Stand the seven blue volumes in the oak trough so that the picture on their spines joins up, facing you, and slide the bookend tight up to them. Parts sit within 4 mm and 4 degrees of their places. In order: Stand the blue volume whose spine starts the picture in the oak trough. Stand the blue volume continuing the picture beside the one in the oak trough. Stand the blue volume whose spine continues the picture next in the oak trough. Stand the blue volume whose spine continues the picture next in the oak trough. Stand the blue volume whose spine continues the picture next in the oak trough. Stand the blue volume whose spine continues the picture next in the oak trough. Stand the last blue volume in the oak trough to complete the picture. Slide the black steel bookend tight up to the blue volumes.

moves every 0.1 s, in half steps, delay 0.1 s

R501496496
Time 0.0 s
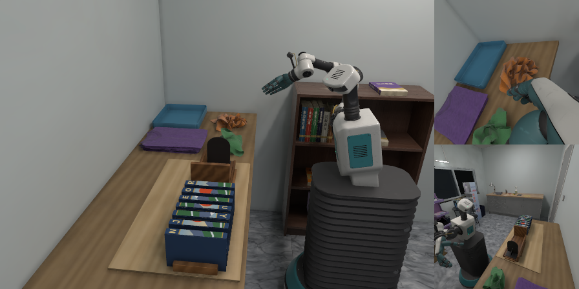C524 R565623710417550473488530595096t515488623i521606624m504606625r487607622l472604602e680611724

R501492496
R503484497e499498504
R503474497501500502500e502486506
R505464496e506470504
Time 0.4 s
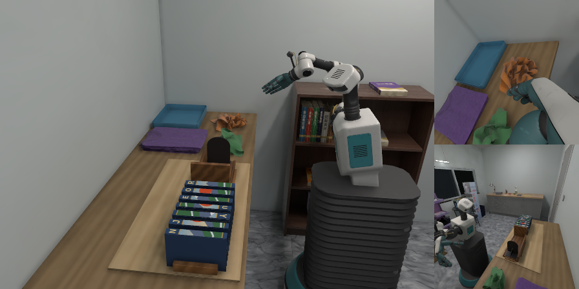C524 R566622710417550473488530595096t515488623i521606624m504606625r487607622l472604602e680610724

R502458495e506456500
R503450497e509444495
R501442497e509434490
R501442496e509434490
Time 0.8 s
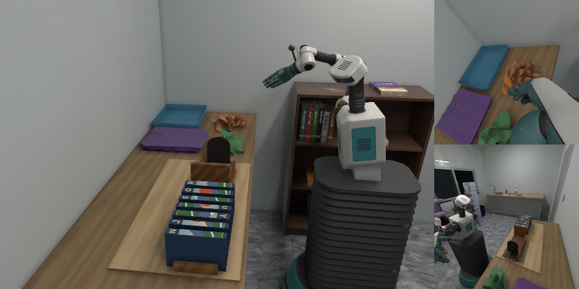C524 R566613710417549474487530595096t515488623i521606624m504606625r487607622l472604602e682600722

R501446496e508438493
R501452497e506446498
R499454498e504448499
R499454496e504448499
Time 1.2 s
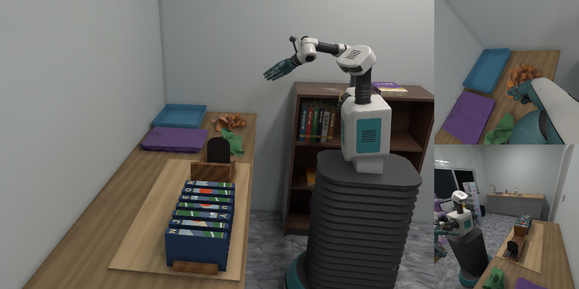C524 R567603710417549474487530595096t515488623i521606624m504606625r487607622l472604602e684585719

R499456496e504450499
R499454496e504450499
R499456496e502452499
R499456498e503454501
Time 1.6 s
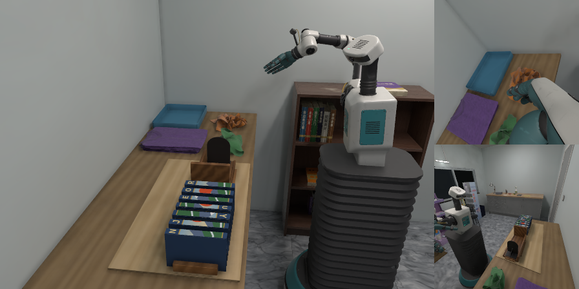C524 R566594710417549473487530595096t515488623i521606624m504606625r487607622l472604602e685573717

R499454498e503454501
R499454498e502452499
R499456496e501452502
R499452496e502450499
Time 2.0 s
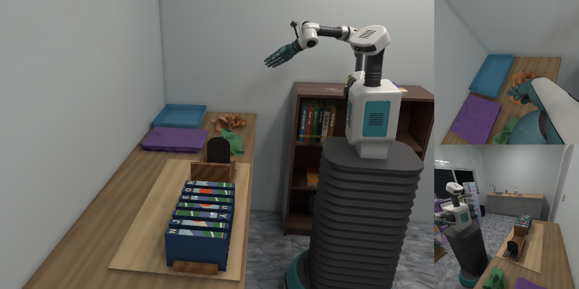C524 R566585710417549474488530595096t515488623i521606624m504606625r487607622l472604602e685561716

R497452497e500452500
R497458497e501456502
R497458497e499458504
R499452496e501454502
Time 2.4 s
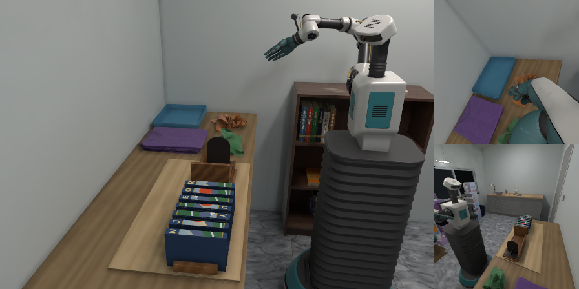C524 R566576710417549473487530595096t515488623i521606624m504606625r487607622l472604602e686550714

R499452496e501454502
R499454496e499456503
R497456499e499458504
R497456499e499458504
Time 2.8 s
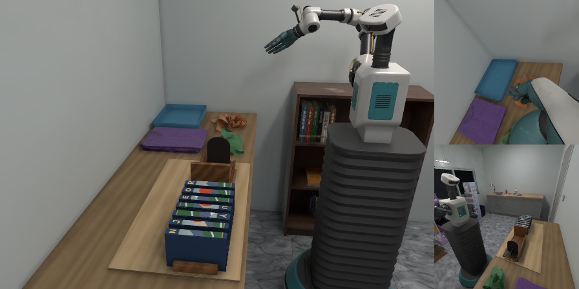C524 R566567710417549474488530595096t515488623i521606624m504606625r487607622l472604602e686539713

R497454497e499456504
R497456497e499458504
R497460497e498462507
R497468497e498468511
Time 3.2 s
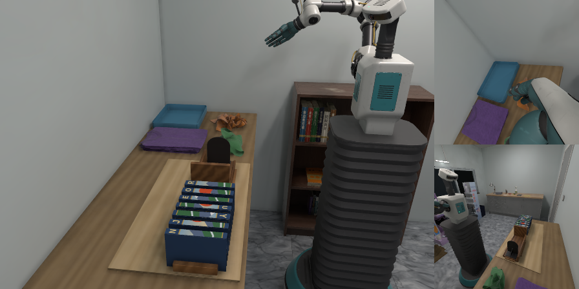C524 R566558710417549474488530595096t515488623i521606624m504606625r487607622l472604602e686528713

R499478496e498480511
R499488496499500498500e499494509
hold
hold
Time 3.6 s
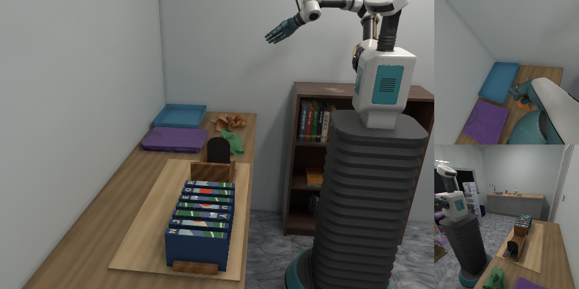C524 R566555710417550473488530595096t515488623i521606624m504606625r487607622l472604602e685522714

hold
hold
hold
hold
B501504501
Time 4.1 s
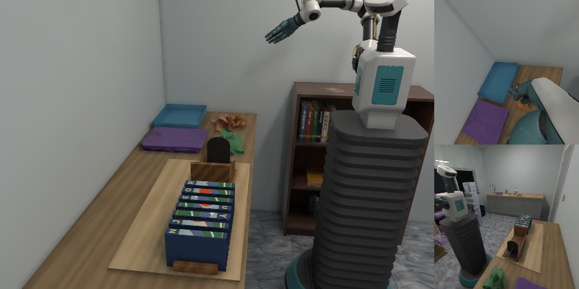C524 R566555710417550473488530595096t515488623i521606624m504606625r487607622l472604602e685522713

B503510504
B505518507
B507525510
B510533512
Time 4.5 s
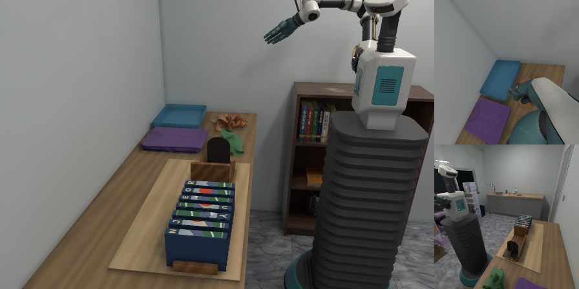C524 R563555705418549472486530594096t515488623i521606624m504606625r487607622l472604602e682521709

B512540515
B513546517
B514550519
R498496501 B516556521
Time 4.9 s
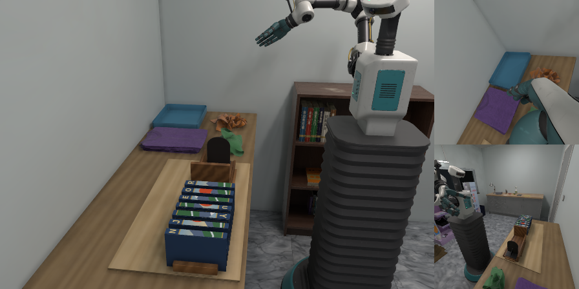C524 R550555682419550469482530594096t515488623i521606624m504606625r487607622l472604602e671521694

B516560523
B517564525
B518567526
B520570527
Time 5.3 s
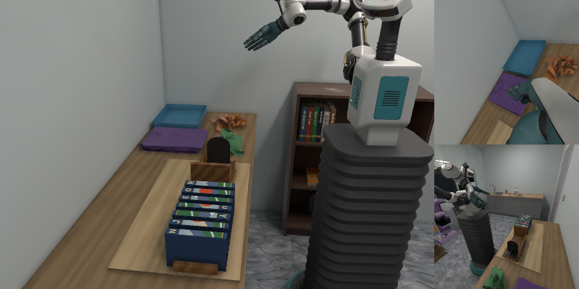C524 R535555650422550463476530592096t515488623i521606624m504606625r487607622l472604602e655522672

B519570526
B519571527
B519571527
B519569526
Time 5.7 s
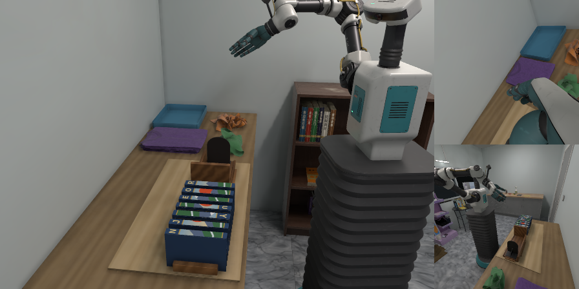C524 R519555611425550457468530590096t515488623i521606624m504606625r487607622l472604602e637522643

B519569526
B518566525
B517562524
B516558522
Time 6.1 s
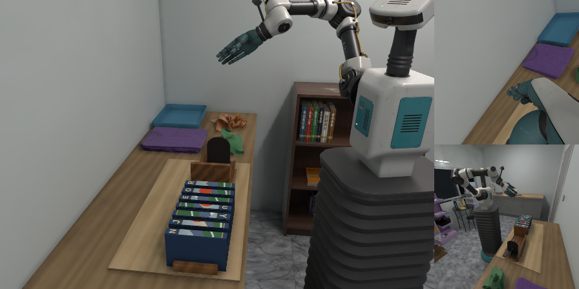C524 R507555573428550451462530587096t515488623i521606624m504606625r487607622l472604602e623523614

B515552520
B513547518
B511540515
B510534513
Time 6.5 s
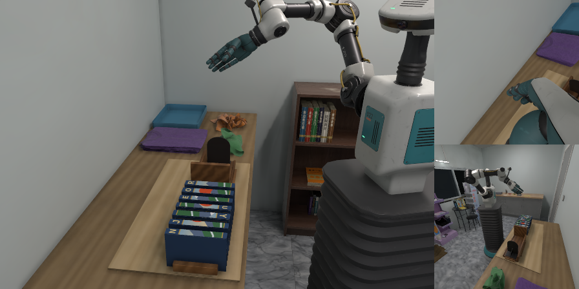C524 R500555544431550447457530585096t515488623i521606624m504606625r487607622l472604602e612523590

B508527510
B506520508
B503512505
B502505502
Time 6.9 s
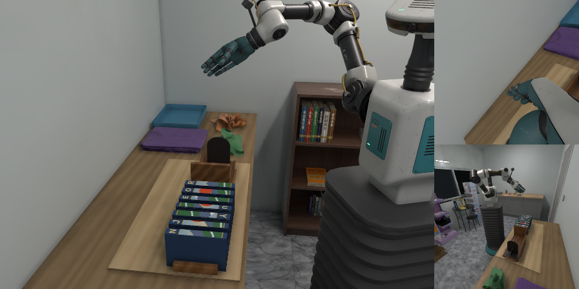C524 R497555529433550446455530584096t515488623i521606624m504606625r487607622l472604602e608523577

hold
hold
hold
hold
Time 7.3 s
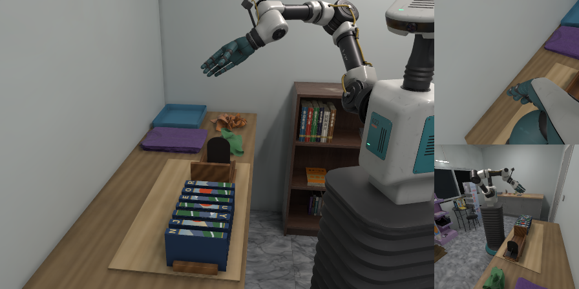C524 R497555530433550445454530584096t515488623i521606624m504606625r487607622l472604602e607523576

hold
hold
hold
hold
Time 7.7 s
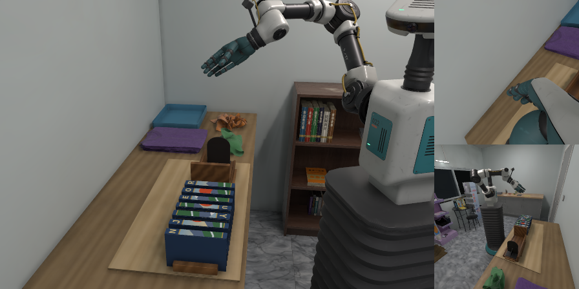C524 R497555529433550445454530584096t515488623i521606624m504606625r487607622l472604602e607522575

R499498498
Ri499500500m500493500r500499500
Ri497500500m500467494r500480501l501492504
Ri495500500m501445473r501448487l503463506
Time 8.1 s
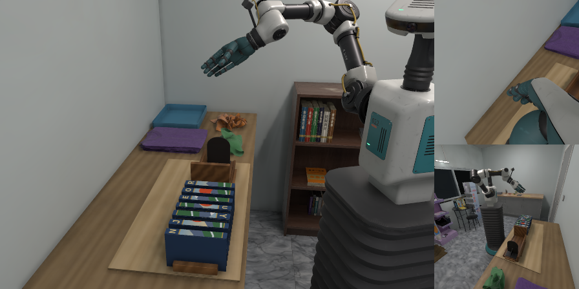C524 R497555529433550445454530584096t515488623i520606624m504601625r487605622l472604602e607522575

Rm502451457r502438457l507439486
Ri497500500m502474462r502461448l506449460
Rm501493480r502488463l504476457
Rm500498493r501499488l500497472
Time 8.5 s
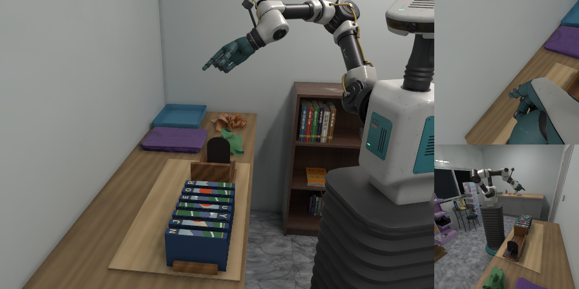C524 R497555529433550445454530584072t515488623i516605624m506544581r490540575l479539578e607522575

Rm500500495r500500498l500500492
Rt500505501i500491501r500500497l500500496
R501500491492500496500t500512501i500484501
R503504484483498493500t500515501i500485501
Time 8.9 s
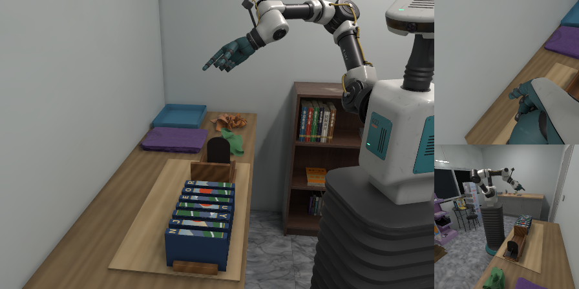C524 R497555529433550445454530584065t515491624i515599625m506544575r490540568l479539561e607522575

R504508475473496490500t500513500i500487500
R506510468466494488500t500512500i500487500
R508508461456492484500t500513500i500488500
R510504456448492480500t500512500i500488500
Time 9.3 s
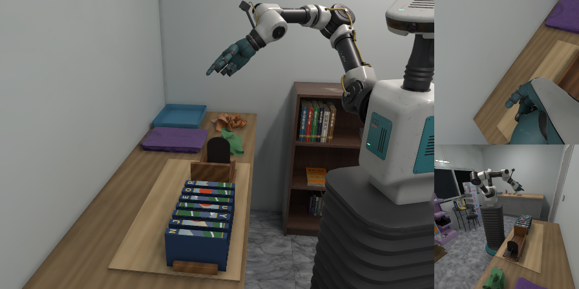C524 R499557524438542434455550574038t515509624i515580625m506544575r490540566l478539560e605527579

R511498454446490479500t500510500i500495500
R512494456447490481500t500509500i500495500
R510488463452490483500t500507499i501489498m500500499r500501499l500501499
R509486471459492487500t500502500i500498500r500501500
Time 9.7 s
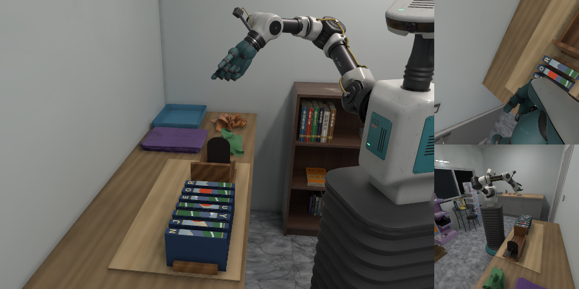C524 R502556515447522418461579546021t515522624i515571625m506544575r490540566l478539560e601537585

R505488479471492491500t501509498i501491498r500500499
R505490483481494494500t502522494i503481494m500500497r500500497l501500498
R501494491490498497500t499499501i499504501m500500501r500500501l501500501
R500496494t499491502r500500501
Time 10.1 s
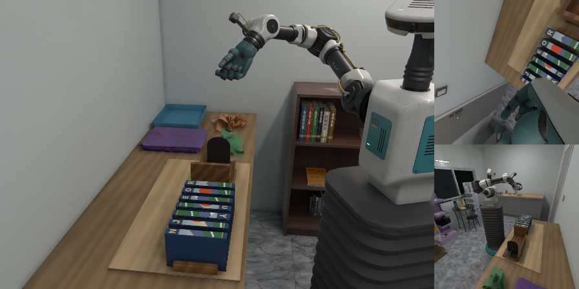C524 R503554511452509413464589529000t516537621i518554622m506544572r490540564l479539558e598545588

Rm500500502
hold
hold
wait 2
R500494494
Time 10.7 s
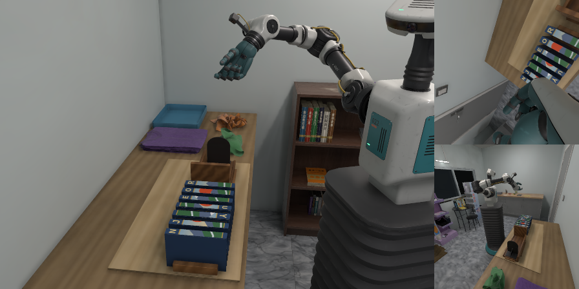C524 R503554511452508413465589528018t515524624i515570626m506544574r490540566l479539560e598545588

hold
R500496494
hold
hold
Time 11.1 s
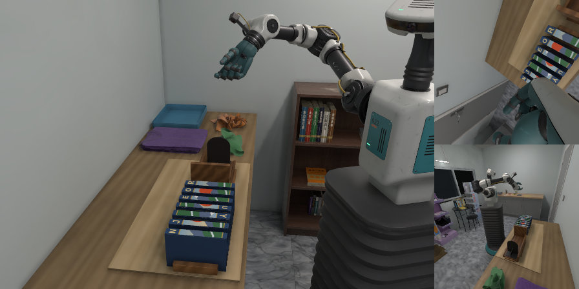C524 R503553510452508413464589528018t515524624i515570626m506544574r490540566l479539560e598544588

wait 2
R501496496497498499500
R502494493495498498500
R502494493490496497500
R504492492488496496500
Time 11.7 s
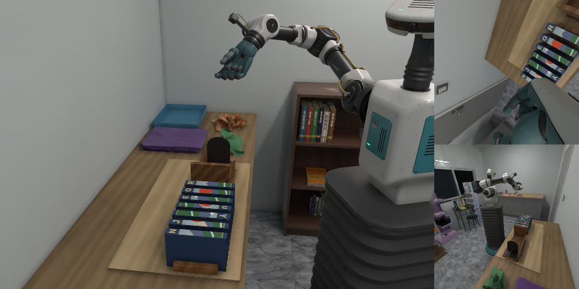C524 R503553510453507412465590526018t515524624i515570626m506544574r490540566l479539560e598545588

R506492492485494495500
R507488489483492495500
R507486489481490494500
R509484488478490493500
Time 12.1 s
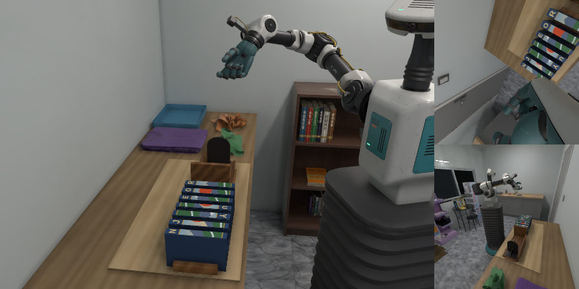C524 R505551509457499410467594514018t515524624i515570626m506544574r490540566l479539560e597550590

R511482490476488491500
R513480489472486493500
R513476489468484492500
R514474491466482493500
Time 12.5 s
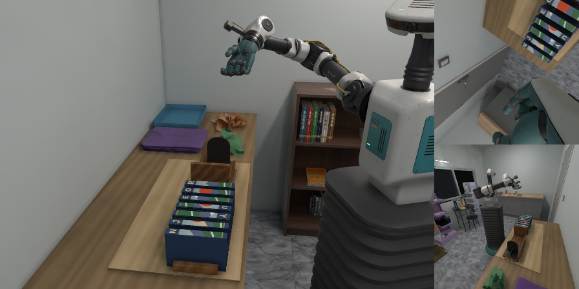C524 R508548507465484408472596494018t515524624i515570626m506544574r490540566l479539560e594559591

R514470493463478492500
R518466496461476492500
R517464500459476493500
R518460504456474494500
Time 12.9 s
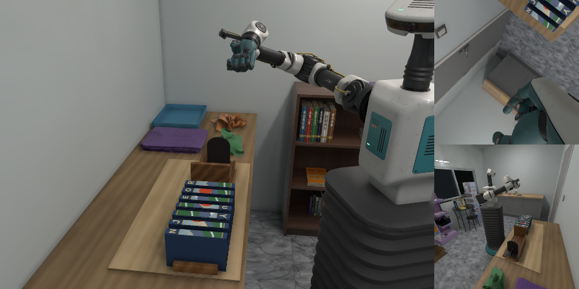C524 R512541507477462411481592465018t515524624i515570626m506544574r490540566l479539560e589571592

R518460510454472495500
R519460517452470496500e464584475
R517458524448468497500e465582472
R515460531444466498500
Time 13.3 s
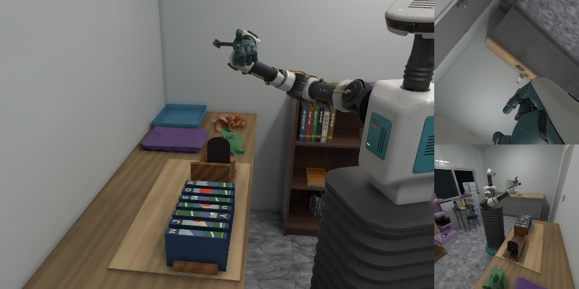C524 R516532511492435425495576435018t515524624i515570626m506544574r490540566l479539560e583588589

R513464538443466501500
R510468547441466501500
R506474553441466501500
R502482561437464503500
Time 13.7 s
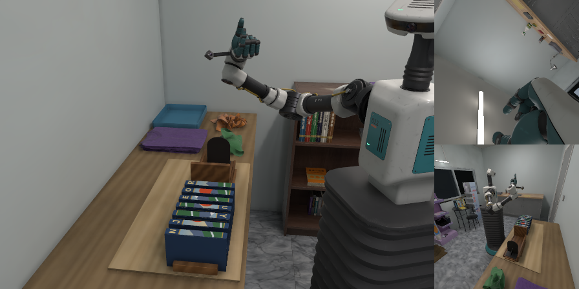C524 R519525522506410457513544411018t515524624i515570626m506544574r490540566l479539560e575605581

R495494565436466503500
R490504569432466505500
R484516569431466503500
R476528565431466503500
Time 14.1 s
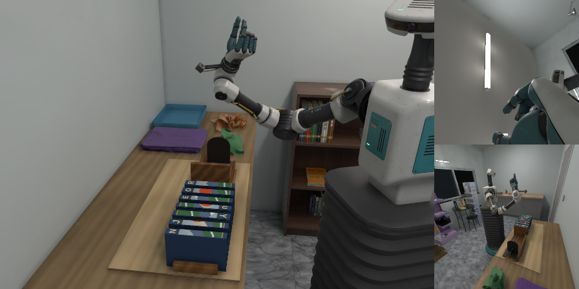C524 R518524538514401504536502407018t515524624i515570626m506544574r490540566l479539560e567619567

R469540562429466504500
R460552556427468502500
R453564546428468500500
R446576534429468497500
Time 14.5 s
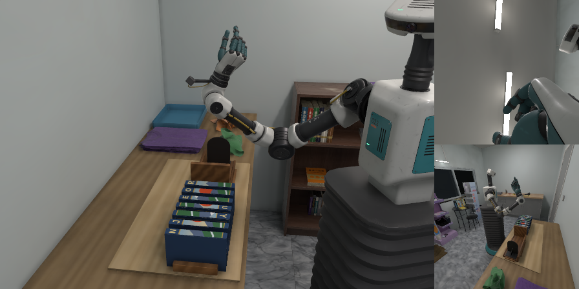C524 R511534553508416553556460428018t515524624i515570626m506544574r490540566l479539560e560630548

R441586520429470497500
R438594505428470495500
R432600488428468493500
R427608468426466490500
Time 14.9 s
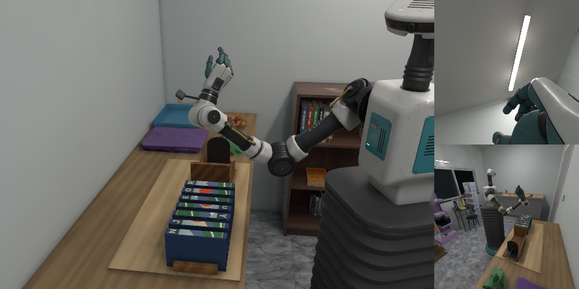C524 R497554558491452587567432469018t515524624i515570626m506544574r490540566l479539560e556635526

R422620451424464488500
R421626437426462488500
R426628426428462487500
R434620421434464487500
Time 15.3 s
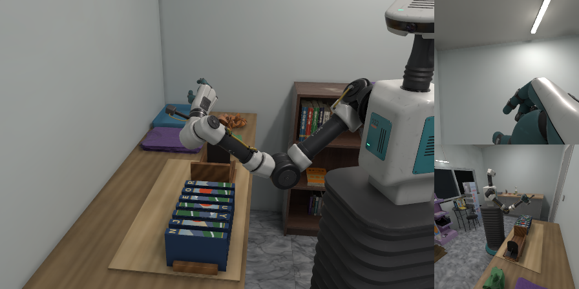C524 R479582548465503594561425525018t515524624i515570626m506544574r490540566l479539560e555635505

R446614417438468488500
R453608415443472488500
R463600413447476487500
R472594414450478486500
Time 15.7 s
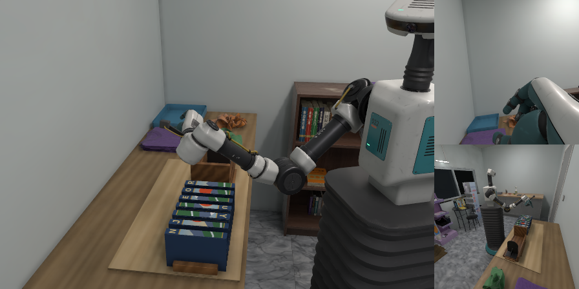C524 R467607530449543575546440566018t515524624i515570626m506544574r490540566l479539560e555633493

R480586414453480487500
R488578417456482488500
R494570417459484487500
R500560422463486485500
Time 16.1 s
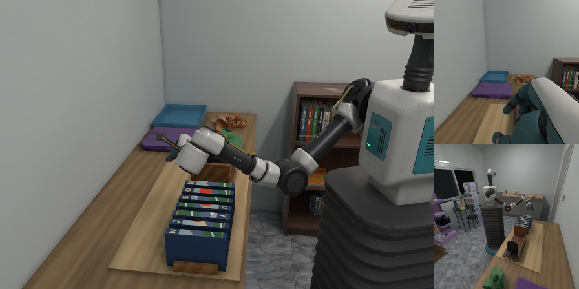C524 R463626512446568550531461587018t515524624i515570626m506544574r490540566l479539560e556632488

R505554424466488487500
R507548430468488488500
R511542435472490486500
R512534438475490488500
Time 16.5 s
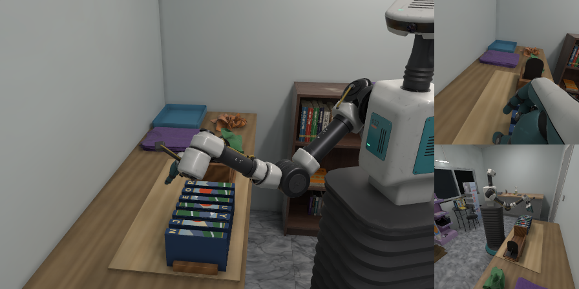C524 R463638496449582527521481596018t515524624i515570626m506544574r490540566l479539560e556631484

R513528445477492489500
R513522451480494490500
R513516459484494491500
R512512466487496494500
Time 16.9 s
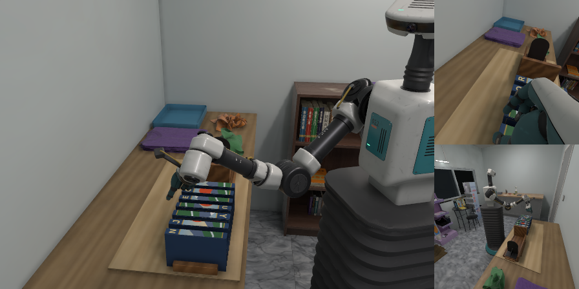C524 R466645485455588512515494599018t515524624i515570626m506544574r490540566l479539560e556630483

R510510473492496494500
R508506480494498496500
R507500489495498498500
R504498494
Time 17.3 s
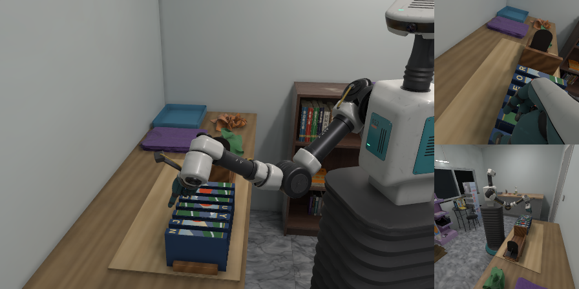C524 R467647480458591506512499599018t515524624i515570626m506544574r490540566l479539560e557629482

R502496499500500500500
hold
R502496499
hold
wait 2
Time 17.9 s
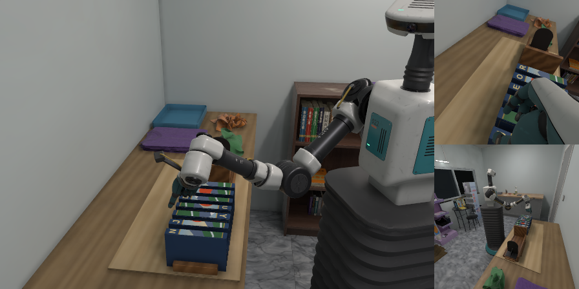C524 R467647480458591505512500599018t515524624i515570626m506544574r490540566l479539560e556629482

R506494498
R506494500
hold
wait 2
R503512501
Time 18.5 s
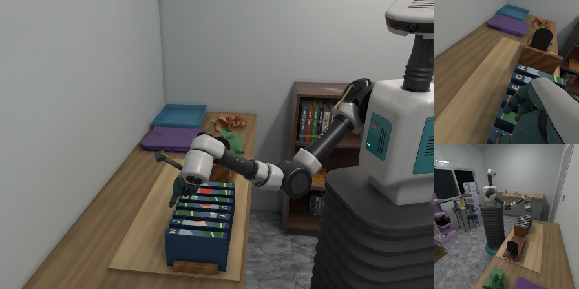C524 R468647480458591505512500599018t515524624i515570626m506544574r490540566l479539560e557630482

R505526502
R506546504500498500500
R506558504
R506566504
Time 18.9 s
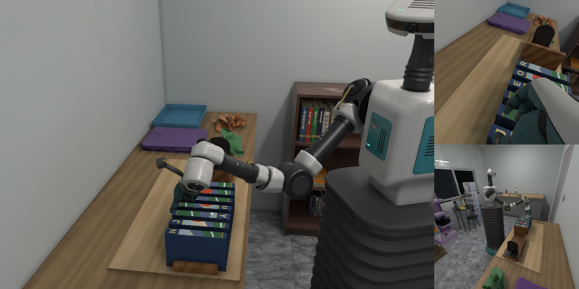C524 R468654481458591505511500599018t515524624i515570626m506544574r490540566l479539560e558632483

R505566502
R504558501
R504552499
R504536499
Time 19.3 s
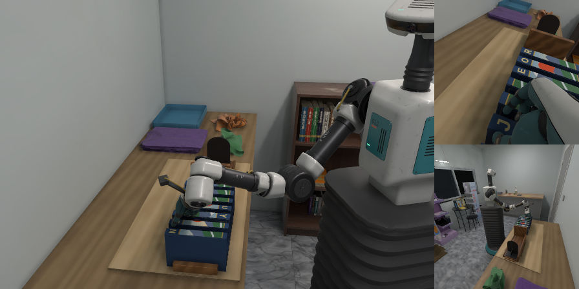C524 R468668482458591505511500599018t515524624i515570626m506544574r490540566l479539560e561635485

R502522499
R502510499
hold
hold
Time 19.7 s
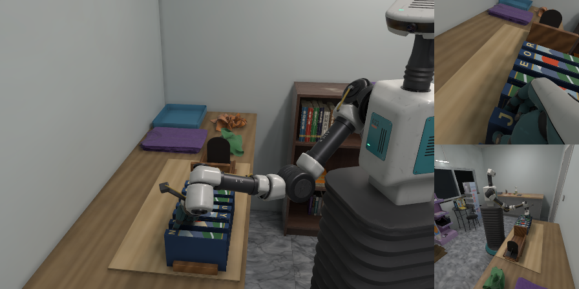C524 R468672482458591505511500599017t515524624i515569626m506544574r490540565l479539560e561636486

hold
Rr499500501
Rt499499501
Rt500511500i501488500r500500501
Rt500512500
Rt501510497i501491497m500500499r500500499l500500499
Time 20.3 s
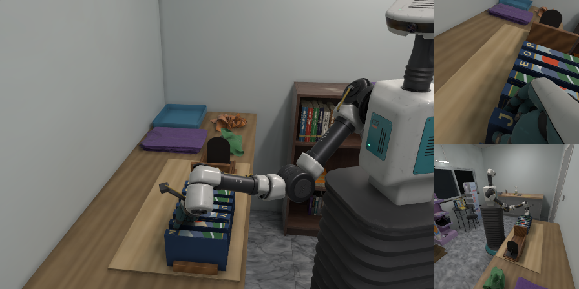C524 R468672482458591505511500599014t515526625i515567626m506544574r490540566l479540560e561636486

Rt503524490i504477489m500500497r500500497l500500497
Rt505538482i507465481
Rt504537483i506467483m500500497r500500497l501500497
R499488496501500504500t505540480i507465480m500500497r500500497
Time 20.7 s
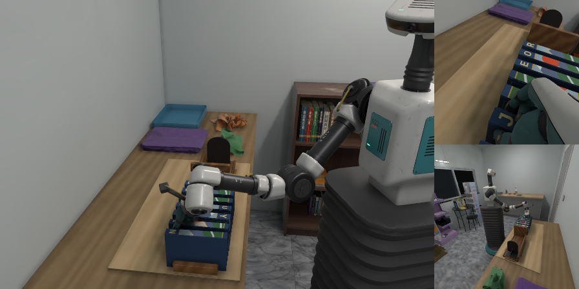C524 R468672482458591505511500599010t515528624i516563625m506544572r490540564l479540558e561636486

R493472498500500506500m500500497l501501498
R485448499500500513500i507464480m500500497r500500497l500500498
R475424502502500518500t505538481m500500497l500500498
R469404502504500524500m500500497r500501497l500500498
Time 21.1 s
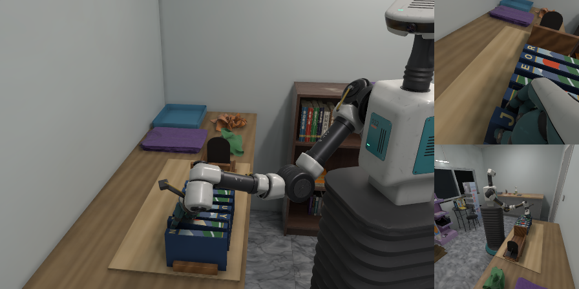C524 R467668482455589505511500599009t515530624i515564625m506544568r490540561l479540555e561635485

R463382504504500528500
R461366503503500533500m500500497r500501498l500501498
R464358500504500535500
R476358504499502539500
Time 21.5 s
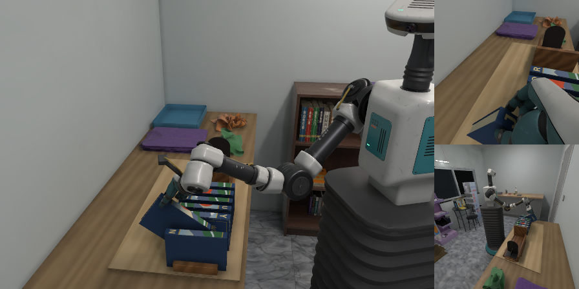C524 R458646483439579507511500599009t514530624i516564625m507544565r490541558l479540553e558632483

R491362516492504545500m500501499r500501499l500501499
R511376537489508548500
R529396560490510550500
R542418583496510548500
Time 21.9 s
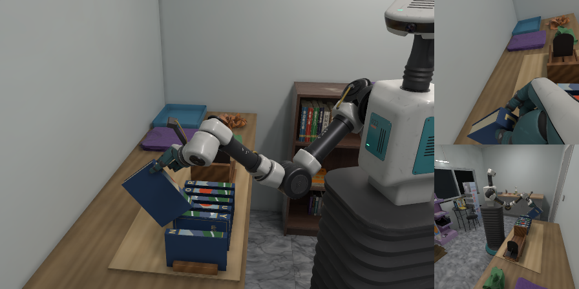C524 R454619486419558506513507599009t513530624i516564625m507545563r490542556l478542551e557631482

R550436601501510546500
R553450609507510544500t509538482r499501499
R558460613510512541500
R560468612514512540500
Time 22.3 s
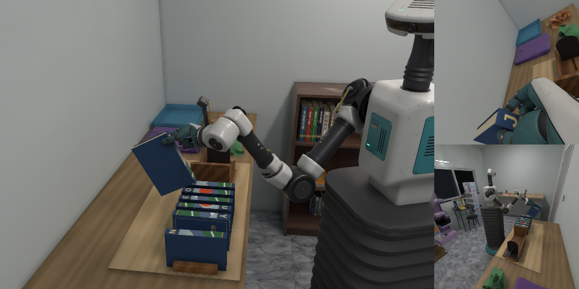C524 R463605506405529512516513598009t511530623i516564625m507545563r490542556l478542551e564641493

R560478612515512537500t512538481i507463480
R560486612516514535500
R562492612518514532500
R565498613519514531500
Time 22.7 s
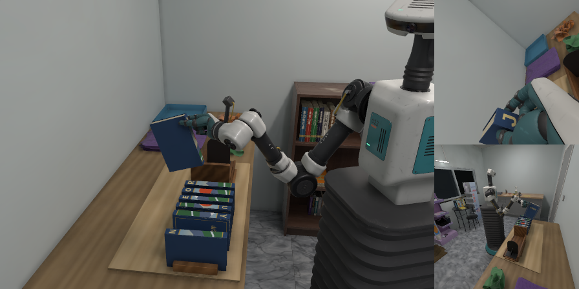C524 R475600530402502522522508597009t512530624i515564625m507545563r490543556l478542551e573649518

R566504610519514529500
R569512612517514530500
R568518610515512531500
R570530603514510529500
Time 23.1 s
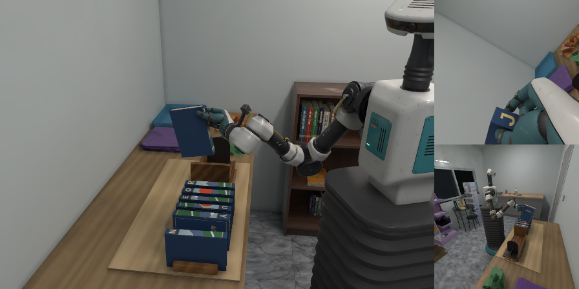C524 R488601554407479529530501596010t514530624i515564625m507545563r490543556l478542551e587646551

R574546597514508527500
R578572583509504525500
R576598560501496521500
R567620534495488515500
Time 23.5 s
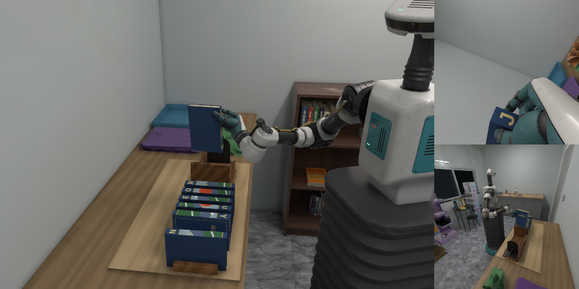C524 R503610573413460530533498594010t515530624i515564625m507545563r490543556l478542551e603631574

R550630514491482510500
R529620503487480506500
R508602497488482502500
R497576497492484501500
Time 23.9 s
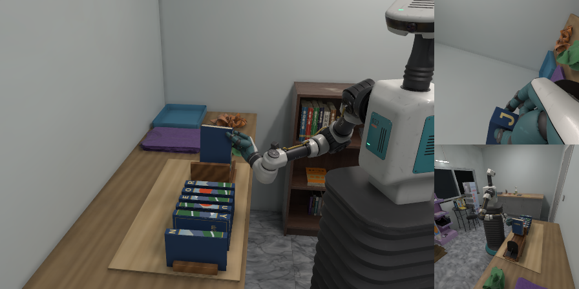C524 R513636578414455522522505597010t515530624i515564625m507545563r489543556l478542551e618636570

R495554498494488500500
R497530497496492501500
R499510496
hold
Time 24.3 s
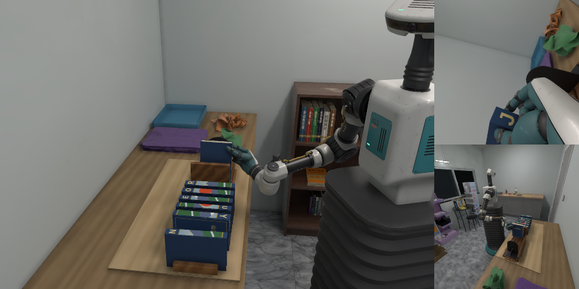C524 R513649578412456517514510599010t515530624i515564625m507545563r489543556l478542551e621641564

hold
R499494498
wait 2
R497494499
R497494497499500503500
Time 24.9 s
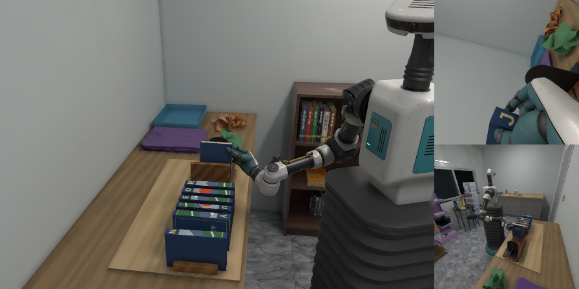C524 R513649578412456516513510599010t515530624i515564625m507545563r489543556l478542551e621641563

R497494497
hold
hold
R492500496498500501500
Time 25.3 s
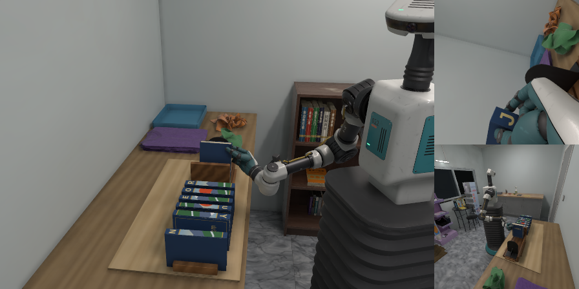C524 R512649577412456517513511599010t515530624i515564625m507545563r489543556l478542551e621642563

R486504496496498499500
R481508494494498500500
R479512495492498501500
R485516493
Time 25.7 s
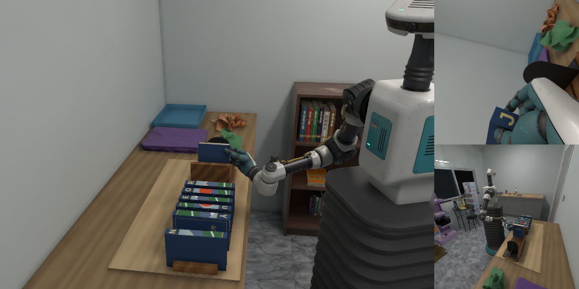C524 R510650577411457517512513598010t515530624i515564625m507545563r489543556l478542551e620643562

R490516491
R497514491
R497510492501500502500
R498506494
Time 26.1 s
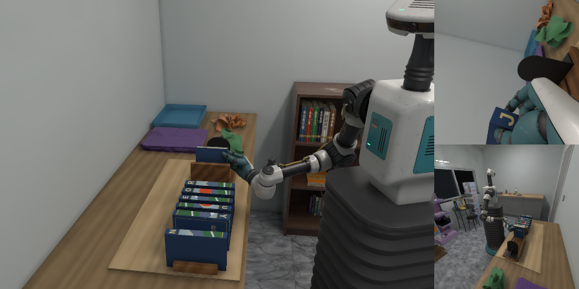C524 R508654576411458518512516598010t515530624i515563625m507545563r489543556l478542551e618646558

R499500496503500501500
hold
hold
R499496498
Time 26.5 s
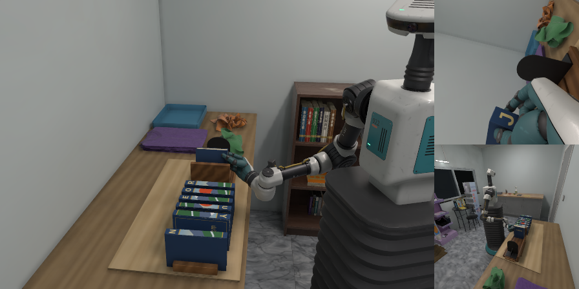C524 R508655576411458517512514598010t516530624i515563625m507545563r489543555l478542551e618646557

hold
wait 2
R499498496500500500500t505534485i506468485
Rt502515496i502486496
Rt500499500i500501500
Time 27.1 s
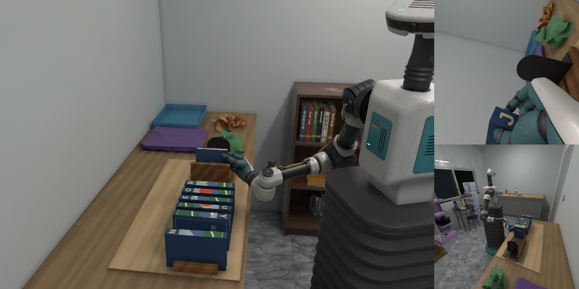C524 R508655576411458518513514598010t516529624i515563625m507545563r489543556l478542551e618646557

Rt500497500i500503500
Rt500496500i500504500
Ri500503500
Ri500501500
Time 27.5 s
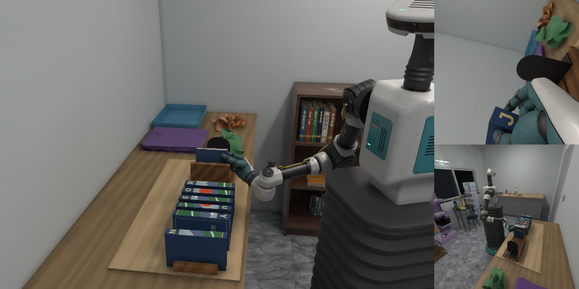C524 R508655576411458518513515598015t515526624i515567625m507545563r489543556l478542551e618646557

R502498493i500499500
R507500489t500498500i500499500m500500502r500499501l500499501
R512498485m500499503r500499502
R514496485t500499500i500501500m500499506r500499504l501497503
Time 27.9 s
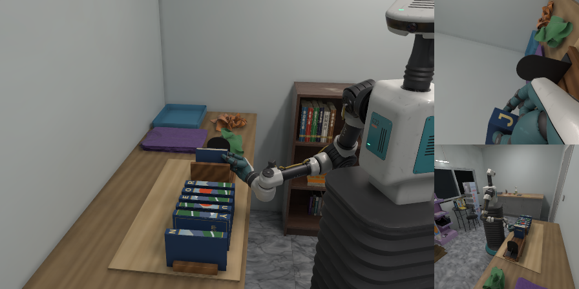C524 R509656575411458518513515598017t515524624i515568625m507545563r490543556l478542551e619647556

R523494488t500501500m500498505r501497504l501499505
R537494491i500501500m500498504r500499506l501499503
R559492492500504489500m500499503
R575490491502508476500r500501503l500500502
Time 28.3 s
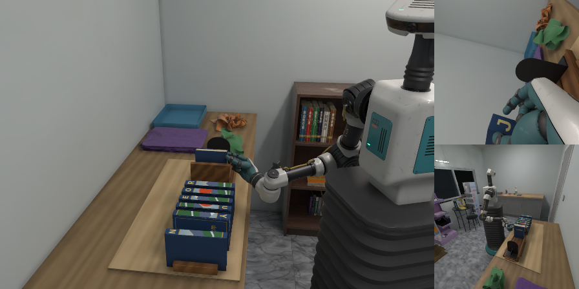C524 R514655573411458518513515598017t515524624i515569625m507542570r490540561l478540556e623646556

R573478472502510463500m500500502r500500502
R556464447501510455500m500500502r500500502
R504456427498508452500m500501502l501500502
R450454418498504452500r500500501
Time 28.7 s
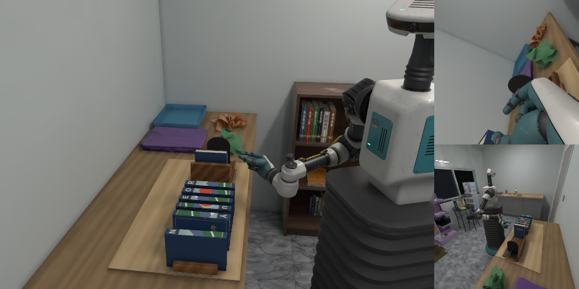C524 R527652568405479523521510597016t515524624i515569625m507542572r490540565l478539557e634638564

R408454418496500453500
R395458422495498455500m500501501l500500501
R390458428495494455500
R391460430494492453500
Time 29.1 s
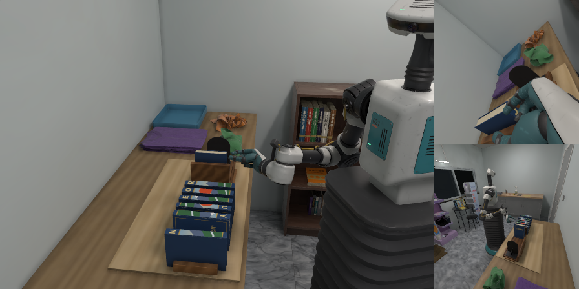C524 R513645552404511525526506596017t515524624i515569625m507543574r490540566l479539559e620646557

R392462434494490451500
R392466434493490449500
R397478441492488448500
R402494445492488446500
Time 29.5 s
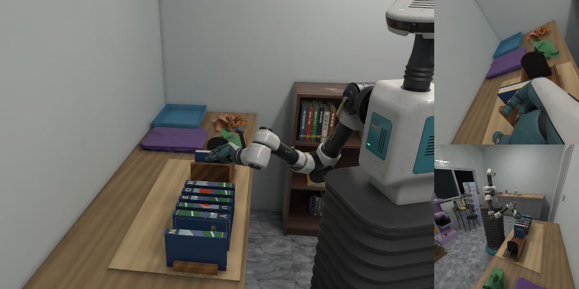C524 R491639539412544518522503598017t515524624i515569625m507544574r490540566l478539560e592652541

R422528457493488443500
R443562469492490441500
R468580486494492447500
R486576496495494455500
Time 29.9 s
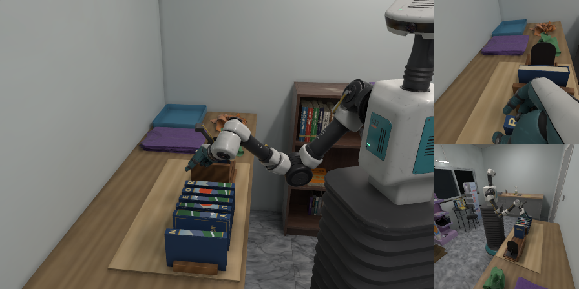C524 R475646530435576509515501599017t515524624i515569625m507544574r490540566l478539560e570646528

R496560501497494467500
R501538502498496477500
R502520499500498489500
R501504497501500496500
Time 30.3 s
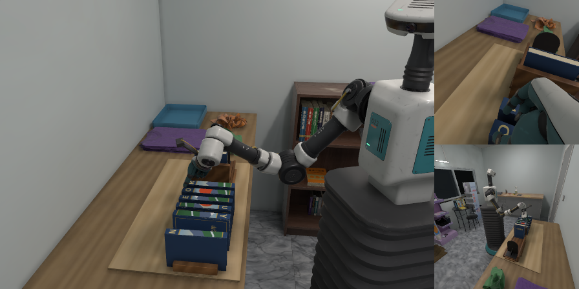C524 R473660530456590505511500599017t515524624i515569625m507544574r490540566l478539560e565643526

hold
hold
hold
hold
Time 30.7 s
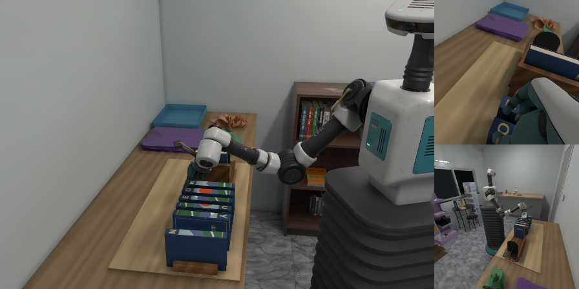C524 R473661529458591505511500599017t515524624i515569625m507544574r490540566l478539560e565643526

hold
R504496501
hold
hold
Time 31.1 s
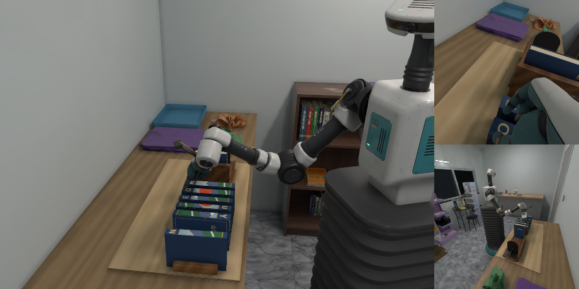C524 R474661530458591505511500599017t515524624i515569625m507544574r490540566l478539560e565643526

hold
hold
hold
hold
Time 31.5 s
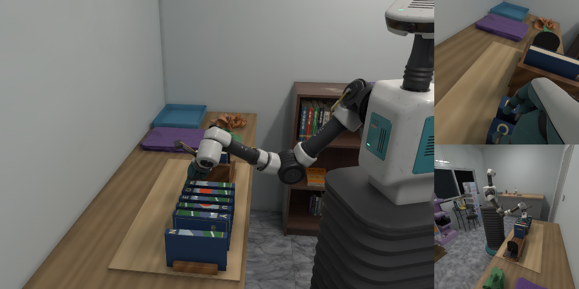C524 R474661530458591505511500599017t515524624i515569625m507544574r490540566l478539560e565643526

hold
hold
R506510498t500498500i500503500
R506524498
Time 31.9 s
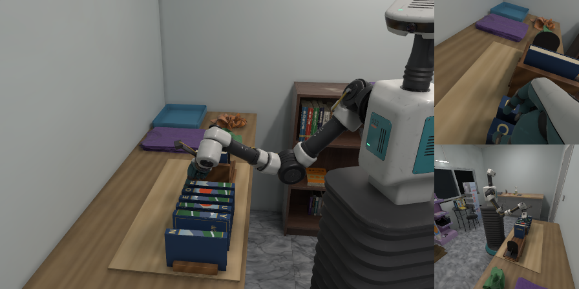C524 R474661530458591505511500599017t515524624i515569625m507544574r490540566l478539560e565643526

R506534498t500498500
R504534499
R504530499
R503524497
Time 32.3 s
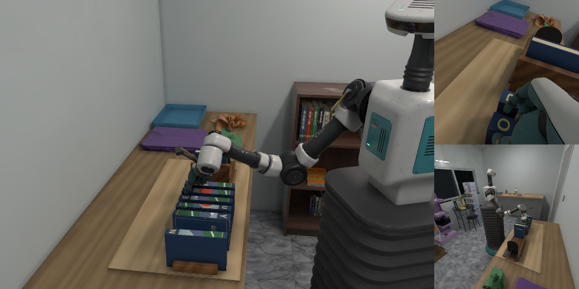C524 R474668530458591505511500599021t515522624i515572625m507544574r490540566l478539560e567644526

R503518497
R504514499
hold
Ri499501500
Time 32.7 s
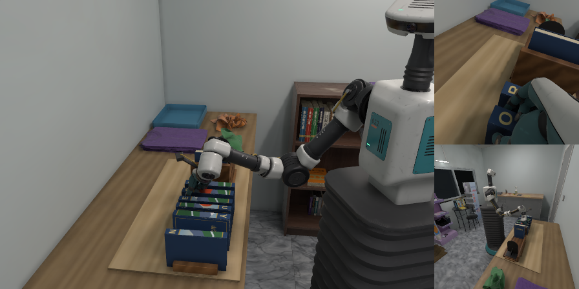C524 R474672529458591505511500599020t515522624i515571625m507544574r490540566l478539560e568645525

hold
Rr500500501
hold
Rt500511500i501489500
hold
Rt500503500i501496500
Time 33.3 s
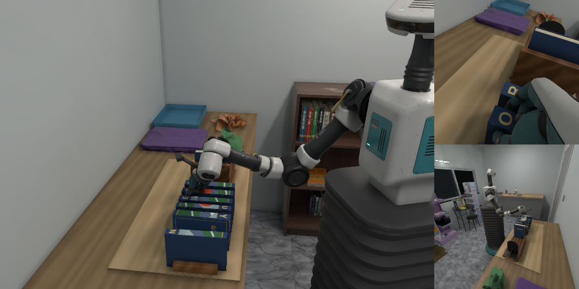C524 R474672530458591505511500599014t515526625i515568626m507544574r490540566l478539560e568645525

Rt501514495i502486495m500500498r500500499l501500499
Rt503530488i505471487m500500497r500500497l501500497
Rt505540481i507462480m500500497
R501490497499500504500i507464481m500500497r500500497l501500497
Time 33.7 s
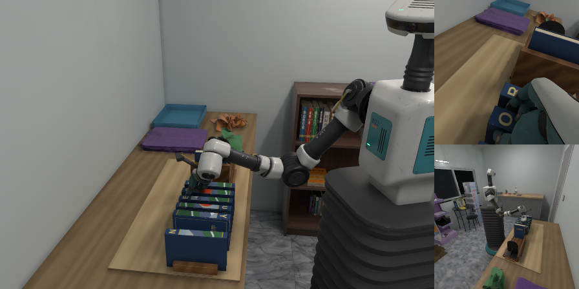C524 R474672530458591505511500599013t515527624i515565625m507544572r490540564l479539558e568645525

R504472499502500512500t505542480i508462481m500500497r500500497
R504446499503500520500m500500497l500500498
R504422499504500528500i508462480m500500497r500500497l500500498
R508398497504500537500
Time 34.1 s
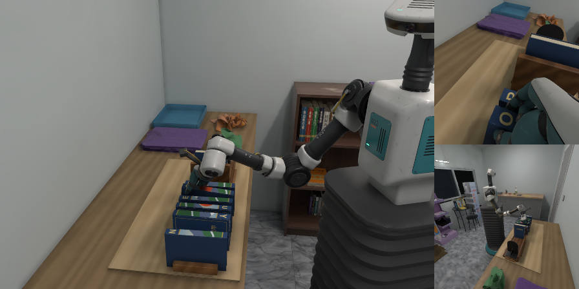C524 R474666530450587505511500599012t515528624i515566625m507544568r490540561l479539555e570646526

R509382497504500543500i508461480m500500497r500501497l500501498
R511366496504500549500
R515364495504500549500m500500497r500501498l500501498
R518360496503498552500
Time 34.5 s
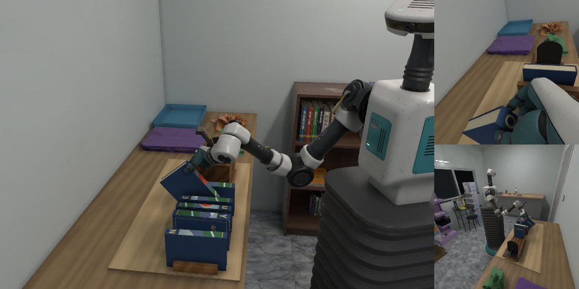C524 R475642530426567508511500599012t514528624i515566625m507544565r490541558l479540553e573648529

R522360497500496555500
R526368508497496558500m500501499r499501499l500501499
R529382528500500559500
R531402557503506558500
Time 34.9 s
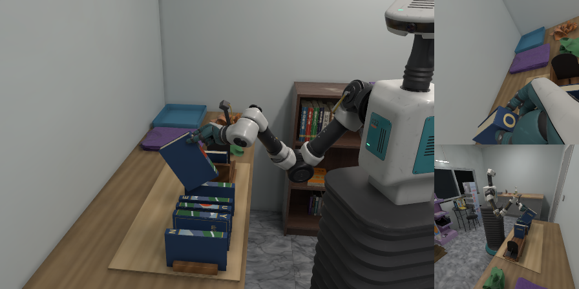C524 R478615531406534506508505600012t513528624i515566625m507545563r490542557l478541551e575647535

R531418582508512554500
R533432601513516550500
R534444609516518547500
R538460616518520545500t510540481r500501499
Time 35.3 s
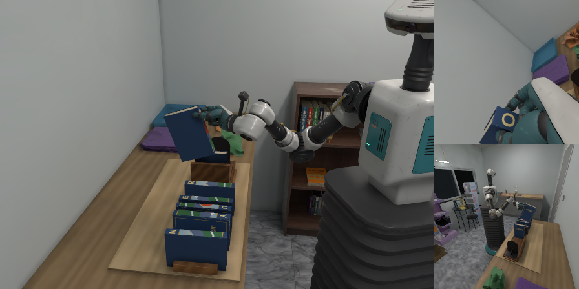C524 R484598549401498515515502599012t512528624i515566625m507545563r490542556l478542551e580638558

R542476619519520542500
R548498619519520538500
R553522615518518534500
R560554600514514529500
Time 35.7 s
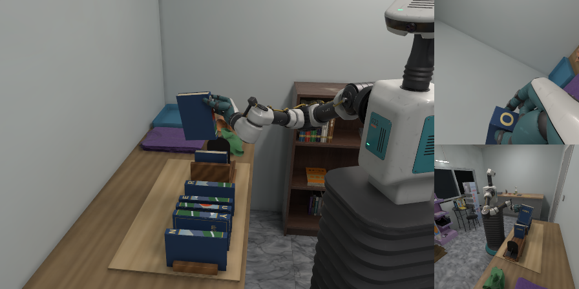C524 R493595573408469525528495596012t514528624i515566625m507545563r490543556l478542551e591618581

R566586574509506525500
R571612545500498517500
R568624519493492511500
R559626500488488508500
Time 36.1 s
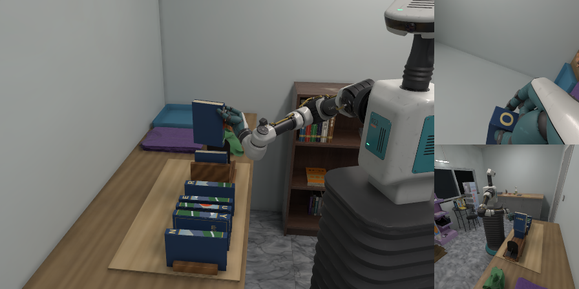C524 R506613587414455525530495595012t514528624i515566625m507545563r490543556l478542551e601611587

R545626491485484505500
R527614486486482503500
R509598488487484500500
R497572491490486501500
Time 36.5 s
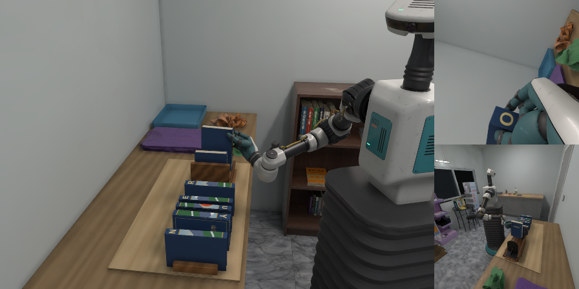C524 R514639585413455520520505598012t514528624i515566625m507545563r490543555l478542551e616628577

R493550492492490503500
R496530495494494502500t509541480
hold
hold
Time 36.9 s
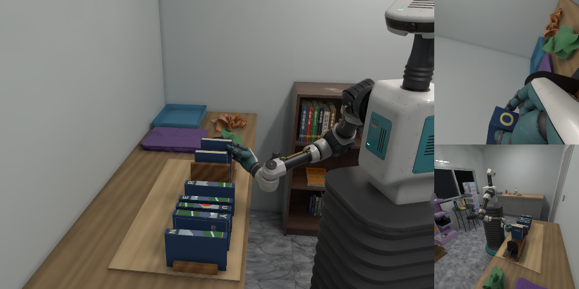C524 R513649584412456517513511599012t514528624i515566625m507545563r490543556l478542551e620637569

hold
hold
R499494496
hold
R498492494
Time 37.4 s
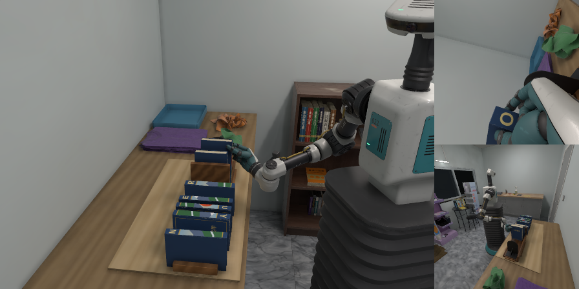C524 R513649584412456517514511598012t514528624i515566625m507545563r490543556l478542551e620637569

R499492496501500504500
hold
Rt510541480
hold
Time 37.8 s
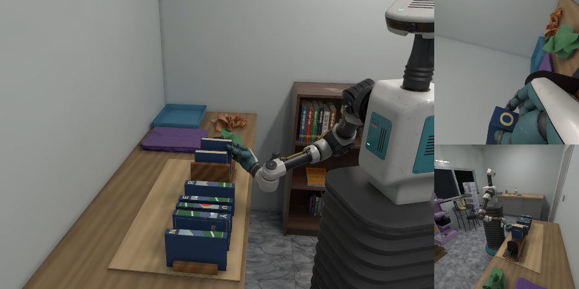C524 R513649584412456517513510599012t514528624i515566625m507545563r490543556l478542551e620637569

R496498495496498501500
R491502493487496500500
R484506491485494501500
R478510493488496502500
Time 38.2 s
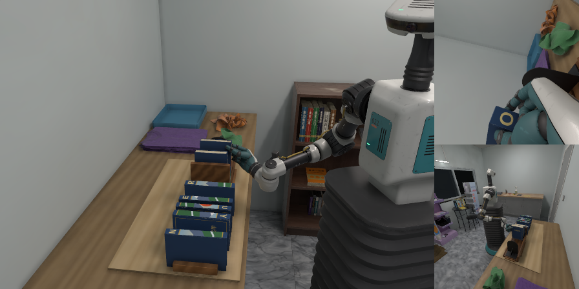C524 R512650584411457518512516598012t514528624i515566625m507545563r490543555l478542551e620637569

R481512494490498501500
R490512495490498501500
R497510492492496503500
R499508490492494503500
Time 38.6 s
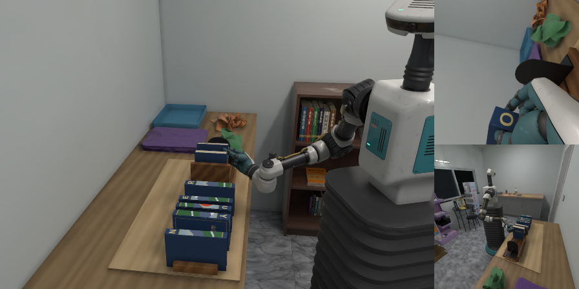C524 R509653583411458519510522597012t513528624i515566625m507545563r490543556l478542551e618639567

R498502488492494503500
hold
R498496494497498503500t513541480
hold
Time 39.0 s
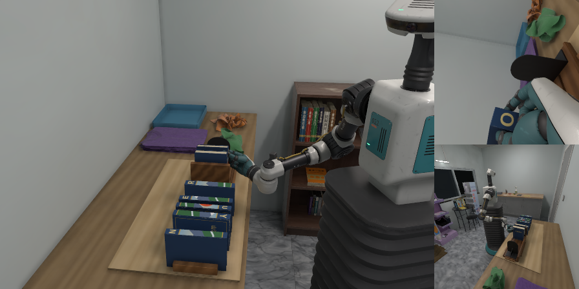C524 R509655582411459518507526596012t512528624i515566625m507545563r490543556l478542551e619639567

R498498494501502502500
R497500491507504502500
R496502489511506502500
R496502489509504501500
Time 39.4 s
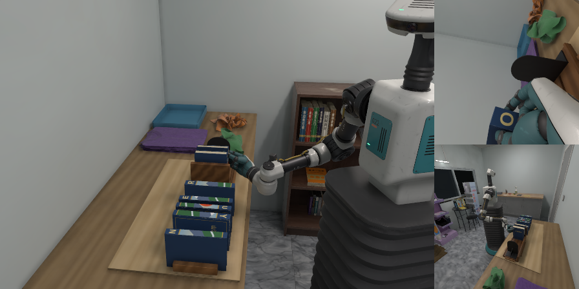C524 R509655581411458518509523597012t513528624i515566625m507545563r490542555l478542551e619640565

R497502491504502501500
hold
hold
hold
R497496497
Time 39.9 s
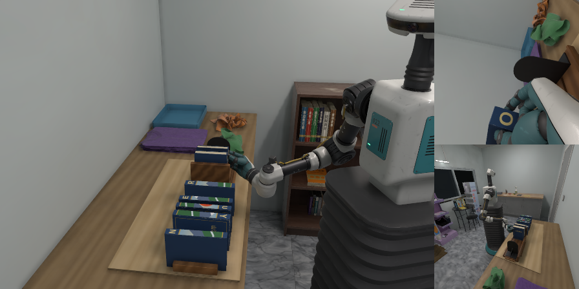C524 R509655580411458518510520598012t514528624i515566625m507545563r490542555l478542551e618643562

hold
Rt512541479i507462480
R497496499501500502500
R499496496
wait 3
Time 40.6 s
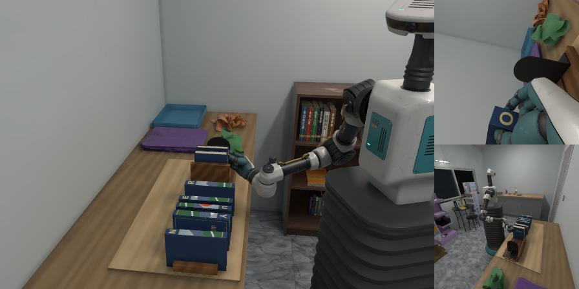C524 R509655579411458518511519598012t514529624i516566625m507545563r490542555l478542551e619643562

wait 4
R499496498500500500500t511534486i505468486
Rt504514496i501487496
Rt500499500i500501500
Rt500497500i500503500
R499498496t500495500i500504500
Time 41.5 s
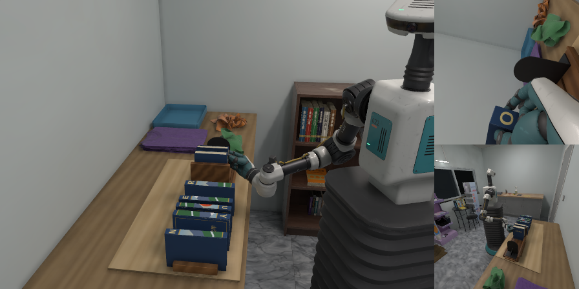C524 R509655580411458518511519598014t514528624i515569626m507545563r490543555l478542551e619643562

Rt501492500i500504500m500499505r500499502l500499501
Rt501491501i500503500m500498507r500498508l501498505
Rt501490501i500501500m499498507l500499504
Rt500490501i500498500m499500506r500499506l501498504
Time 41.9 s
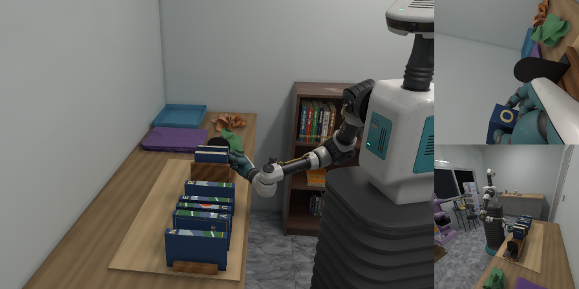C524 R509655580411458518511519598017t516526624i515574626m507543568r490541560l478540554e619643562

R500500494i500496500r500500506l501499504
R503502490t499490501m500501503r500500507l501499504
R508502487t498490501i499499500r500500502l500500502
R512498487r500500499l500500501
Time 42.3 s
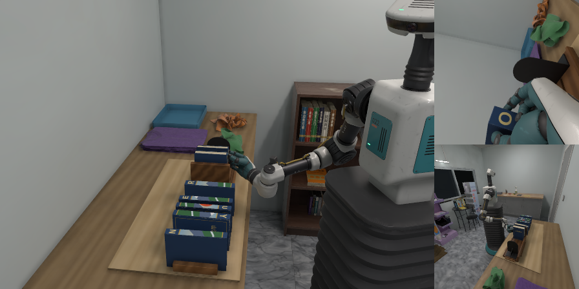C524 R510656579411458518510519598019t517523624i515571626m506543573r490540569l479539559e619643562

R523496488t497491501
R535492486
R535484467507496502500t497493500r500500499
R529472443518490502500
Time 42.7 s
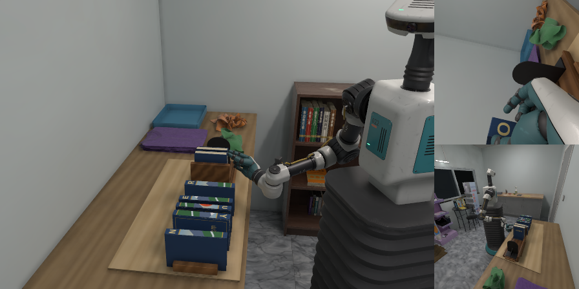C524 R516655577411458518510519598025t515518625i515572626m506544574r490540567l479539559e623642562

R523462416529484503500t500503500
R522452399539478503500t501506500
R518450394548474504500t501506500
R511452397554472504500t501504500
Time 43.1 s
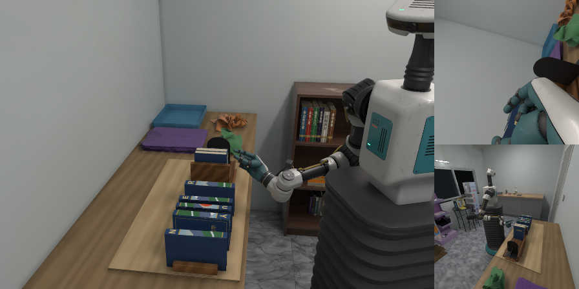C524 R520647559411455497498498600023t514519625i515572626m506544574r490540566l479539559e633645555

R501460406558470503500
R496466415560470502500
R489474426560472502500
R485478433558472503500
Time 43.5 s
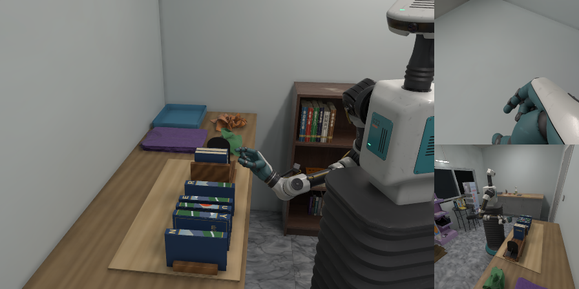C524 R521639540416461463479459589021t515522625i515572626m506544574r490540566l479539559e639646549

R480482437559472505500
R480484441559474505500
R476488445559474505500
R475490447559474505500
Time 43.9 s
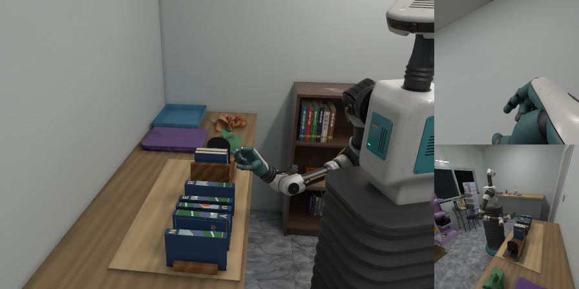C524 R518636527426481436467427560021t515522625i515572626m506544574r490540566l479539559e636646552

R474492450559474505500
R475494452560476507500
R475494454560478507500
R478496455560478507500
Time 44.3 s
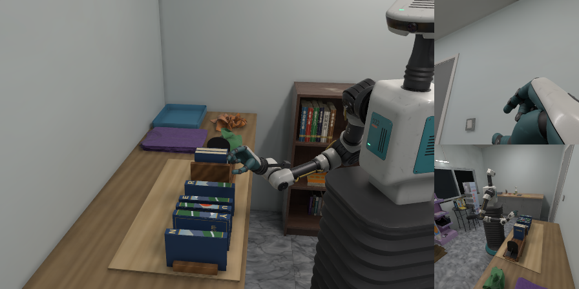C524 R513637516439508421463409519021t515522625i515572626m506544574r490540566l479539559e627643560

R481496458559478505500
R482498462560480507500
R483502464560482507500
R486504467560482509500
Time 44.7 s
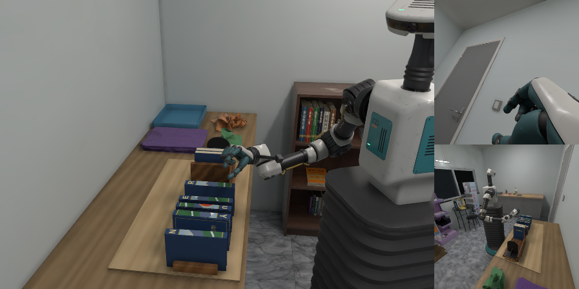C524 R510638508449539423467409475021t515522625i515572626m506544574r490540566l479539559e617638568

R491508469562484508500
R495516472562486508500
R496524476562488508500
R497534480563490510500
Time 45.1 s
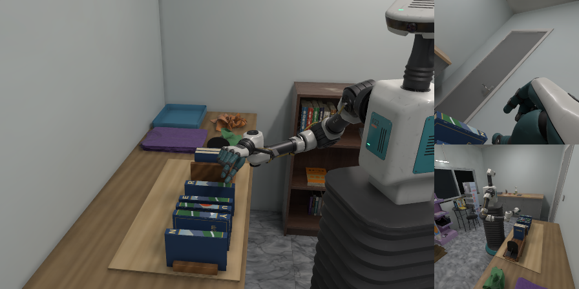C524 R508642504454566441476427436021t515522625i515572626m506544574r490540566l479539559e607632574

R499542485563492510500
R502548487561492511500
R502548489561494511500
R504548488562494512500
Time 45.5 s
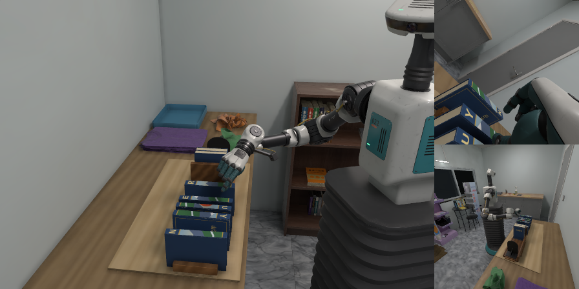C524 R508651502451582471485459410021t515522625i515572626m506544574r490540566l479539559e600629575

R504540488555496513500
R505530490544498512500
R504520492534500507500
R502514495523500505500
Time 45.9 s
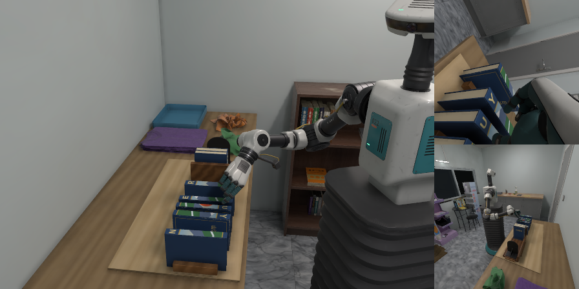C524 R508660501444583500489492401021t515522625i515572626m506544574r490540566l479539559e597634571

R501506497513500502500
hold
hold
R501498497
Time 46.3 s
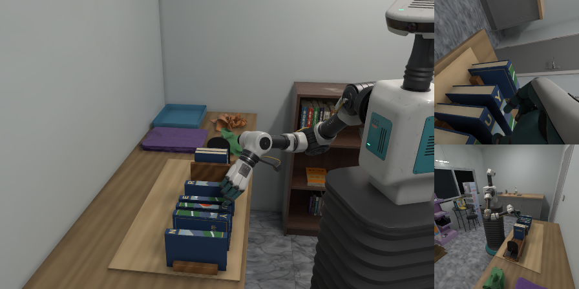C524 R508661502443582506489500401021t515522625i515572626m506544574r490540566l479539559e596636568

hold
hold
hold
R501500496
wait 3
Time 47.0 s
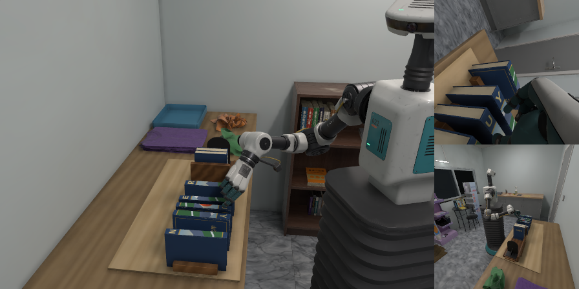C524 R508661501443582506489500401021t515522625i515572626m506544574r490540566l479539559e596636567

R501510497501500502500t500504499i500496499
R502522499t501510498i502490498m500500499r500500498l500501499
R502532499t501505499i501495499m500500501r500500499l500501500
R501534497t501509498i501491498m500500498r500501498l500500499
R501532497t499496501i499504501m500500501r500500501l500500501
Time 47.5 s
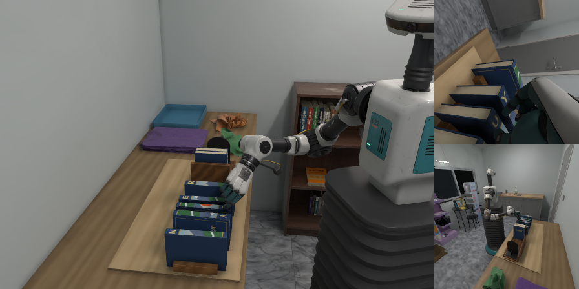C524 R509666502443582506489500401010t516529623i516565624m506543574r490540565l478540559e598638566

R501526497
R500522500t500495501i499505501
R499512498
Rt501498500
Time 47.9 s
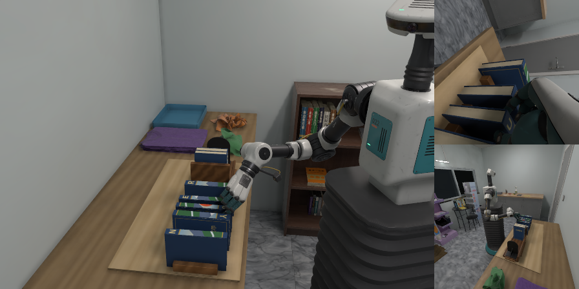C524 R509671501443582507489500401015t514526624i515567625m506543574r490540566l478539560e601641564

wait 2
Rt501499500
hold
Rt500504500i500496500
hold
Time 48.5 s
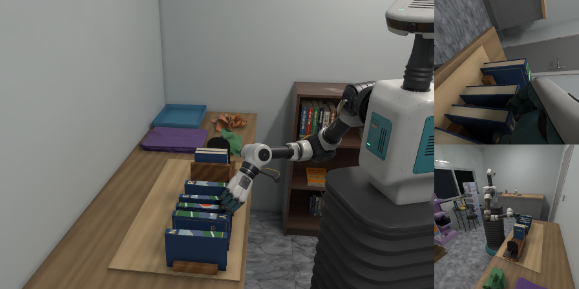C524 R509672502443582506489500401017t515524624i515569625m506543574r490540566l478539560e601641563

Rt500504500i500495500
Rt500504500i500499500
Rt500499500i500499500
Rt501515496i502484495m500500498r500500499l501500499
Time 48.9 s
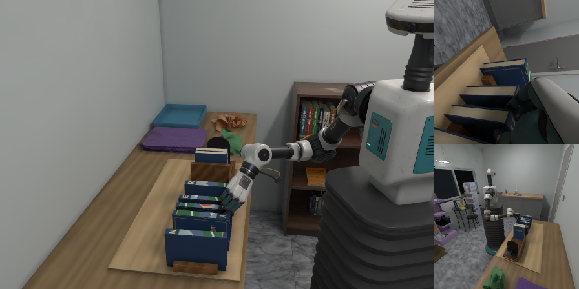C524 R509672501443582506489500401011t515529624i515565626m506543574r490540566l478539560e601641563

Rt503530488i506469487m500500497r500500497l501500497
Rt505540480i508461478m500500497
R499488498501500497500i508462479m500500497r500500497l501500497
R497470499500500494500t505540480i508461478m500500497r500500497
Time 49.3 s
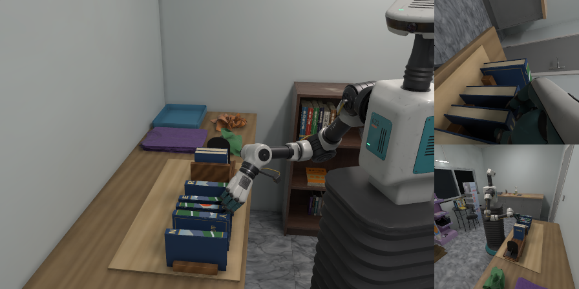C524 R509672501443582507489500401008t515531624i515563625m506544572r490540563l479540557e601641563

R496444499500500487500m500500497l500500498
R496420499499500479500m500500497r500500497l500500498
R497394499498500475500
R501372497498498471500m500500497r500501497l500501498
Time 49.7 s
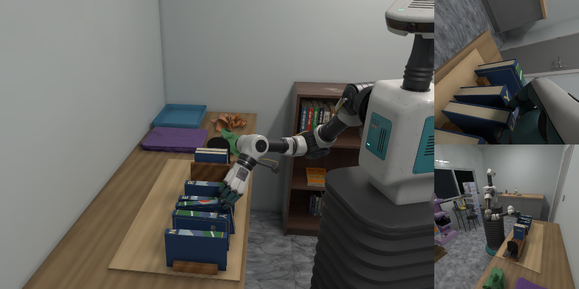C524 R508663502450586506489501401007t516531624i516563625m507544568r490540560l479540555e594638565

R505360496498498471500
R506356494498500471500m500500497l500501498
R503358497493508468500
R499366503485516463500m500501498r500501499l500501499
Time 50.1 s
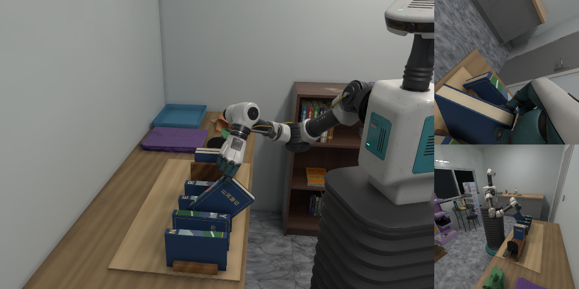C524 R509638502469595504490501401007t516531624i516563625m507544565r490541558l478541552e575630563

R494386513477526459500
R489414523468532458500
R488442534467534461500r499501499
R487460543468534462500
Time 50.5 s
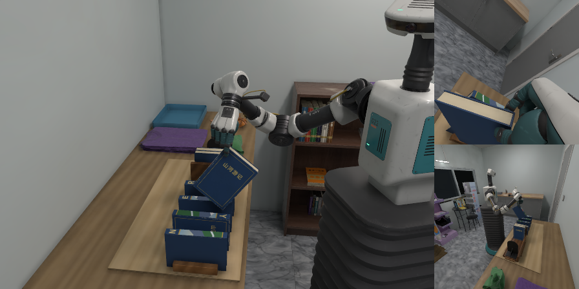C524 R509615504496600492473491404008t516531624i516563625m507545563r490541557l478542551e562621561

R489470546469532464500
R487478547469532464500
R484480550469532464500
R484484550469532466500
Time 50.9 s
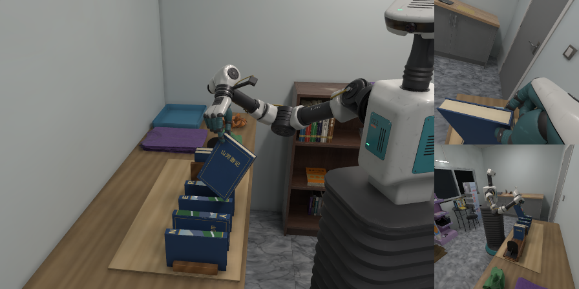C524 R507609513517593468448481417008t515531624i516563625m507545563r490542556l478542551e567615570

R483486555467534467500
R482488557465534468500
R480490558462532471500
R479490556461532473500
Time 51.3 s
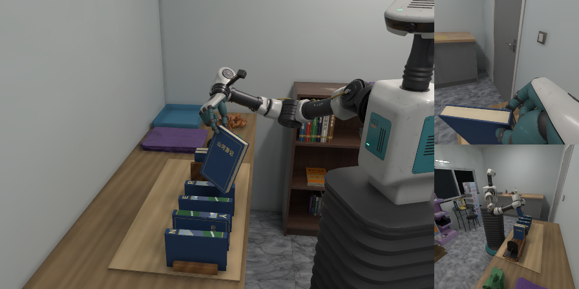C524 R503607523527577443426479436008t513531624i516563625m507545563r490542556l478542551e575611578

R477490557459532474500
R474488558456532477500
R474490558454532482500t509539480r500501500
R472490559452532485500
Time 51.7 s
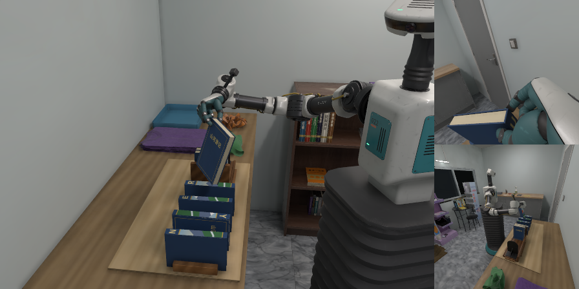C524 R498605534523553418410479461007t512531624i516563625m507545563r490542556l478542551e583607583

R472490560454532489500
R472488560452532491500
R474490564452534496500
R474490566451534500500
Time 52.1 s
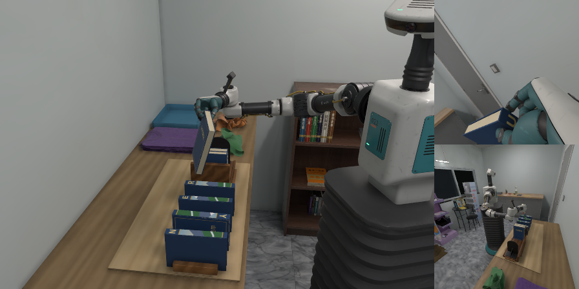C524 R490602547506522403403480490008t513531624i516563625m507545563r490543556l478542551e589606586

R477490567453536504500
R478490571454538508500
R481490572457538511500
R485492573460540514500t509539480
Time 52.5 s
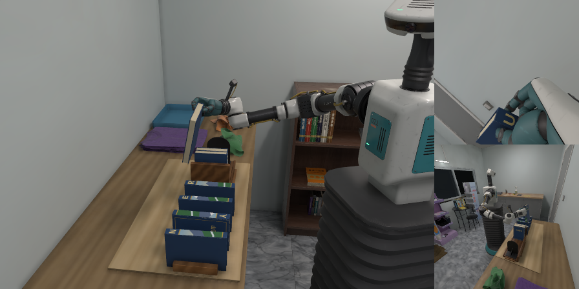C524 R484601561481490402404480521008t513531624i515563625m507545563r490543556l478542551e594606588

R489496572464542517500
R494500568470546517500
R498502562475546519500
R504504554479548520500
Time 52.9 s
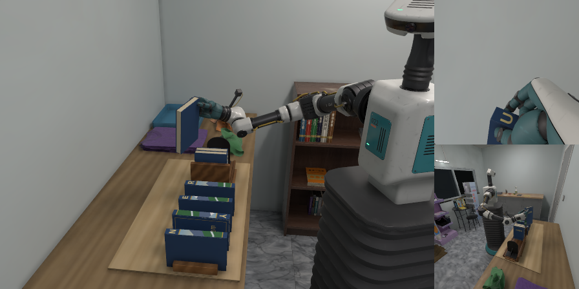C524 R479601578456465418417480553008t516531624i515563625m507545563r490543556l478542551e597606588

R511508545483552519500
R520508533489554517500
R529512522495556515500
R541516513498560511500
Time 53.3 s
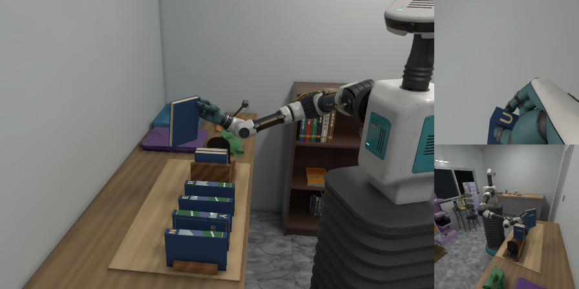C524 R480604589435451441443480580008t516531624i515563625m507545563r490543556l478542551e598606589

R556526502502558506500
R577540490504554499500
R596556479501548496500
R610564470495540493500
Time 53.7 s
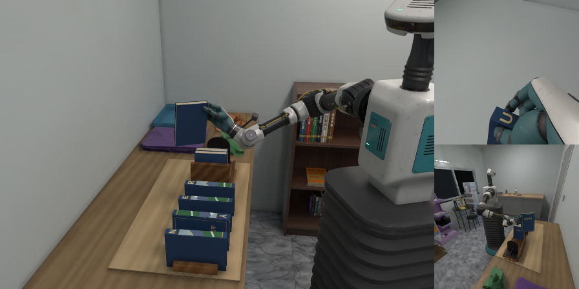C524 R490611592419450470479478595008t516531624i515563625m507545563r490543556l478542551e601604590

R612576467487532494500
R601598473475528494500
R575610484466524499500
R534598494467518503500
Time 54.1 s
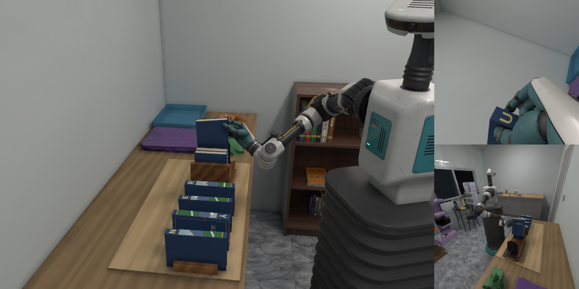C524 R511629588410456496502488599008t516531624i515563625m507545563r490543556l478542551e612611588

R499574498474512505500
R487552498480508505500
R489534498486506503500
R496514499
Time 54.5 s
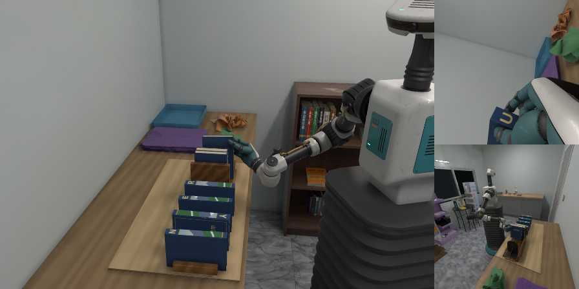C524 R514647588412456514512508599008t516531624i515563625m507545563r490543556l478542551e619632574

R499500498
hold
hold
hold
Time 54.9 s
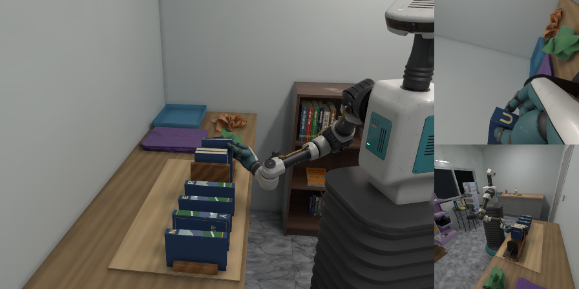C524 R514649589412456517513510599008t516531624i515563625m507545563r490543556l478542551e619634572

hold
hold
R497492499
R497492499499500503500
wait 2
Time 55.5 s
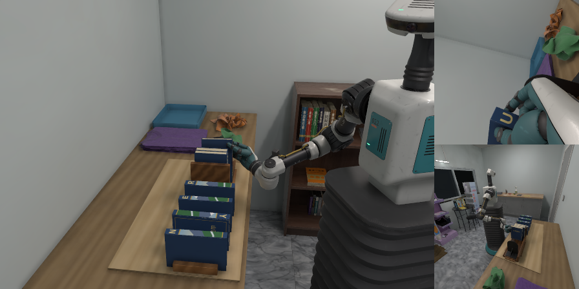C524 R513649589412456517513511599008t516531624i515563625m507545563r490543556l478542551e619634572

R495500498499502504500
R489504498498504505500
R482510496496504506500
R478512493495502504500
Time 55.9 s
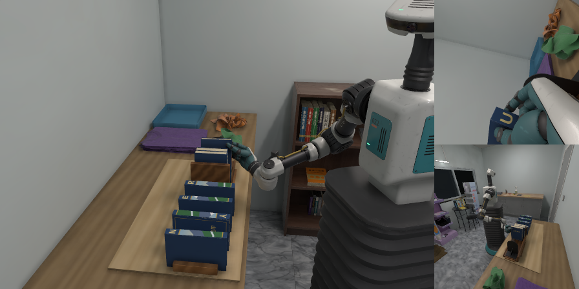C524 R513650589413455518515512598008t515531624i515563625m507545563r490543556l478542551e618636570

R482514491
R490514491
R497514491
R497512492501500502500
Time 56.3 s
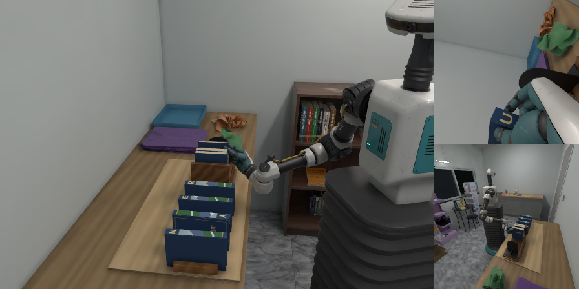C524 R510653588413454520516514598008t515531624i515563625m507545563r490543556l478542551e616641565

R496506495
R498500494501500502500
hold
hold
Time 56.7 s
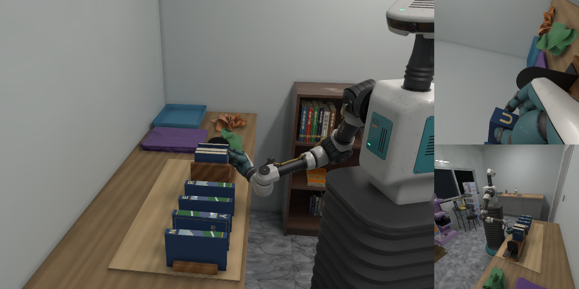C524 R510655587413454520516513598008t515531624i516563625m507545563r490543556l478542551e616642563

hold
R497496499
hold
R497496497501500502500
hold
R499498496500500500500t504526490i504475490
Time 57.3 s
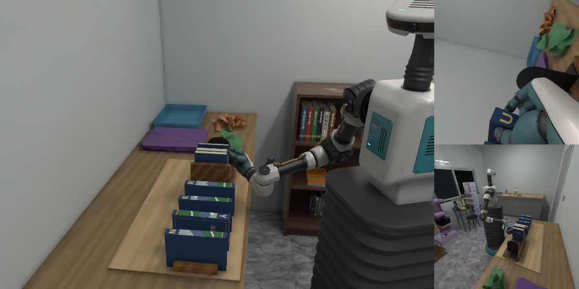C524 R510655587413455520516513598008t515531624i516563625m507545563r490543556l478542551e616642563

Rt501505499i501495499
Rt500498500i500502500
Rt500496500i500503500
Rt500496500i500504500
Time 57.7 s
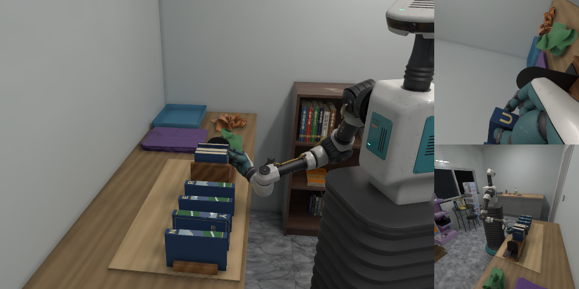C524 R510655587413455520516513598011t516529624i516566626m507545563r490543556l478542551e616642563

Rt500496500
Rt499496500i500501500
Rt499495500i500499500
R498498494t499494500
R502500489t499493500
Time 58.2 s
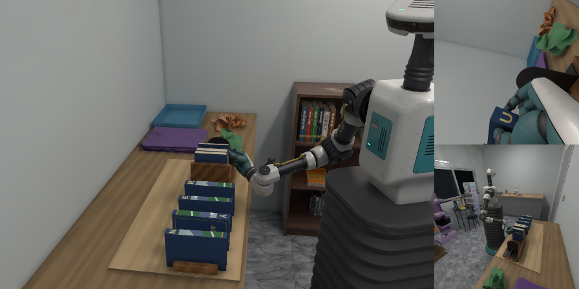C524 R510655587413455520515513598012t516529623i516568626m507545563r490543556l478542551e616642563

R507500483
R509498478t498491501
R516496478t497489501
R528494482t497489501
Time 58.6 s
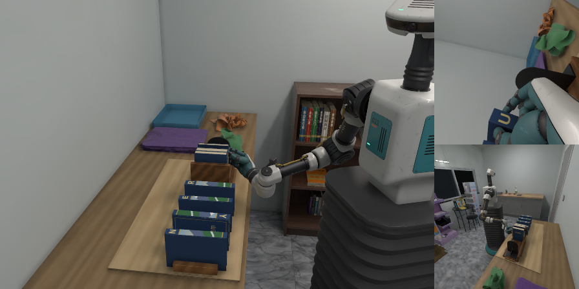C524 R512656585413454520515513598012t517529623i516568626m507545563r490543556l478542551e618643562

R544494487501502496500t497488501
R562492491501506485500t498490501
R573486483502512470500t499497501
R567470462502516457500t501504501m500499505r500499502l501498502
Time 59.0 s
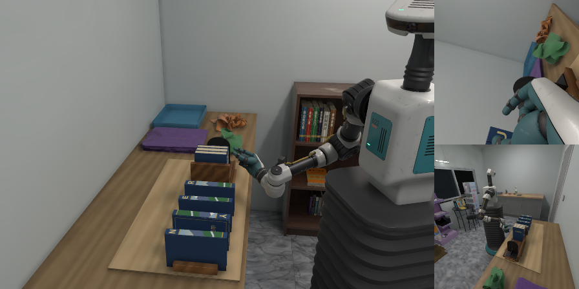C524 R522655583411461522519512598023t514518624i516568626m507545563r490543556l478542551e625639565

R538456438502514451500t501506501m500498507r500498506l500499503
R481446422499510449500t501505500i500501500m500498507r500499505l500498506
R429444417497506450500t500503500m500500505
R397444417496500451500m500501504r500500502l500500503
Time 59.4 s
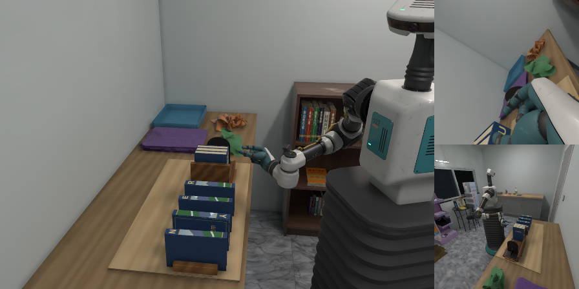C524 R525648571405492530530504595017t515524625i516568626m507542570r490541562l478539556e627631574

R391450424494496451500t500501500m500500502r500500502l501500502
R389456431494494451500m500500502r500500502
R391464436492492452500r500500502
R390472439489488451500i499500500l500500501
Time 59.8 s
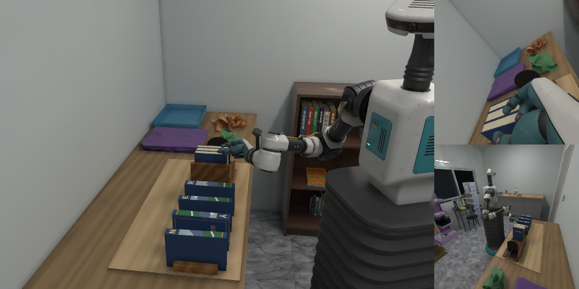C524 R503640557408526528528498596016t515525625i516569626m507543573r490541564l479539559e607640566

R393480442488486447500r500499501
R399494448487486445500r500499501
R415516458487488445500
R436550469488488443500
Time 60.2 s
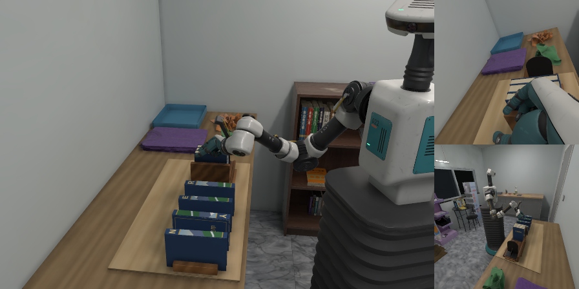C524 R482639545422560516519499598016t515525625i515569626m507543574r490540565l478539560e582644550

R457574481489490444500
R478580493492492452500
R494568500495494461500
R499550504496496472500
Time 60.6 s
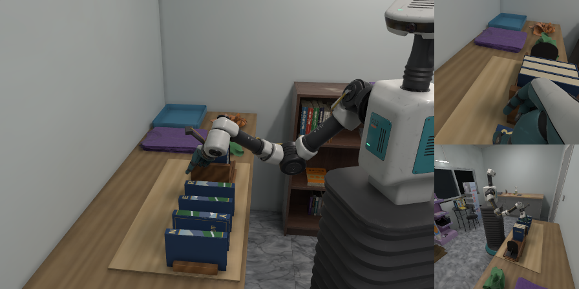C524 R475655542448585507513500599016t515525625i515569626m507543574r490540566l478539560e569641540

R501530502496498482500
hold
hold
hold
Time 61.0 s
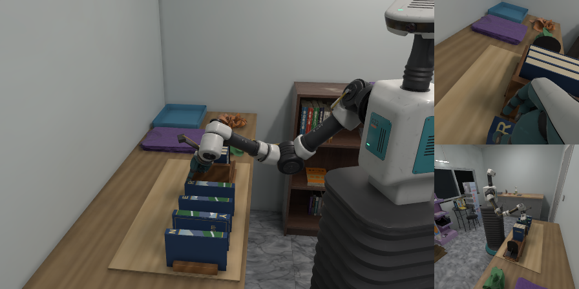C524 R475661542458591504512501599016t515525625i515569626m507543574r490540566l478539560e567640539

hold
hold
R504496501
hold
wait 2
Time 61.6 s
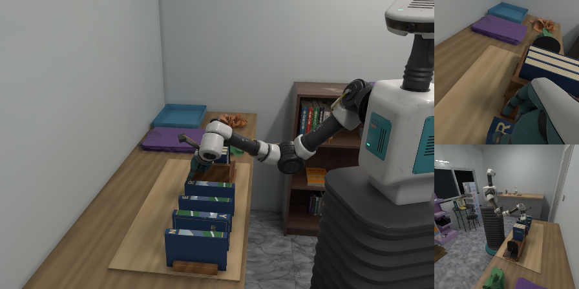C524 R475661543458591504512500599016t515525625i515569626m507543574r490540566l478539560e567640539

R504510499502500499500t500496500i500504500
R504524499
R504532499
R504532499
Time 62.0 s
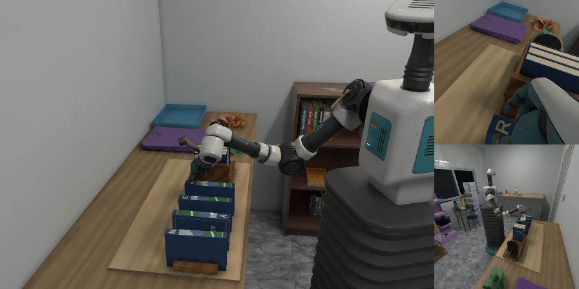C524 R476665543458591505511500599021t515522625i515572626m507543574r490540566l478539560e568641539

R504530499
R504524499
R502516499
R502512499
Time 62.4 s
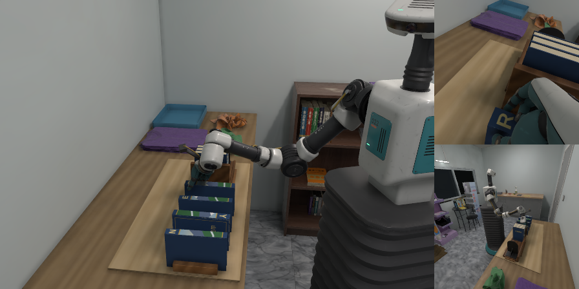C524 R476671543458591505512500599022t515521625i515573626m507543574r490540566l478539560e569643538

hold
hold
Rt500508500i500493500r500500501
Rt501505499i501494499
Rt501519495i502482495m500501498r500500499l501500498
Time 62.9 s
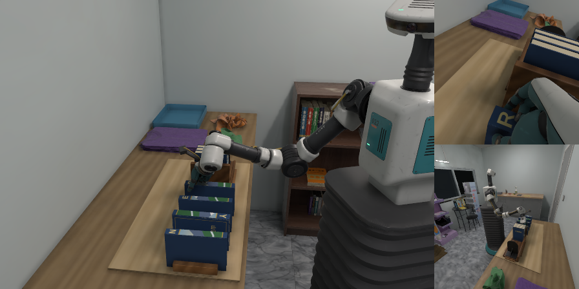C524 R476672543458591505512500599020t515523625i515571626m507543574r490540565l478539560e570643537

Rt503532488i505471488m500500497r500500497
R501496497501500502500t505542481i507462481m500500497l501500497
R501480497501500508500m500500497r500500497
R499460498501498516500m500500497r500500497l501500497
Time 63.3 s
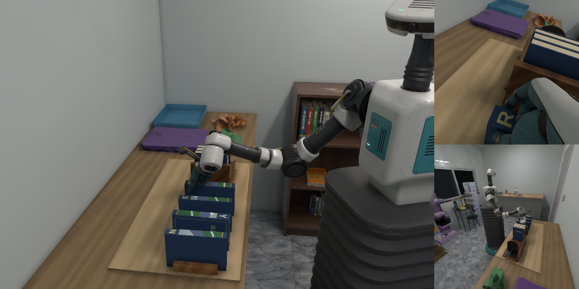C524 R476672543459591505511500599014t516526624i519566625m507543571r490541564l479539557e570643537

R499432498504498528500t505537484i505467485m500500497r500500497
R501410497504500537500t507540481i507463482m500500497r500500497l500500498
R505386496505500545500m500500497r500501497l500500498
R507370495504500549500m500500497l500501498
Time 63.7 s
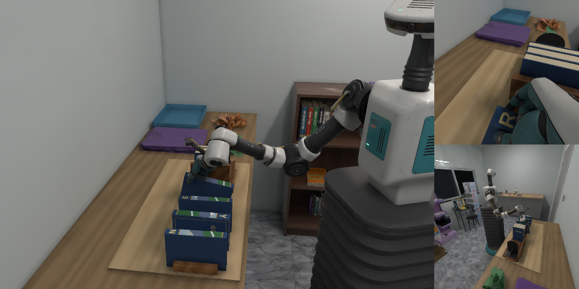C524 R475661543444583506511500599013t514527624i515567625m507543567r490540560l479539554e573643541

R506362494506500553500m500500497r500501498l500501498
R507362495505500556500
R512364504505502556500m500501499r500501498l500501499
R514366516505504556500
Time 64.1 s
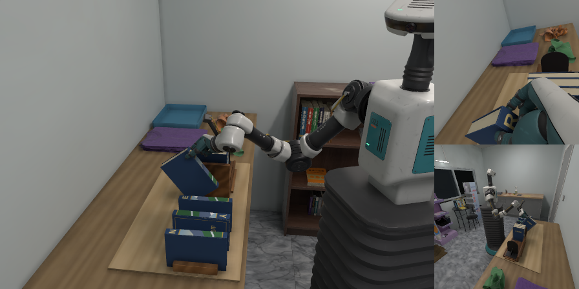C524 R475634543418557509511500599013t513527624i515567625m507544564r490541557l478540552e575642547

R517368530505506557500
R519372542508508559500
R524382557510510558500
R529396570512512559500
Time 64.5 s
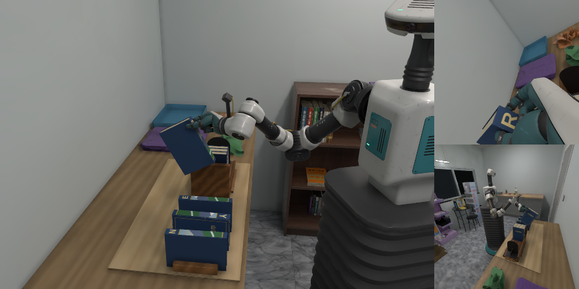C524 R477607549403521514514501599014t513527624i515567625m507544563r490542556l478541551e577636558

R535428589517516554500
R541458606520520546500
R545490618520522540500
R551510622519522538500
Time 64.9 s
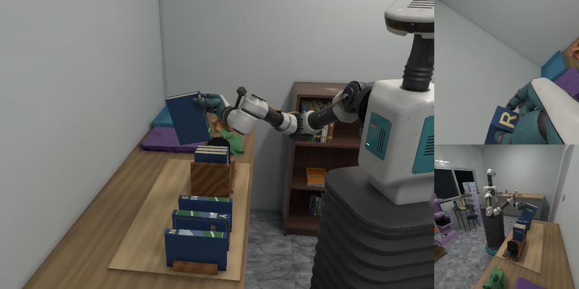C524 R483591567404483524525497597013t513527624i515567625m507544563r490542556l478541551e584622576

R556534618518518532500t509539481m500501499r500501499
R560552606516514526500
R566576581510508522500
R572598555503502516500
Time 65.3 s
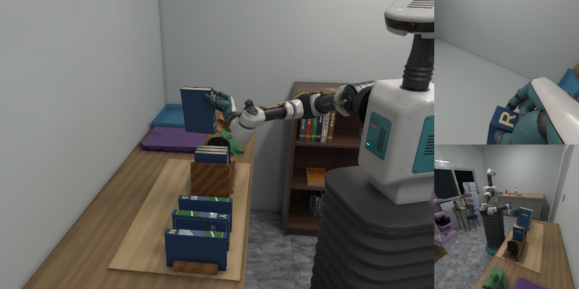C524 R494597591414459531537492593014t514527624i515567625m507545562r490543556l478541551e594606588

R576618529495494510500
R575624510489488506500
R566624494486482503500
R551622489484478501500
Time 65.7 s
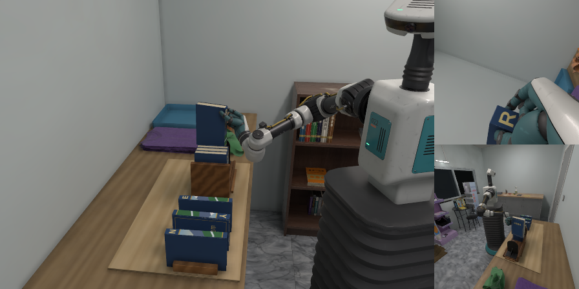C524 R509620599416454528534496594014t514528624i515567625m507545562r490543555l478541551e604610588

R526606489484476503500
R505584490486478503500
R495558491490482501500
R494540494492488501500
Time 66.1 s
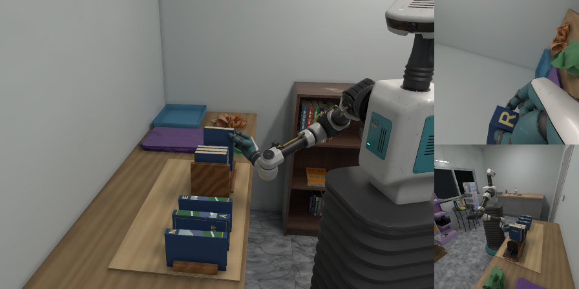C524 R516643597413455520519507598014t514528624i515567625m507545562r490543555l478541551e616624580

R494516496
R497502497499498503500
hold
R501494497
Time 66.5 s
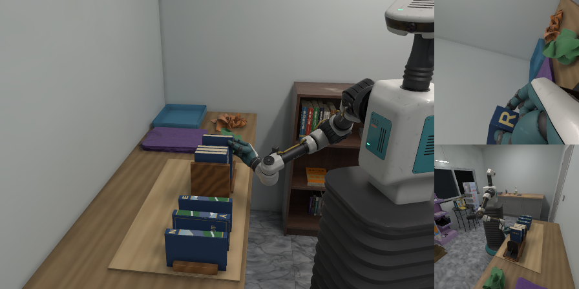C524 R515649596412456517513510599014t514528624i515567625m507545562r490543556l478541551e618628577

hold
R497496497499500503500
R490498495495500504500
R483502493492500503500
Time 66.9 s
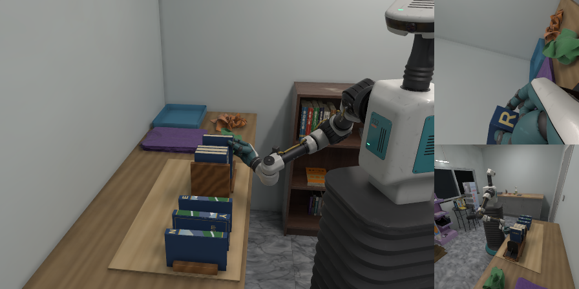C524 R515649596412456517513511599014t514528624i515567625m507545562r490543556l478541551e618629577

R478506493492500503500
R480512492494500502500
R488516491
R495514491
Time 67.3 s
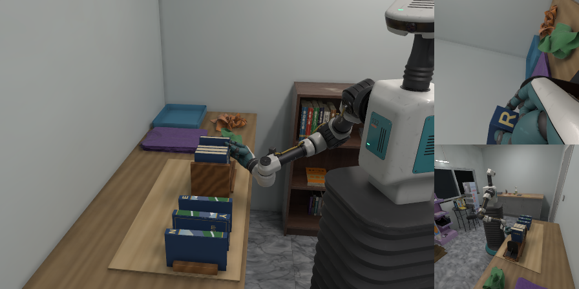C524 R511651595412456519513516598014t514527624i515567625m507545562r490543556l478541551e616632574

R495512493
R495508493
R496502495501498504500
R496500495
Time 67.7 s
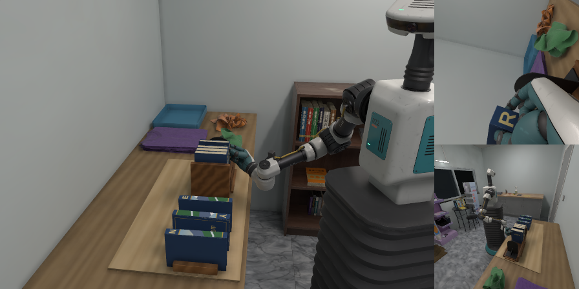C524 R511655594412457519514516598014t514527624i515567625m507545562r490543555l478541551e616636570

R497500497501500502500
hold
hold
R497496499501500502500
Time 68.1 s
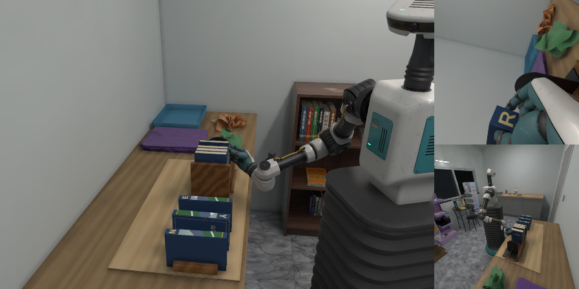C524 R511655594412457519513515598014t514527624i515567625m507545562r490543555l478541551e616636570

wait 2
R497496497
R497498497500500500500t507534486i506467486
Rt503515496i502485496
Rt500499500i500501500
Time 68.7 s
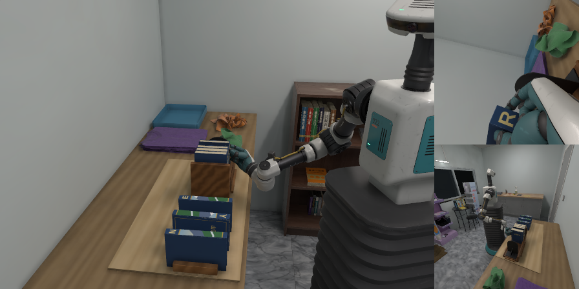C524 R511655594412457519514514598014t515527624i515567625m507545562r490543555l478541551e616636570

Rt500497500i500503500
Rt500496500i500504500
Ri500503500
Rt500497500i500501500
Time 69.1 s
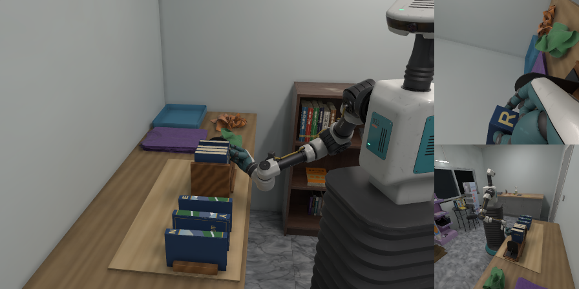C524 R511655594412457519514514598019t515525624i515571625m507545562r490543555l478541551e616636570

R501498496t500496500i500499500
R506500492499498503500
R509500490
R515498488t499495500
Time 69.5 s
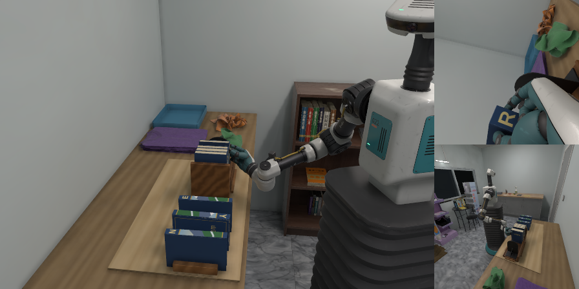C524 R511655594412456518513515598019t515524623i515571625m507545562r490543555l478541551e617636570

R526496489t499495500
R539494491
R557492493503508490500
R573488490505516479500m500499504r500499502l500499502
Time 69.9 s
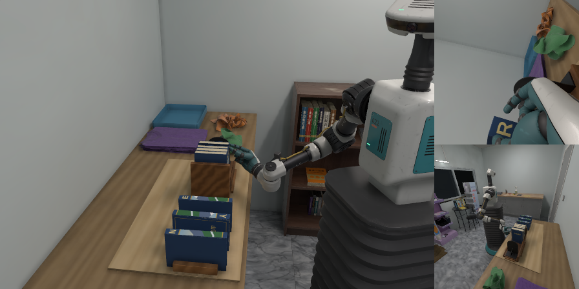C524 R518655592412457518513515598024t514519624i515571625m507545562r490543555l478541551e620634571

R570490459503522467500t500501501m500499506r500498506l500499503
R556494417500524458500t500502501i500501500m500500506r500499504
R521498385496520453500m499500506r500499507l501499505
R489502370492514452500m499499505
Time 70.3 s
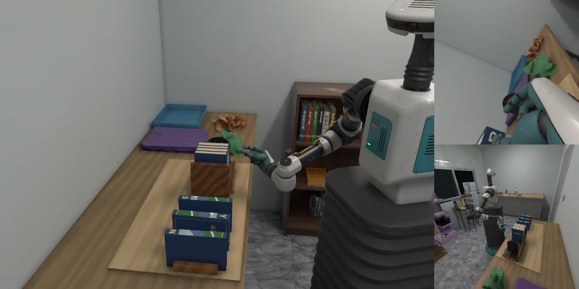C524 R530654582407479531530508595023t514520624i515572625m507545569r490541560l478540554e628629575

R461504370488510453500m500499504r500499504l501499504
R450506374486506454500m500500502r500500502l500500502
R439504379484502455500m500500502
R431504386485500457500
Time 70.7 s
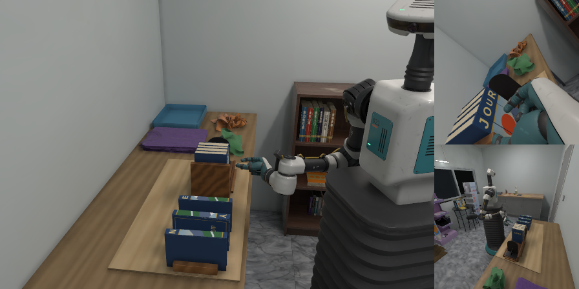C524 R523657557408513538539505592022t515521624i515573625m506544573r490540566l479539559e629647552

R418502393487498456500
R409502403489498455500
R403500409489496455500
R399498412489494455500
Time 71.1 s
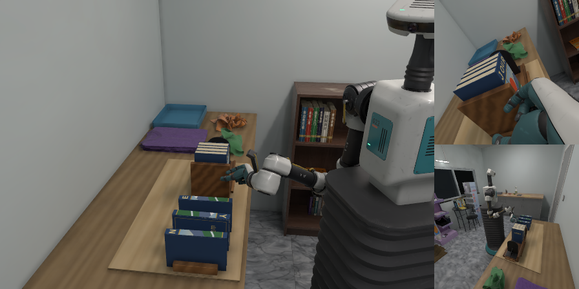C524 R507659536417544535540502592022t514521624i515573625m506543574r490540566l479539559e613659522

R404498413489492457500
R408496411489492457500
R414496405491490461500
R421496401491488463500
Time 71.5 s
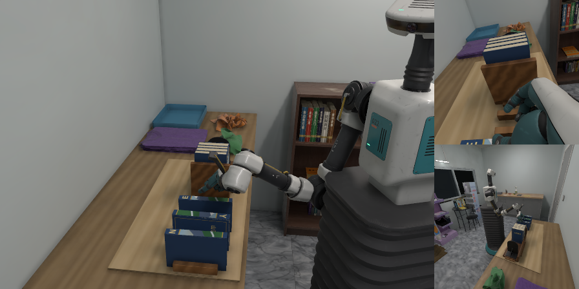C524 R487660518433569527536498593022t515521624i515573625m506543574r490540566l479539559e588655504

R431496393491484467500
R442496387490482472500
R452498381491482475500
R462498380491482480500
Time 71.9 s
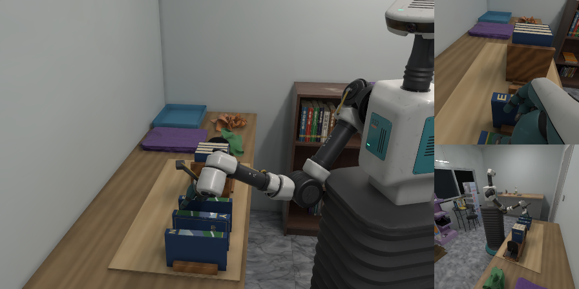C524 R474661496448584516525497597022t515521624i515573625m506543574r490540566l479539559e569643490

R472496389492484484500
R482496407494486489500
R489498432495488493500
R494498451496492495500
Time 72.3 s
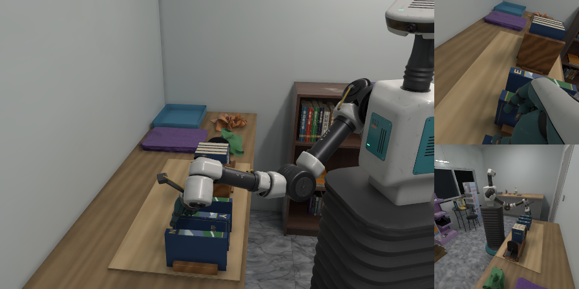C524 R468661474456590508514499599022t515521624i515573625m506543574r490540566l479539559e560631480

R497496473497496497500
hold
R501498497
hold
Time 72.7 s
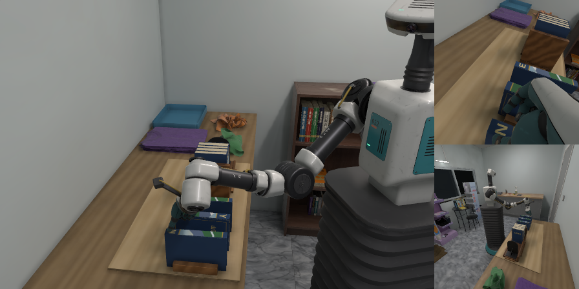C524 R467661469458591505512500599022t515521624i515573625m506543574r490540566l479539559e557628478

hold
R502508499t501503500i501498500
R502522499500498500500t501512498i501489498m500500498r500500499l500500499
R502532499t501506499i501495499m500501500r499500500l501500500
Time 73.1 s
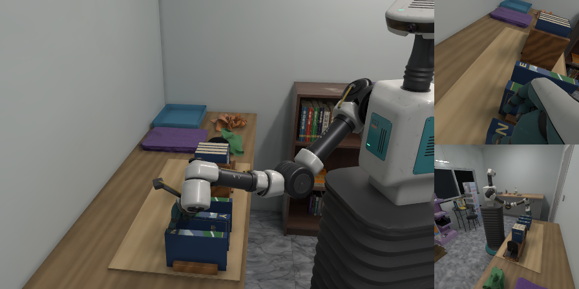C524 R467663469458591505512500599020t515523624i515571625m506543574r490540566l479539559e557628478

R502534499t501513497i501487497m500500498r500500498l501500498
R504530499t499494501i499505501m500500501r500500501l500500501
R504526499r500500501
R504530499t499491502i499507502
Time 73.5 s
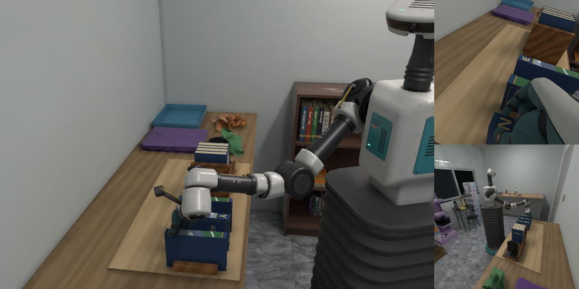C524 R467668469458590504511500599013t516527624i516567625m506543573r490540565l479539559e557628479

R498514501t499497501
R501502497i500501500
Rt500501500i500499500
hold
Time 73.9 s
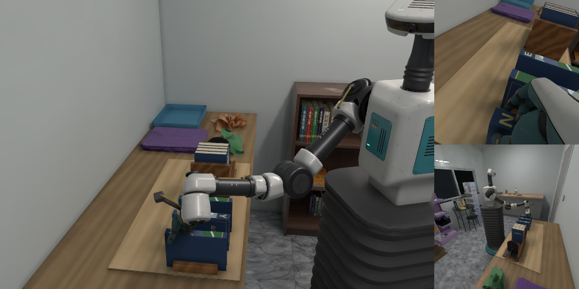C524 R467672470458591504511500599020t515522625i515571626m506543574r490540566l478539560e557628479

Ri500499500
hold
Rt500513500i500487500
Rt501512498i501489498m500500499r500500499l501500499
Rt503526491i504476491m500500497r500500497l501500497
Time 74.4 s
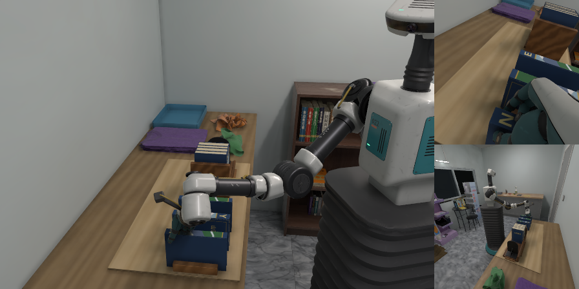C524 R467672469458591504511500599012t515527625i515565626m506543574r490540566l478539560e557628479

Rt505538482i507465482
R499488498501500504500t505542479i507463480m500500497r500500497l501500497
R494472500503500508500t505543478i507462479m500500497r500500497
R483448500502500512500t505542479m500500497l500500498
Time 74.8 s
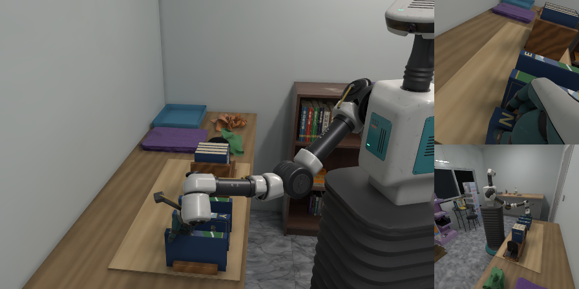C524 R466672469458591505510500599010t515529624i515564625m506544570r490540562l479539556e557628479

R473424503501502515500m500500497r500500497l500500498
R467400503503500520500m500500497l500500498
R463380504504500524500m500500497r500501497l500501498
R462362501504500528500
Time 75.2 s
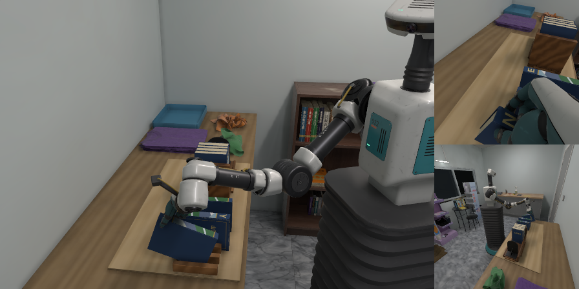C524 R460657470448585506510499599009t515530624i515565625m507544566r490540559l479539554e556626478

R461348497503500533500m500500497r500501498l500501498
R471354508502500537500
R486372532501502540500
R502398565502504542500t507540480i508460478m500501499r500501499l500501499
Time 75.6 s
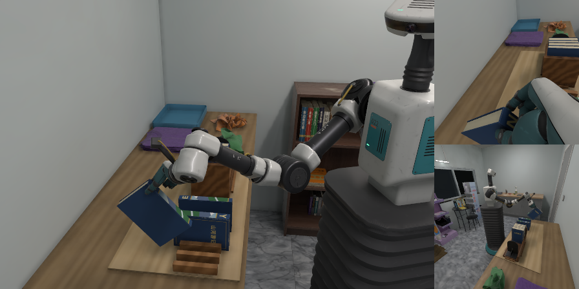C524 R452628472429570507511501599009t514530624i516565625m507544563r490541557l478541551e553621475

R513418591504506541500
R520434607506508540500
R525444614508508540500
R531450618511510538500
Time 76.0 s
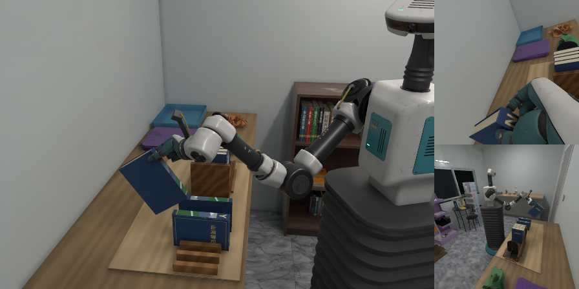C524 R453612491413548512515502599010t513530624i515565625m507545562r490542556l478542551e558630481

R537452618513510536500
R542454619514510535500
R543456618516510535500
R547460621518512534500
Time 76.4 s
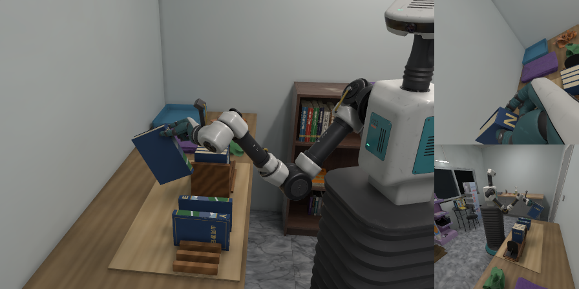C524 R460603516405523521521497598010t512530624i515565625m507545562r490542556l478542551e562641497

R546464620518512532500
R547470621518510532500t510540480r499501499
R545476622519510531500
R545482624521508529500
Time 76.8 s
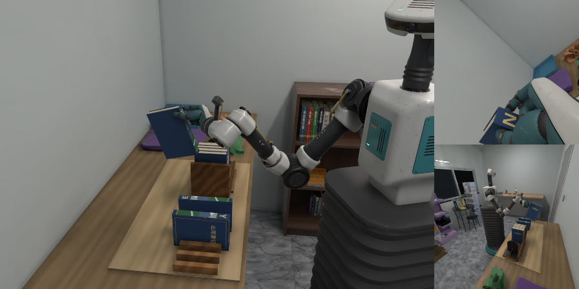C524 R469596541404499529529491595010t513530624i515565625m507545562r490543556l478542551e568646523

R543486625521508529500
R543488625520508527500
R545492624520506527500
R549496623517504526500
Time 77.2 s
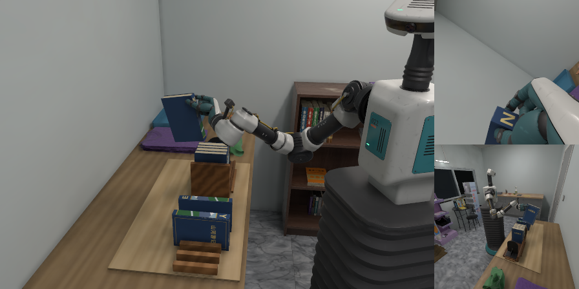C524 R478594568408477532536484592010t515530624i515565625m507545562r490543556l478542551e579638556

R553500621517502524500
R559510619515502524500
R565524613512502523500
R572550591507500519500
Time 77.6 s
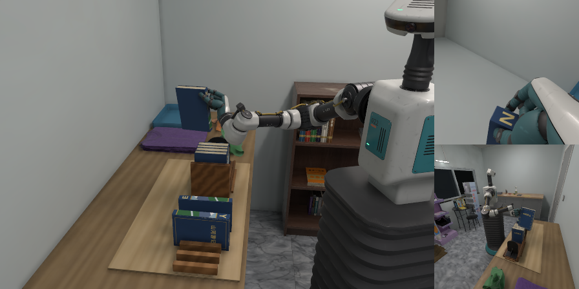C524 R489596592414458529540480589010t516530624i515565625m507545562r490543555l478542551e591617581

R581578563498496513500
R587604535491492510500
R587616514487488505500
R583624501482484502500
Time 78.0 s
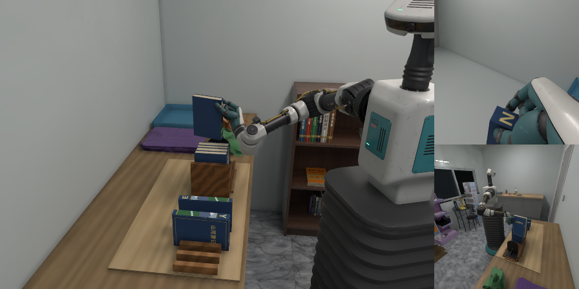C524 R505613604416453526537485592010t516530624i515565625m507545562r489543555l478542551e599605589

R568626495475480502500
R545618495474476505500
R515596495476476504500
R497572497480480503500t505541480i508461479
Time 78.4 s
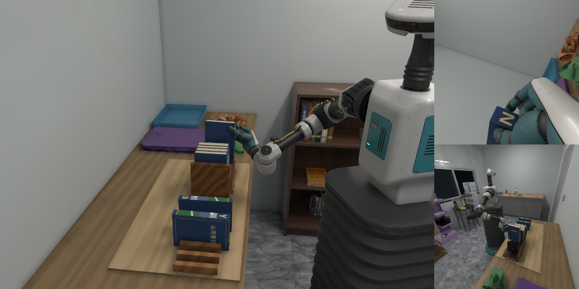C524 R517639604413455521523501597010t516530624i515565625m507545562r489543555l478542551e612615586

R490552497486484503500
R493530498491490503500
R497510497
hold
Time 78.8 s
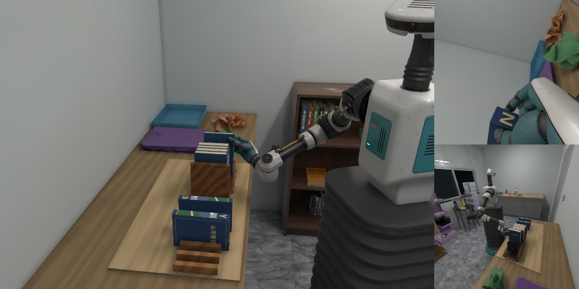C524 R515649603412456517513511599010t515530624i515565625m507545562r489543556l478542551e616624580

hold
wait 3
R497494497
hold
R499494496
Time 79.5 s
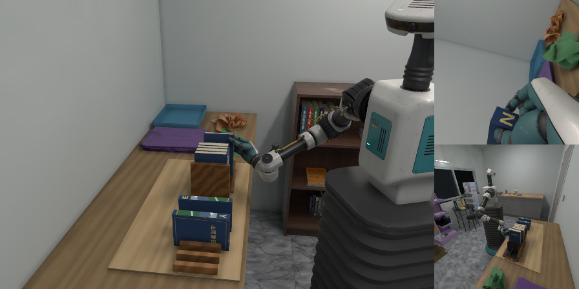C524 R515649603412456517514511599010t515530624i515565625m507545562r489543556l478542551e616624580

hold
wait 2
R492496496499498503500
R486500496499496503500
R481506494497498503500
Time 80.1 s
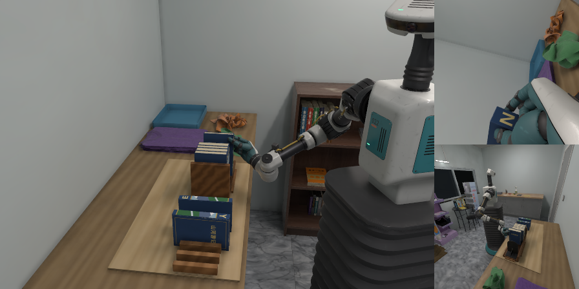C524 R515649603412456517513511599010t515530624i515565625m507545562r489543556l478542551e616625580

R478510493494498502500
R484512491
R491516493
R495514491501500502500
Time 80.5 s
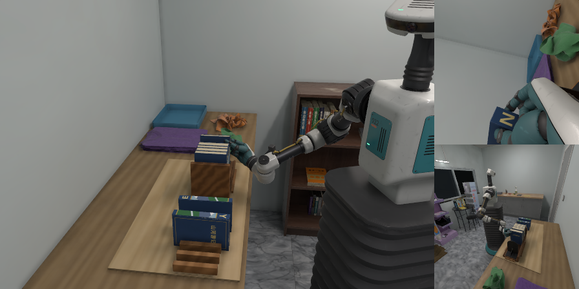C524 R511652602412456517512514598010t515530624i515564625m507545562r489543556l478542551e615629577

R497510492
R497504492
R498500494501500502500
R497500497501500502500
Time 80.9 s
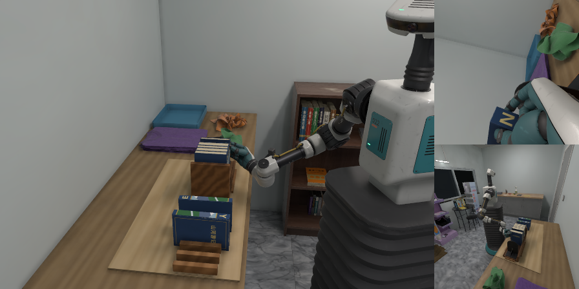C524 R511655601412456516512513598010t515529624i515564625m507545562r489543556l478542551e615633573

hold
hold
R497496499501500502500
hold
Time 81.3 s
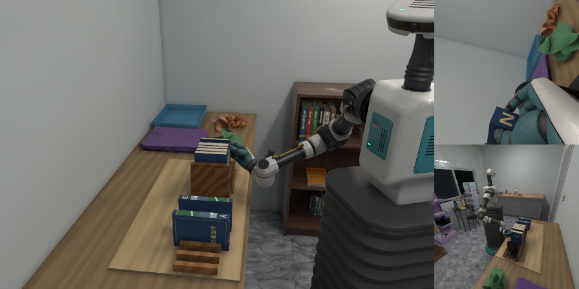C524 R511655601412456516512512599010t515529624i515564625m507545562r489543556l478542551e615633573

hold
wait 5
Rt506540481i508462480
R499496498500500500500t502520493i503480493
Rt500499500i500501500
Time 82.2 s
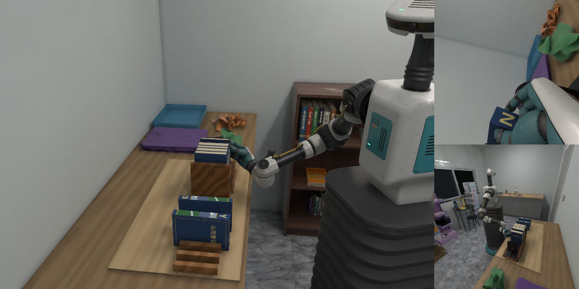C524 R511655601412456516512512599010t515529624i515564625m507545562r489543556l478542551e615633573

Rt500498500i500502500
R499498496t500496500i500504500
Rt500494500i500505500m500499503r500498502l500499502
Rt500494500i500505500m500499507r500499504l500499503
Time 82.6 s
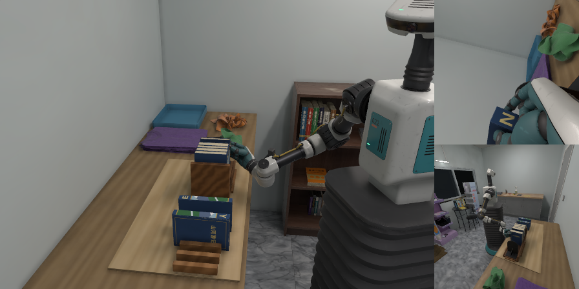C524 R511655601412456516512512599015t515526624i515568625m507545563r489543556l478542551e615633574

Ri500501500m500499509r501497505l501498506
Rr500499506l501500504
R499498492t500495500i500498500m500500504r500500505l501500502
R502498489r500500506l500500502
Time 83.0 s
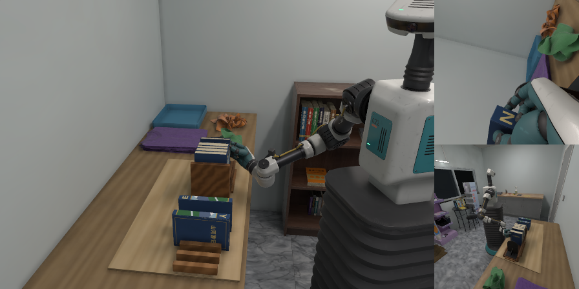C524 R512655602412456516512512599016t515526624i515571625m507543572r490540562l478540556e616633573

R507498483t499494501m500500502
R512498481t499492501r500500502l500500502
R521496482t498492501
R531494487t498492501r500500499l501500501
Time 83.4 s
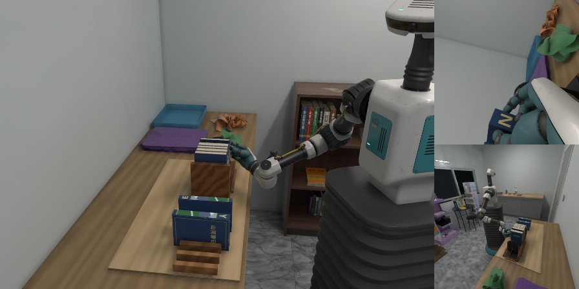C524 R514655599412456516512512599016t516526624i515570625m507543574r490540567l478540558e617633573

R554492490502506493500
R576490493505514483500
R576482469505518471500t500501500l500499501
R553470428504520458500t500504500
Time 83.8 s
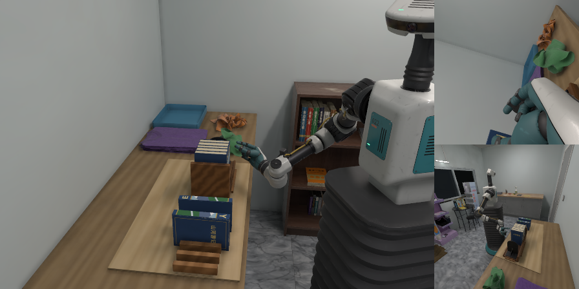C524 R526654598409463521519509598023t514519625i515570625m507543574r490540566l479540559e622626578

R509460393501516453500t500505499
R464454377497512455500
R432452378494506458500
R421454383492500460500
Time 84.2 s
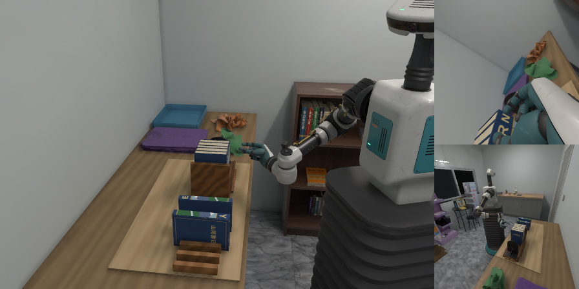C524 R525648578405492530530503595018t515524624i515570625m507543574r490540566l478539560e622621581

R421456390490496459500
R421460396490494459500
R418462399488490460500
R414466401487488458500
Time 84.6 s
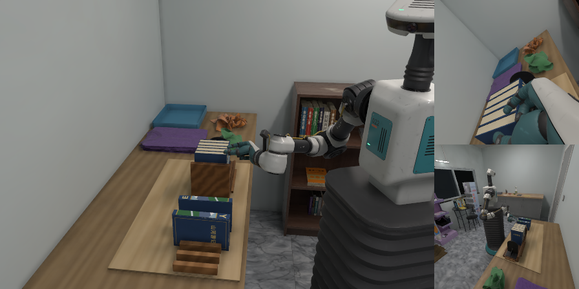C524 R509641556407522528529502596017t515524624i515570625m507543574r490540566l478539560e612639567

R413470403487486458500
R411476404487486456500
R411486408488486453500
R410496406489484451500
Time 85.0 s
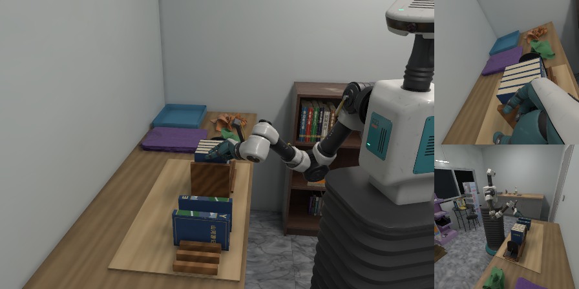C524 R492637536416551516522504598017t515524624i515570625m507543574r490540566l478539560e590650543

R415524413490486448500
R422556423494488447500
R444580448497490450500
R467586471500492458500
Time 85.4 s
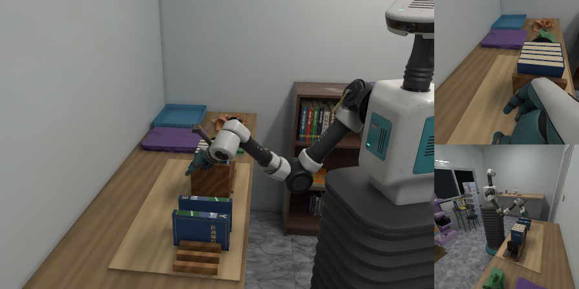C524 R475645519439579506514503599017t515524624i515570625m507543574r490540566l478539560e569647518

R484576491501496468500
R495554498501498478500
R499530498500498489500
R502510499
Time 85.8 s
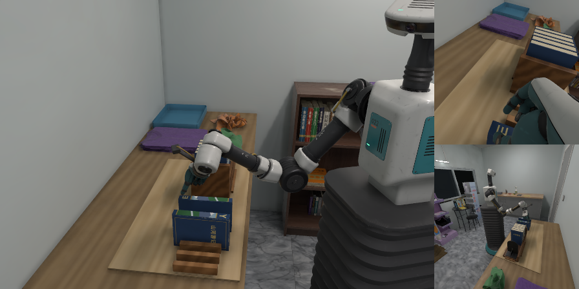C524 R472660517457590505512500599017t515524624i515570625m507543574r490540566l478539560e564643513

hold
hold
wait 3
R504496501
hold
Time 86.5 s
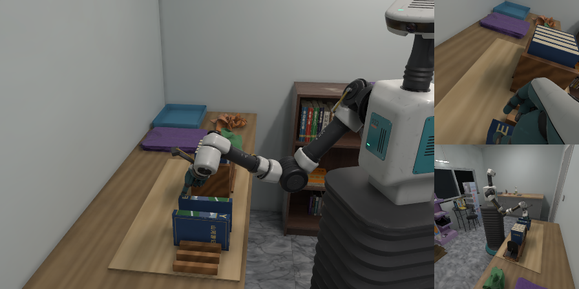C524 R472661517458591504511500599017t515524624i515570625m507543574r490540566l478539560e564643514

hold
hold
R501510497i500499500
R501524497501500497500t501505499i501494499m500501499r500500499l500500499
R503532497t500499500i500499500m499501500r500501500l501500500
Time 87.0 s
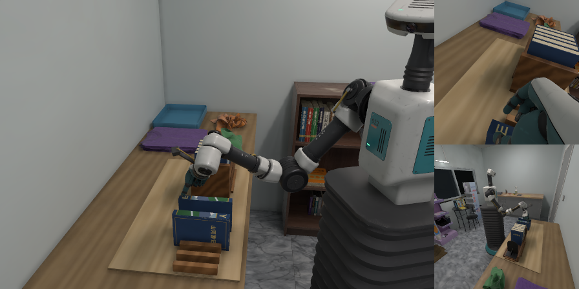C524 R472662517458590505511500599017t515524624i515570625m507543574r490540566l478539560e564644514

R503532497t501505500i501494499m500500499r500500499l501500499
R503530497t500498501i499503501m500500501r500500501l500500501
R503526497
R502518499
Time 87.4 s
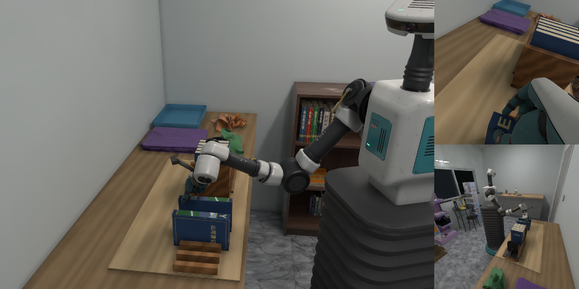C524 R472669517459591505511500599013t515527624i516566625m507543573r490540566l479539559e565645513

R502510499i500501500
R502502499
hold
hold
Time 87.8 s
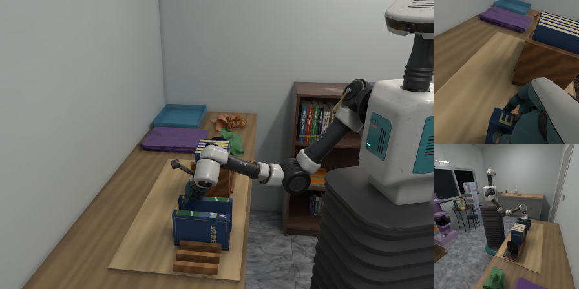C524 R472672517459591505511500599017t515524624i515569626m507544574r490540566l478539560e566645513

Rt500512500i501487500
Rt501510498i501489498m500500499r500500499l501500499
Rt503525492i504476491m500500497r500500497l501500497
Rt505537482i507465481
R501488497499500504500t504537482m500500497r500500497l501500497
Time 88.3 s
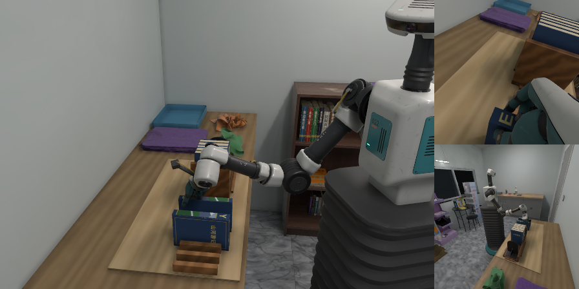C524 R472672517459591505511500599010t515529624i516563625m507544573r490540565l479539559e566645513

R497470499501502510500t505540480i507464480m500500497r500500497l501500497
R493444498503502520500m500500497r500500497
R491420499504500528500m500500497r500500497l500500498
R491400499504500535500m500500497r500500497l500500498
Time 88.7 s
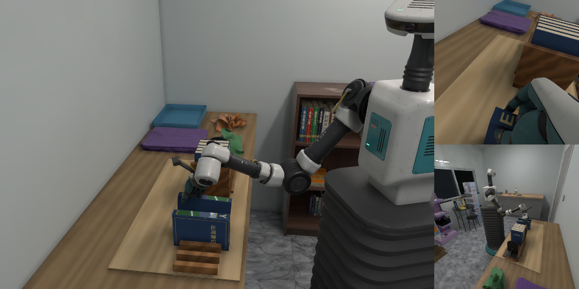C524 R471668517453588506512500599008t515530624i515563625m507544569r490540561l479539555e567645513

R489380500504500543500
R490364495506500547500m500500497r500501498l500501498
R492356490505498551500
R498360505506500555500
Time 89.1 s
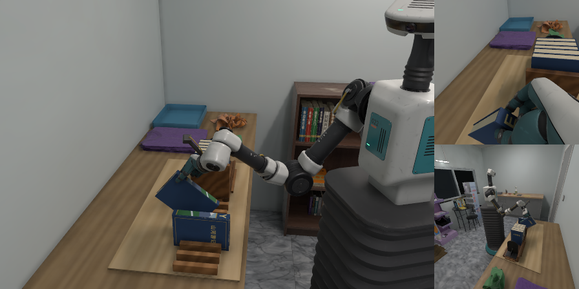C524 R468645517431572508511500599009t514530624i515563625m507544566r490540558l479539553e568646512

R504374537509504556500m500501498r499501499l500501499
R510390571513506555500
R513406593513508550500
R517422602516510545500r500501499l500501499
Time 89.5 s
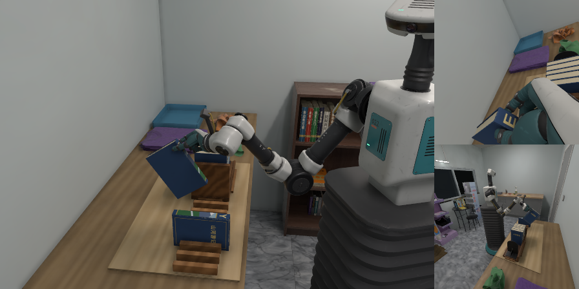C524 R467618524409540513513498599009t514530624i515563625m507545563r490541557l478541551e569647518

R519426608516512545500
R523432608518512545500
R526436610519510542500
R530448617520510540500
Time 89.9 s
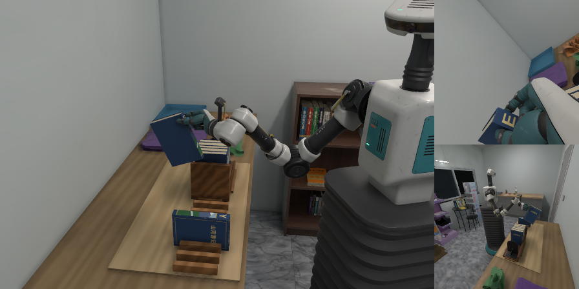C524 R470603547403508522522493597009t514530624i515563625m507545563r490542556l478542551e573643542

R536462621519512536500
R539476624520512533500
R542484625521510531500
R545492624521510529500
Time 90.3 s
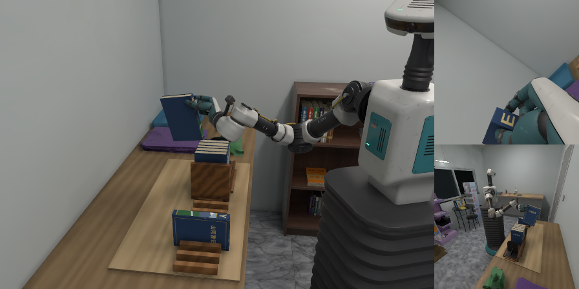C524 R476595572406480528531486594009t514530624i515563625m507545563r490542556l478542551e582630567

R549498623518508528500
R556512618516506526500
R564530611515504524500
R575556588509502520500
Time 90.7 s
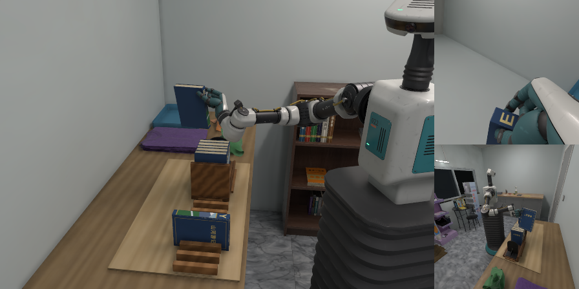C524 R486595597413459529539481590009t514530624i515563625m507545563r490542556l478542551e592612584

R583584556500500513500
R591604525492496507500
R593612506486492503500
R590618496481486500500
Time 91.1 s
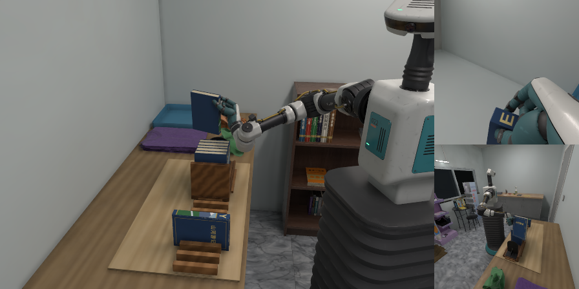C524 R502611610417451527540482590009t514530624i515563625m507545563r490542556l478542551e599605589

R578624494475480500500
R553616494473474501500
R518598498474474505500
R496570499479476505500
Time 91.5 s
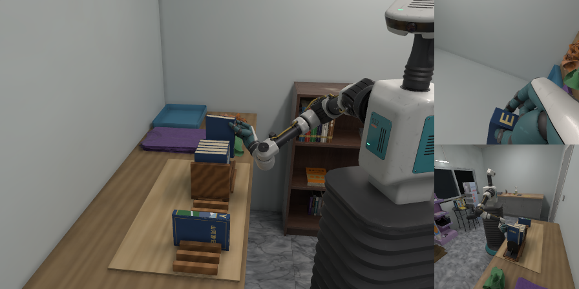C524 R518636610413456523527498596009t514530624i515563625m507545563r490542556l478542551e611612588

R487550500484482503500
R491528499490488501500
R495510498t508540480r500501499
hold
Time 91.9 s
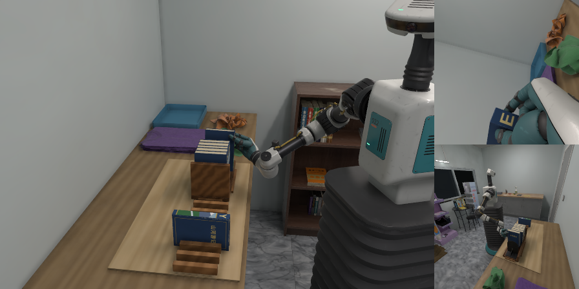C524 R516649610412456517514510599009t514530624i515563625m507545563r490542556l478542551e615621583

hold
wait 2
R499494496
R496492495501500504500
hold
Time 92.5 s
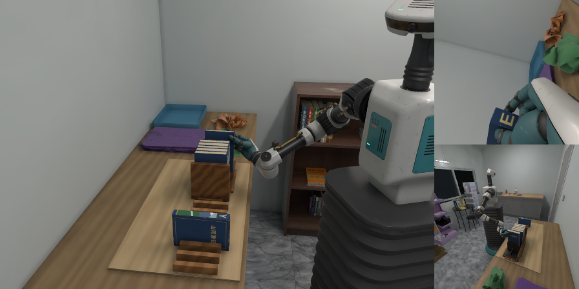C524 R516649610412456517513511599009t514530624i515563625m507545563r490543556l478542550e615621583

hold
hold
R495498498494496500500
R490502497489494500500
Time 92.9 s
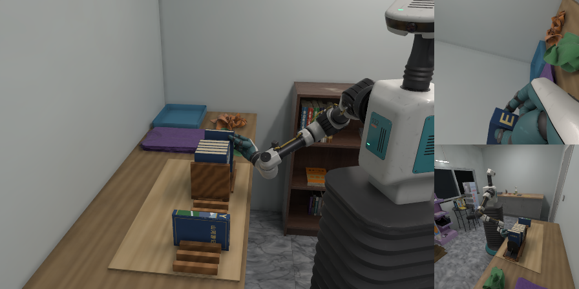C524 R516649610412456516513511599009t514530624i515563625m507545563r490543556l478542550e615621582

R484508497489494500500
R481512494492498501500
R485514493
R490514491
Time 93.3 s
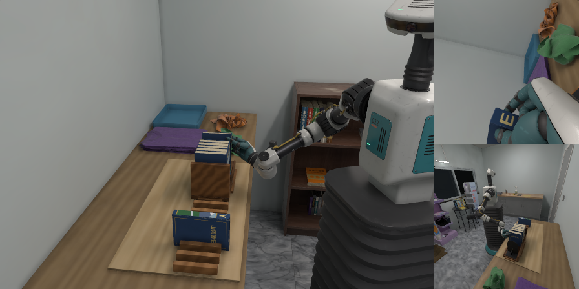C524 R513652609411457517510517598009t514530624i515563625m507545563r490543556l478542550e614622582

R497514491
R499510492
R500504494503500501500
R501500496
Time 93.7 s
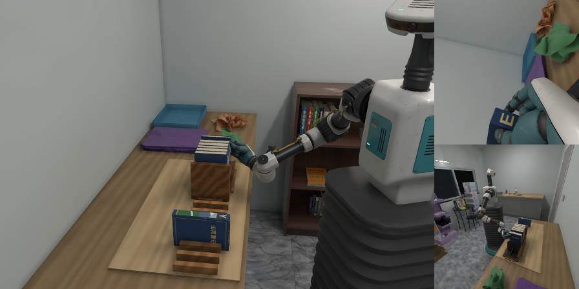C524 R512655608411458517510517598009t514530624i515563625m507545563r490543556l478542550e615627578

hold
hold
R499496498
hold
hold
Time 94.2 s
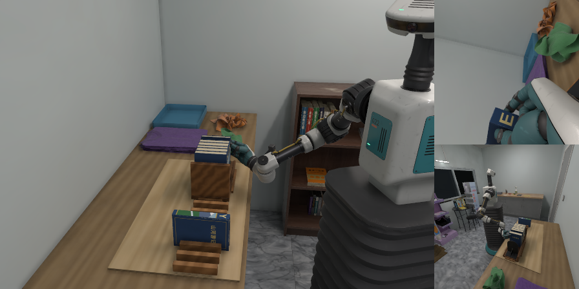C524 R512655608411458516510516598009t514530624i515563625m507545563r490543556l478542550e615628578

hold
R499496496500500500500t507535484i506469485
Rt503516495i502486495
Rt500499500i500501500
Rt500497500i500502500
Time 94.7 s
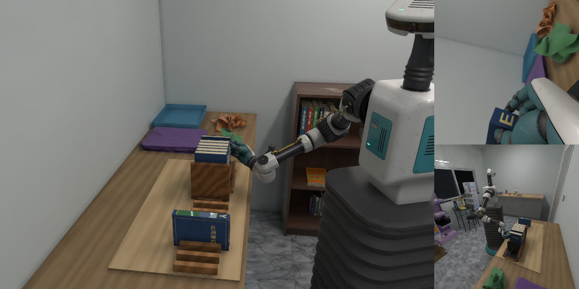C524 R512655608411458517511516598010t515529624i515563625m507545563r490543556l478542550e615627578

R499498498t500496500i500504500
Rt500494500i500505500m500499504r500498504l500499503
Rt500495500m500499506
Rt500495500i500501500m500500506r500498507l501498506
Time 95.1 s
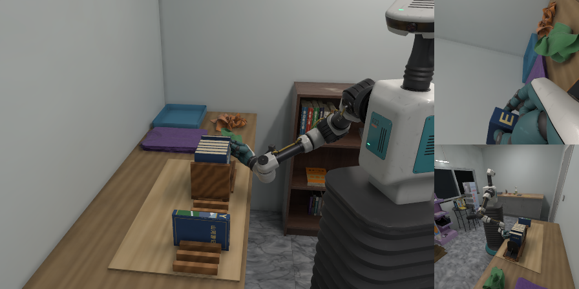C524 R512655608411458517511516598014t515527624i515568625m507545564r490542557l478542551e615628578

Ri500499500m499500506r500499506l501499503
R501496491t500496501m499500505r500500505
R505498485m500499504r500500504l500500502
R510498482t500495501m500500502r500500503
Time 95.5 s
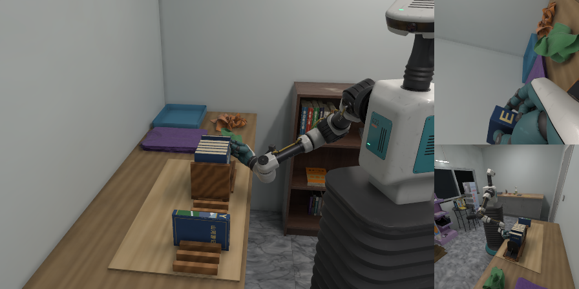C524 R512655608411458517511516598015t515526624i515570625m506544572r490540564l479540556e615628578

R512496481r500500501
R522494484t499495501l500500502
R533492484
R534490469507496502500
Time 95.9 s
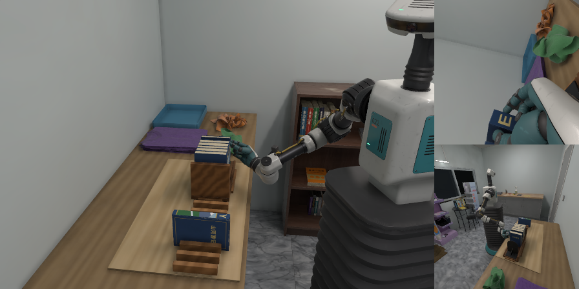C524 R516655605411458517510517598016t516526624i515569625m506543574r490540566l478540558e617627578

R525486445516490503500t499496500l501499501
R522480416525484504500t500501500
R519476398533480503500t500503499
R517474386540478505500
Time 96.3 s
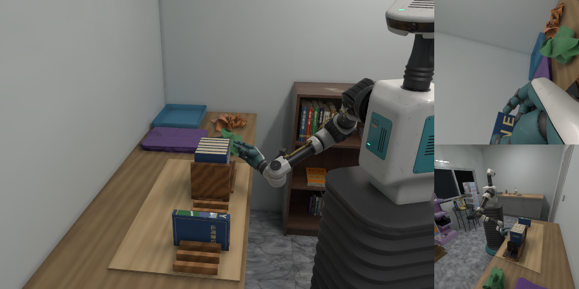C524 R521653595411455507504507600020t515521625i515569625m506544574r490540566l479539560e624627577

R514472381546474505500t500502500
R506470384550472504500t500501500
R499470388553472505500
R490474393554472504500
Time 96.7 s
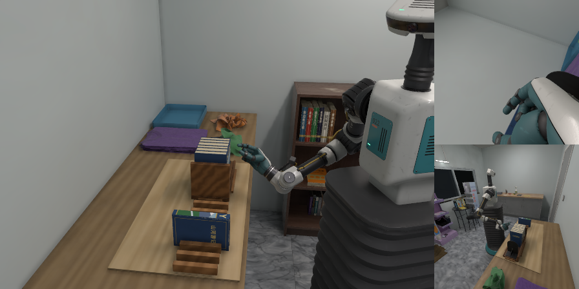C524 R524648571413455479488478597017t515524625i515569625m506544574r490540566l479539560e633635568

R484476400555472506500
R478478408555472506500
R475480411557472506500
R472482414557474506500
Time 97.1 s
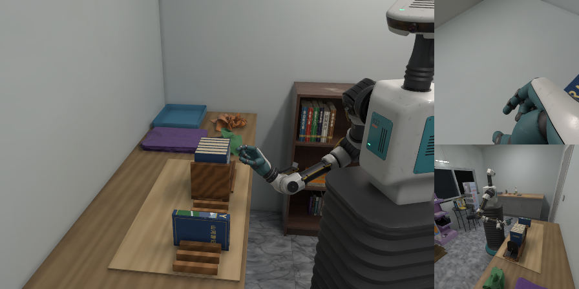C524 R522643549422466448473443578017t515525624i515569625m506544574r490540566l479539560e635640562

R471482417555474506500
R470482419555474506500
R469484422556474508500
R469486424556476508500
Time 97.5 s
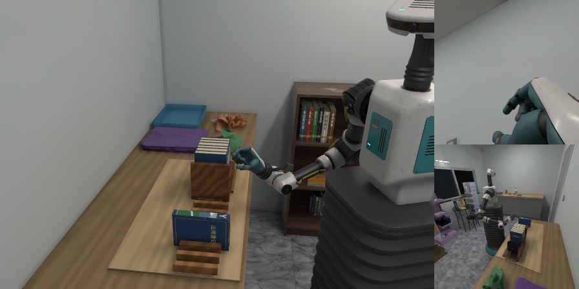C524 R518640532434488426465418545017t515525624i515569625m506544574r490540566l479539560e629641562

R470486426556478508500
R471484428558478507500
R472486431556480508500
R474486433556480510500
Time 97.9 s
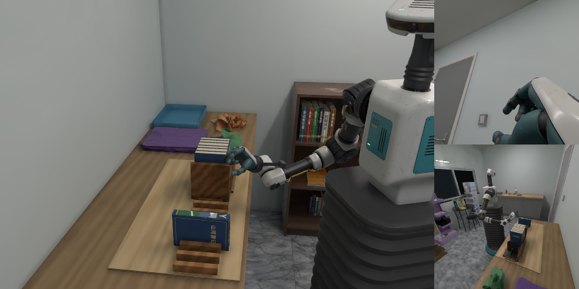C524 R512639516447515417466406504017t515525624i515569625m506544574r490540566l479539560e620641564

R478488436556482510500
R481490439558484509500
R485492439559486511500
R487498445557490512500
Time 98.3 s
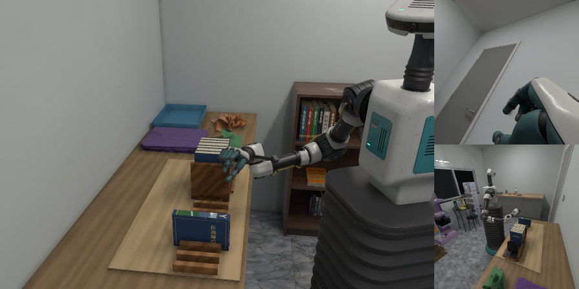C524 R508638503455544423475410463017t515525624i515569625m506544574r490540566l479539560e610640566

R491504450559490511500
R494514458559492511500
R497524461559494511500
R498534469559498511500
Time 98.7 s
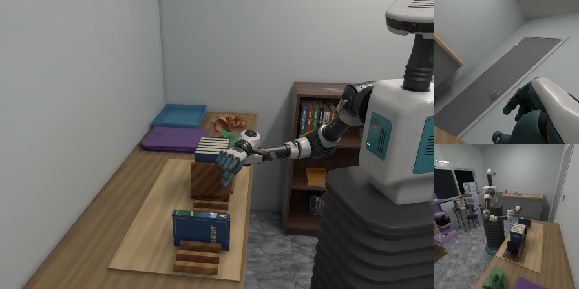C524 R507641494455568443485431429017t515525624i515569625m506544574r490540566l479539560e600638566

R500544475559500511500
R502550480559500511500
R503554484559502511500
R505548490552502509500
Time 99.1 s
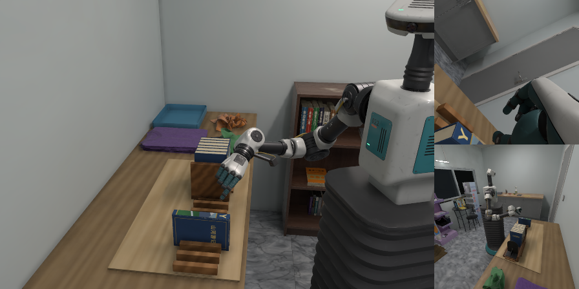C524 R506651490449582474490464407017t515525624i515569625m506544574r490540566l479539560e595640562

R504540492543504508500
R504528494534504505500
R502518495525502504500
R501508497513500502500
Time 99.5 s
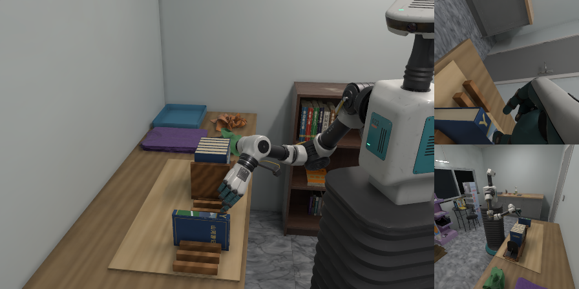C524 R507660489444583501489494401017t515525624i515569625m506544574r490540566l479539560e594646554

R502502499504500501500
R502498499
hold
hold
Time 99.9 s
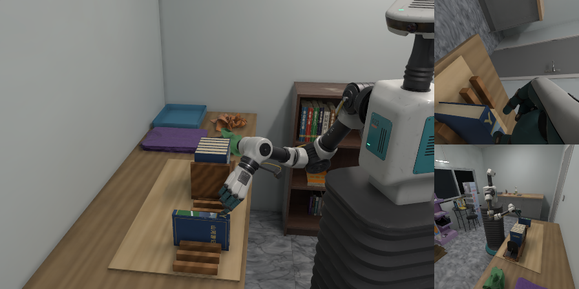C524 R507661489443582506489500401017t515525624i515569625m506544574r490540566l479539560e594647552

hold
hold
R501500497
hold
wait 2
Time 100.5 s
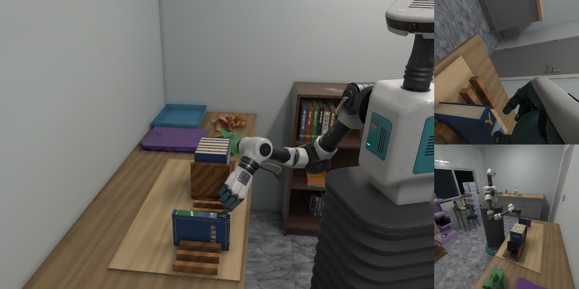C524 R507661489443582506489500401017t515525624i515569625m506544574r490540566l479539560e594647552

R501510497t500498500i500502500
R501524496500502500500
R502534495
R502534495502502499500t500499500
R501532497
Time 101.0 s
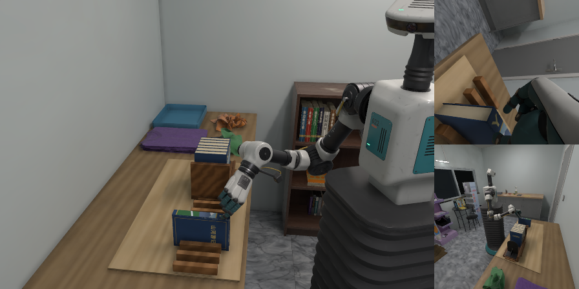C524 R507666489443582507488500401019t515523624i515571625m506544574r490540566l479539560e596649550

R501526497
R500518500
R500512500
hold
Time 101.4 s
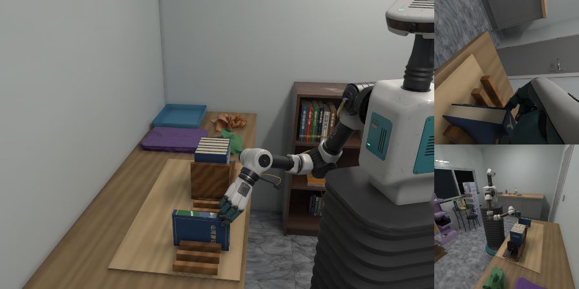C524 R507672489444582508487501401020t515523624i515571625m506544574r490540566l479539560e599650548

hold
hold
Rt500512500i500488500
hold
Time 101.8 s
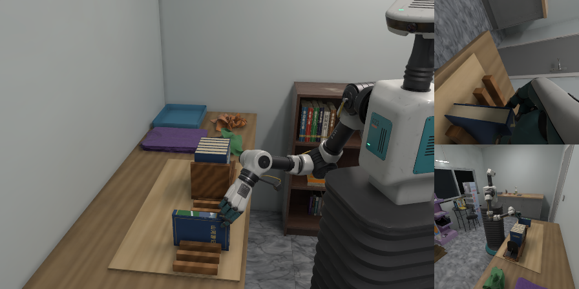C524 R507673489444582508487501401019t515523624i515571625m506544574r490540566l479539560e599650548

Rt500504499i500496499l500500499
Rt502518494i503482493m500500498r500500498l500501498
Rt504533485i506468484m500500497r500500497l501500497
Rt505540480i507462480m500500497r500500497l501500497
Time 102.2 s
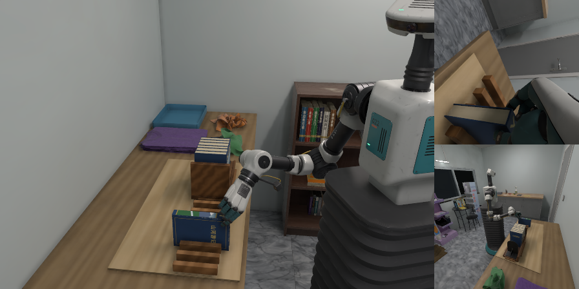C524 R507673489444582508487501401012t515528624i515566625m506544573r490540565l479539559e599650548

R499486498499500498500t505539481m500500497r500500497
R497468499500500494500t505541480i507461479m500500497r500500497l500500497
R495442498500500487500m500500497r500500497
R493418498497500480500m500500497r500500497l500500498
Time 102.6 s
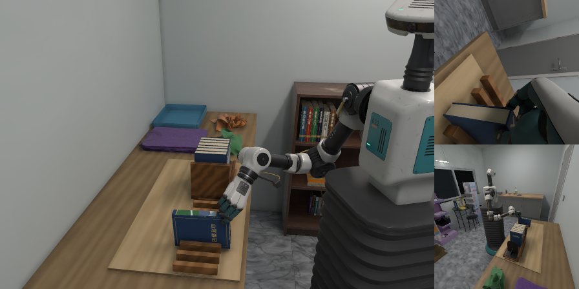C524 R507669489446584507487501401011t516529624i516566625m506544569r490540561l479539555e597650548

R494394500497500473500i507461480m500500497r500500497l500501498
R494374500498500469500
R494360496497500467500m500500497r500501498l500501498
R495354491496500465500
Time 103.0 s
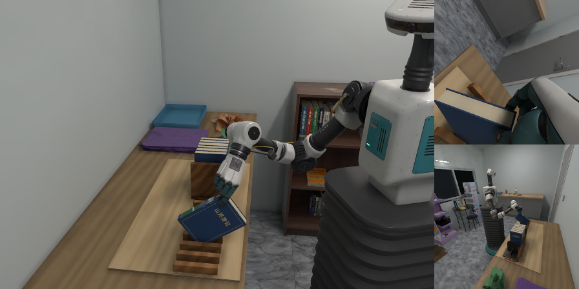C524 R506649490463593506488501401011t516529624i516566625m506544565r490540558l479540553e580644549

R494360500487506464500
R489378523477516459500m500501499r499501499l500501499
R485406548470526457500
R483432561467532461500
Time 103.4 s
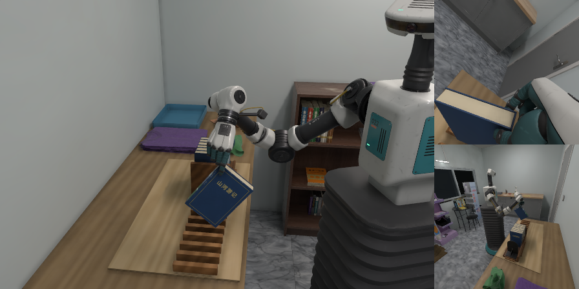C524 R504623492490599496480494402011t516529624i516566625m506545563r490541557l478541551e560632545

R484452565469532464500r500502499
R487460566469534466500
R487464566471534466500
R486468569471534466500
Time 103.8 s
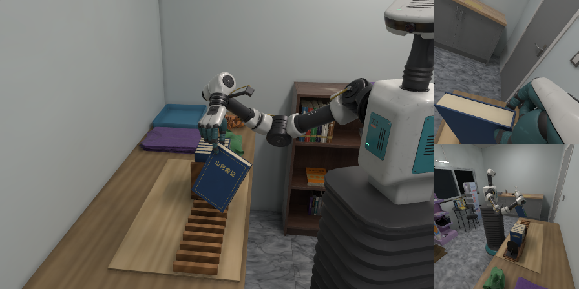C524 R502614505512596473455481413012t515529624i516566625m506545563r490543556l478541551e560622558

R485470571469534466500
R485472573469534466500
R486472575467534467500
R486472575466532469500
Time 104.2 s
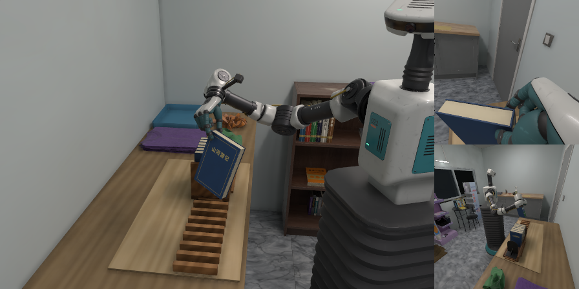C524 R499609519524583450431478431011t513529624i516566625m506545563r490543556l478541551e567616569

R484472575463532473500
R482472576461534473500
R482472576458532477500
R482470576457532481500
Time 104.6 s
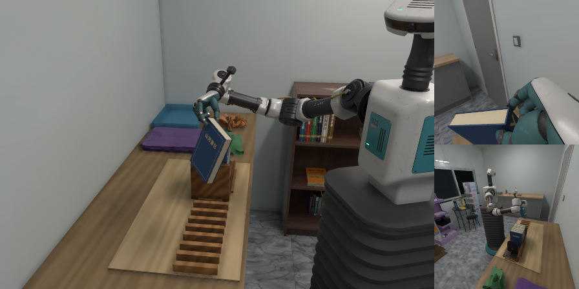C524 R495604534524562425413479455011t512529624i516566625m506545563r490543556l478541551e575610578

R480470577456532484500t509540480
R478472577453532487500
R478474577452532491500
R477476580452534496500
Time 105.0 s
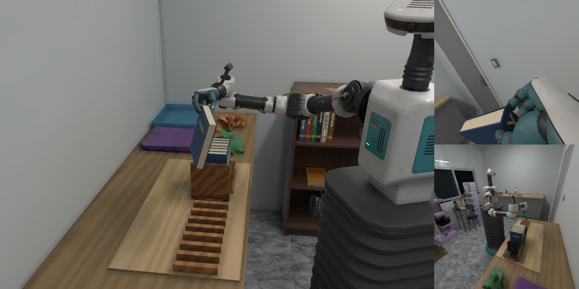C524 R489598550510533406404479483011t513529624i515566625m506545563r490543556l478541551e582606583

R480482581453534497500
R482492587452536502500
R483498591455536505500t510540480
R488502593458538508500
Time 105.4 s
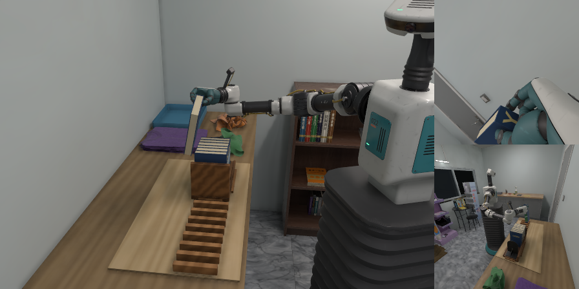C524 R483595567486502401403480513011t514529624i515566625m506545563r490543556l478541551e588605586

R493506596460540512500
R500510597465544514500
R505512600468546518500
R510512600472548518500
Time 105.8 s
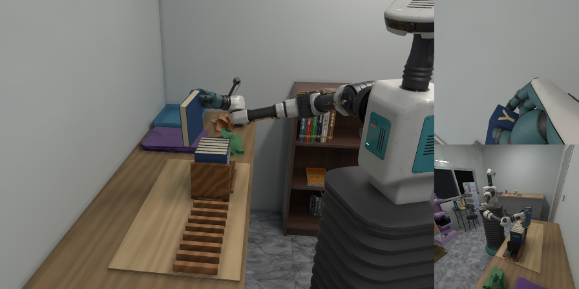C524 R480597589459476412413480546011t518529624i515566625m506545563r490543556l478541551e593606587

R515514598477550519500t504540480i508461480
R522514592481550519500
R526512586486552520500
R528512581488554519500
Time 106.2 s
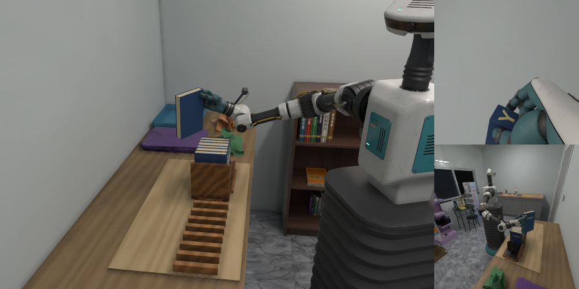C524 R482601611436458435437480575011t518529624i515566625m506545563r490543556l478541551e596606588

R532510574491556516500
R536512568493560515500
R541514549498560513500
R545522527505560509500
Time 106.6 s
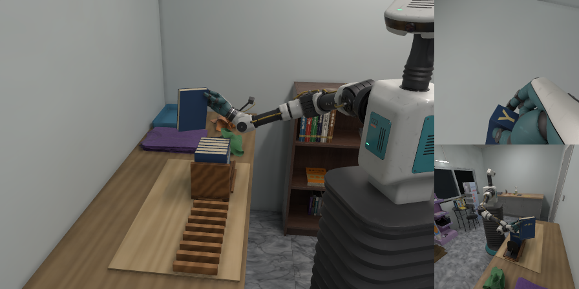C524 R487606628421449466473480594011t518529624i515566625m506545563r490543556l478541551e597605589

R546524486508558504500
R542522437508554499500t503540480
R535512407498550501500
R534502408480548505500
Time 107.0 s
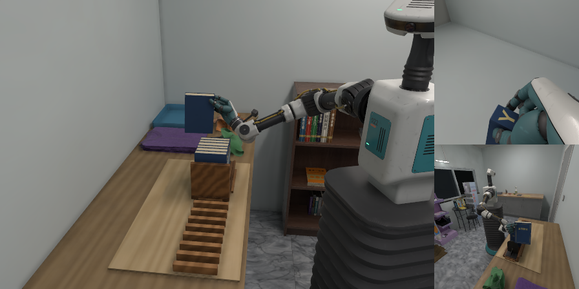C524 R495613625413452497510476597011t517529624i515566625m506545563r490543556l478541551e599604590

R552514429471542508500
R584548456473528507500
R605588480478510503500
R602612494479492501500
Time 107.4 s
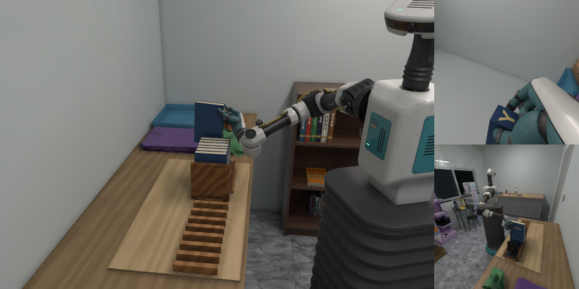C524 R507622614416453527534494594011t517529624i515566625m506545563r490543556l478541551e601605590

R571612503482480502500
R525590510485474505500
R493562511487476505500
R486542507489480504500
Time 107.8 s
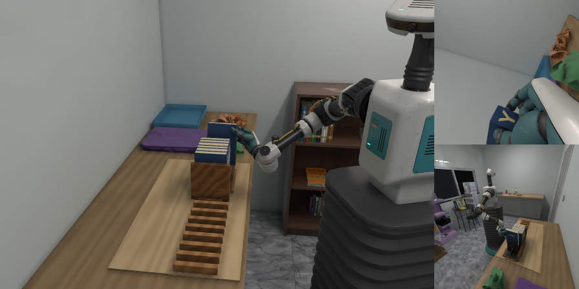C524 R519644615413456521521506598011t516529624i515566625m506545563r490544556l478541551e612613587

R491524503492488503500
R496508501
hold
hold
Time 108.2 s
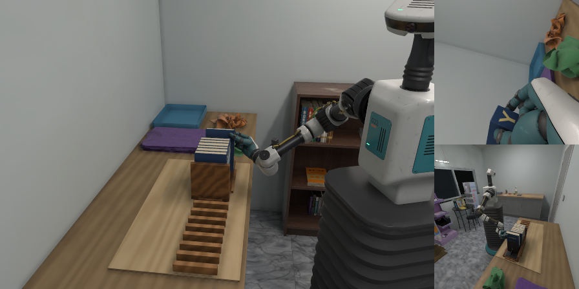C524 R517649616412456517514510598012t515529624i515566625m506545563r490544556l478541551e614618584

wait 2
R499492496499500504500
R499490496
hold
R499492498
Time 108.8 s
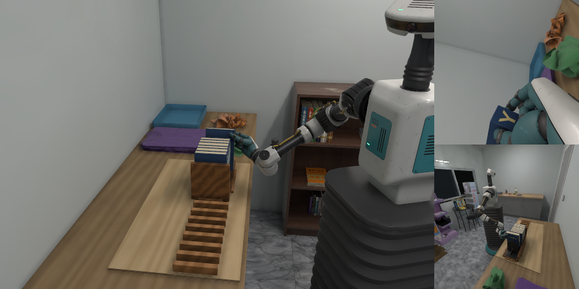C524 R517649616412456517514511598012t515529624i515566625m506545563r490544556l478541551e614618584

hold
hold
R494496496504500499500
R487500494506500498500
R481506494502500499500
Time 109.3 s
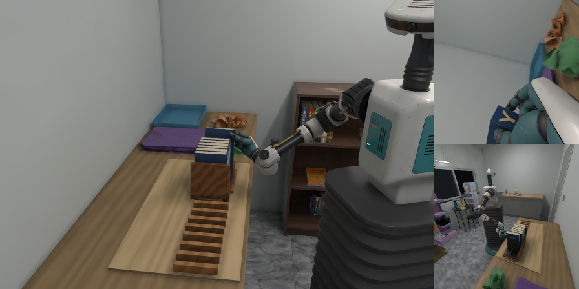C524 R516649616412456517514510599012t515529624i515566625m506545563r490544556l478541551e614618584

R479510495496500501500
R483512493
R490514491
R497514491
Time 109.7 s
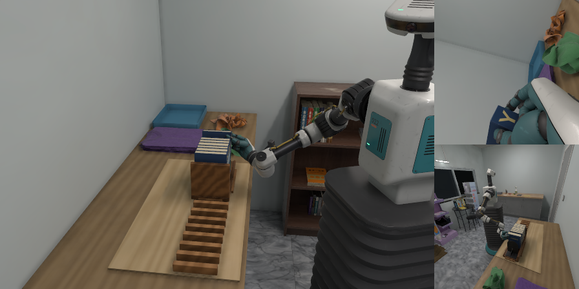C524 R513652616411457517514510599012t515529624i515566625m506545563r490544556l478541551e613624581

R497510492
R498504494501500502500
R500500494
R500498494501500502500
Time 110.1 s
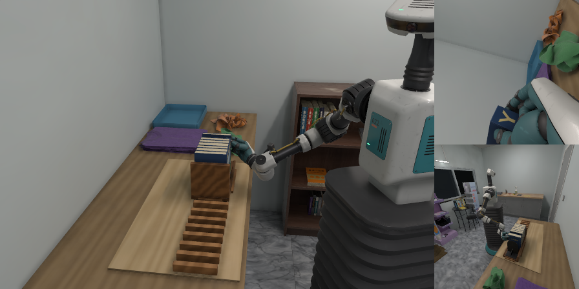C524 R513655615411457517514510599012t515529624i515566625m506545563r490544556l478541551e613628578

hold
R499500498
hold
hold
R499496498t504540480i508461479
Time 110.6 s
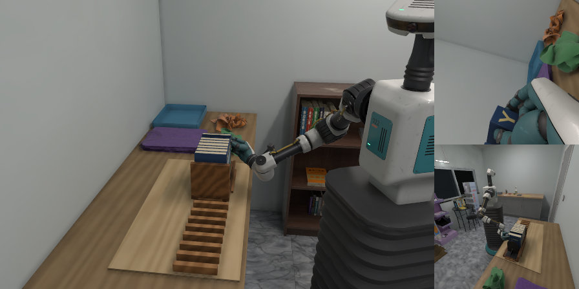C524 R513655614411457517514509599012t515529624i515566625m506545563r490544556l478541551e613628577

hold
R499496496501500502500
R499496496
R499498496500500500500t502526490i505475490
Rt500505499i501495499
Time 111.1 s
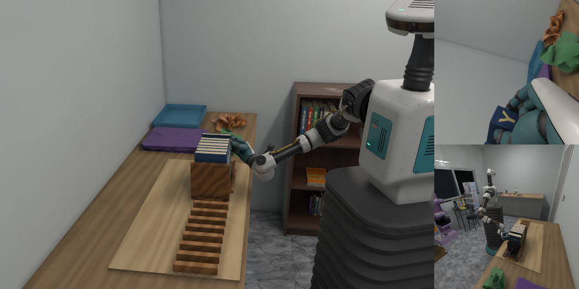C524 R513655614411457517514509599012t515529624i515566625m506545563r490544556l478541551e613628578

R499496498t500499500i499502500
Rt499497500i498504500
Rt499493500i499505500m500499502r500499502l500499501
Ri499505500m500499505l501497503
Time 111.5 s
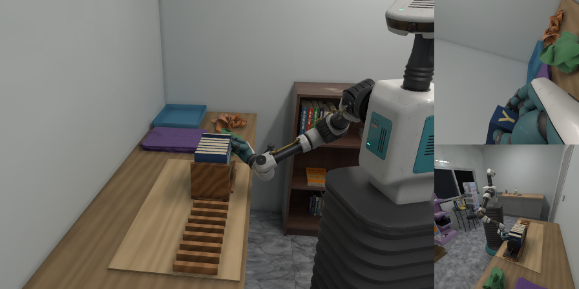C524 R513655615411458517514509599016t516527624i515570625m506545563r490543556l478541551e613628578

Ri500502500m500498507r500498506l501498505
Rt499494500i500499500m500499507r500499503
R499496492t499493500m500500506r500497504
R502498489r500498504l500501503
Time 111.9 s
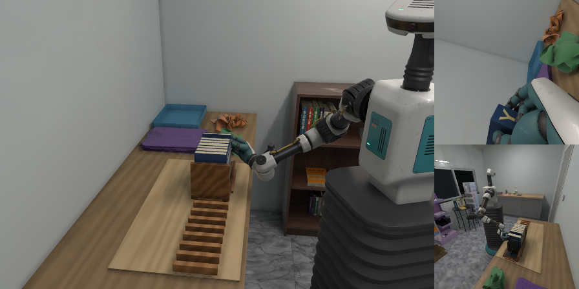C524 R513655615411457517514509599017t515525624i515572625m506543571r490541561l479539555e613628578

R508498487t499492501i500499500
R512498485t499491501l500500503
R517494483t498491501r500501501
R527494486t498492501m500500501r500501501
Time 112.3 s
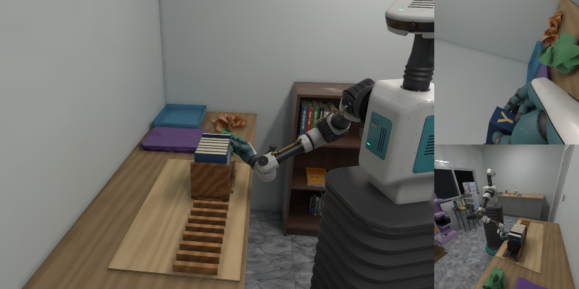C524 R515655613411457517514509599019t516524624i515571625m506543573r490539565l478539559e615627578

R541488490
R556482491
R564476490t501500500
R567474491t501505500
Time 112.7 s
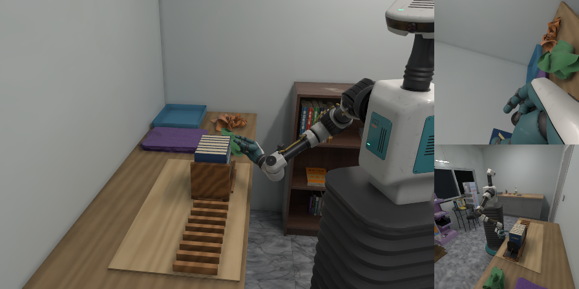C524 R524653611411458517514509599026t514517625i515571625m506543574r490540566l478539559e619621582

R557476493t501506499
R542480494
R525486493
hold
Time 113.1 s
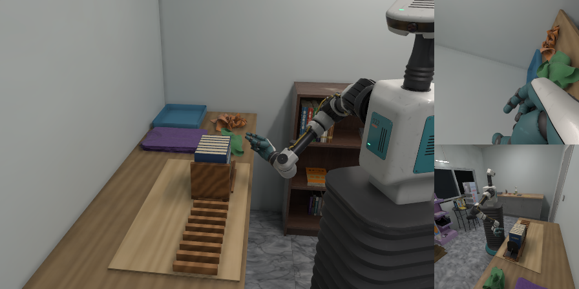C524 R535649610411458517514509599020t515522624i515571625m506543574r490540566l478539559e620608589

hold
R499496498
hold
hold
B499498500
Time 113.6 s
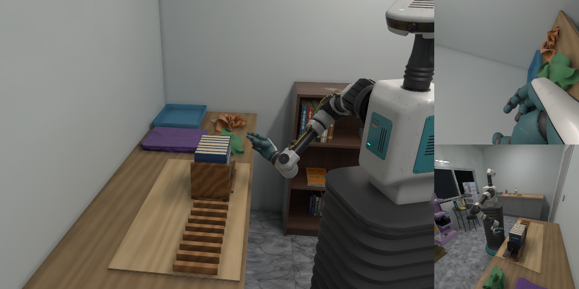C524 R536649610411457517514509599019t515523624i515571625m506543574r490540566l478539559e620607589

B498493500
B496487500
B494482500
B492477500
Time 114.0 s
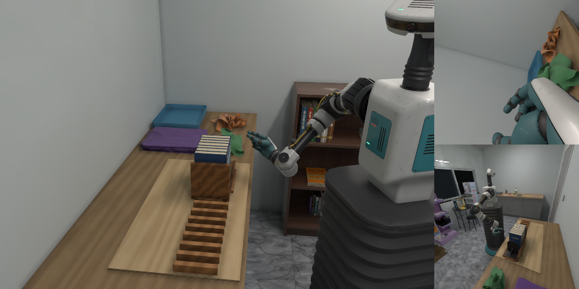C524 R536649613411457517514509599020t515523624i515571625m506543574r490540566l478539559e620607592

B490472499
B489468499
B488465499
B487462500
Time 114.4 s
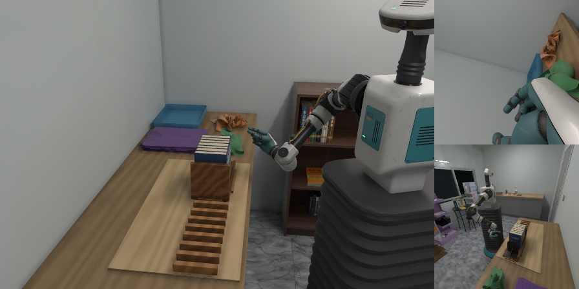C524 R538649627411457517515509599020t515523624i515571625m506543574r490540566l478539559e622607604

B487462500
B487461500
B487462499
B488464499
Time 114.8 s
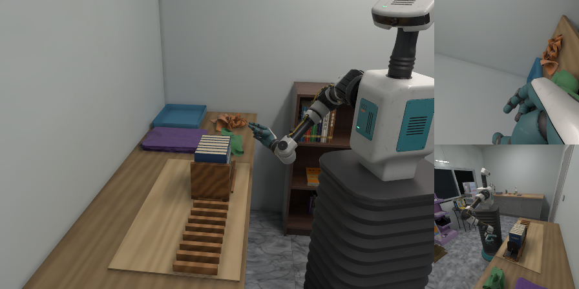C524 R541649644411457517515509599020t515523624i515571625m506543574r490540566l478539559e624607621

B489466499
B489469500
B490473500
B492478500
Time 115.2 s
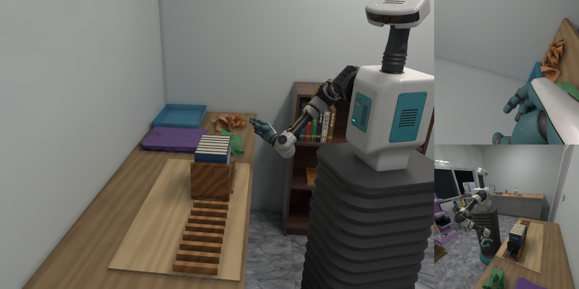C524 R542649659411457517515509598020t515523624i515571625m506543574r490540566l478539559e626607636

B495483499
B496489500
B498494500
hold
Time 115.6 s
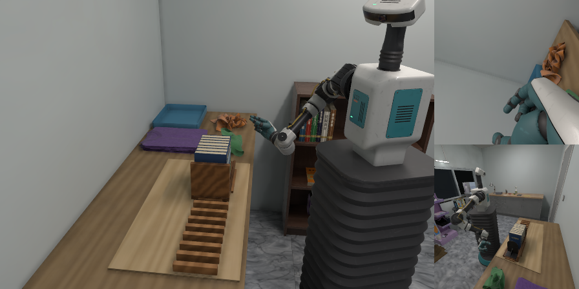C524 R544649666411457517515509598020t515523624i515571625m506543574r490540566l478539559e627607644

hold
hold
hold
hold
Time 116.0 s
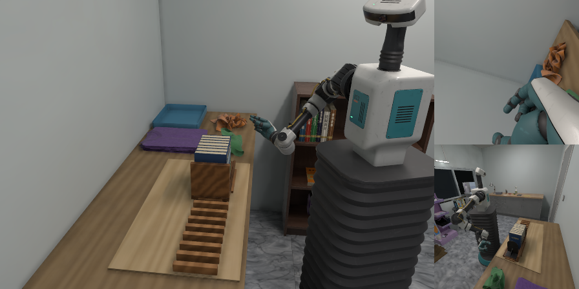C524 R544649665411457517515509598020t515523624i515571625m506543574r490540566l478539559e627607645

R494500500504494499500i500498500
R485504499509486495500t500507499i501491498m500500499r500500499l501500499
R478508499516476490500t500502500i500498500m500501500r500500501l501500500
R470510500521470488500t501508498i501491498m500500499r500500499l500500499
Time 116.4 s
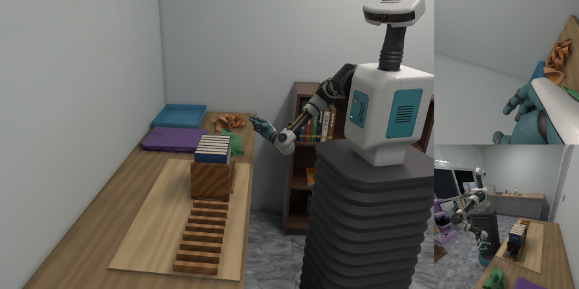C524 R542650666410459510509505599014t515526624i516566625m507543574r490540565l479539559e628608644

R462512501527462486500t500498501i500503501m500500501r500500501l500500501
R456512501530458483500
R451512500531454481500i499505501
R449510499533456478500
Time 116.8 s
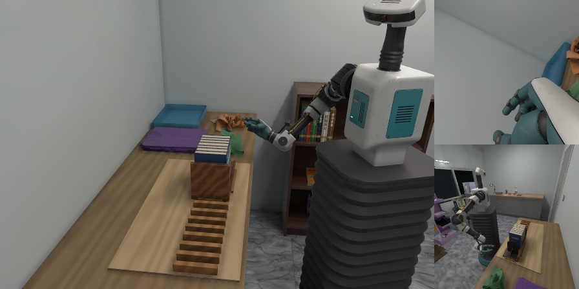C524 R534653665408469478481487597015t515525624i516568625m507543574r490540566l479539560e630611643

R447508495532456476500
R446504491534458475500
R445502487533460474500
R443498484534462471500
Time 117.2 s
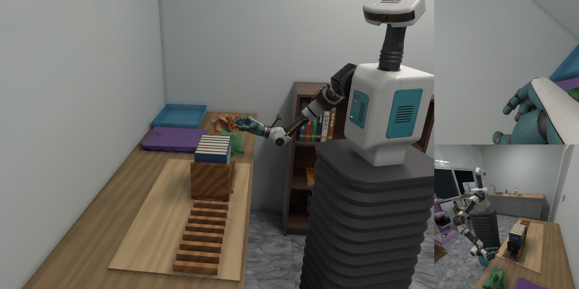C524 R524656663416492446450471582016t515525625i515569625m507543575r490540566l479539560e627615641

R446496479534464471500
R447496476532466472500
R450498473532468470500
R453500470534470469500
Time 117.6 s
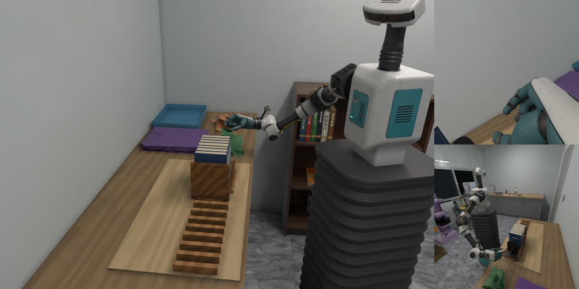C524 R513658659434522428426468559017t515524625i515569625m507543575r490540566l479539560e620616641

R458504466534472469500
R464510464534474469500
R471520459533476467500
R477530457533478467500
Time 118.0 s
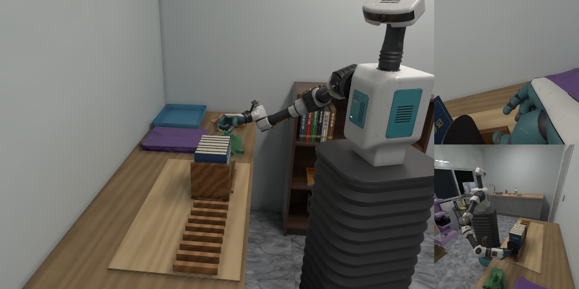C524 R505661653456551426410475536017t515524625i515569625m507543575r490540566l479539560e611617640

R483546457531480468500
R489556457532480470500
R493554462528482471500
R496544470524486477500
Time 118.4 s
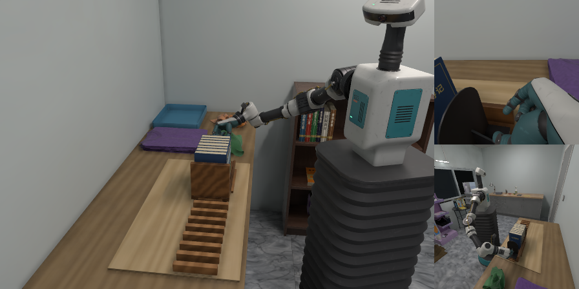C524 R503672645479573435402490519017t515524625i515569625m507543575r490540566l479539560e603619637

R497530478519490483500
R499520485514492487500
R501508491
hold
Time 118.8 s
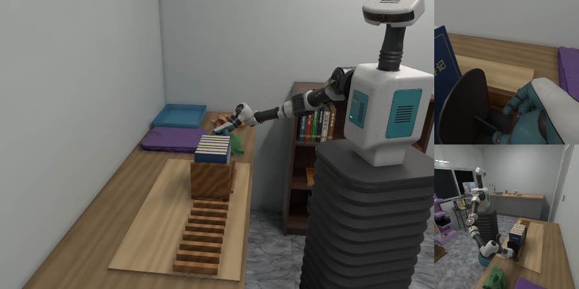C524 R502679642493582443401500512017t515524625i515569625m507543575r490540566l479539560e597621634

hold
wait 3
R502496495
R502498495
hold
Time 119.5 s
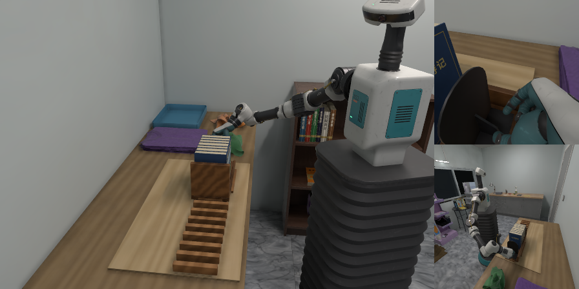C524 R502680642493582443401500512017t515524625i515569625m507543575r490540566l479539560e597621634

hold
hold
R500506487t500502500i500499500
R501518478t500507499i500495499m500500499r500500499l500500499
R501526472t500501500i500499500
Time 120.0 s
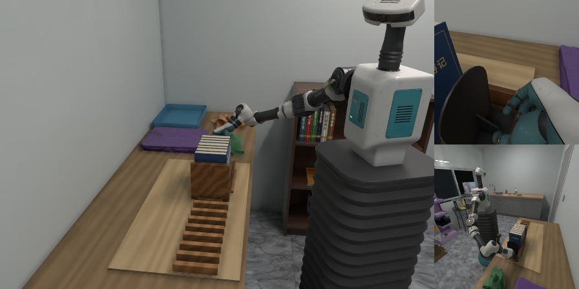C524 R502680641493582443401500512016t515525625i515569625m507543575r490540566l479539560e597622634

R501528472
R500526475t500498500m500500501
R499522479502500499500r500500501l500500501
R500516483
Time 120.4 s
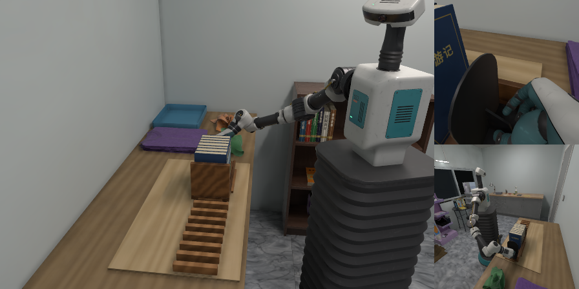C524 R502687636493582443401500512014t515527624i515567625m507543574r490540565l479539559e597625631

R500508487
hold
hold
hold
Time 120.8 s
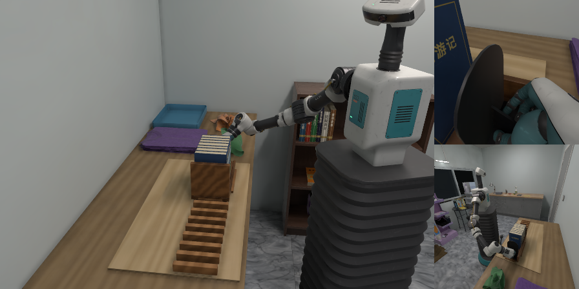C524 R502689634494582443401500512014t515527624i515567625m507543575r490540566l478539560e597627629

hold
Rt500505500i500495500
hold
Ri500495500
Rt500504500i500495500
Ri501495500
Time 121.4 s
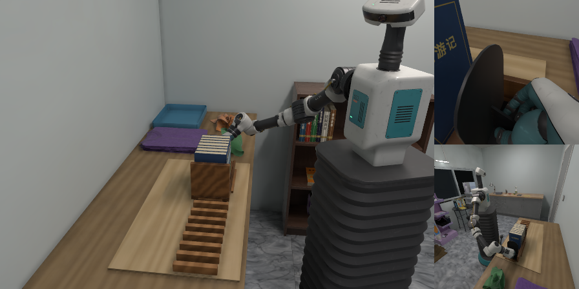C524 R502689634494582443401500512006t515531624i515562626m507543575r490540566l478539560e597627630

Rt500504500i501494500
Rt500504500i501495500
Rt500504500i500495500
Rt500504500i501495500
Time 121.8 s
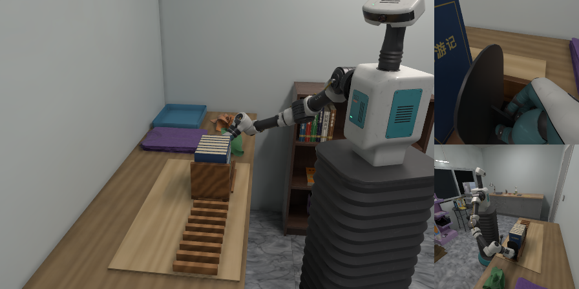C524 R502689634494582443401500512000t515536624i516556626m507543575r490540566l478539560e597627630

Rt500502500
Rt502514494i503485493m500500498r500500498l501500498
Rt504529486i506471483m500500497r500500497
Rt506539477i508462473m500500497r500500497l501500497
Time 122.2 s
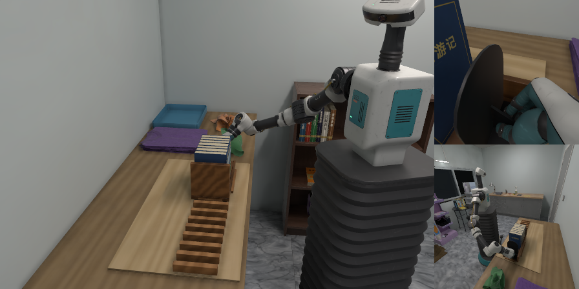C524 R502689634494582443401500512000t516539624i518552626m507543573r490540565l479539559e597627630

Rt505538478m500500497r500500497
R503496497i508463475m500500497r500500497l501500497
R502496495m500500497r500500497
R501496491m500500497r500500497l500500498
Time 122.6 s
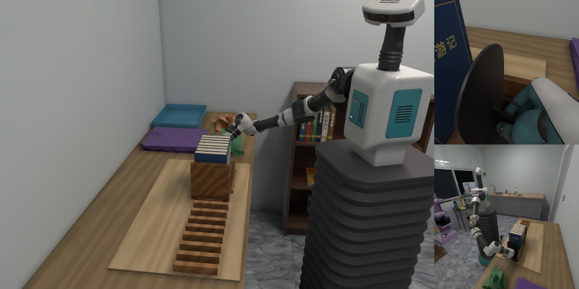C524 R502690634493582443401500512000t515540623i517552625m507543569r490540561l479539556e597627630

R500498483m500500497r500500497l500500498
R500498475
R498496469t506537478m500500497r500501498l500501498
R498496463
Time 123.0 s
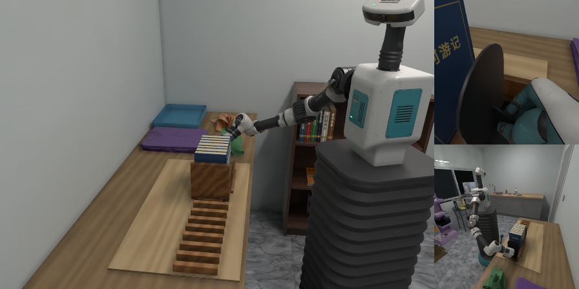C524 R502689632493582444401500512000t515540623i517552625m507543566r491540558l479539553e598627630

R496498459
R496498459m500501498r499501499l500501499
R498500463
R496500465
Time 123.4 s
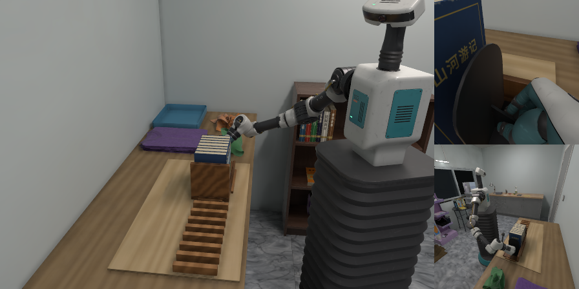C524 R501689625493582444401500512000t515540623i517552625m507544563r490541557l479541552e600628630

R498502469i509462474m500501500r500502499l500501499
R498504471
R498506477
R500506481
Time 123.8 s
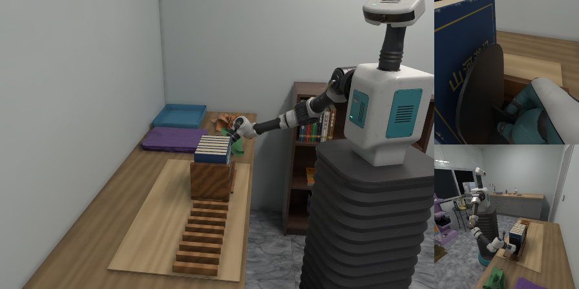C524 R500690621493582444401500512000t515540623i517552625m507545563r490543556l478542551e601629629

R500506483
R501506485
R501506485
R499506485
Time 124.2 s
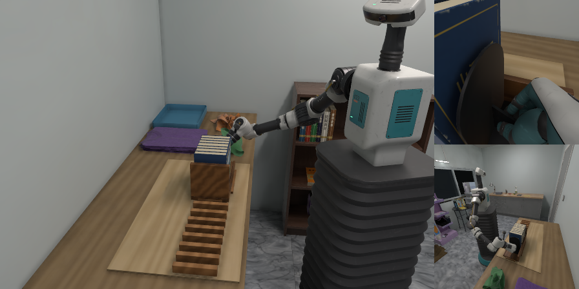C524 R500690619493582443401500512000t515540623i517552625m507545563r490543556l478542551e601630629

R499506485
R501506485
R501506485
R499506485
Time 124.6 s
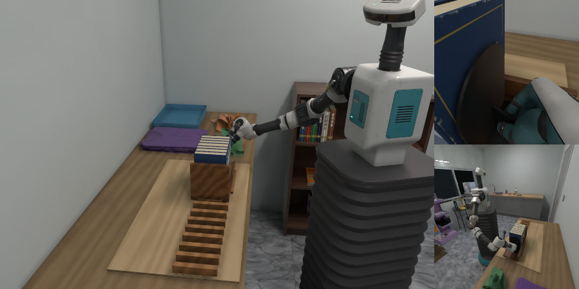C524 R500690618493582443401500512000t515540623i517552625m507545563r490543556l478542551e601630628

hold
R500506489500498500500
hold
hold
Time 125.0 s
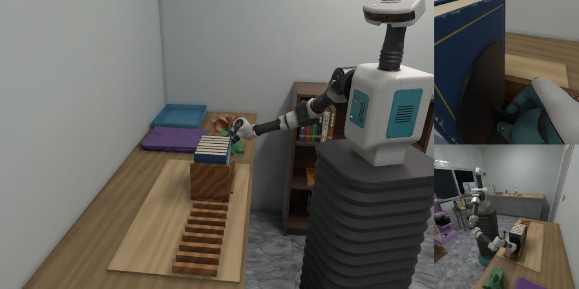C524 R500690617493582443401499512000t515540623i517552625m507545563r490543556l478542551e601630628

R502506489
R502506487
Rt507536479
R501506485
R500506483
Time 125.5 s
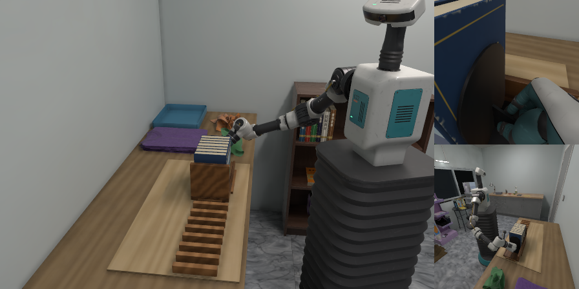C524 R500690617493582443401499512000t515540623i517552625m507545563r490543556l478542551e601630628

hold
R500506483
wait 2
R502504489t504520492i504479490
R502502495t501500500i500499500
R502496499t500498500i500502500
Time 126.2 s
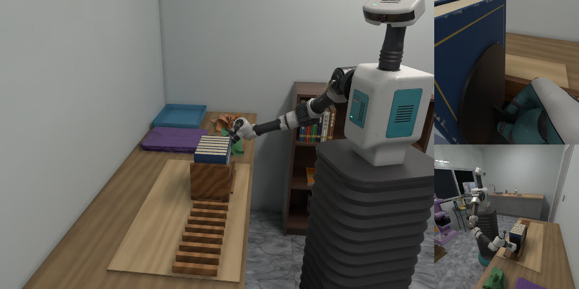C524 R500690617493582444401499512000t515540623i517552625m507545563r490543556l478542551e601630628

R503490503t500496500i500504500
R501476510t500490500i499510499m500500502r500499502l500499501
R502462518t500483501i498519499m500498506r500497503l501497503
R504448528t500488501i499514500m500499504r500498506l500499504
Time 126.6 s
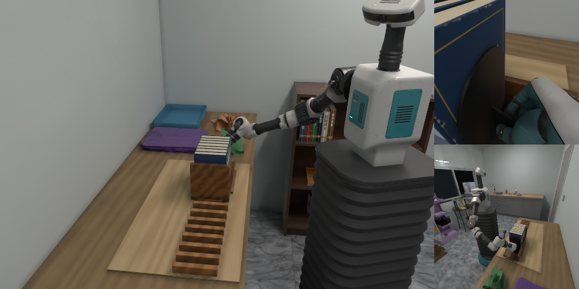C524 R500688618494582443401500511002t515535623i516558625m507545564r490543556l478542551e601629630

R506440534m500498505r500499504l500499503
R505434539m499500506l501499505
R506436540r500500502
R506438540m500500502r500500502l501500504
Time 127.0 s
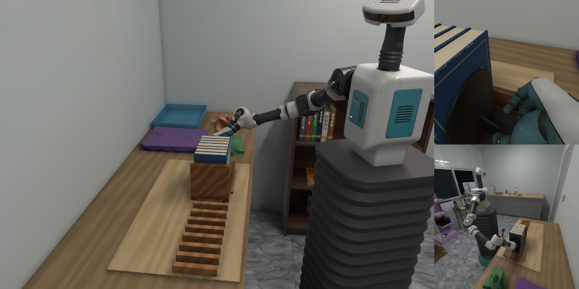C524 R501677625493582443401500511020t515523624i515572625m506543571r490540562l478539556e603620636

R506448536m500500501r500500502l500500502
R506460530m500500501r500500502
R505472521r500500502
R501482510
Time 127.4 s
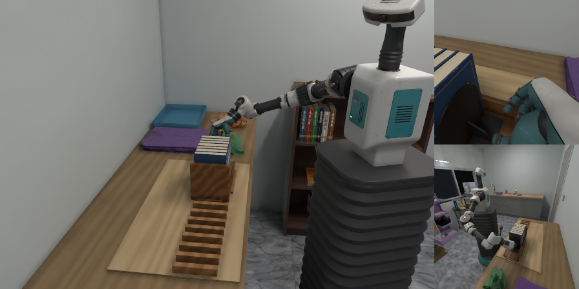C524 R502667633494582443401500511020t515522624i515572625m506543573r490540564l479539559e604610642

hold
R501496497
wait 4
R502498499
hold
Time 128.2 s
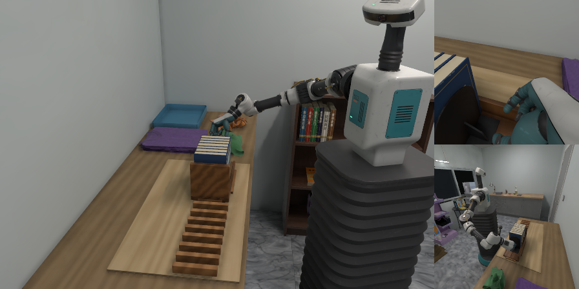C524 R502665635494582443401500511020t515522624i515572625m506543574r490540566l479539560e603608643

hold
R503496497
hold
hold
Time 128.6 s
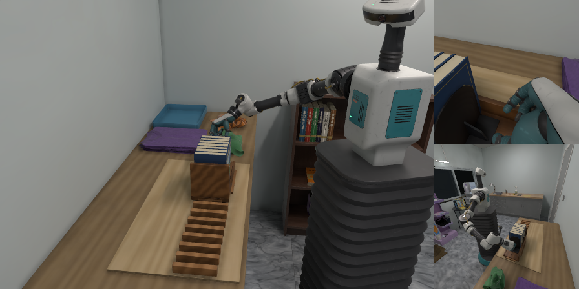C524 R502665635494582443401500511020t515522624i515572625m506543574r490540566l479539560e603609643

hold
hold
hold
hold
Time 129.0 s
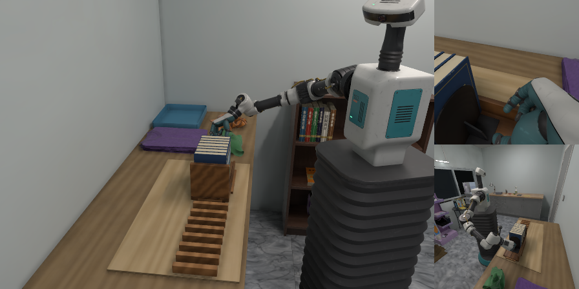C524 R502665635494582443401500511020t515522624i515572625m506543574r490540566l479539560e604608643

hold
hold
hold
hold
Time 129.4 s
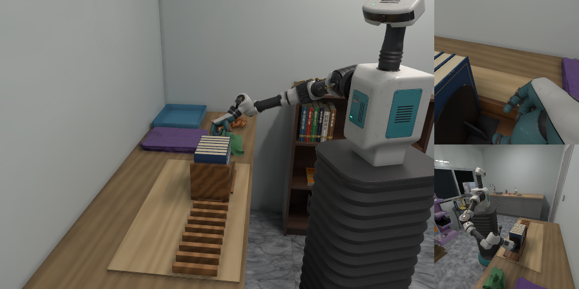C524 R502665635494582443401500511020t515522624i515572625m506543574r490540566l479539560e604608643

done
